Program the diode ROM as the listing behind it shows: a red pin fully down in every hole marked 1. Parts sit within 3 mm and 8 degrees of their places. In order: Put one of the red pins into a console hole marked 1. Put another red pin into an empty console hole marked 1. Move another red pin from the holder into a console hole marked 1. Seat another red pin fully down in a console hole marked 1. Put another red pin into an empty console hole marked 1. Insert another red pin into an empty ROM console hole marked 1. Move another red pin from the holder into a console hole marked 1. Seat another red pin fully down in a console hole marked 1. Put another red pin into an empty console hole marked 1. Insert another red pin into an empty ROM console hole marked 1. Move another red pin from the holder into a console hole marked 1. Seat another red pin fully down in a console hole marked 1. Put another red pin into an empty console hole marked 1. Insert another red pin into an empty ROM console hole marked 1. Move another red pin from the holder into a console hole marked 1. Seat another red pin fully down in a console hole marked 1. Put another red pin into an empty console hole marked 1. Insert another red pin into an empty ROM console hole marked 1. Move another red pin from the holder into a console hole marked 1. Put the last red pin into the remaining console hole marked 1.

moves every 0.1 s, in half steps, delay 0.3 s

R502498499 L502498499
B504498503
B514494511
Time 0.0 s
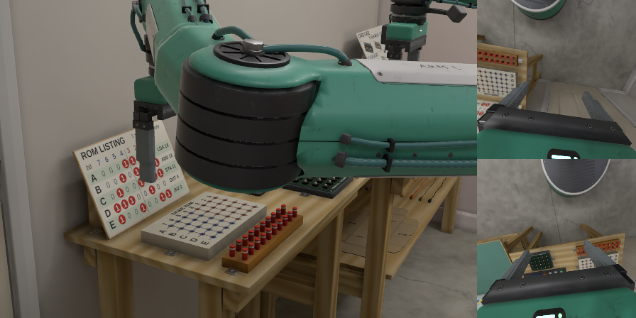C520 R580568546500600499449499414110e654527601 L479576457500600501449501414110e502534367

B528488522
B540483532
B548480538
B552480540
B550480539
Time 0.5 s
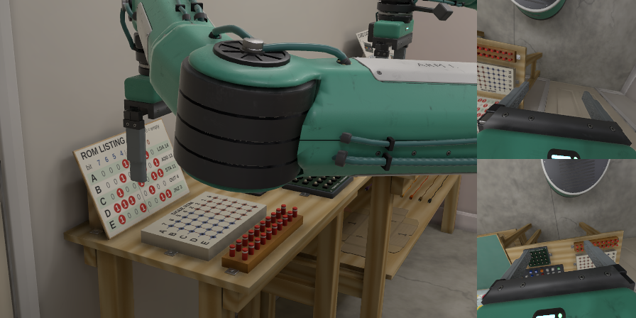C520 R571568549500600499453500412110e646527606 L474576456500600501453501412110e500534367

B543483534
B532486526
B519492515
hold
hold
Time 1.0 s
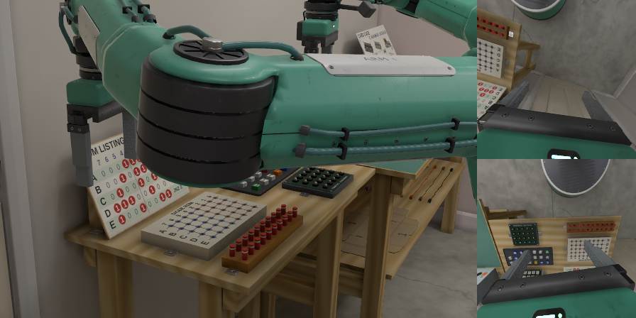C520 R539568560501600499465499406110e606527625 L455576454500600501465501406110e495534369

hold
hold
hold
hold
hold
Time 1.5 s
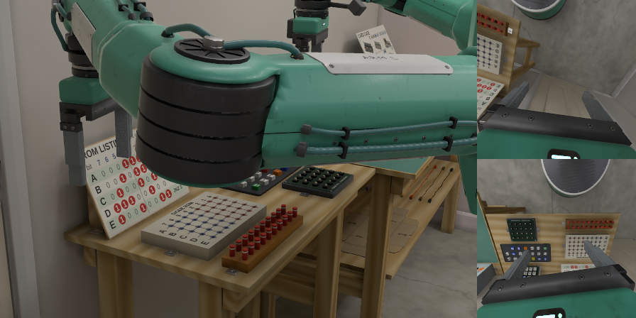C520 R537568560500600499467500406110e599527628 L454575453500600501467501406110e494533369

hold
hold
hold
R499498498500502500460
R498498493500504500460
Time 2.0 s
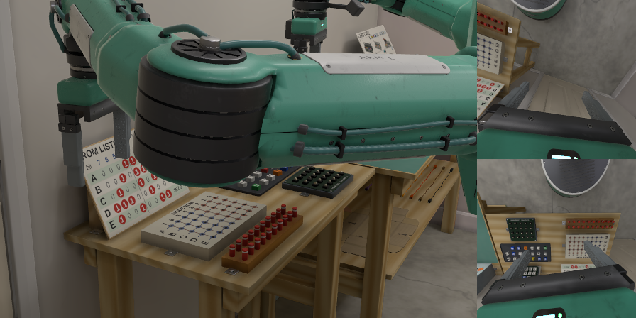C520 R536568560501600499467499406110e599527628 L454576453500600501467501406110e493534369

R494498490500506500460
R491500487500506500460
R490500485500506500460
R490498485499506502471
R490498485501504502500
R489504487502504501500
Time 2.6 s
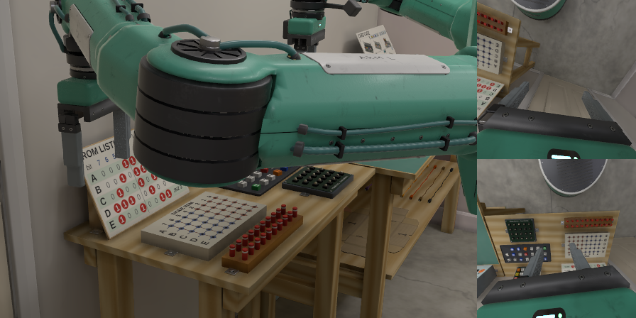C520 R534568559501600499464500407043e596526628 L454576453500600501467501406110e493534369

R490528485500506500500
R490556485500506500500
R490582485500506500500
R489594487e478538496
R490602485499504502500e479536494
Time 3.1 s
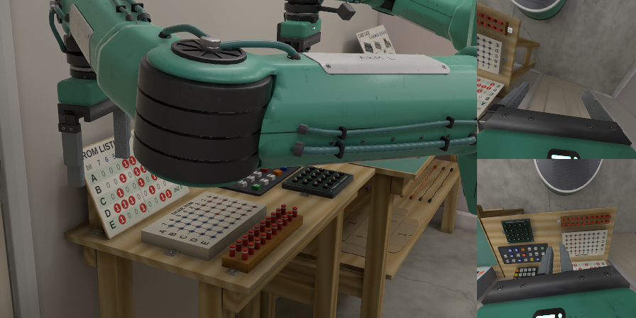C520 R531570555500600500459500409014e591526626 L454576453500600501467501406110e493534369

R492602485499506502500
R492602485499506502500
R491600487500506500500
R492600490
R494596492499504502500
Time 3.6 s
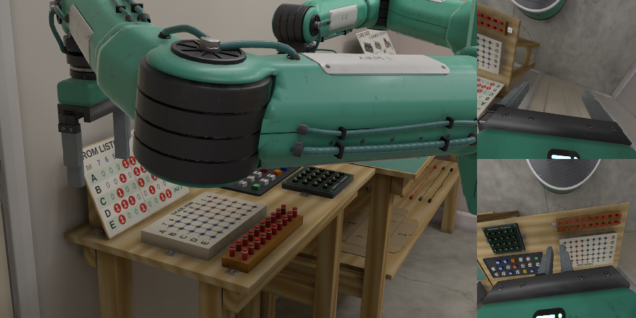C520 R528595551500600500455500411014e585536625 L454576453500600501467501406110e493534369

R499580496
R502558499
R502530499
hold
hold
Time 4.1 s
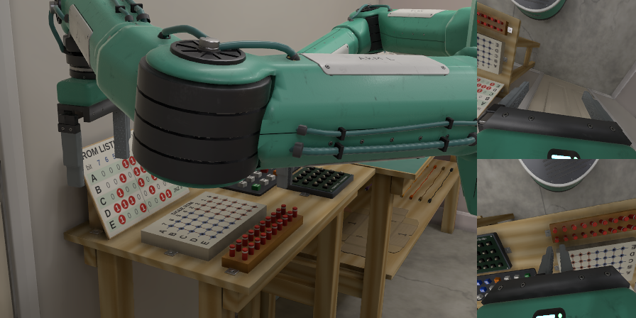C520 R526620549500600500451500413014e581549623 L454576453500600501467501406110e493534369

hold
R502498501
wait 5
R502496501
hold
hold
hold
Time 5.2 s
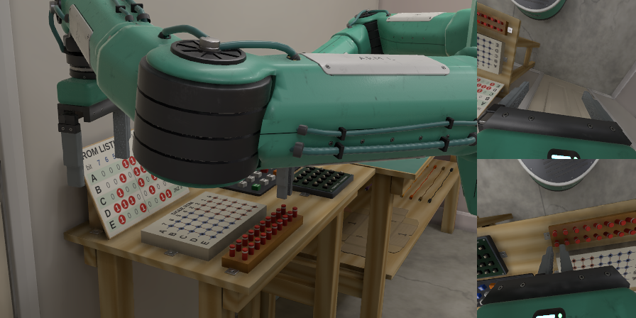C520 R526624549500600500451500413014e581551622 L454576453500600501467501406110e493534369

R502512499e493498496
R501528498e493508496
R501534498
R502532499
R502522499
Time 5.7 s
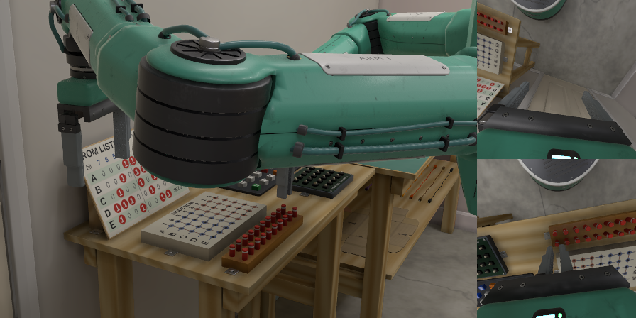C520 R526625549500600500451499413014e581551622 L454576453500600501467501406110e493534369

R502516499
hold
hold
R502498501
hold
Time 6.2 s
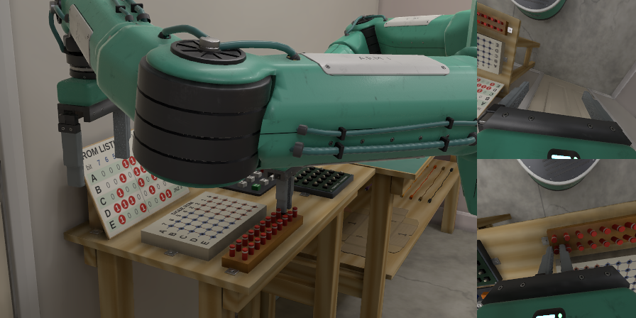C520 R526632548500600500451500413014e580554621 L454576453500600501467501406110e493534369

hold
hold
R502498501500500500486
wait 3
R500486500
R500464500
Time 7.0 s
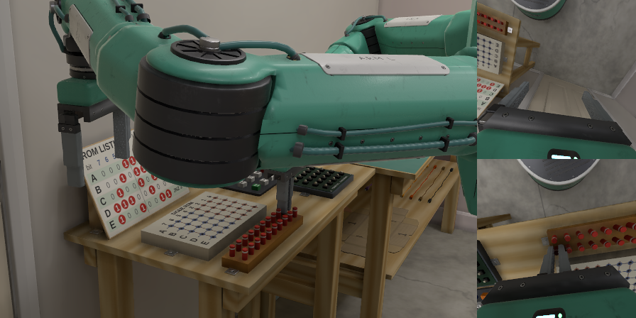C520 R526632548500600500451500413009e580554622 L454576453500600501467501406110e493534369

R488448505
R467448516
R441460527
R422478535
R413492538
R410498542502502501500e462494479
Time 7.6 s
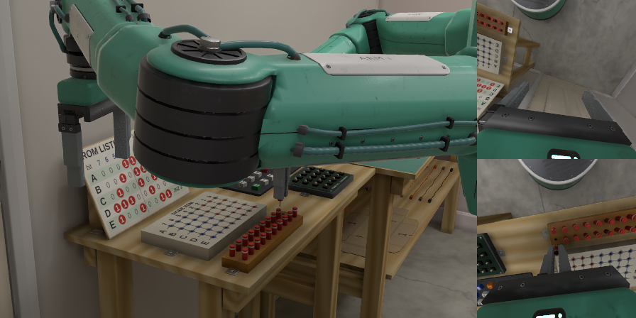C520 R523624550500600500451499413009e580550622 L454576453500600501467501406110e493534369

R419504538
R436516530
R461524520
R485522510
R499514504
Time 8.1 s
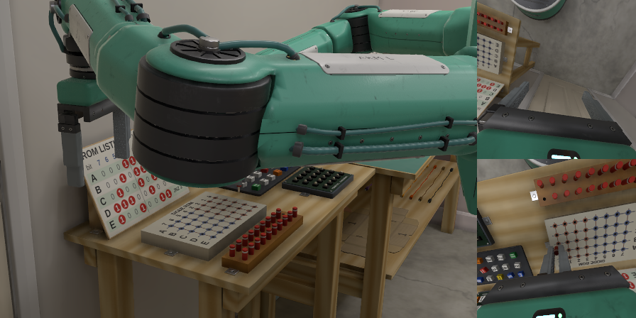C520 R501621559500600500450500413009e572548618 L454576453500600501467501406110e493533369

hold
R502500499
hold
hold
R501500498
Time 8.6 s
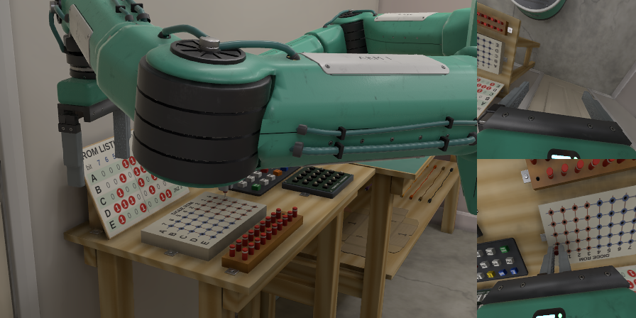C520 R496626562500600500450500413009e570551616 L454576453500600501467501406110e493534369

R501502498
R501504498
R502508499
R502510499
R502510499
R502510501
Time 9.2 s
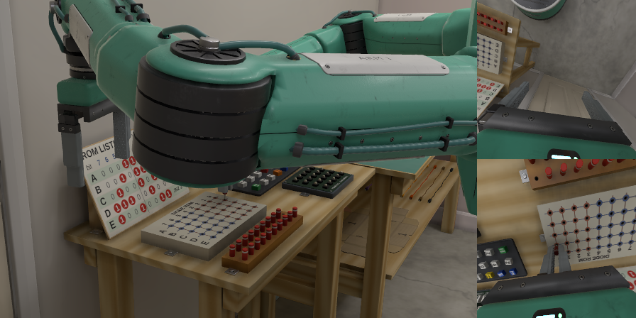C520 R495627562500600500450500413009e570551616 L454576453500600501467501406110e493534369

R502514501
R502516501
R502518499
R502518499
R502514501
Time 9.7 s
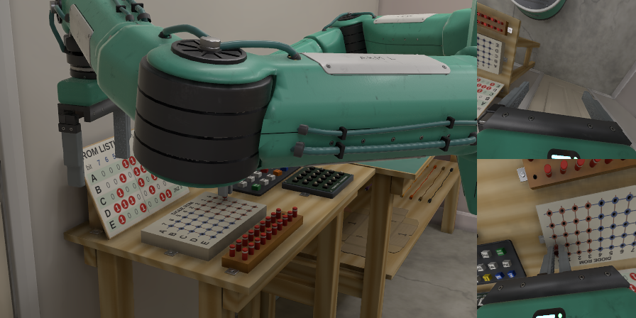C520 R495629562500600500450500413009e569552616 L454576453500600501467501406110e493534369

R502510501
hold
hold
R502506501500500500510
R502504501500500500505
R502500499
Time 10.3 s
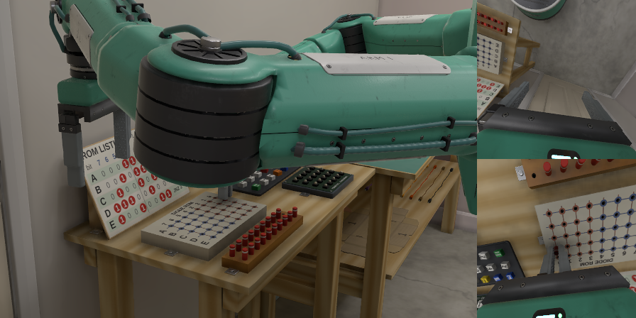C520 R495631562500600500450500413009e569553615 L454576453500600501467501406110e493534369

R502492499
hold
R502492499
R509480496
R521466491
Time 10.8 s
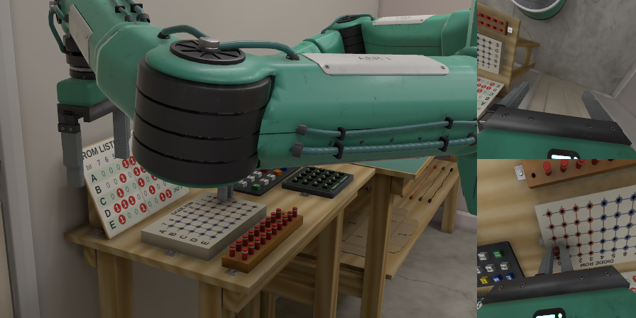C520 R495631562500600500450500413014e569553615 L454576453500600501467501406110e493534369

R545468479
R571482468
R589494462e530496519
R597498462e534498520
R598502460e531502517
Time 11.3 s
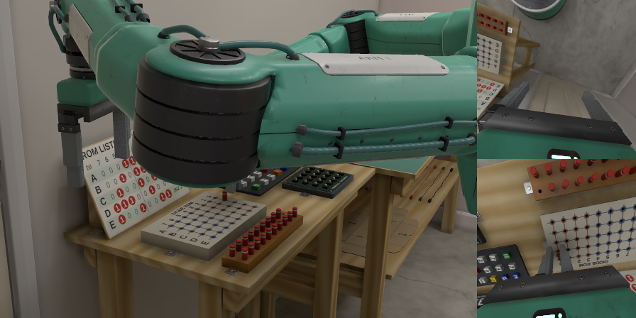C520 R502626559500600500450500413014e571551617 L454576453500600501467501406110e493533369

R592508459498500499500e524510511
R577520461e515516506
R558530468
R534530480
R515524492
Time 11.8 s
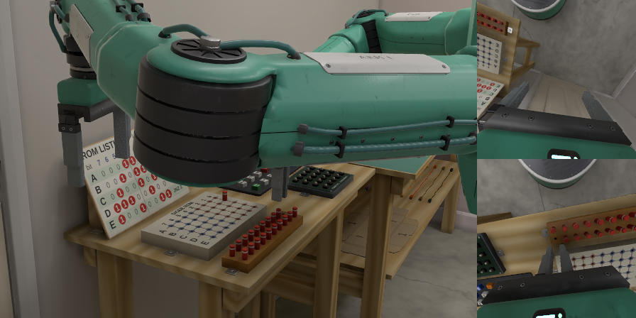C520 R526627549499600500450500413014e580551622 L454576453500600501467501406110e493533369

R504512499
hold
hold
hold
R500498500500500500486
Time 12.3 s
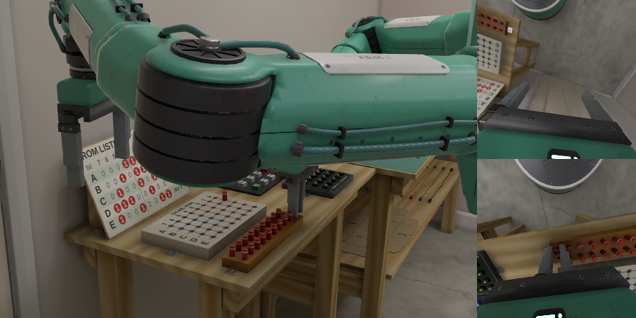C520 R532633545500600500450500413014e581555622 L454576453500600501467501406110e493533369

hold
hold
R502500499
R502486499
R502464501
R488448507
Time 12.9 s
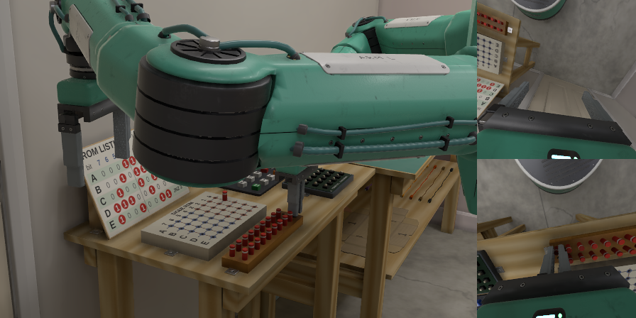C520 R531633545500600500450500413009e581555622 L454576453500600501467501406110e493533369

R465448515
R441460525
R422478535
R411492538
R408498541e465490482
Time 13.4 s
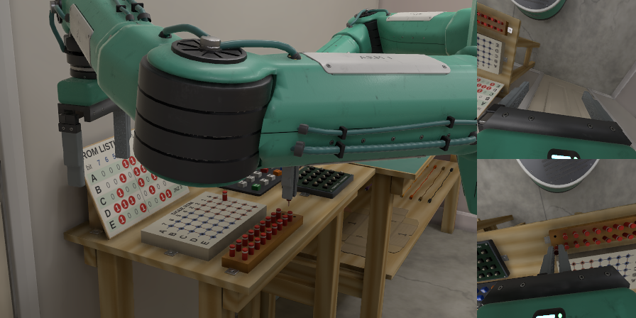C520 R527623547500600500450500413009e581551622 L454576453500600501467501406110e493533369

R417504537e464494480
R436514530e470504481
R461524520e481516486
R485522510
R498516501
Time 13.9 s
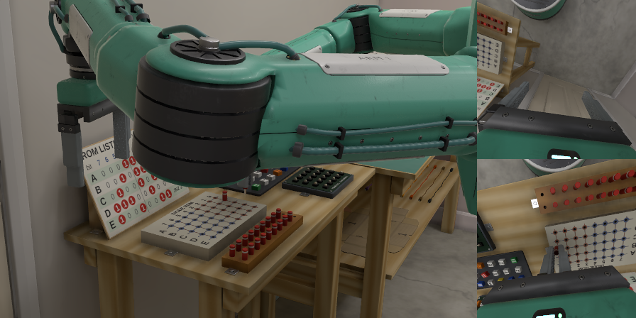C520 R504622557500600499450500413009e574548619 L454576453500600501467501406110e493534369

hold
hold
R502498501
hold
hold
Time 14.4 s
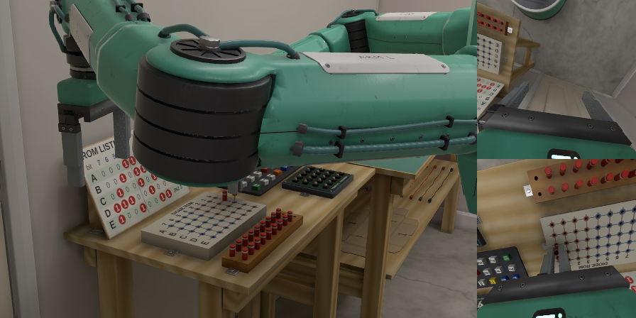C520 R501626559500600500450499413009e572551617 L454576453500600501467501406110e493533369

R504502501
R503510503
R501522502
R502526501
R502526501
R504522501
R504514501
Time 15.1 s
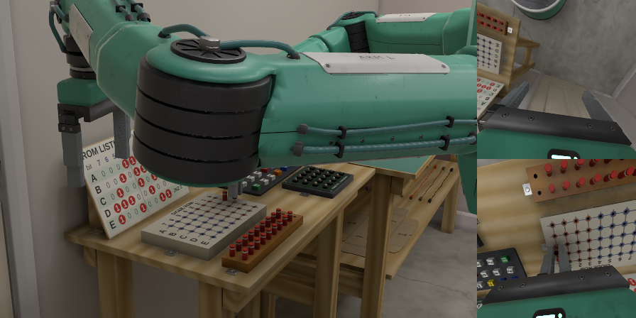C520 R501629559500600499450499413009e572552617 L454576453500600501467501406110e493533369

R504508501
hold
hold
R504504501501500498510
R504502501501500498505
hold
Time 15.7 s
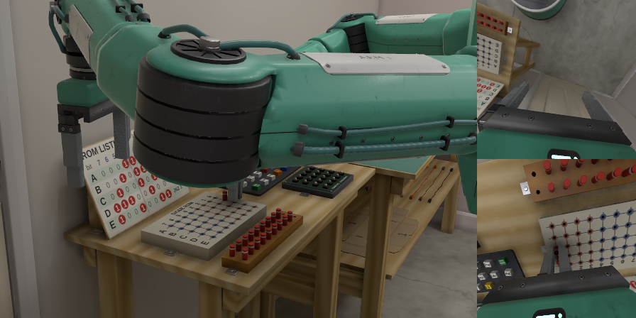C520 R501631559499600500450499413009e571553617 L454576453500600501467501406110e493533369

R500494500
hold
R502492499
R509480496
R517466490
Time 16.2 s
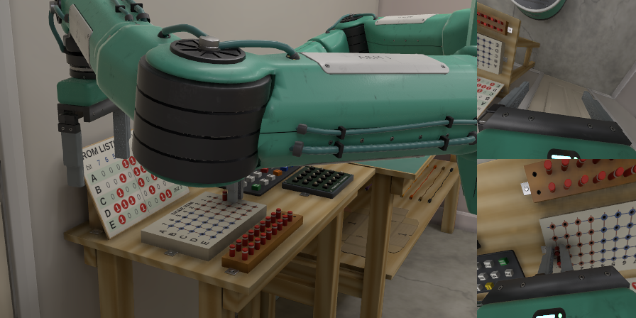C520 R501631559500600500450500413014e571553617 L454576453500600501467501406110e493533369

R538468473
R560482454
R574496443
R574506441
R567520452500500500500
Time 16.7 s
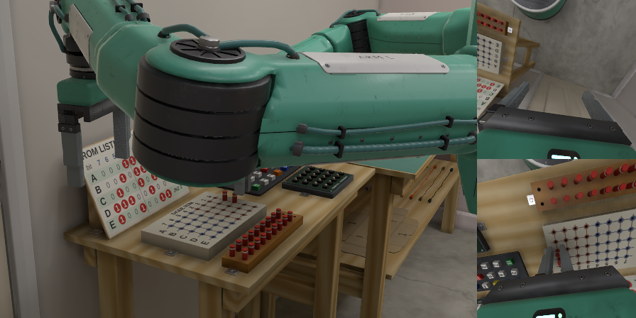C520 R506625555500600500450500413014e573551618 L454576453500600501467501406110e493533369

R553532467e501518498
R531532484e500510500
R514524494e499512498
Re499508498
R502504499
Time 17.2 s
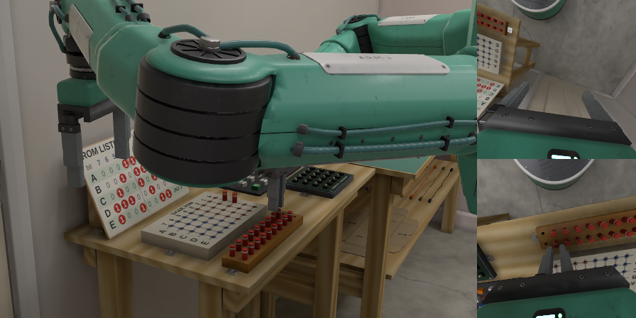C520 R522630544500600500450500413014e574554618 L454576453500600501467501406110e493533369

hold
hold
R502498501500500500486
hold
hold
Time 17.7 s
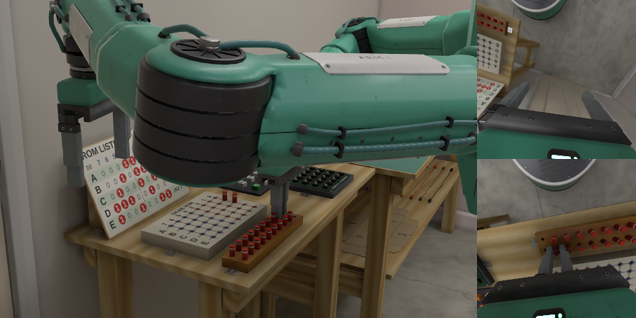C520 R523633543500600500450500413014e574555618 L454576453500600501467501406110e493533369

hold
R500494500
R500474500
R499454502
R489446511
R475452524
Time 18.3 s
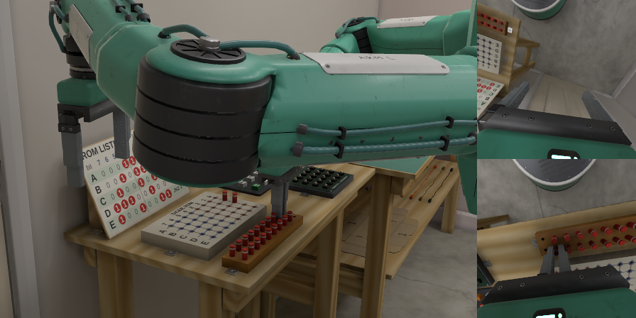C520 R523632543500600500450500413009e574555618 L454576453500600501467501406110e493533369

R461470535
R456488540
R459508535
R468518526
R484522514
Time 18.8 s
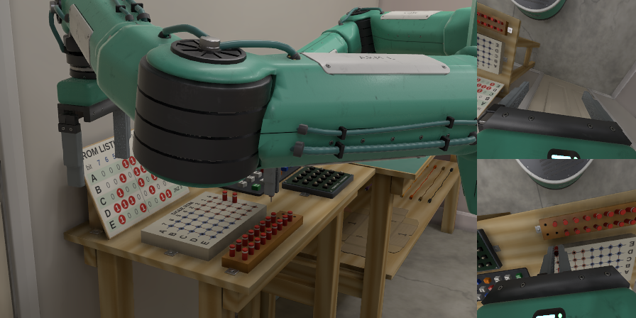C520 R518622547500600500451500413009e575549620 L454576453500600501467501406110e493533369

R495518505
R502512499
hold
hold
hold
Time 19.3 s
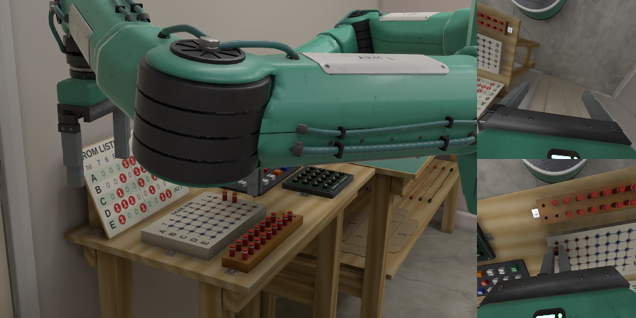C520 R511625553500600500451500413009e575551619 L454576453500600501467501406110e493533369

R502502501
R504510501
R504518501
R502524499
R502524499
R504522499
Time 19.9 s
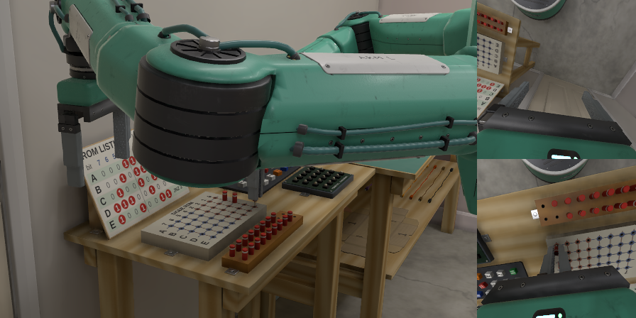C520 R511628553500600500451500413009e575552619 L454576453500600501467501406110e493533369

R504516501
R504508501
hold
hold
R504502501500500500510
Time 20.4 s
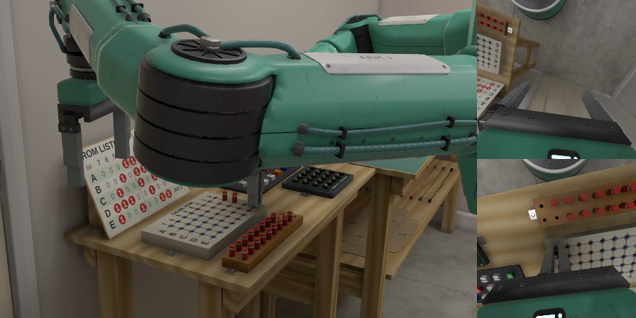C520 R511631553500600500451500413009e575554619 L454576453500600501467501406110e493533369

R504502501500500500505
R502500499
hold
hold
R502494501
R507478498e499486502
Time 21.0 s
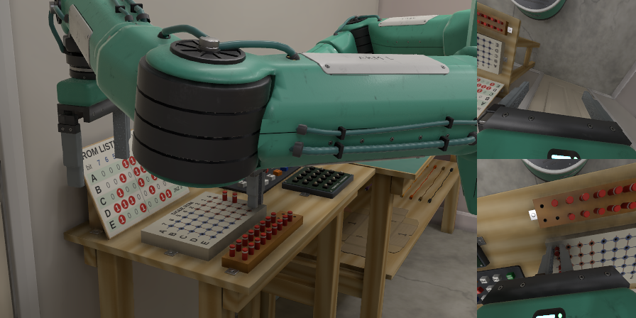C520 R511631553500600500450500413014e575554619 L454576453500600501467501406110e493534369

R515464492e503480505
R531468477e501486502
R545482463e498494499
R556496453
R558506454
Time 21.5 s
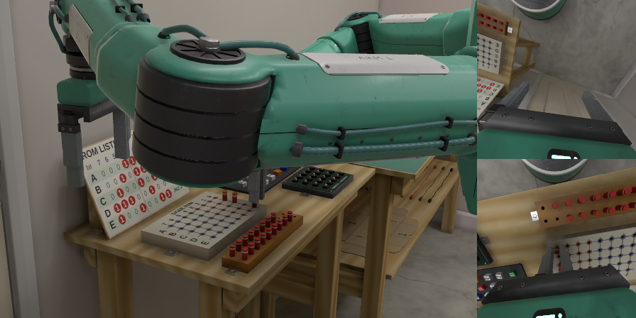C520 R512627552500600500451500413014e575551619 L454576453500600501467501406110e493534369

R554520461
R543532472
R525530486
R510524494
R502512499
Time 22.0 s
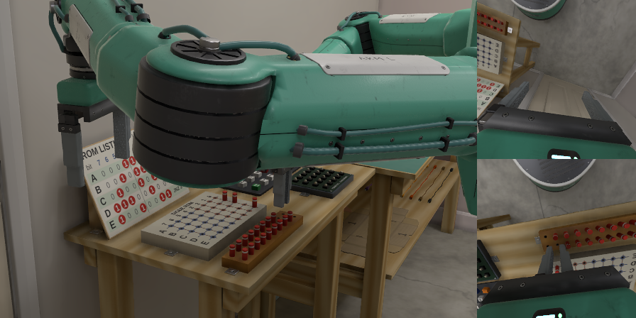C520 R525627542500600500451500413014e575553619 L454576453500600501467501406110e493534369

hold
hold
R502498501500500500486
hold
hold
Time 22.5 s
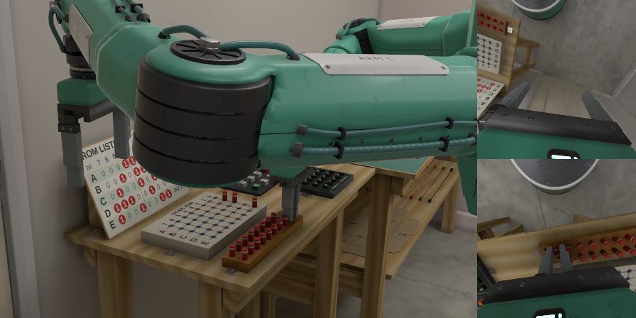C520 R528633540500600500451500413014e575556618 L454576453500600501467501406110e493534369

hold
R502494501
R502474501
R498454501
R476446512
R452452524
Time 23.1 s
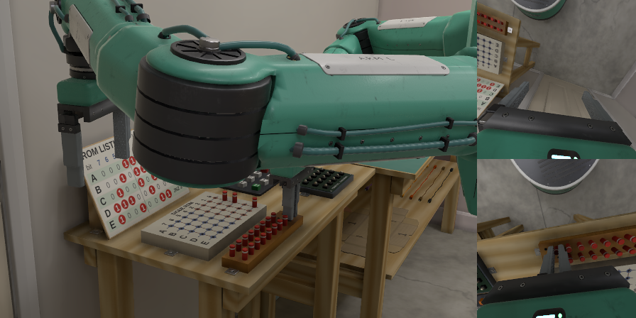C520 R528632540500600500451500413009e575556618 L454576453500600501467501406110e493534369

R426470534
R412486540
R407494545e473490484
R407496545
R409498544
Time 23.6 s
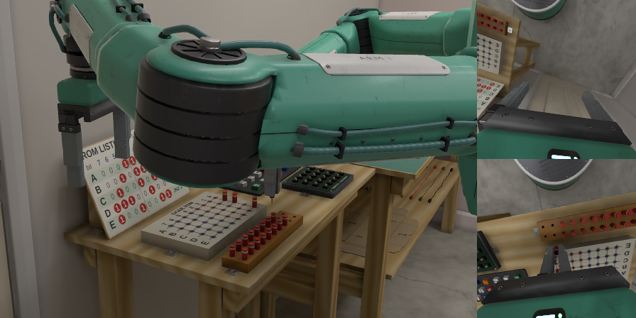C520 R517621545500600500451500413009e574550619 L454576453500600501467501406110e493534369

R411504544
R425512538
R445520528
R471522515
R491518504
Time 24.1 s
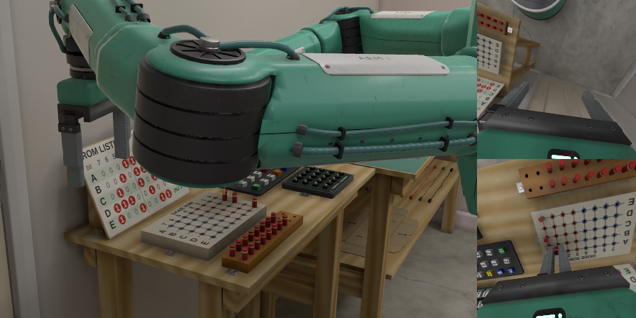C520 R493621557500600500451500413009e567549614 L454576453500600501467501406110e493534369

R502510501
hold
hold
hold
R504502501
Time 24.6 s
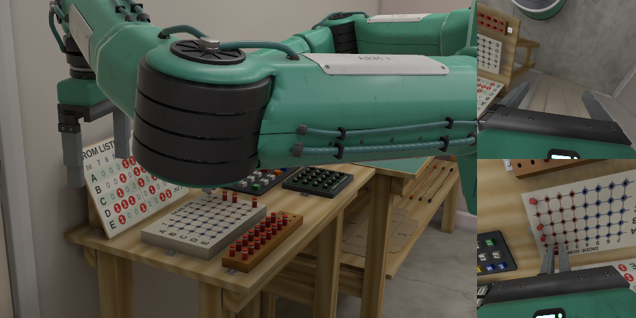C520 R487626560500600500451500413009e563551611 L454576453500600501467501406110e493534369

R504508501
R504518501
R502526499
R502526501
R504524501
hold
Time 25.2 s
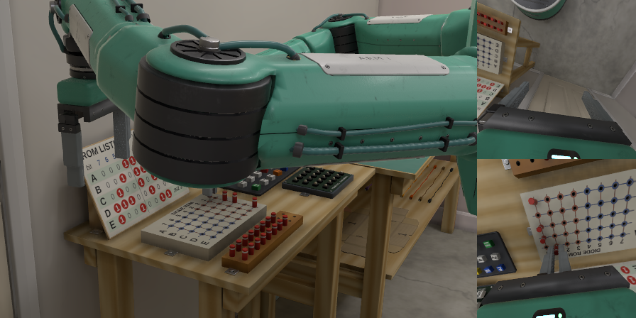C520 R487628560499600500451499413009e563552611 L454576453500600501467501406110e493534369

R504508501
hold
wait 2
R504504501501500498510
R504502501501500498505
hold
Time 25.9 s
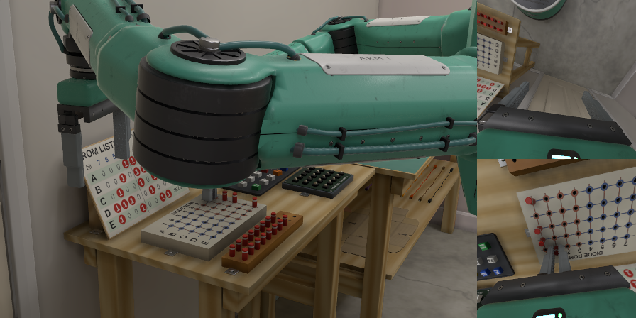C520 R487631560499600500451499413009e563554611 L454576453500600501467501406110e493534369

R502494501
hold
R502492499
R509480496
R519466491
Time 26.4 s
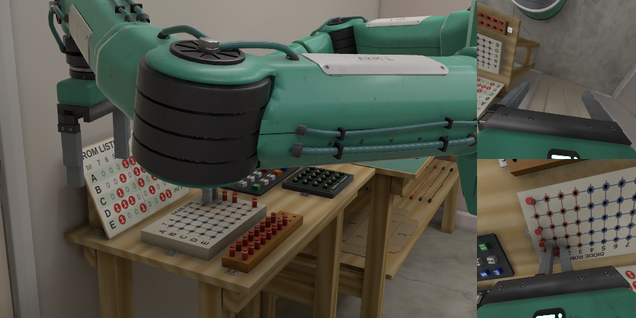C520 R487631560500600500451500413014e563554611 L454576453500600501467501406110e493534369

R542468474
R564482455e513486512
R579494445
R582498442
R585502440
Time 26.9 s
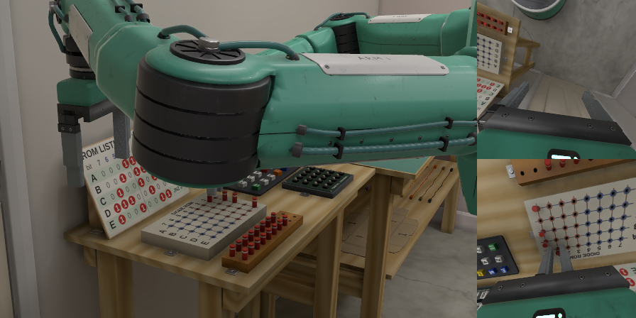C520 R491626557500600500450500413014e565552613 L454576453500600501467501406110e493534369

R584506444
R572518456
R557530466
R534532482498500499500
R514524494
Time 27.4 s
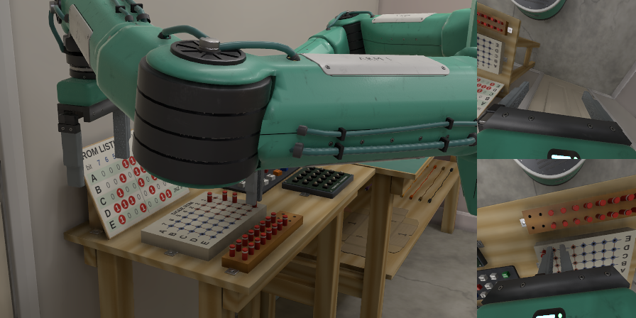C520 R512626543500600500451500413014e568552615 L454576453500600501467501406110e493534369

R502512499
hold
hold
R502498501
R502498501500500500486
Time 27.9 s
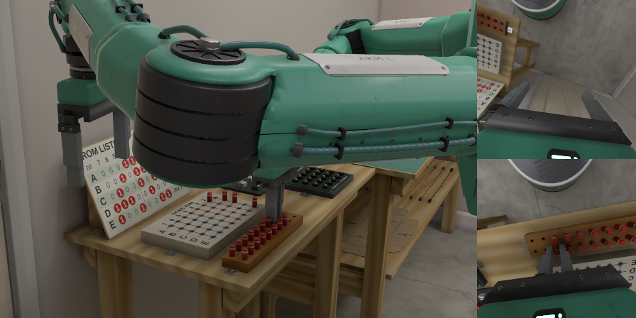C520 R520633538500600500451500413014e569556615 L454576453500600501467501406110e493534369

hold
hold
hold
R502496501
R502474501
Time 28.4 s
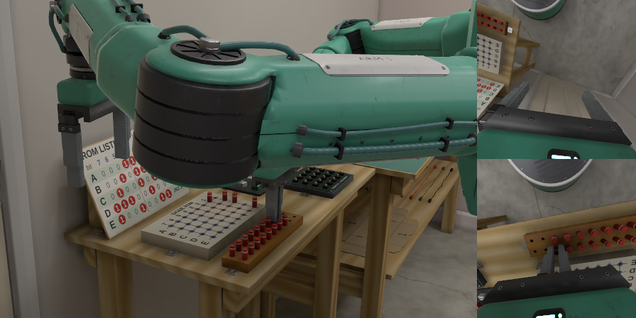C520 R520633538500600500451500413009e569556615 L454576453500600501467501406110e493534369

R497452503
R484446512
R468454525
R450470538
R440486546
R435496549e491488495
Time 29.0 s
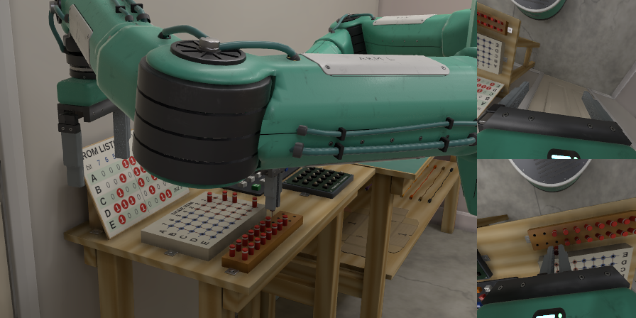C520 R519625539500600500451500413009e569552616 L454576453500600501467501406110e493534369

R436500545
R446510537
R461520529
R481522518
R495518505
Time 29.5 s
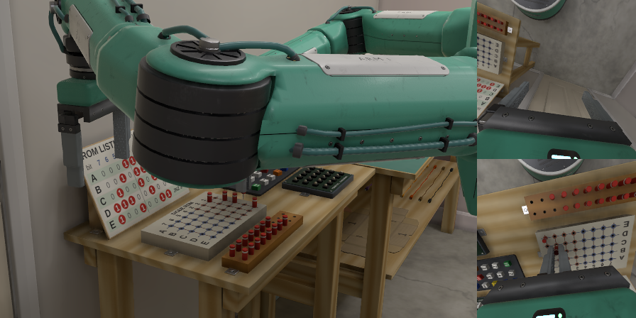C520 R503621550501600499451500413009e568549615 L454576453500600501467501406110e493534369

R502510499
hold
hold
hold
R500504500
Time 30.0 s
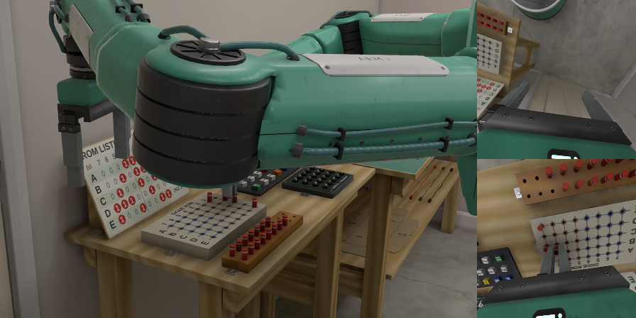C520 R498626554500600500451500413009e567551614 L454576453500600501467501406110e493534369

R500510500
R502518499
R502524499
R502524501
R502522501
hold
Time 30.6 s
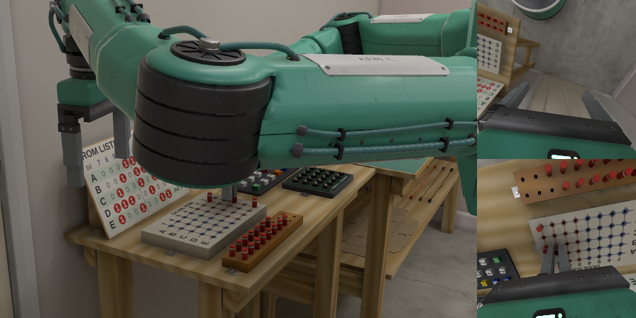C520 R498628554500600500451500413009e567552614 L454576453500600501467501406110e493534369

R502506499
hold
hold
hold
R502504499500500500510
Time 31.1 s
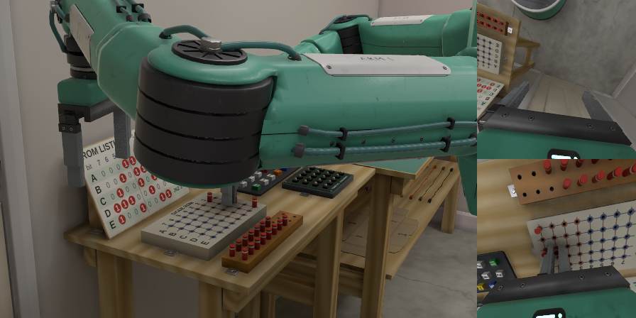C520 R498631554500600500451500413009e566553613 L454576453500600501467501406110e493534369

R502502499500500500505
R502500501
hold
hold
R502494499
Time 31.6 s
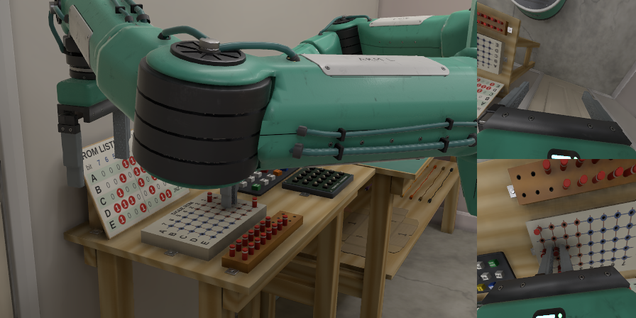C520 R498632553500600500451500413014e566554613 L454576453500600501467501406110e493534369

R507478496
R517464490
R537468477
R556484463
R567494452
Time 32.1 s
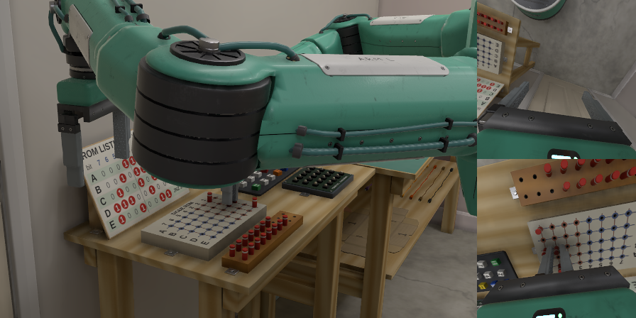C520 R498629553500600500451500413014e567553614 L454576453500600501467501406110e493534369

R570498449
R572502447
R571506451e499508498
R562518461e499510498
R550530470
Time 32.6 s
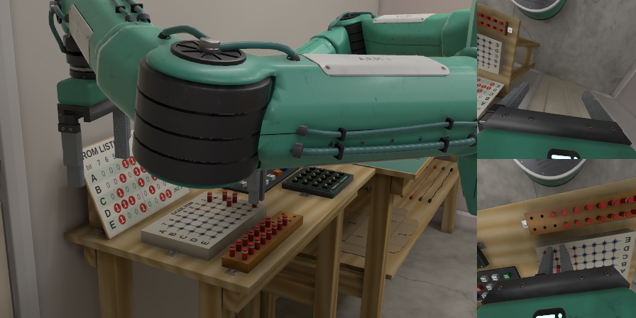C520 R513625543500600500451500413014e569552615 L454576453500600501467501406110e493534369

R529532483
R512524495
R502512501
hold
hold
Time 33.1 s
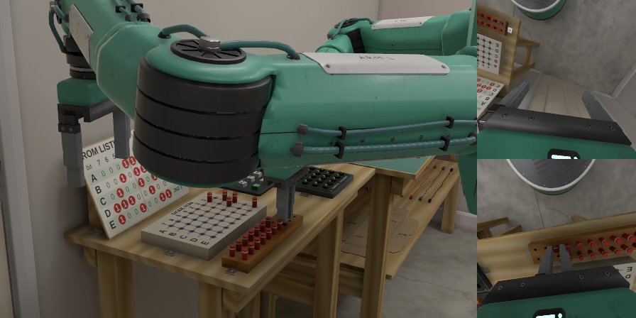C520 R525632535500600500451500413014e569555615 L454576453500600501467501406110e493533369

hold
R502498501499500502486
hold
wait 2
R502486499
R502462499
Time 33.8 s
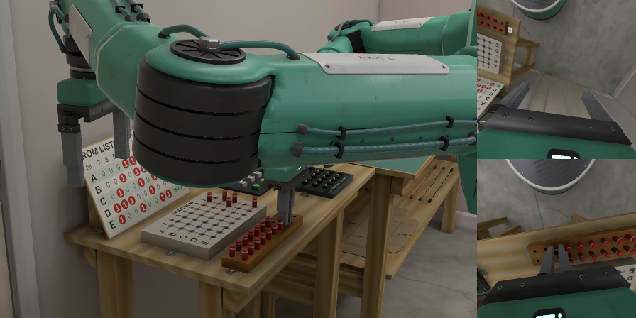C520 R525633535500600500451500413009e569556615 L454576453500600501467501406110e493533369

R490448508
R471448523
R452462541
R436478551
R436498551
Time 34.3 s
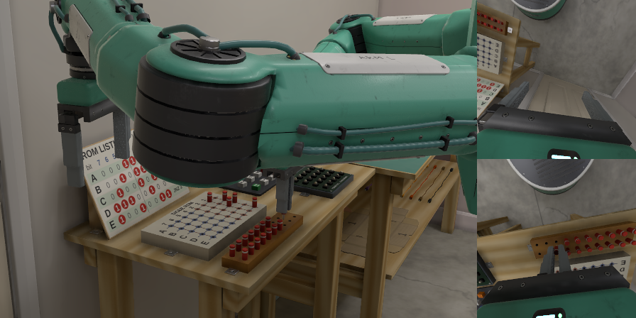C520 R524625536499600500451500413009e570553616 L454576453500600501467501406110e493533369

R447514543
R465522528502500501500
R486522513
R499514502
R502506499
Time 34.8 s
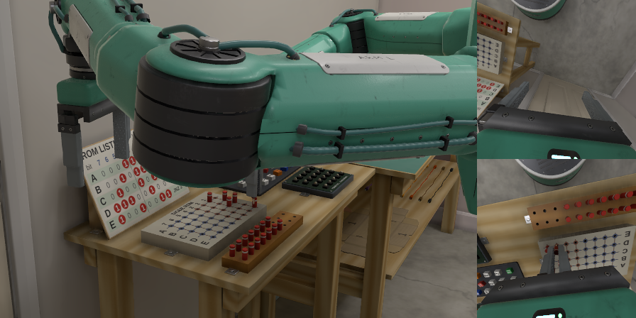C520 R509624547500600500451500413009e570550617 L454576453500600501467501406110e493533369

hold
hold
hold
R502504501
R501510498
R501518498
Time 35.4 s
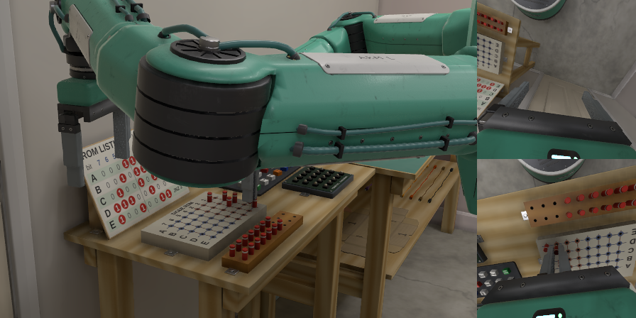C520 R508626548500600500451500413009e570552616 L454576453500600501467501406110e493533369

R502524501
R502524501
R502524501
hold
R502506501
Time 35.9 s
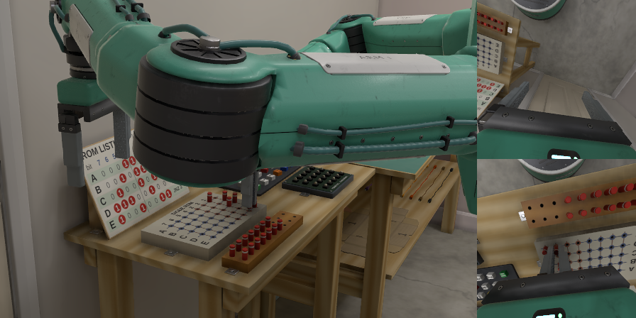C520 R508630548500600500451500413009e569553615 L454576453500600501467501406110e493533369

hold
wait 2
R502504499500500500510
R502502499500500500505
R502500501
hold
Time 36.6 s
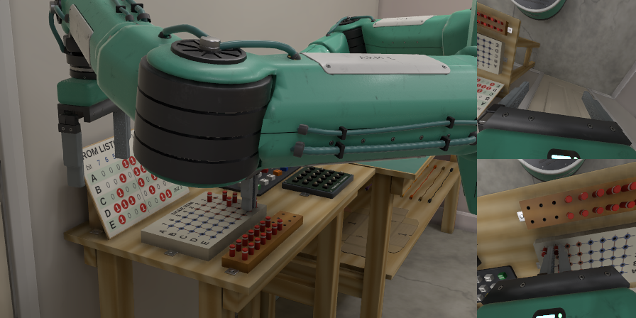C520 R508631548500600500451500413009e569554615 L454576453500600501467501406110e493534369

R502494501
R502492499
R507478498e499486502
R511466491e498480501
R516470471e489486495
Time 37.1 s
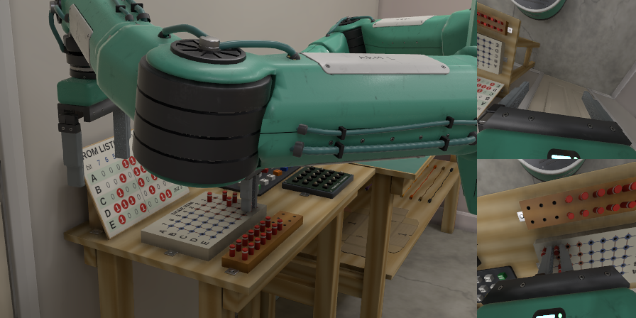C520 R508631548500600500451500413014e569554615 L454576453500600501467501406110e493533369

R520482451
R525496440
R527504441
R529520456
R528530472498500499500
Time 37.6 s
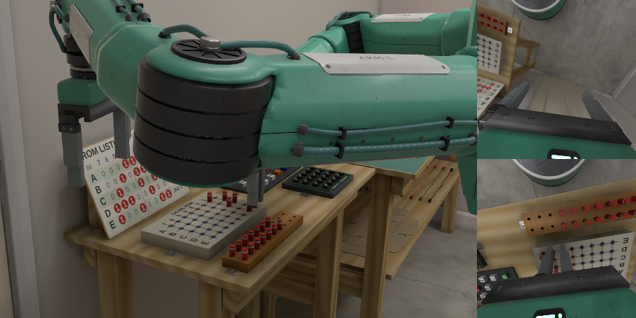C520 R511625541500600500451500413014e567551614 L454576453500600501467501406110e493534369

R518532488
R509524496
R504512501
hold
hold
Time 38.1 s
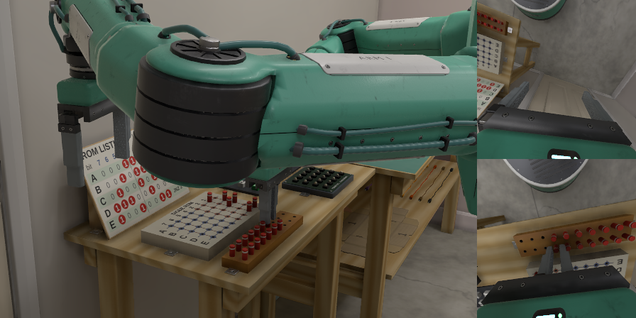C520 R517632533500600500451500413014e564556611 L454576453500600501467501406110e493534369

hold
R500498500500500500486
hold
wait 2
R502486501
R502464501
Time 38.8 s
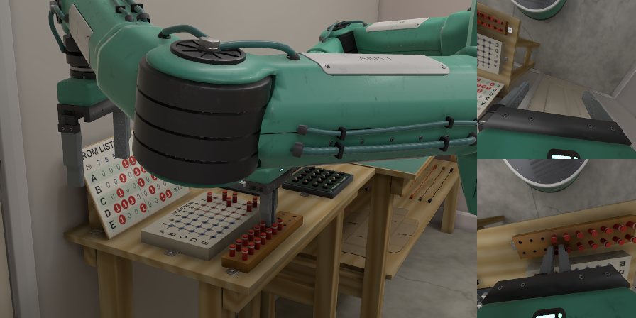C520 R517633533500600500451500413009e564557611 L454576453500600501467501406110e493534369

R487448509
R464448525
R438460545
R418478558
R408492564
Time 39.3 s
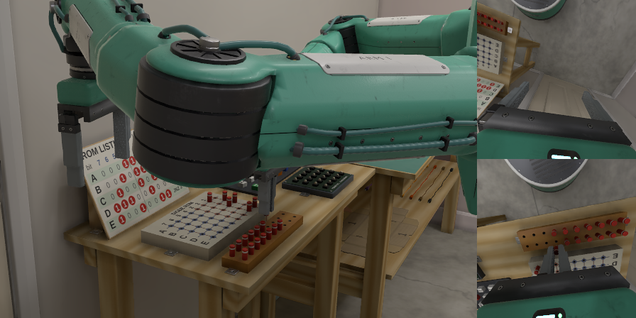C520 R515625534500600500451500413009e564554612 L454576453500600501467501406110e493534369

R405498565e481490486
R415504560e479496484
R430514549
R457522530
R482524514
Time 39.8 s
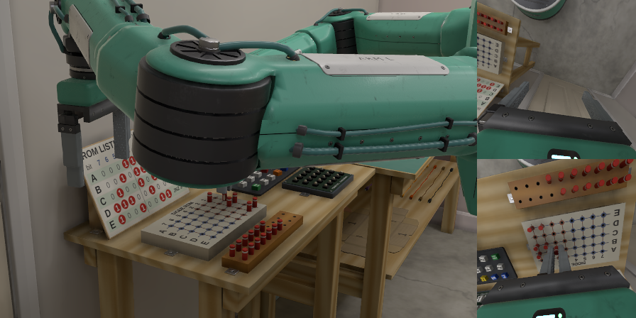C520 R493621549501600499451500413009e562550611 L454576453500600501467501406110e493534369

R497516503
hold
hold
hold
R501502498
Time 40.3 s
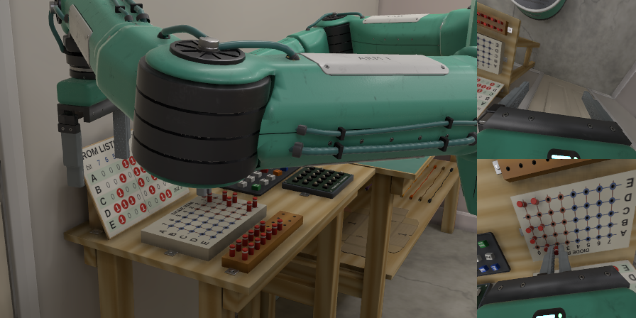C520 R484626555500600500451500413009e559552608 L454576453500600501467501406110e493533369

R501506498
R501516498
R502524499
R502526499
R502524499
hold
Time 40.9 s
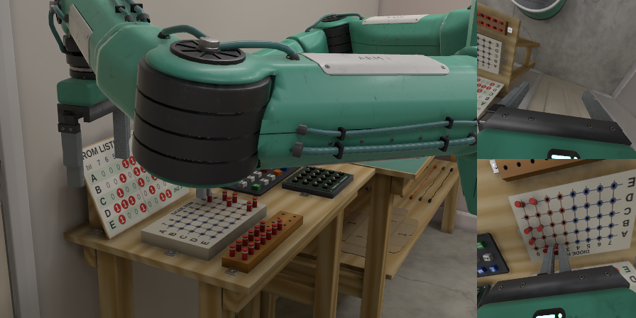C520 R484628554500600500451500413009e559553608 L454576453500600501467501406110e493533369

R504506501
hold
hold
hold
R502504499500500500510
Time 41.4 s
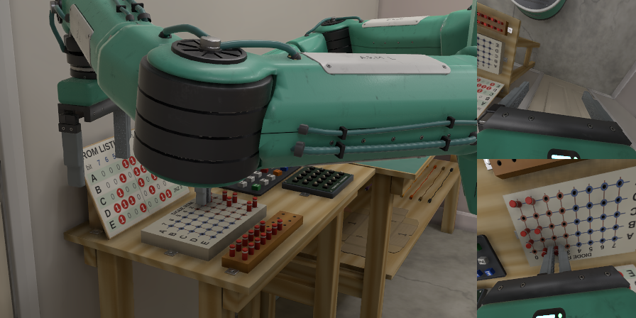C520 R484631554500600500451500413009e559554607 L454576453500600501467501406110e493534369

R502502499500500500505
hold
R504496501
R504494501
R504492501
R509478496
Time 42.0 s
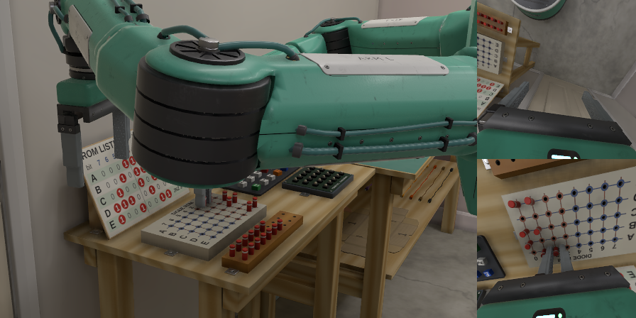C520 R484632554500600500451500413014e559554607 L454576453500600501467501406110e493534369

R522466487
R548468470
R575482452
R594494439
R597498433
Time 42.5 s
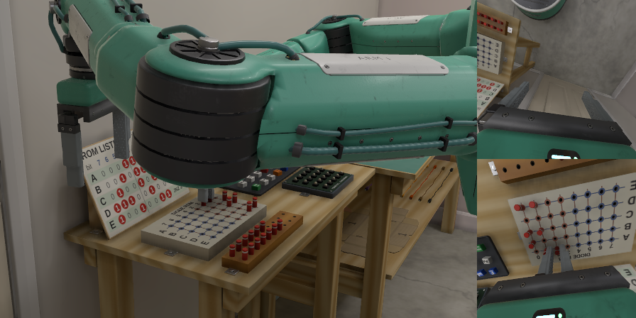C520 R486628553500600500451500413014e560553608 L454576453500600501467501406110e493533369

R599502434e505502504
R598506438
R585518447
R567530460
R537532479
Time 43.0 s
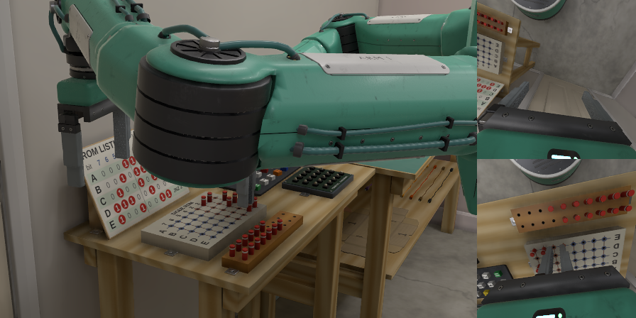C520 R509626538500600500451500413014e564552612 L454576453500600501467501406110e493533369

R517524492
R504512499
hold
hold
hold
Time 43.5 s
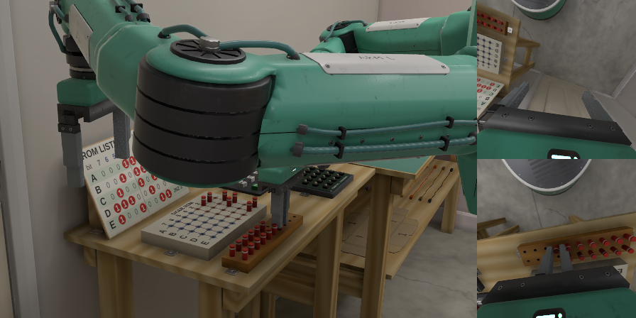C520 R523632530500600500451500413014e564557611 L454576453500600501467501406110e493533369

R502498501500500500486
hold
hold
hold
R500486500
R500464500
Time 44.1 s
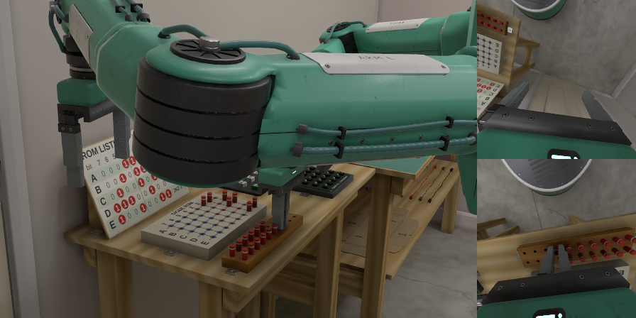C520 R523633530500600500451500413009e564557611 L454576453500600501467501406110e493533369

R490448508
R472446519
R454460533
R438478543
R430492551
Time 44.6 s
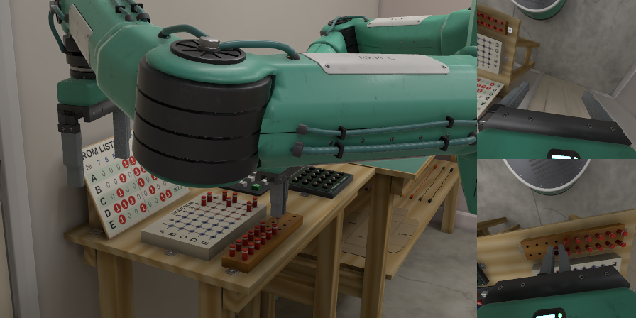C520 R521625531500600500451500413009e564554612 L454576453500600501467501406110e493533369

R426496552
R426498550
R426500550
R433506546e483496487
R449516536
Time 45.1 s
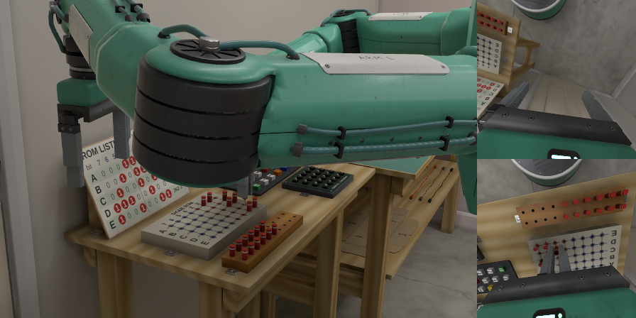C520 R504621542501600500451500413009e564550612 L454576453500600501467501406110e493533369

R466522524
R487522511
R498512501
R502504499
hold
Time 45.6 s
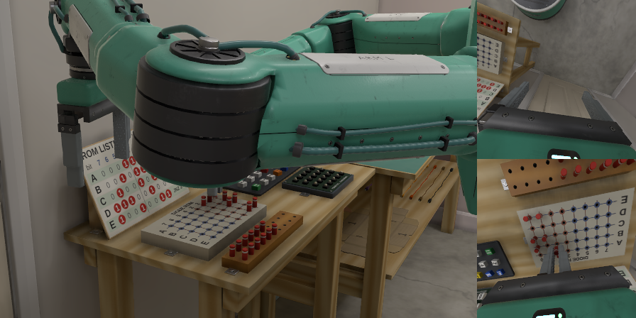C520 R490625552500600500451500413009e561550610 L454576453500600501467501406110e493533369

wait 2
R502506501
R502512499
R502520499
R502524501
R504524501
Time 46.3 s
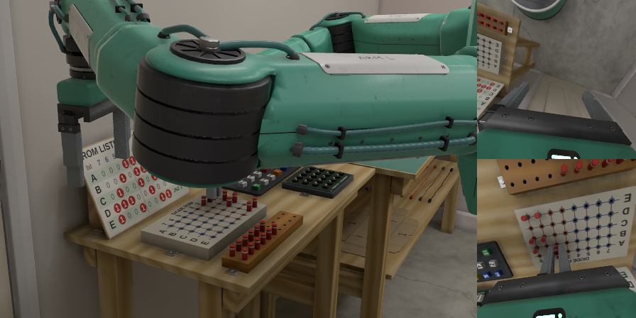C520 R490627552500600500451500413009e561552610 L454576453500600501467501406110e493533369

R504522501
hold
R504508499
R504506499
hold
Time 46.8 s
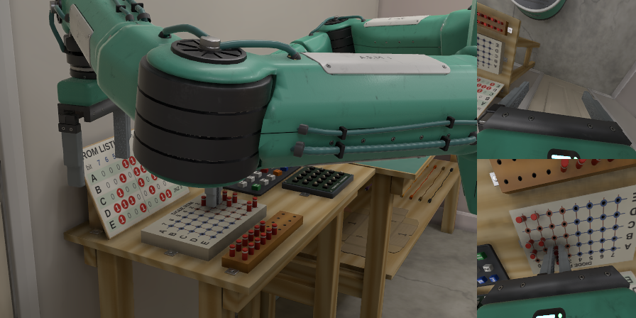C520 R489631551500600500451500413009e561554609 L454576453500600501467501406110e493533369

hold
R504504501500500500510
R504502501500500500505
R502498501
R502494499
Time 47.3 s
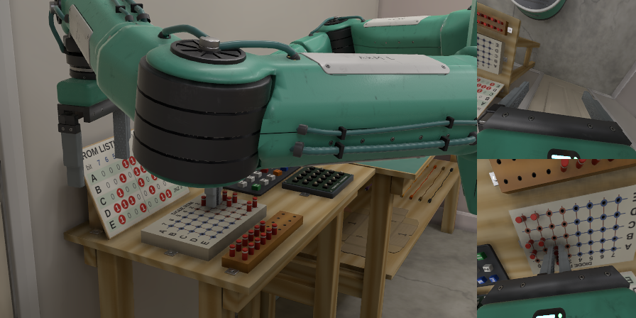C520 R489631551500600500451500413009e561554609 L454576453500600501467501406110e493534369

hold
R502494499
R507480498
R517466490
R534468474
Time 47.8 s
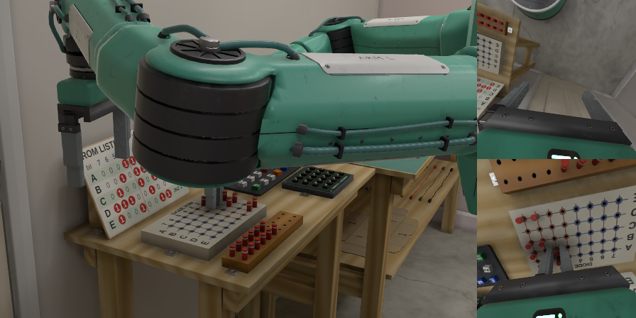C520 R490631551500600500451500413014e561554609 L454576453500600501467501406110e493533369

R548482453
R555492436
R556498426
R559502427
R563508436
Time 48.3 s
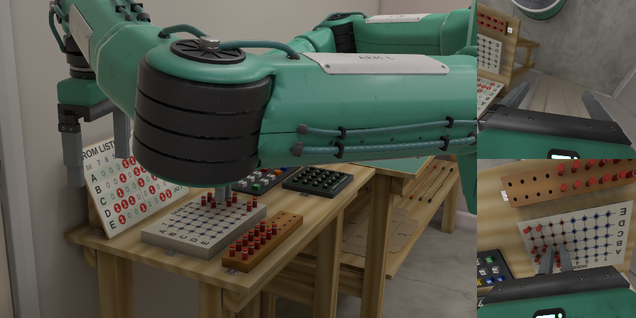C520 R496626546499600500451500413014e562552610 L454576453500600501467501406110e493533369

R558520454
R548530470
R529530485e497512495
R512522495e499508498
R502512501
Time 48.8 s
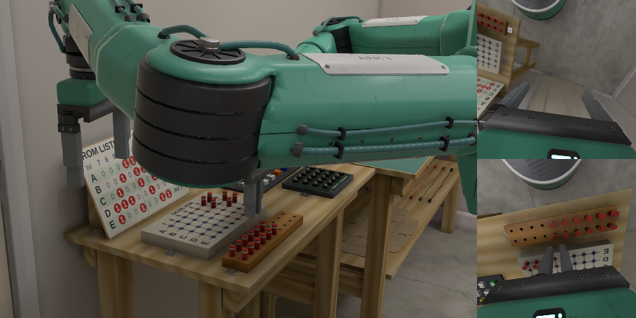C520 R511628530500600500451500413014e559555608 L454576453500600501467501406110e493533369

hold
hold
hold
R502498501500500500486
hold
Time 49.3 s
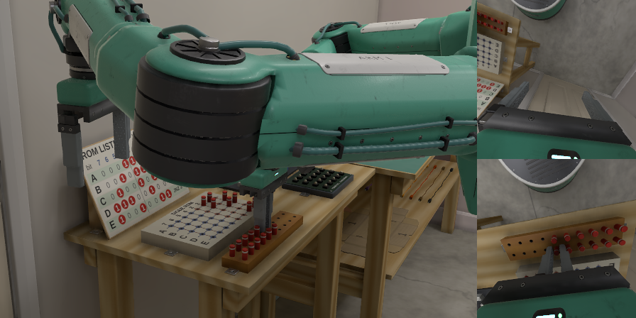C520 R514633528500600500451500413014e559557607 L454576453500600501467501406110e493533369

hold
hold
R502486501
R502462501
R492446512
R479448532
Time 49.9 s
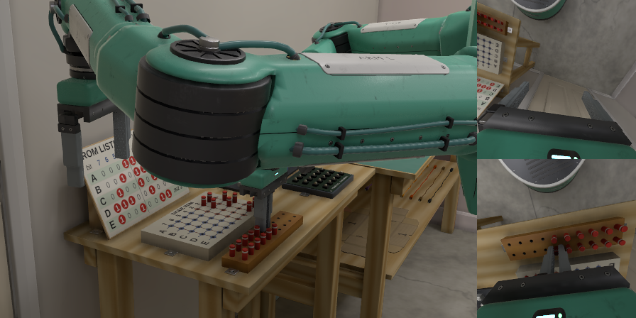C520 R514633528500600500451500413009e559557607 L454576453500600501467501406110e493533369

R462462554
R451480572
R449498571
R455514558
R472522536
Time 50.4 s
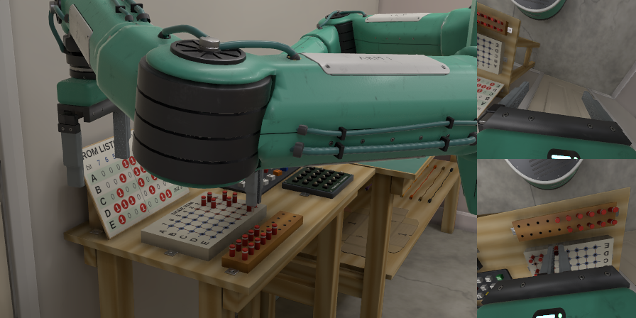C520 R508622535500600500451500413009e561551610 L454576453500600501467501406110e493533369

R488522515
R499514502
hold
hold
hold
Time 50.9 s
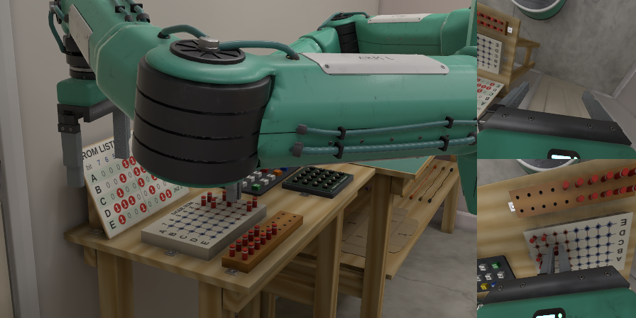C520 R500626546500600500451500413009e564552612 L454576453500600501467501406110e493533369

R502504501
R502512499
R502520499
R502524501
R502524501
R504524501
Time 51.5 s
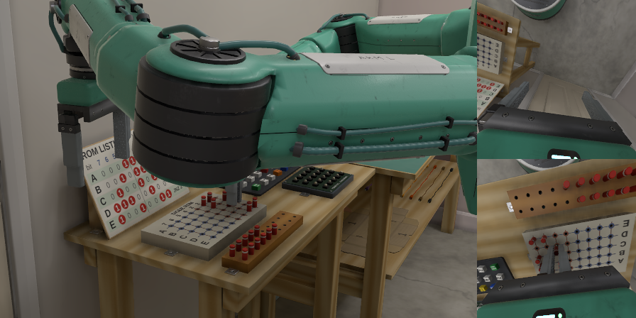C520 R500628546500600500451500413009e564553612 L454576453500600501467501406110e493533369

R504518501
R504508501
hold
hold
hold
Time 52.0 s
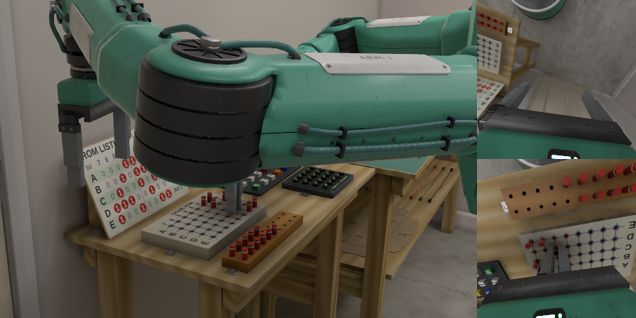C520 R500631546500600500451500413009e564555611 L454576453500600501467501406110e493533369

R504504501500500500510
R504502501500500500505
hold
R502494499
hold
R502494499
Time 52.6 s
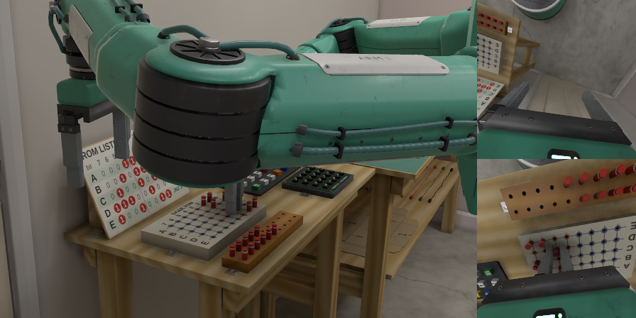C520 R500632546500600500451500413014e564555611 L454576453500600501467501406110e493534369

R509480496
R518464488
R533468463e491482495
R549482435
R560496419
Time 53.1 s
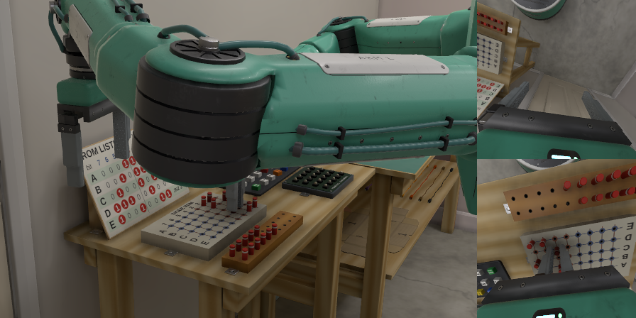C520 R501629545500600500451500413014e564554612 L454576453500600501467501406110e493533369

R563504420
R559520437
R550530460
R532530482
R514524494
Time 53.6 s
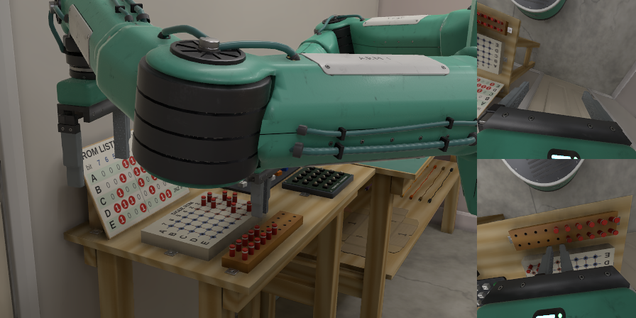C520 R514627528500600500451500413014e560553609 L454576453500600501467501406110e493533369

R504512499
hold
hold
hold
R502498501500500500486
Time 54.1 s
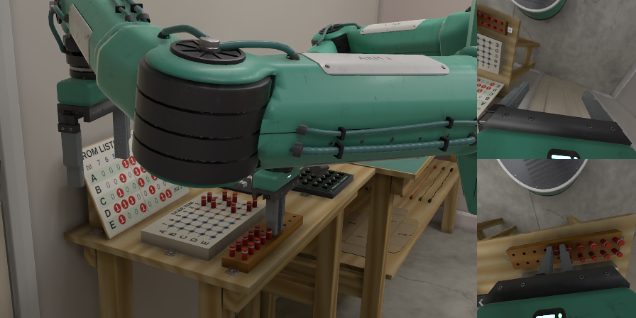C520 R520633524500600500451500413014e559558607 L454576453500600501467501406110e493533369

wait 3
R502486501
R502464501
R489448509
R467448522
R444460539
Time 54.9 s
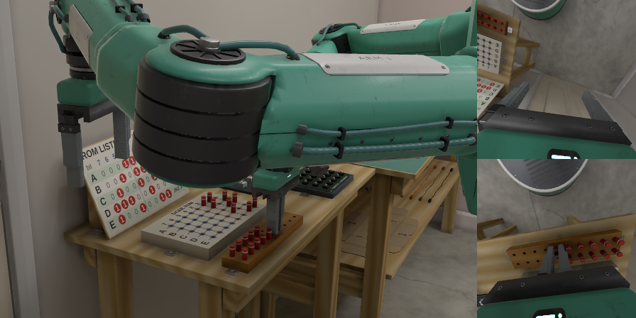C520 R520632524500600500451500413009e559557607 L454576453500600501467501406110e493534369

R426478550
R418492556
R416496558
R416498558
R414500557
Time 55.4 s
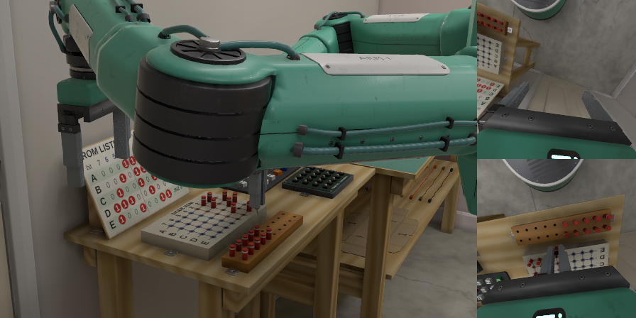C520 R509622531500600500451500413009e560551609 L454576453500600501467501406110e493534369

R424506552
R439516541e482506483
R462522527e485504486
R482520512e489506489
R497514503e497512495
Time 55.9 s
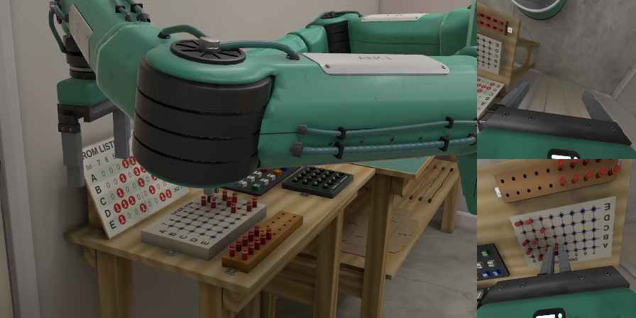C520 R487622546500600500451500413009e557551606 L454576453500600501467501406110e493533369

Re495508495
hold
hold
R502504499
R502510499
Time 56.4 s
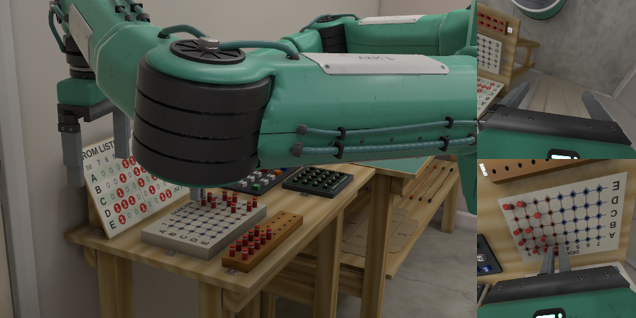C520 R482626549500600500451500413009e555552604 L454576453500600501467501406110e493533369

R504520499
R502524501
R504524501
R504522501
R504514501
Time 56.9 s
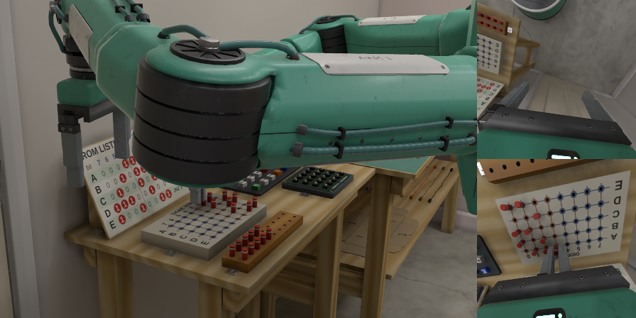C520 R482628549500600500451500413009e555553604 L454576453500600501467501406110e493533369

R504506501
hold
hold
hold
R504504501501500498510
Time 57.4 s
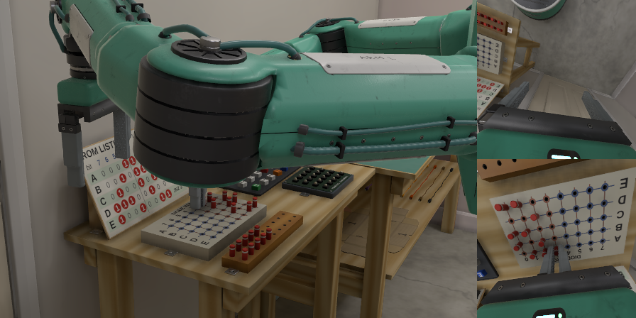C520 R482631549499600500451499413009e555554604 L454576453500600501467501406110e493533369

R504502501501500498505
hold
R504498501
hold
R502492499
R507478496
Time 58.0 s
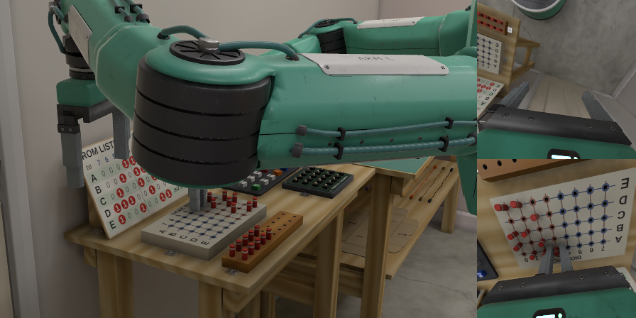C520 R482631549500600500451500413014e555555604 L454576453500600501467501406110e493534369

R517464490
R539468469
R560482448
R569494430
R570498420
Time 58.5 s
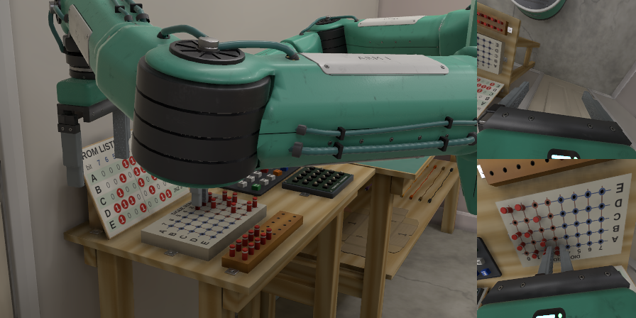C520 R483628548500600500451500413014e556553605 L454576453500600501467501406110e493533369

R574502421
R575508429
R568520448498500501500
R556530463
R534530482
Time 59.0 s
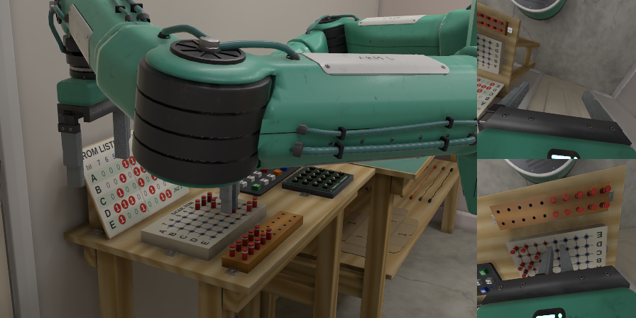C520 R500626531500600501451501413014e555553604 L454576453500600501467501406110e493533369

R514524494
hold
R502504501
hold
hold
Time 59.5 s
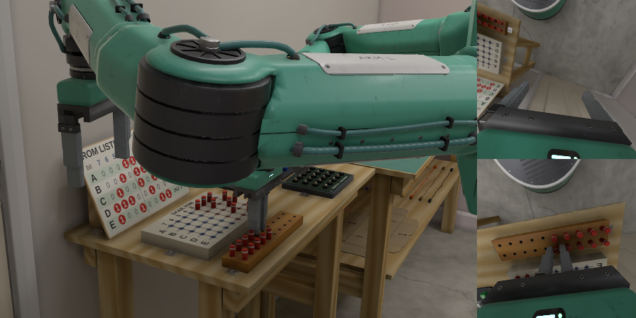C520 R511632522500600500451500413014e555558603 L454576453500600501467501406110e493533369

R502498501500500500486
hold
hold
hold
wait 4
R502486501
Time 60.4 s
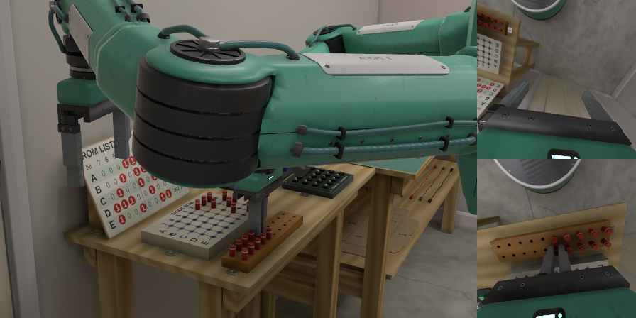C520 R511633522500600500451500413009e555558603 L454576453500600501467501406110e493533369

R502462501
R491448512
R473446530
R453460549e507466512
R439478564e508476510
R432492573
R430498574502500501500
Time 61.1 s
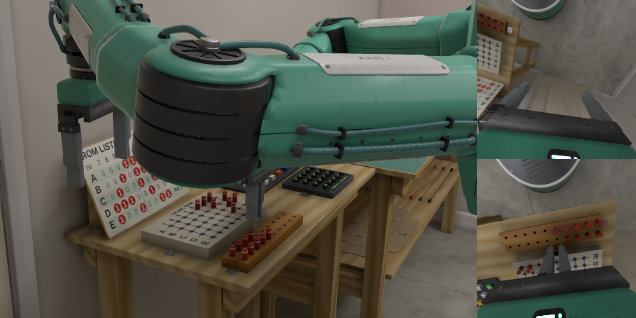C520 R509624525500600500451500413009e556553605 L454576453500600501467501406110e493533369

R436504566
R447516550
R466522532
R486522515
R499514504
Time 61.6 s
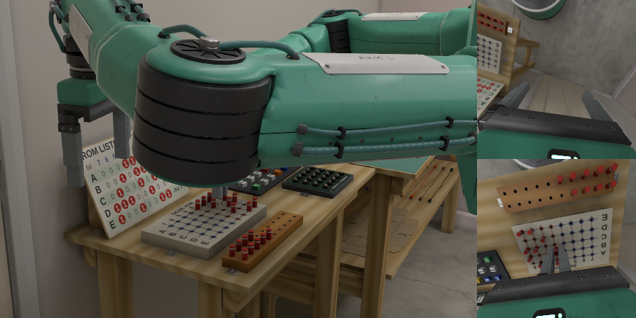C520 R492622542500600500451500413009e558550607 L454576453500600501467501406110e493533369

R502506499
hold
hold
hold
R502504499
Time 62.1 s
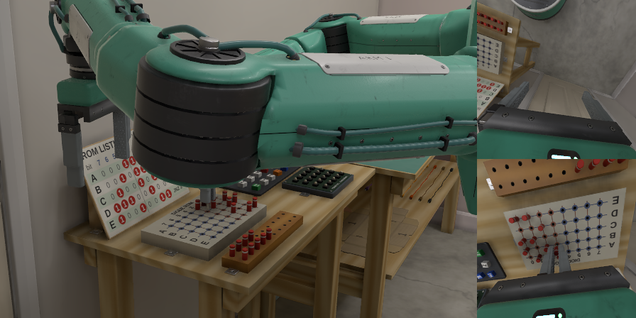C520 R487626546500600500451500413009e557552606 L454576453500600501467501406110e493533369

R502510499
R502518499
R502524501
R502524499
R502524499
R502516501
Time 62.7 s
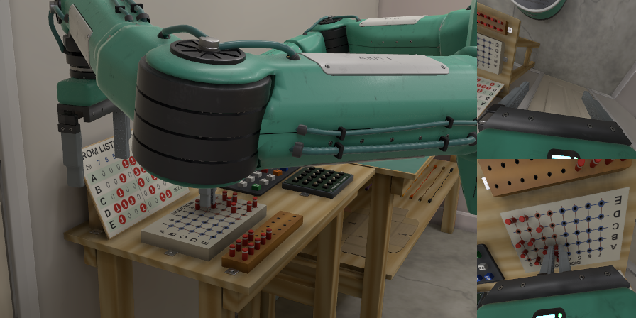C520 R487629546500600500451500413009e557553606 L454576453500600501467501406110e493533369

R504506501
hold
hold
hold
R504504499500500500510
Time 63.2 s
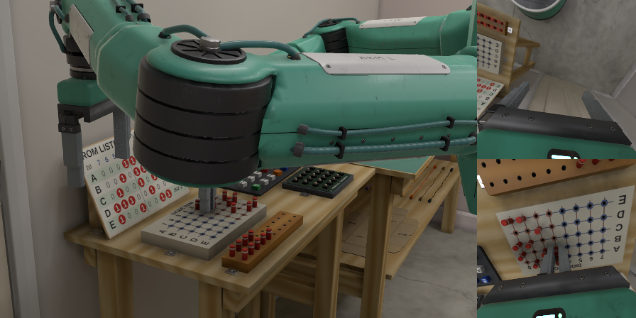C520 R487631546499600500451500413009e557555605 L454576453500600501467501406110e493534369

R504502499500500500505
R502498501
hold
R502494501
R504494499
R509480496
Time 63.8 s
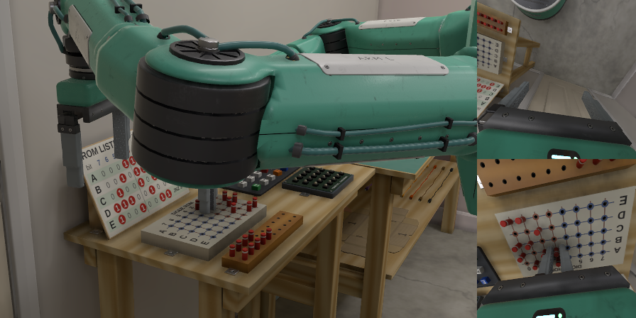C520 R487632546500600500451500413014e557555605 L454576453500600501467501406110e493534369

R520466489
R539468469
R558480447
R569492430
R572498420
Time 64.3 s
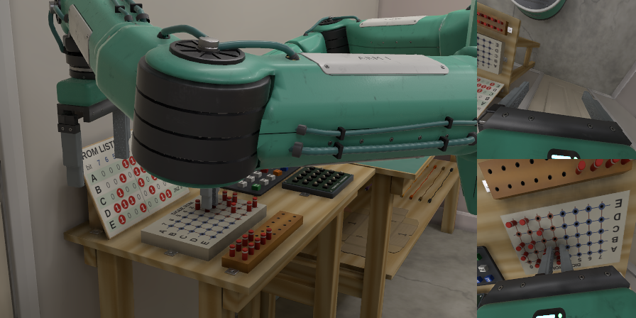C520 R488628545500600500451500413014e557553606 L454576453500600501467501406110e493533369

R576504421498500499500
R576506427e484508483
R569518446
R556530463
R534532482
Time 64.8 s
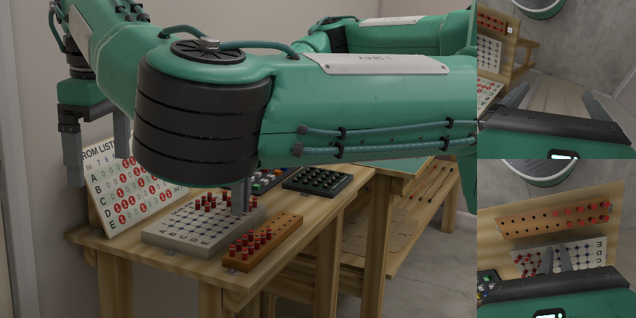C520 R505626528500600500451500413014e556554605 L454576453500600501467501406110e493533369

R516524494
hold
R502502501
hold
hold
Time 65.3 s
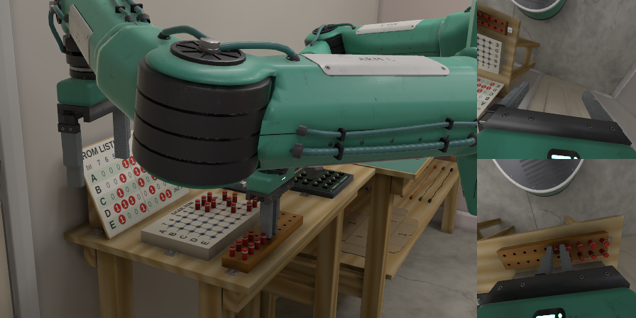C520 R517632519500600500451500413014e555558603 L454576453500600501467501406110e493534369

R502498501500500500486
hold
hold
hold
R502486501
R501464502
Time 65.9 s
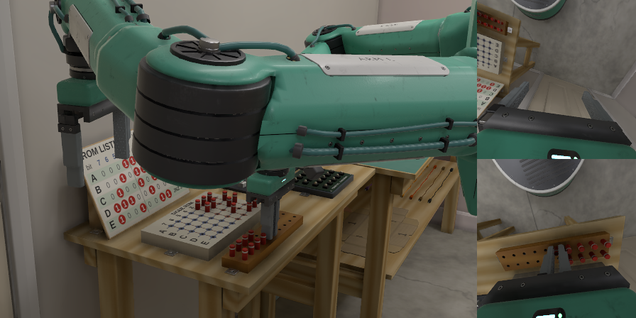C520 R517633519500600500451500413009e555558603 L454576453500600501467501406110e493534369

R491448512
R473448530
R453460549
R439478564
R430492572
R427498576
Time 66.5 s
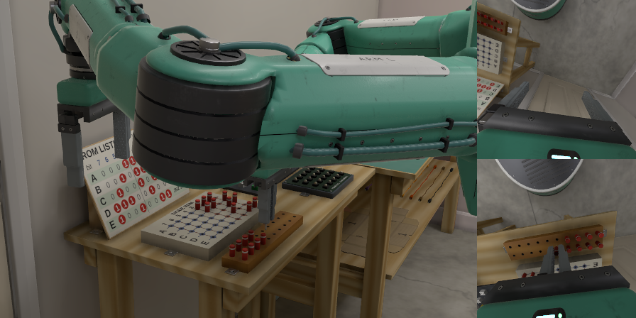C520 R514624522500600500451500413009e555553604 L454576453500600501467501406110e493534369

R434504567
R446516552
R466522532502500501500
R486522513
R499514502
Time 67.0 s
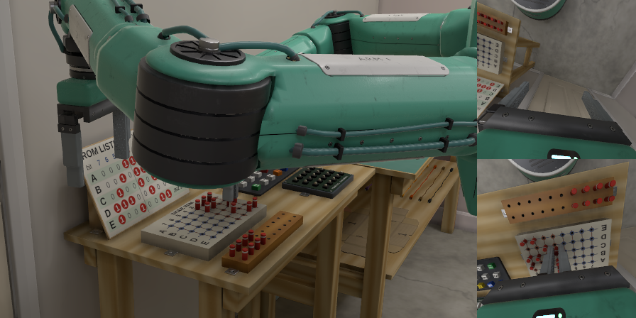C520 R497622539500600499451500413009e559551608 L454576453500600501467501406110e493534369

R502506499
R502500501
hold
hold
R502504501
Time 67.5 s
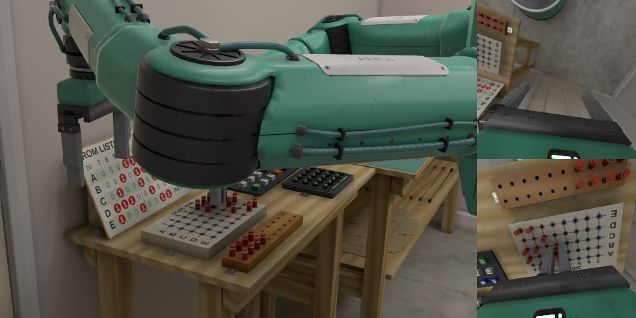C520 R492626543500600500451500413009e558553607 L454576453500600501467501406110e493534369

R502510501
R502518499
R502522499
R502524501
R504524501
R504518501
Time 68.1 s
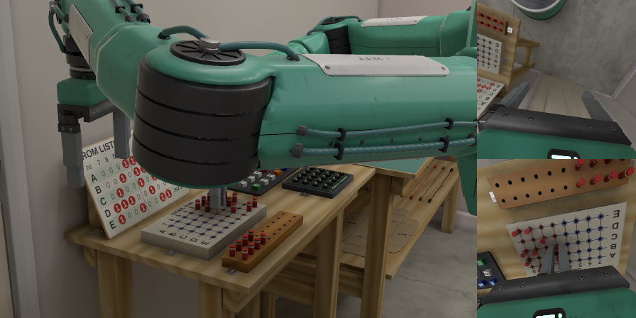C520 R492629543500600500451500413009e558554607 L454576453500600501467501406110e493534369

R504508501
hold
hold
hold
R502504501500500500510
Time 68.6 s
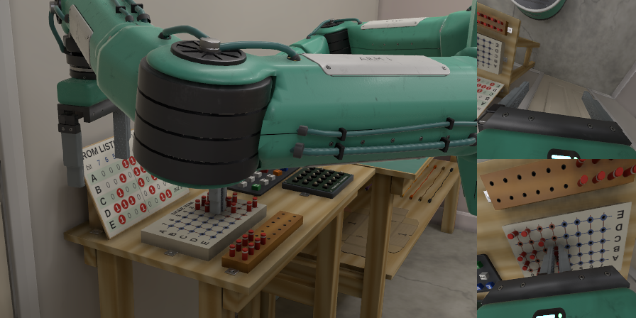C520 R492631543500600500451500413009e558555606 L454576453500600501467501406110e493534369

R502502501500500500505
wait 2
R502496501
R504492501
R507478498
R513466491
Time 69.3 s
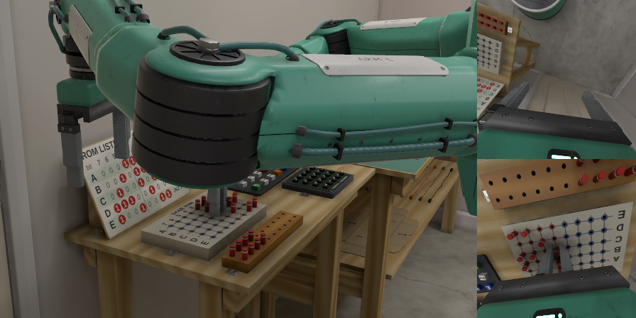C520 R492632543500600500451500413014e558555606 L454576453500600501467501406110e493534369

R524470471
R533482449e485490488
R533492424
R530496413
R535502416
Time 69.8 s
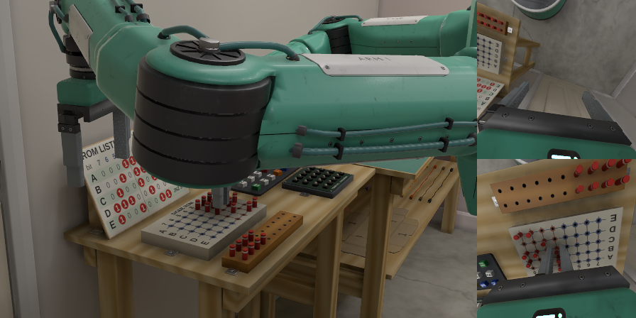C520 R494626541500600500451500413014e558553607 L454576453500600501467501406110e493534369

R542508431
R544520452498500499500
R539530471
R522530487
R509522496
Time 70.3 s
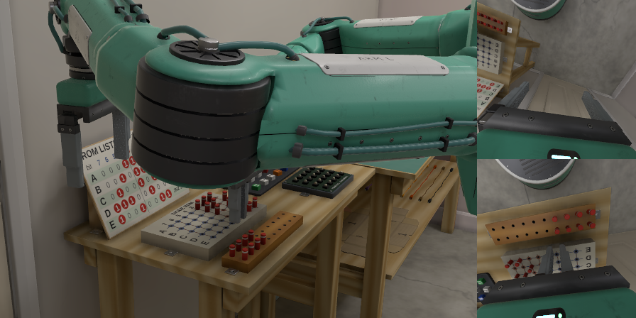C520 R503626521500600501451500413014e551554600 L454576453500600501467501406110e493533369

R502510501
hold
R502500501
hold
hold
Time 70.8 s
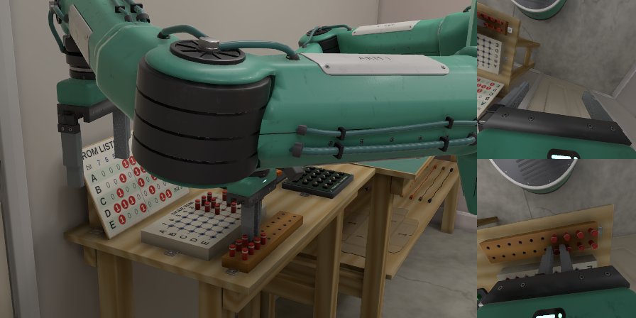C520 R508633517500600500451500413014e551558598 L454576453500600501467501406110e493533369

hold
R502498501500500500486
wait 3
R502486501
R502462501
R493448511
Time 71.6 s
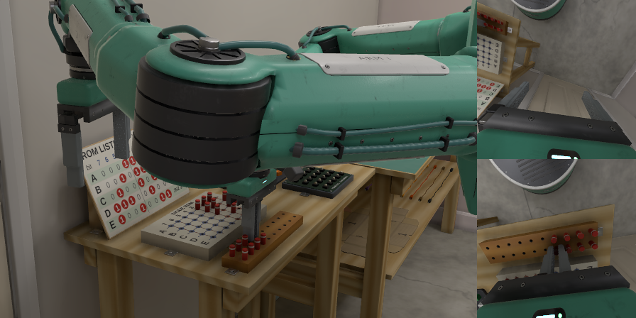C520 R508633517500600500451500413009e551558598 L454576453500600501467501406110e493533369

R475446524
R457462542
R443478555
R437492564
R435496563
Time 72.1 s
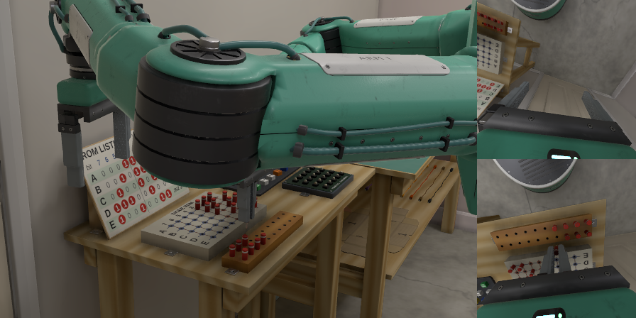C520 R505623520500600500451500413009e551554600 L454576453500600501467501406110e493533369

R435498563
R433498563
R441506556
R452516545
R470522527
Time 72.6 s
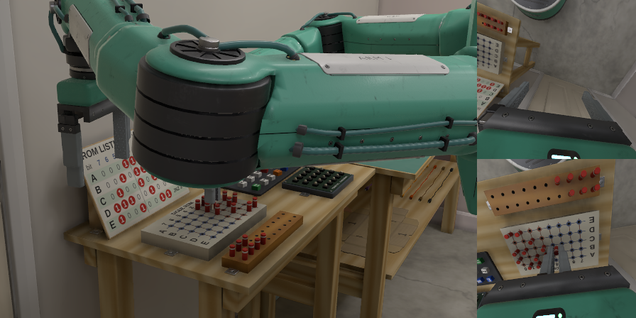C520 R488622536501600499451500413009e553551602 L454576453500600501467501406110e493533369

R487520511
R498514501
R502506501
hold
hold
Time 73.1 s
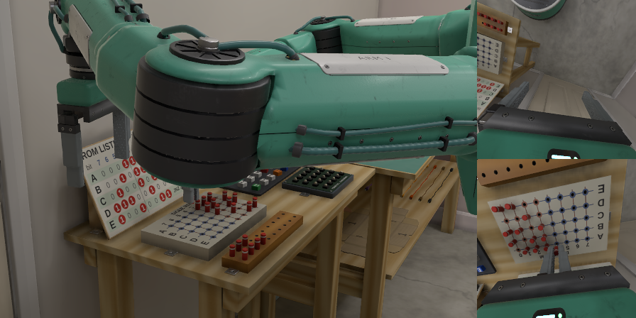C520 R478626544500600500451500413009e552553601 L454576453500600501467501406110e493533369

hold
R502504501
R502510501
R504518501
R504522501
R504524501
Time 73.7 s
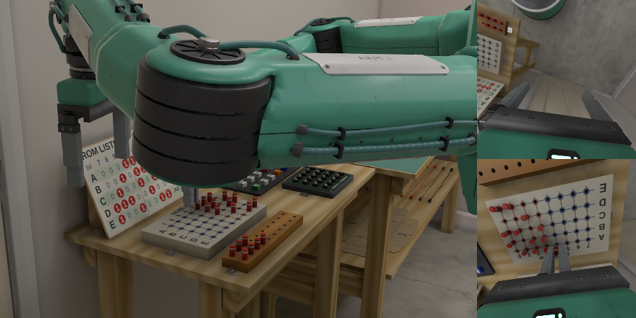C520 R478627544500600500451500413009e552554601 L454576453500600501467501406110e493533369

R504524501
hold
R504508501
hold
hold
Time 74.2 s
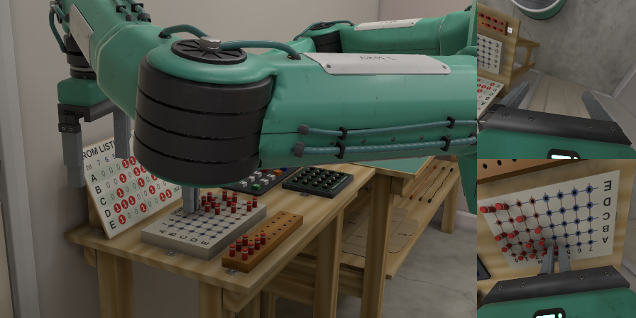C520 R478631544499600499451499413009e552556600 L454576453500600501467501406110e493533369

hold
R504504501500500500510
R504502501500500500505
hold
R503498503
hold
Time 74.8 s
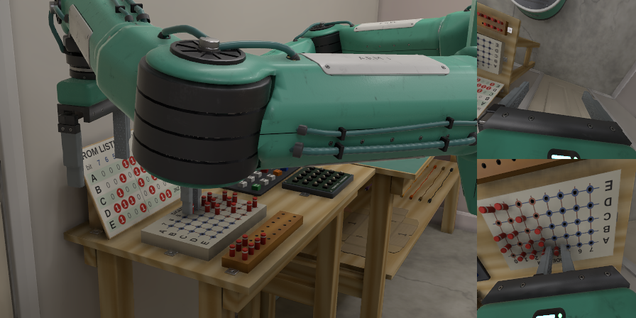C520 R478631544500600499451499413018e552556600 L454576453500600501467501406110e493533369

R502492499
R509478496
R517464490
R538468473e502480507
R556482455
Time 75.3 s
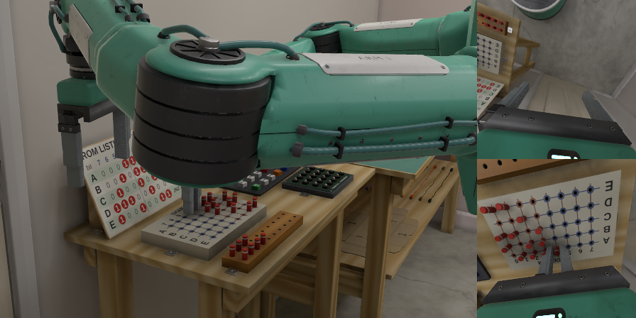C520 R479631544500600500451499413014e552556600 L454576453500600501467501406110e493533369

R566492439
R570496434
R569498430
R569500430
R572502433
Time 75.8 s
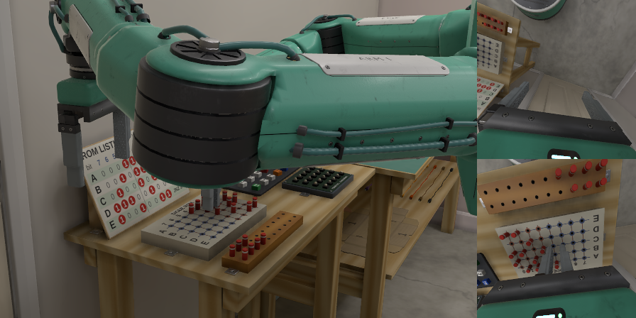C520 R491625534500600500451500413014e553552602 L454576453500600501467501406110e493534369

R572506441
R564520455
R552532469
R534532482
R514522494
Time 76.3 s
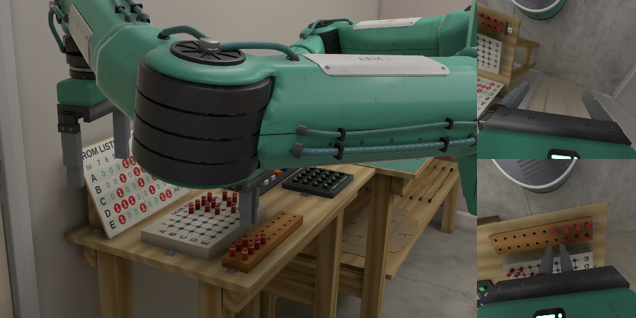C520 R509627517500600500451500413014e551555599 L454576453500600501467501406110e493534369

R502510501
hold
R502500501
hold
hold
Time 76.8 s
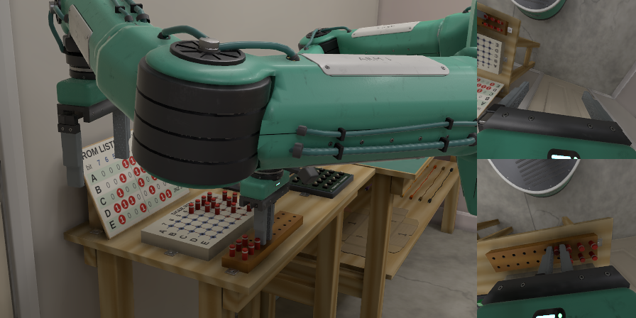C520 R514633514500600500451500413014e551559598 L454576453500600501467501406110e493534369

hold
R502498501500500500486
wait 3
R502486501
R501462502
R492448512
R478448533
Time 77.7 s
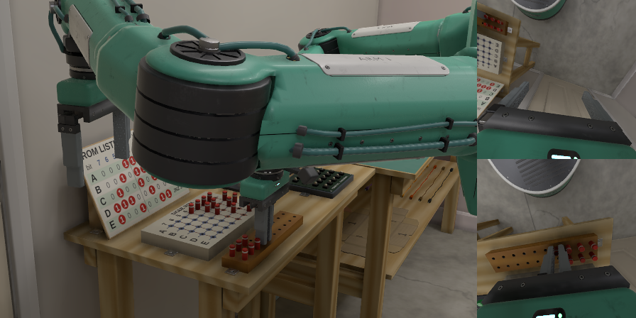C520 R514633514500600500451500413009e551559598 L454576453500600501467501406110e493534369

R462462556
R448478575
R447498573
R455514558
R470522535
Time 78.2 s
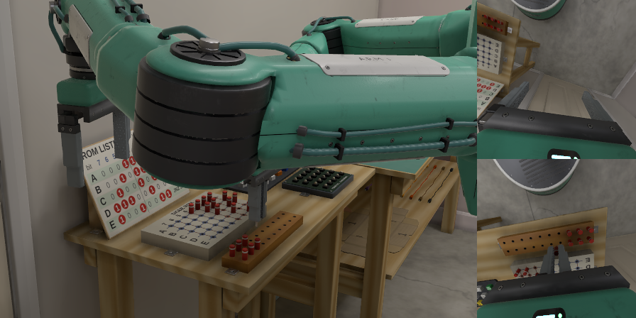C520 R510623520500600500451500413009e553553602 L454576453500600501467501406110e493534369

R488522515
R499514502
hold
hold
R502498501
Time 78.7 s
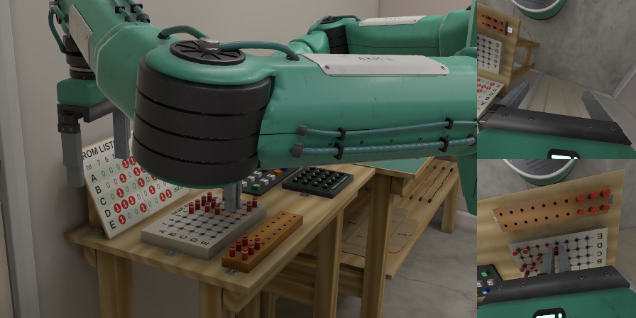C520 R499626533500600500451500413009e556553605 L454576453500600501467501406110e493534369

hold
R502502501
R500508500
R500516500e495504495
R502522501
R504524501
R504526501
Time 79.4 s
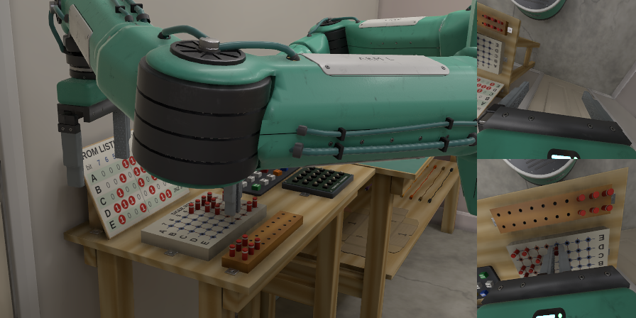C520 R499627532500600500451500413009e556554605 L454576453500600501467501406110e493534369

R502520501
R502510501
R502506501
hold
hold
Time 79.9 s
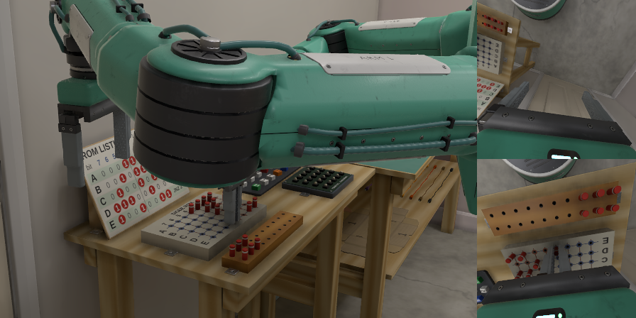C520 R499631532500600500451500413009e556556604 L454576453500600501467501406110e493534369

R502504501500500500510
R502502501500500500505
R502500501
hold
R502494501
R502492501
R507478498
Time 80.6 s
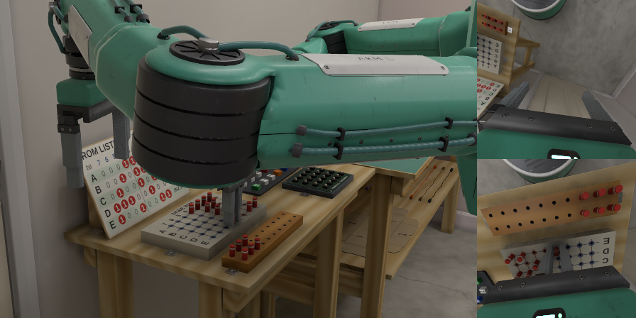C520 R499632532500600500451500413014e556556604 L454576453500600501467501406110e493534369

R511466491
R511468461
R510482432
R511496414
R514506417
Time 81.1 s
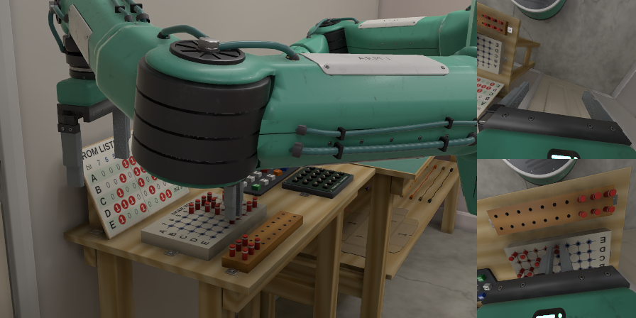C520 R500628532500600500451500413014e556554605 L454576453500600501467501406110e493533369

R520518441
R525530470
R519530491
R509522498
R502510501
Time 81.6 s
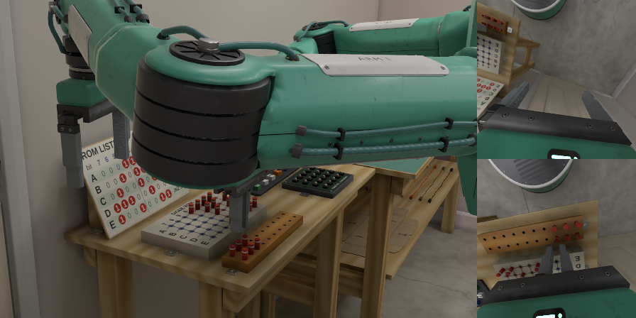C520 R503628513500600500451500413014e547556595 L454576453500600501467501406110e493534369

R502504501
hold
hold
hold
hold
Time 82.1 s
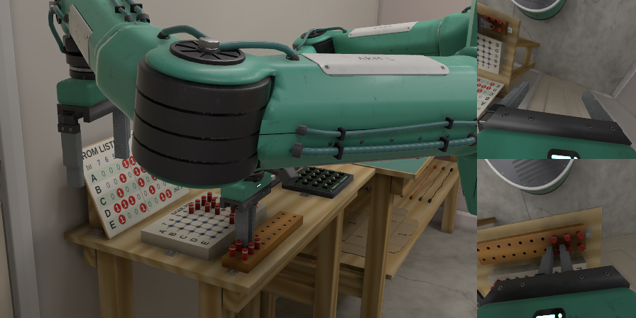C520 R506633512500600500451500413014e547559594 L454576453500600501467501406110e493533369

R502498501500500500486
hold
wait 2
R502486501
R502462501
R491448512
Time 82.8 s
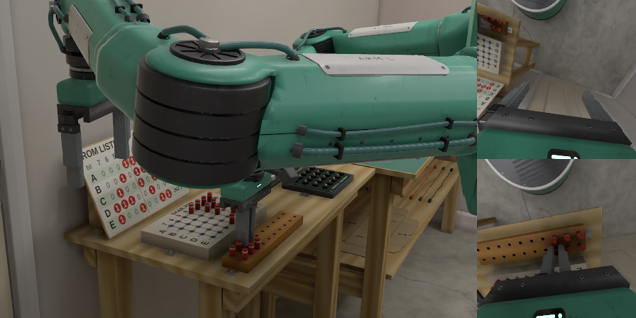C520 R506633512500600500451500413009e547559594 L454576453500600501467501406110e493534369

R473448530
R455460550
R439476564
R430492572
R430498574
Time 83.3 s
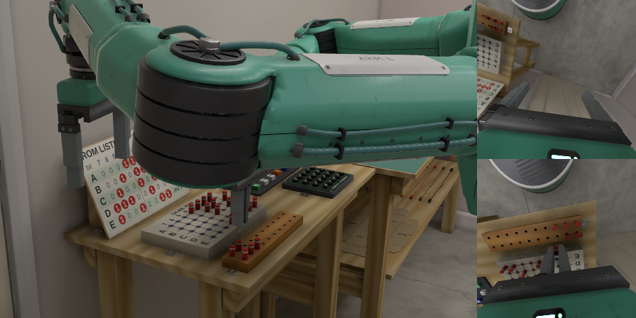C520 R502623516500600500451500413009e548554596 L454576453500600501467501406110e493534369

R436506567
R448516552
R466522532
R486520515
R497514503
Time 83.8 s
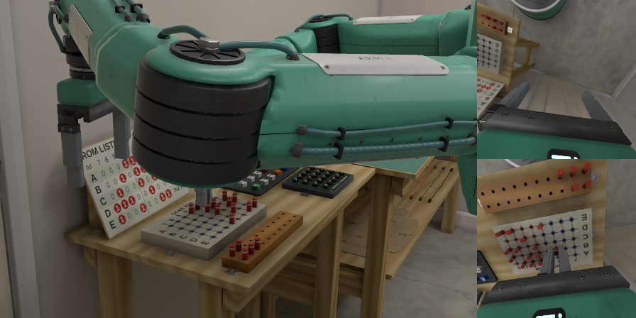C520 R484622533501600499451500413009e550552599 L454576453500600501467501406110e493534369

R502506499
hold
hold
hold
R502504501
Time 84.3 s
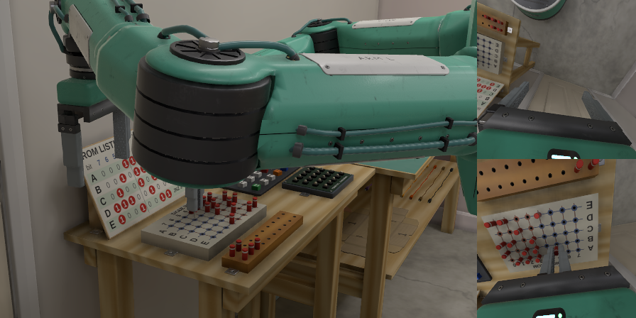C520 R481626536500600500451500413009e550554598 L454576453500600501467501406110e493533369

R502510499
R504518499
R504522501
R504524501
R504526501
R504518501
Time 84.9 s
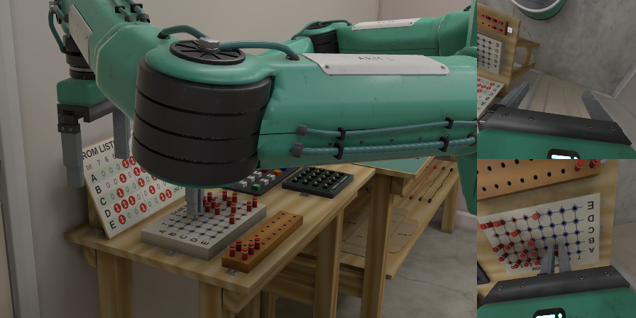C520 R481629536500600500451500413009e549555598 L454576453500600501467501406110e493533369

R504508501
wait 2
R504504501500500500510
R504502501500500500505
hold
R504500501
hold
R504496499
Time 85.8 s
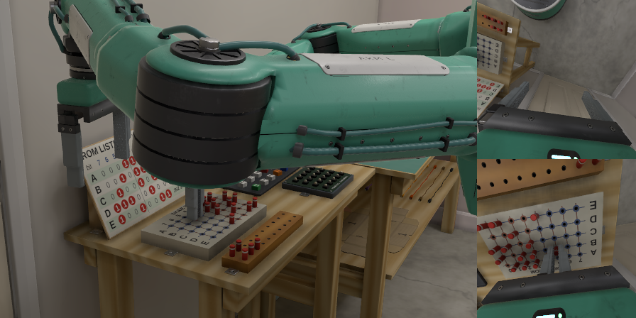C520 R481631536499600500451499413009e549557597 L454576453500600501467501406110e493534369

R509480496
R520464489e499478504
R541468470
R560482448
R570494428
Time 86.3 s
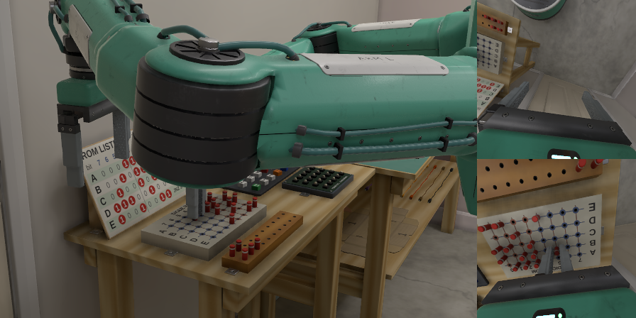C520 R482629535500600500451500413014e550556598 L454576453500600501467501406110e493534369

R570496418
R574500419
R575506429
R570520449
R557530466
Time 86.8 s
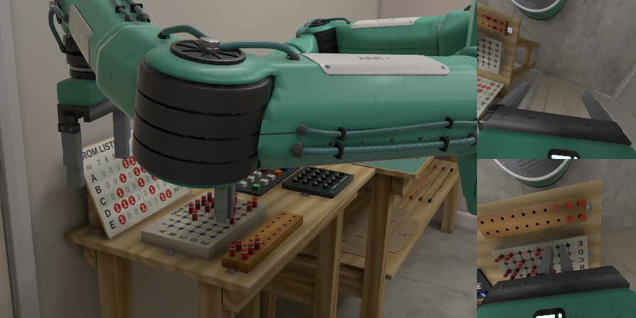C520 R498626519500600500451500413014e549554597 L454576453500600501467501406110e493534369

R536532481
R514522494
R504512499
hold
hold
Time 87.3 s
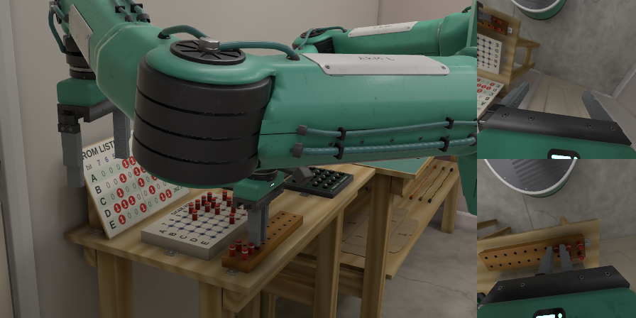C520 R511632509500600500451500413014e547559593 L454576453500600501467501406110e493534369

R499498502
R499498502500500500486
hold
hold
hold
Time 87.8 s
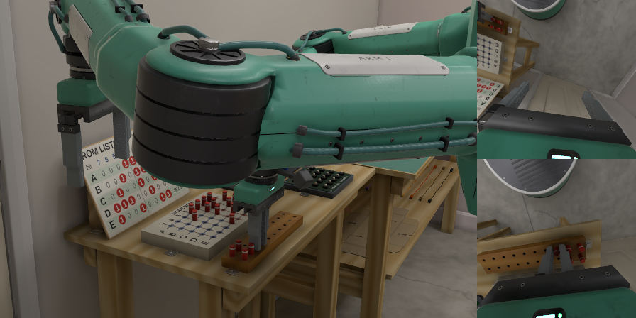C520 R511633509500600500451500413014e547560593 L454576453500600501467501406110e493534369

R502494501
R502474501
R499452504
R487446517
R472452536
R459470553
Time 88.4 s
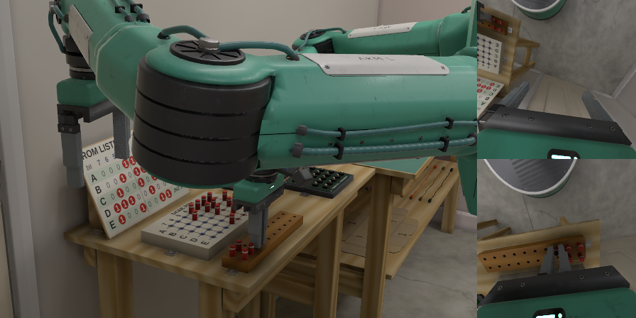C520 R511631509500600500451500413009e547559593 L454576453500600501467501406110e493534369

R448484562
R445496566
R445502564
R455512552
R465520538
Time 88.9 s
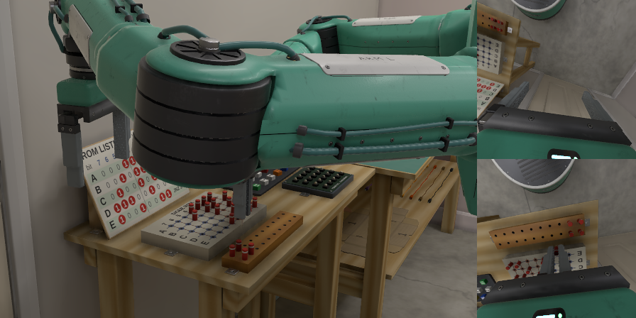C520 R503621518500600500451500413009e549552598 L454576453500600501467501406110e493534369

R480522519
R494518507
R502510501
hold
hold
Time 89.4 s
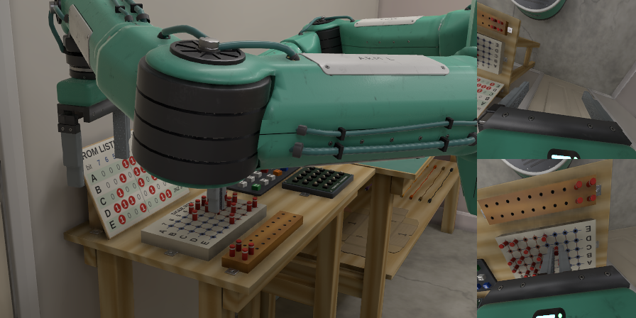C520 R491625530500600500451500413009e551553600 L454576453500600501467501406110e493534369

R504504501
R504510501
R504520501
R502524501
R504526501
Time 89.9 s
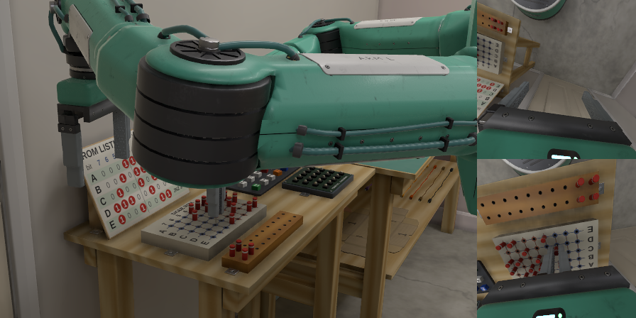C520 R492627530500600500451500413009e552554600 L454576453500600501467501406110e493534369

R504522501
hold
R504506501
hold
hold
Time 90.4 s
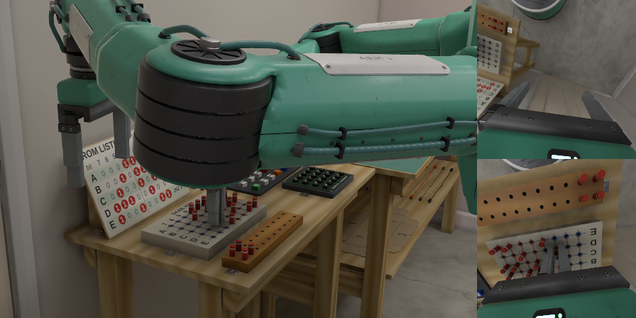C520 R491631530499600500451500413009e552557600 L454576453500600501467501406110e493533369

hold
R504504501501500498510
R504502501501500498505
R504500501500500500500
R502494501
hold
R502492499
R507480496e498482501
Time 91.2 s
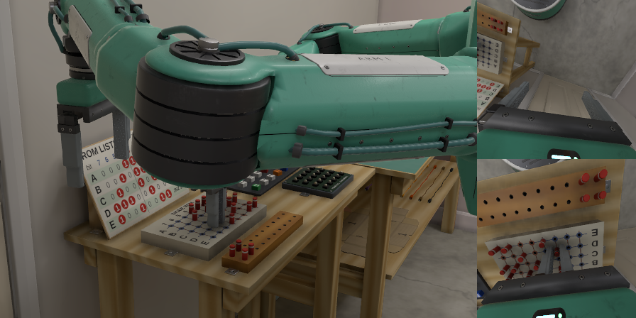C520 R492632530500600500451500413014e552557600 L454576453500600501467501406110e493534369

R511466489e494478498
R517468459
R524482426
R528496404
R530506405
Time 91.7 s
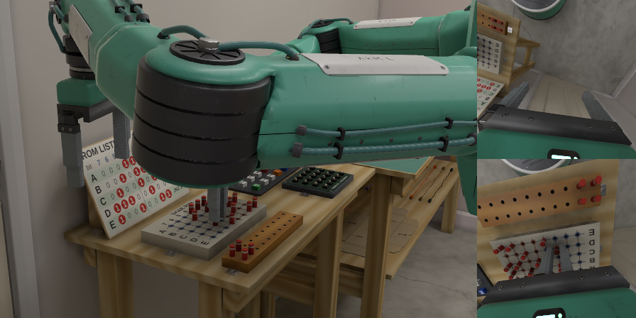C520 R493628529500600500451500413014e551554600 L454576453500600501467501406110e493534369

R535520433
R537530462
R527530487
R511522497
R502510501
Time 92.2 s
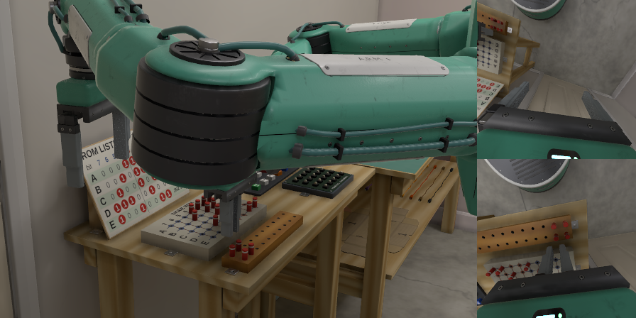C520 R500628508500600501451500413014e543556590 L454576453500600501467501406110e493534369

hold
R502500501
hold
hold
hold
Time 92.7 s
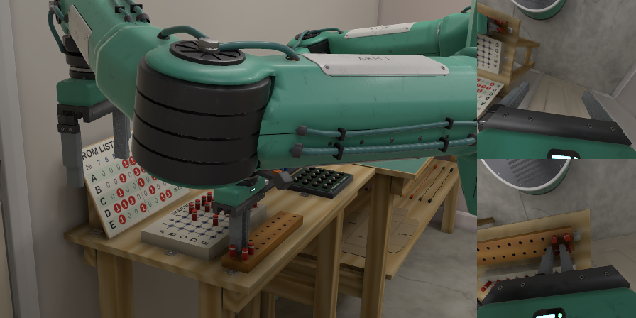C520 R503633507500600500451500413014e543559589 L454576453500600501467501406110e493534369

hold
R501498502
hold
hold
hold
R502498501500500500486
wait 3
R504486501
R504462501
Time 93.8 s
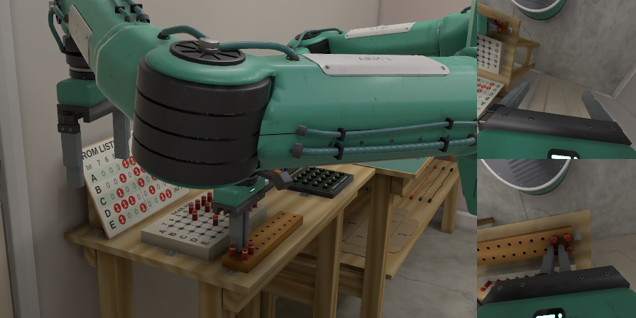C520 R503633507500600500451500413009e543559589 L454576453500600501467501406110e493534369

R493446511
R480448528
R465462544
R451478557
R445492564
R445498566
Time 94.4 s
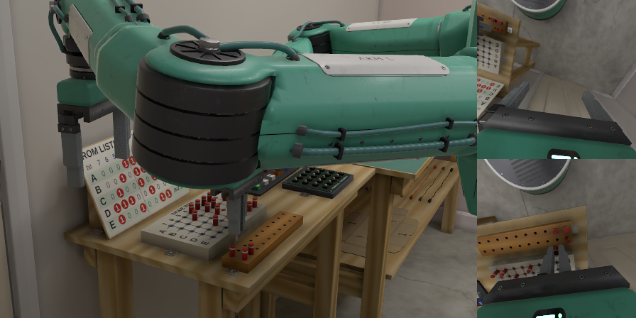C520 R501624509500600500451500413009e544554591 L454576453500600501467501406110e493534369

R451504559
R461516545
R474522528
R488522513
R499514504
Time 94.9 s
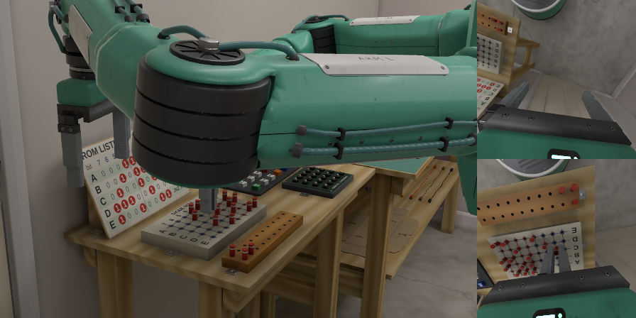C520 R487622524500600500451500413009e547552595 L454576453500600501467501406110e493534369

hold
hold
hold
R500504500
R501510498
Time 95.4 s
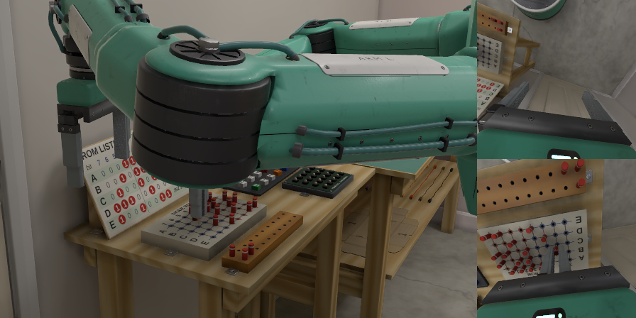C520 R483626528500600500451500413009e547554595 L454576453500600501467501406110e493534369

R502518499
R502524499
R502524501
R504524501
R504514501
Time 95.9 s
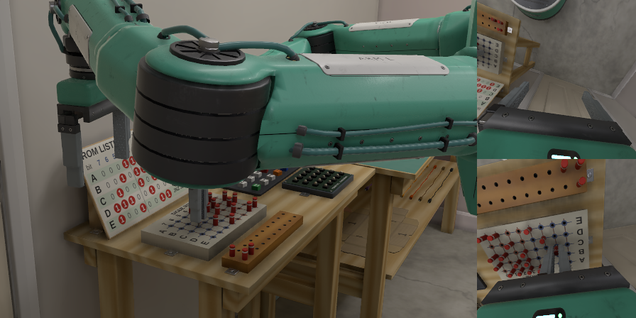C520 R483629528500600500451500413009e547555594 L454576453500600501467501406110e493534369

R504506501
hold
hold
R504504501500500500510
R504502501500500500505
R502498501
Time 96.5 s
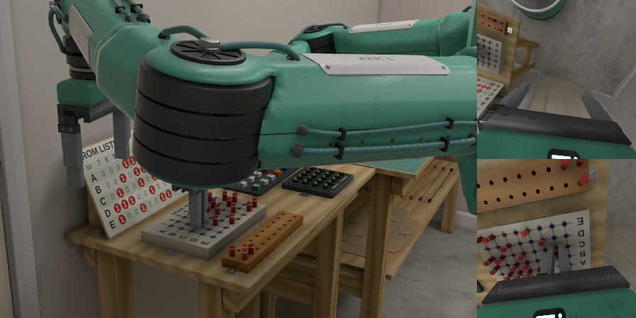C520 R483631528500600500451500413009e547557594 L454576453500600501467501406110e493534369

R502494501
R502494501
R502492501
R507478498
R517466490
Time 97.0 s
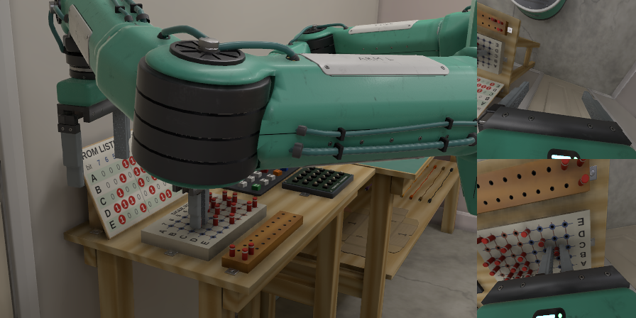C520 R483631528500600500451500413014e547557594 L454576453500600501467501406110e493534369

R535468472
R551482452
R557492435
R559498427
R561502430
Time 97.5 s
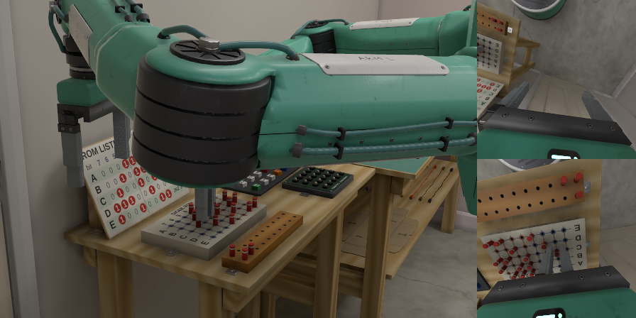C520 R488626524500600500451500413014e547554595 L454576453500600501467501406110e493534369

R564506439
R561518452e490512483
R548530468
R529532485498500499500
R514524495
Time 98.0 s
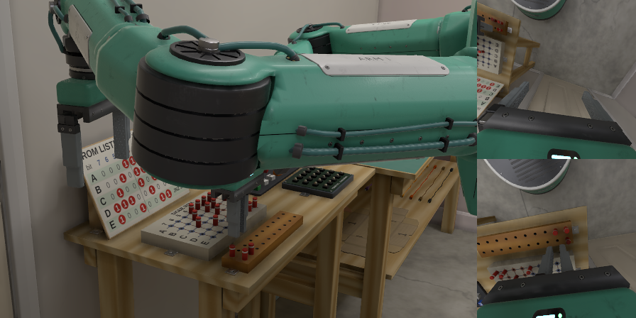C520 R503627507500600501451500413014e544556590 L454576453500600501467501406110e493534369

R504510501
hold
hold
R502498501500500500486
hold
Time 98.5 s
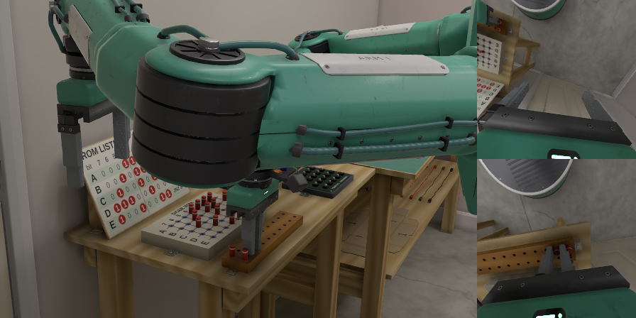C520 R508633504500600500451500413014e543559589 L454576453500600501467501406110e493533369

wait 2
R502496501
R502476501
R499452504
R486444519
R472452536
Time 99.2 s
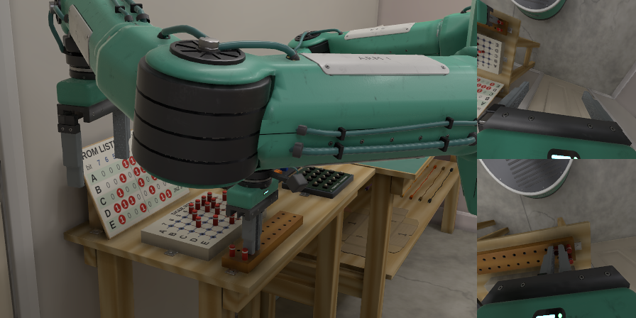C520 R508632504500600500451500413009e543559588 L454576453500600501467501406110e493533369

R457470552
R446484562
R442496567
R445502566
R454510554
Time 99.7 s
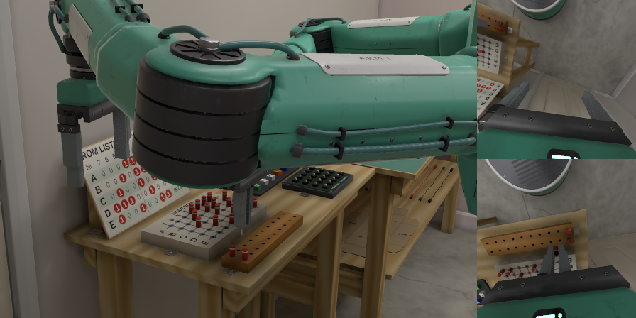C520 R503622510500600500451500413009e545553592 L454576453500600501467501406110e493533369

R465520538
R480522519
R494518507
R502510501
hold
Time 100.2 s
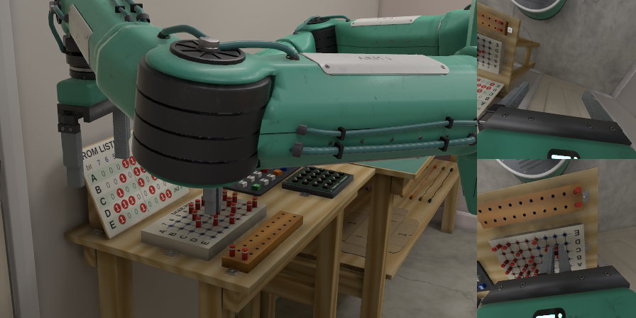C520 R489623524500600499451500413009e548553596 L454576453500600501467501406110e493533369

hold
hold
R502504501
R502510499
R504518499
R504522501
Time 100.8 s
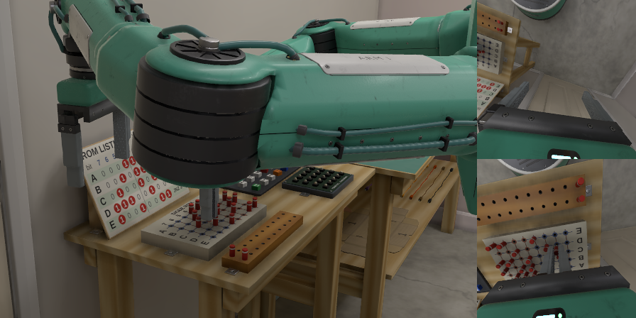C520 R488626525500600500451500413009e548554596 L454576453500600501467501406110e493533369

R504524501
R504524501
R504516501
R504506501
hold
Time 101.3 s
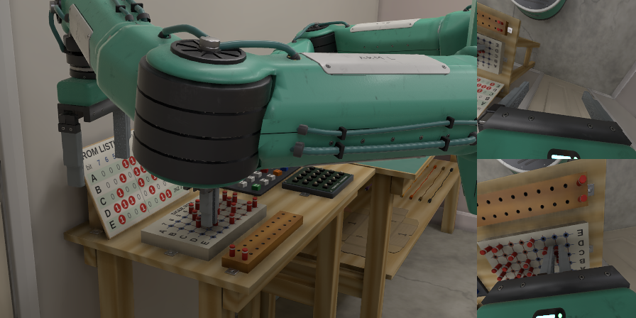C520 R488630525499600500451499413009e548556595 L454576453500600501467501406110e493533369

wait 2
R504504501500500500510
R504502501500500500505
R502500501
R501496502
R502494501
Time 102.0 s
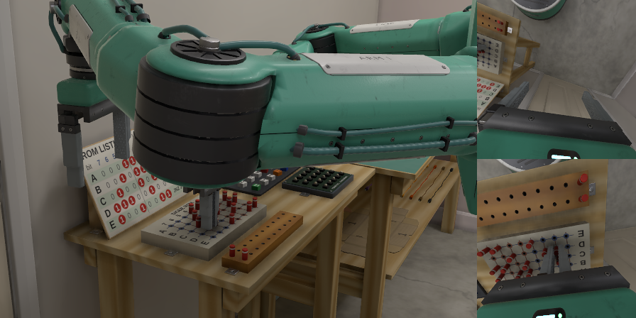C520 R489631525500600500451500413014e548557595 L454576453500600501467501406110e493534369

R504492499
R507480498
R513466489
R518468457
R523484423
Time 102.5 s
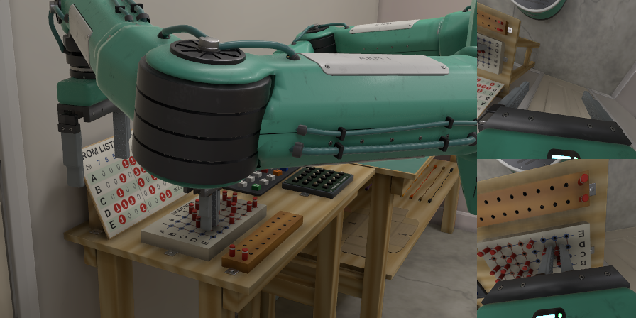C520 R489631525500600500451500413014e548557595 L454576453500600501467501406110e493533369

R528496404
R532506407
R535520433
R537530464
R527530487
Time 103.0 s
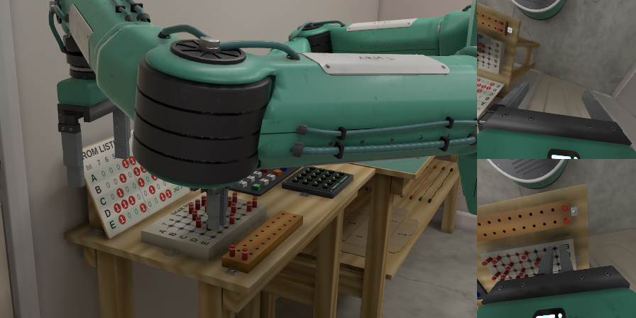C520 R493626511500600500451500413014e543555589 L454576453500600501467501406110e493533369

R511522497
R504512499
R502504501
hold
hold
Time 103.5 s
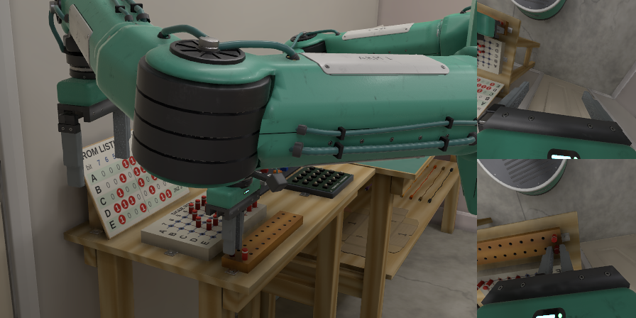C520 R500632501500600500451500413014e540560584 L454576453500600501467501406110e493533369

R502498501500500500486
hold
hold
hold
R501486502
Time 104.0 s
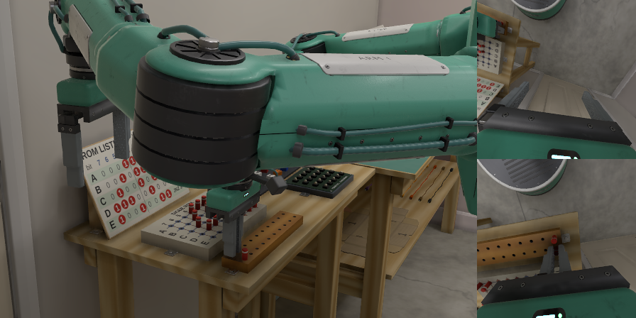C520 R500633501500600500451500413009e540560584 L454576453500600501467501406110e493533369

R501462502
R492446512
R478446533
R462460556
R451480574
R449498571
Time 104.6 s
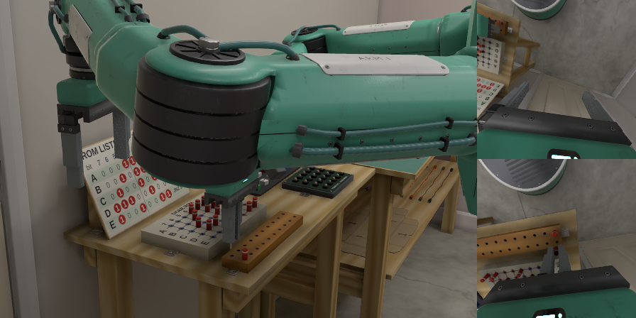C520 R498625503500600500451500413009e540557585 L454576453500600501467501406110e493533369

R457514557
R472522536
R487522517
R497514503
hold
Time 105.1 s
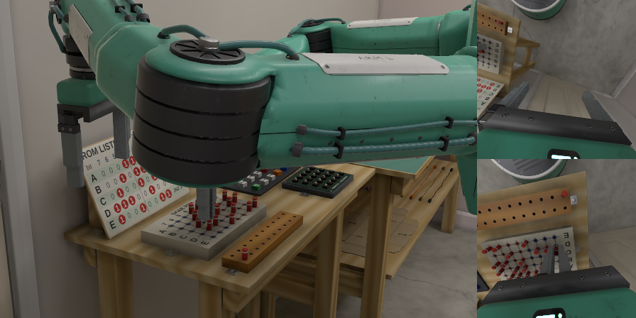C520 R487624519500600500451500413009e544554591 L454576453500600501467501406110e493533369

hold
R504498501
hold
R504502501
R504508499
R502514499
R502522501
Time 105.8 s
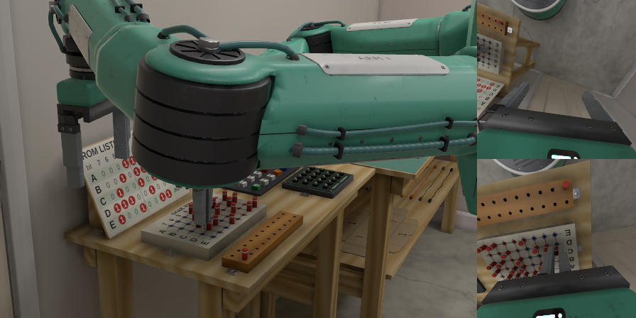C520 R486626520500600500451500413009e544555591 L454576453500600501467501406110e493533369

R502524501
R504524501
R504520501
R504510501
hold
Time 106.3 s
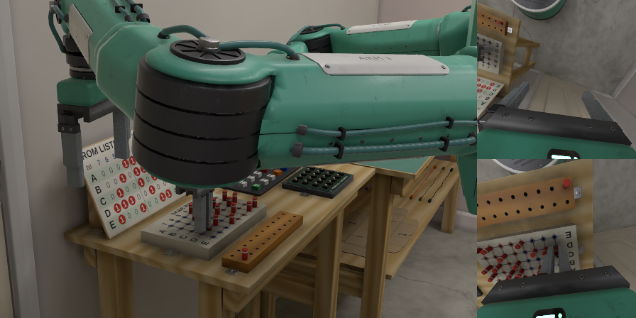C520 R486630519499600500451500413009e544557591 L454576453500600501467501406110e493533369

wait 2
R504504501500500500510
R504502501500500500505
hold
R504500501
hold
R504496499
R509480496
R518464488
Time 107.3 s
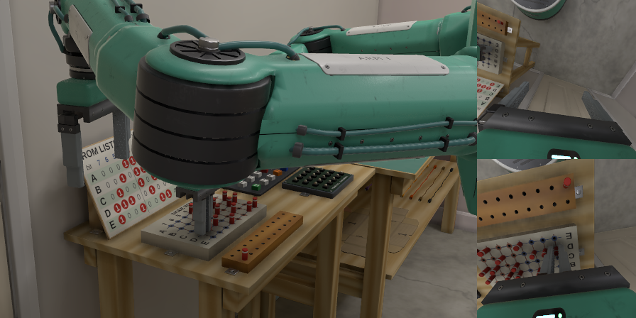C520 R486631519499600500451500413009e544558591 L454576453500600501467501406110e493533369

R535468464
R548482437e483490479
R560496419
R561504419
R561518438
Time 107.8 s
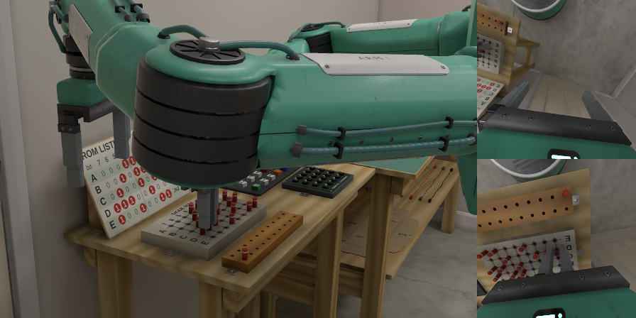C520 R489626516499600500451500413014e544555591 L454576453500600501467501406110e493533369

R552530462
R533532484
R514524494
R502510499
hold
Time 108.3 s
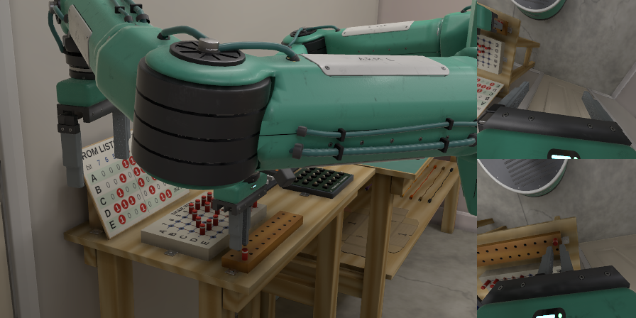C520 R504629499499600501451500413014e540558584 L454576453500600501467501406110e493534369

hold
hold
R502498501498500499486
hold
R502500501500500500500
hold
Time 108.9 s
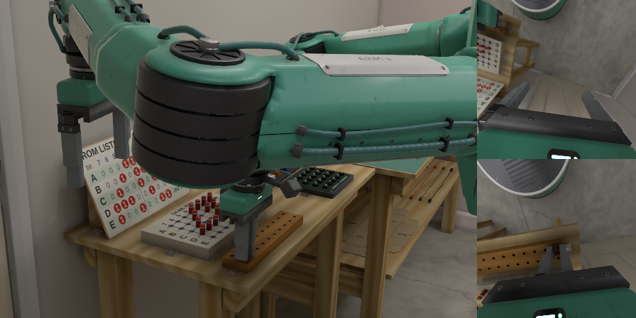C520 R505633498500600500451500413014e540560583 L454576453500600501467501406110e493534369

R502486501
R501464502
R492448514
R478446535
R462460556
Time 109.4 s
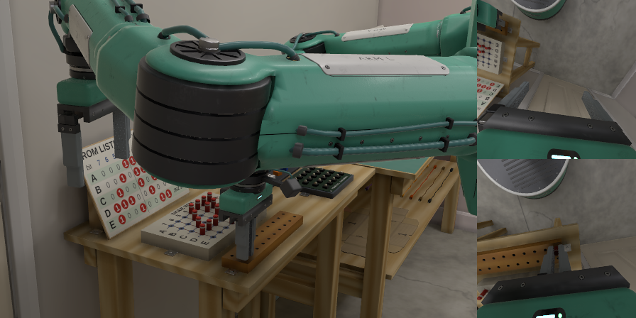C520 R505632498500600500451500413009e540560583 L454576453500600501467501406110e493534369

R449478573
R449498573
R455514558
R469522537
R487522517
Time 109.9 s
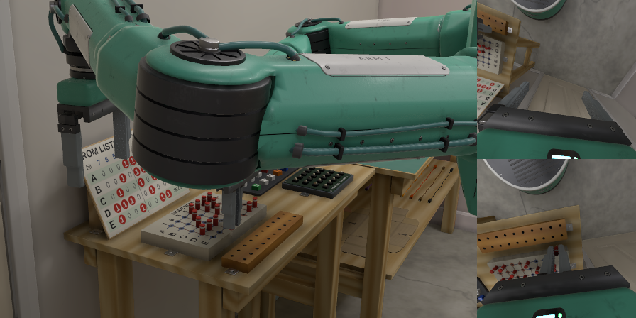C520 R498622508500600500451500413009e543553590 L454576453500600501467501406110e493534369

R499516504
hold
hold
hold
hold
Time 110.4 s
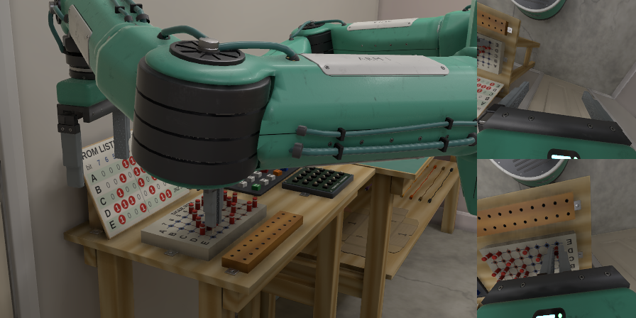C520 R491626517500600500451500413009e545555592 L454576453500600501467501406110e493534369

R502502501
R502510501
R502518501
R502524501
R504524501
R503522503
hold
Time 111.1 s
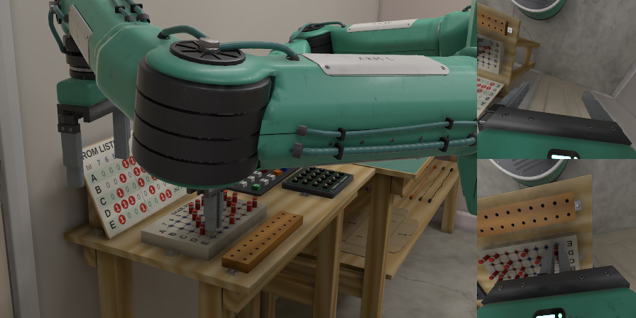C520 R491628517500600500451500413009e545556592 L454576453500600501467501406110e493534369

R501506502
hold
hold
R501504502500500500510
R501502502500500500505
R502498501
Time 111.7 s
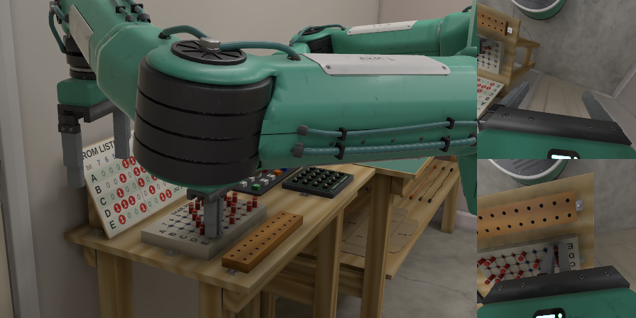C520 R491631517500600500451500413009e545557591 L454576453500600501467501406110e493534369

hold
hold
R502492501
R501470502
R502448501
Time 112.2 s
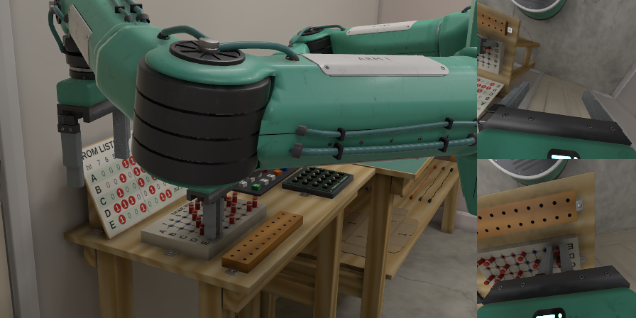C520 R491631517500600500451500413014e545557591 L454576453500600501467501406110e493534369

R503442490
R504446476
R498440454
R491430435
R488424422
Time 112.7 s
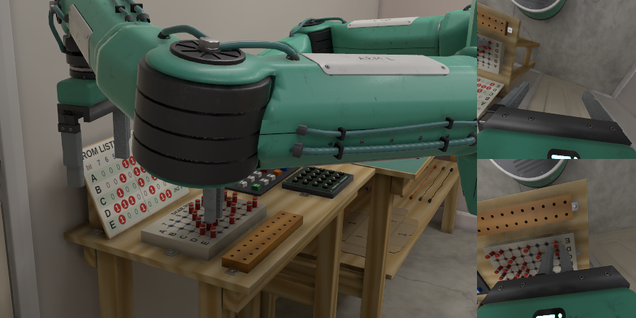C520 R491622516500600500451500413014e544553592 L454576453500600501467501406110e493534369

R488426424
R490440439
R495458459
R499480481
hold
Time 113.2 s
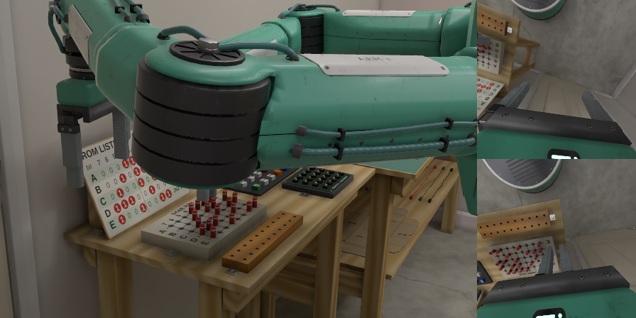C520 R488604498500600500451500413014e536545580 L454576453500600501467501406110e493534369

R502498501
hold
hold
hold
hold
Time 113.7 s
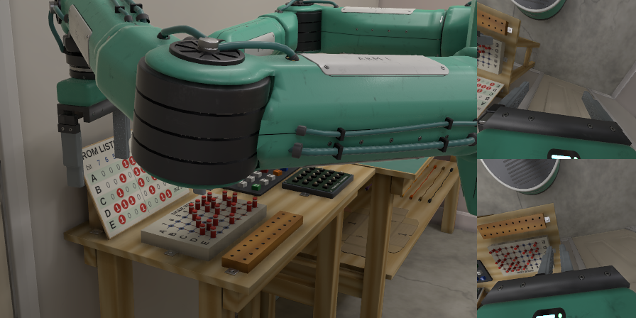C520 R487600494500600500451500413014e534542576 L454576453500600501467501406110e493534369

hold
hold
hold
hold
hold
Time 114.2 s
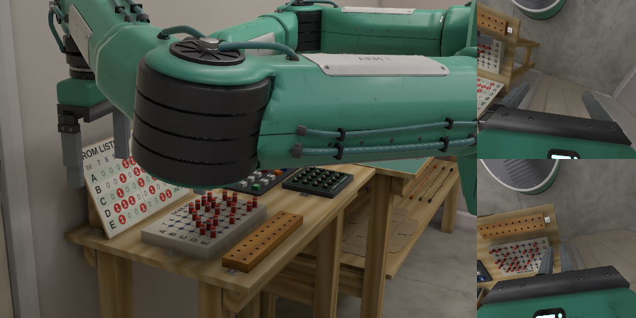C520 R487600494500600500451500413014e534542576 L454576453500600501467501406110e493534369

done
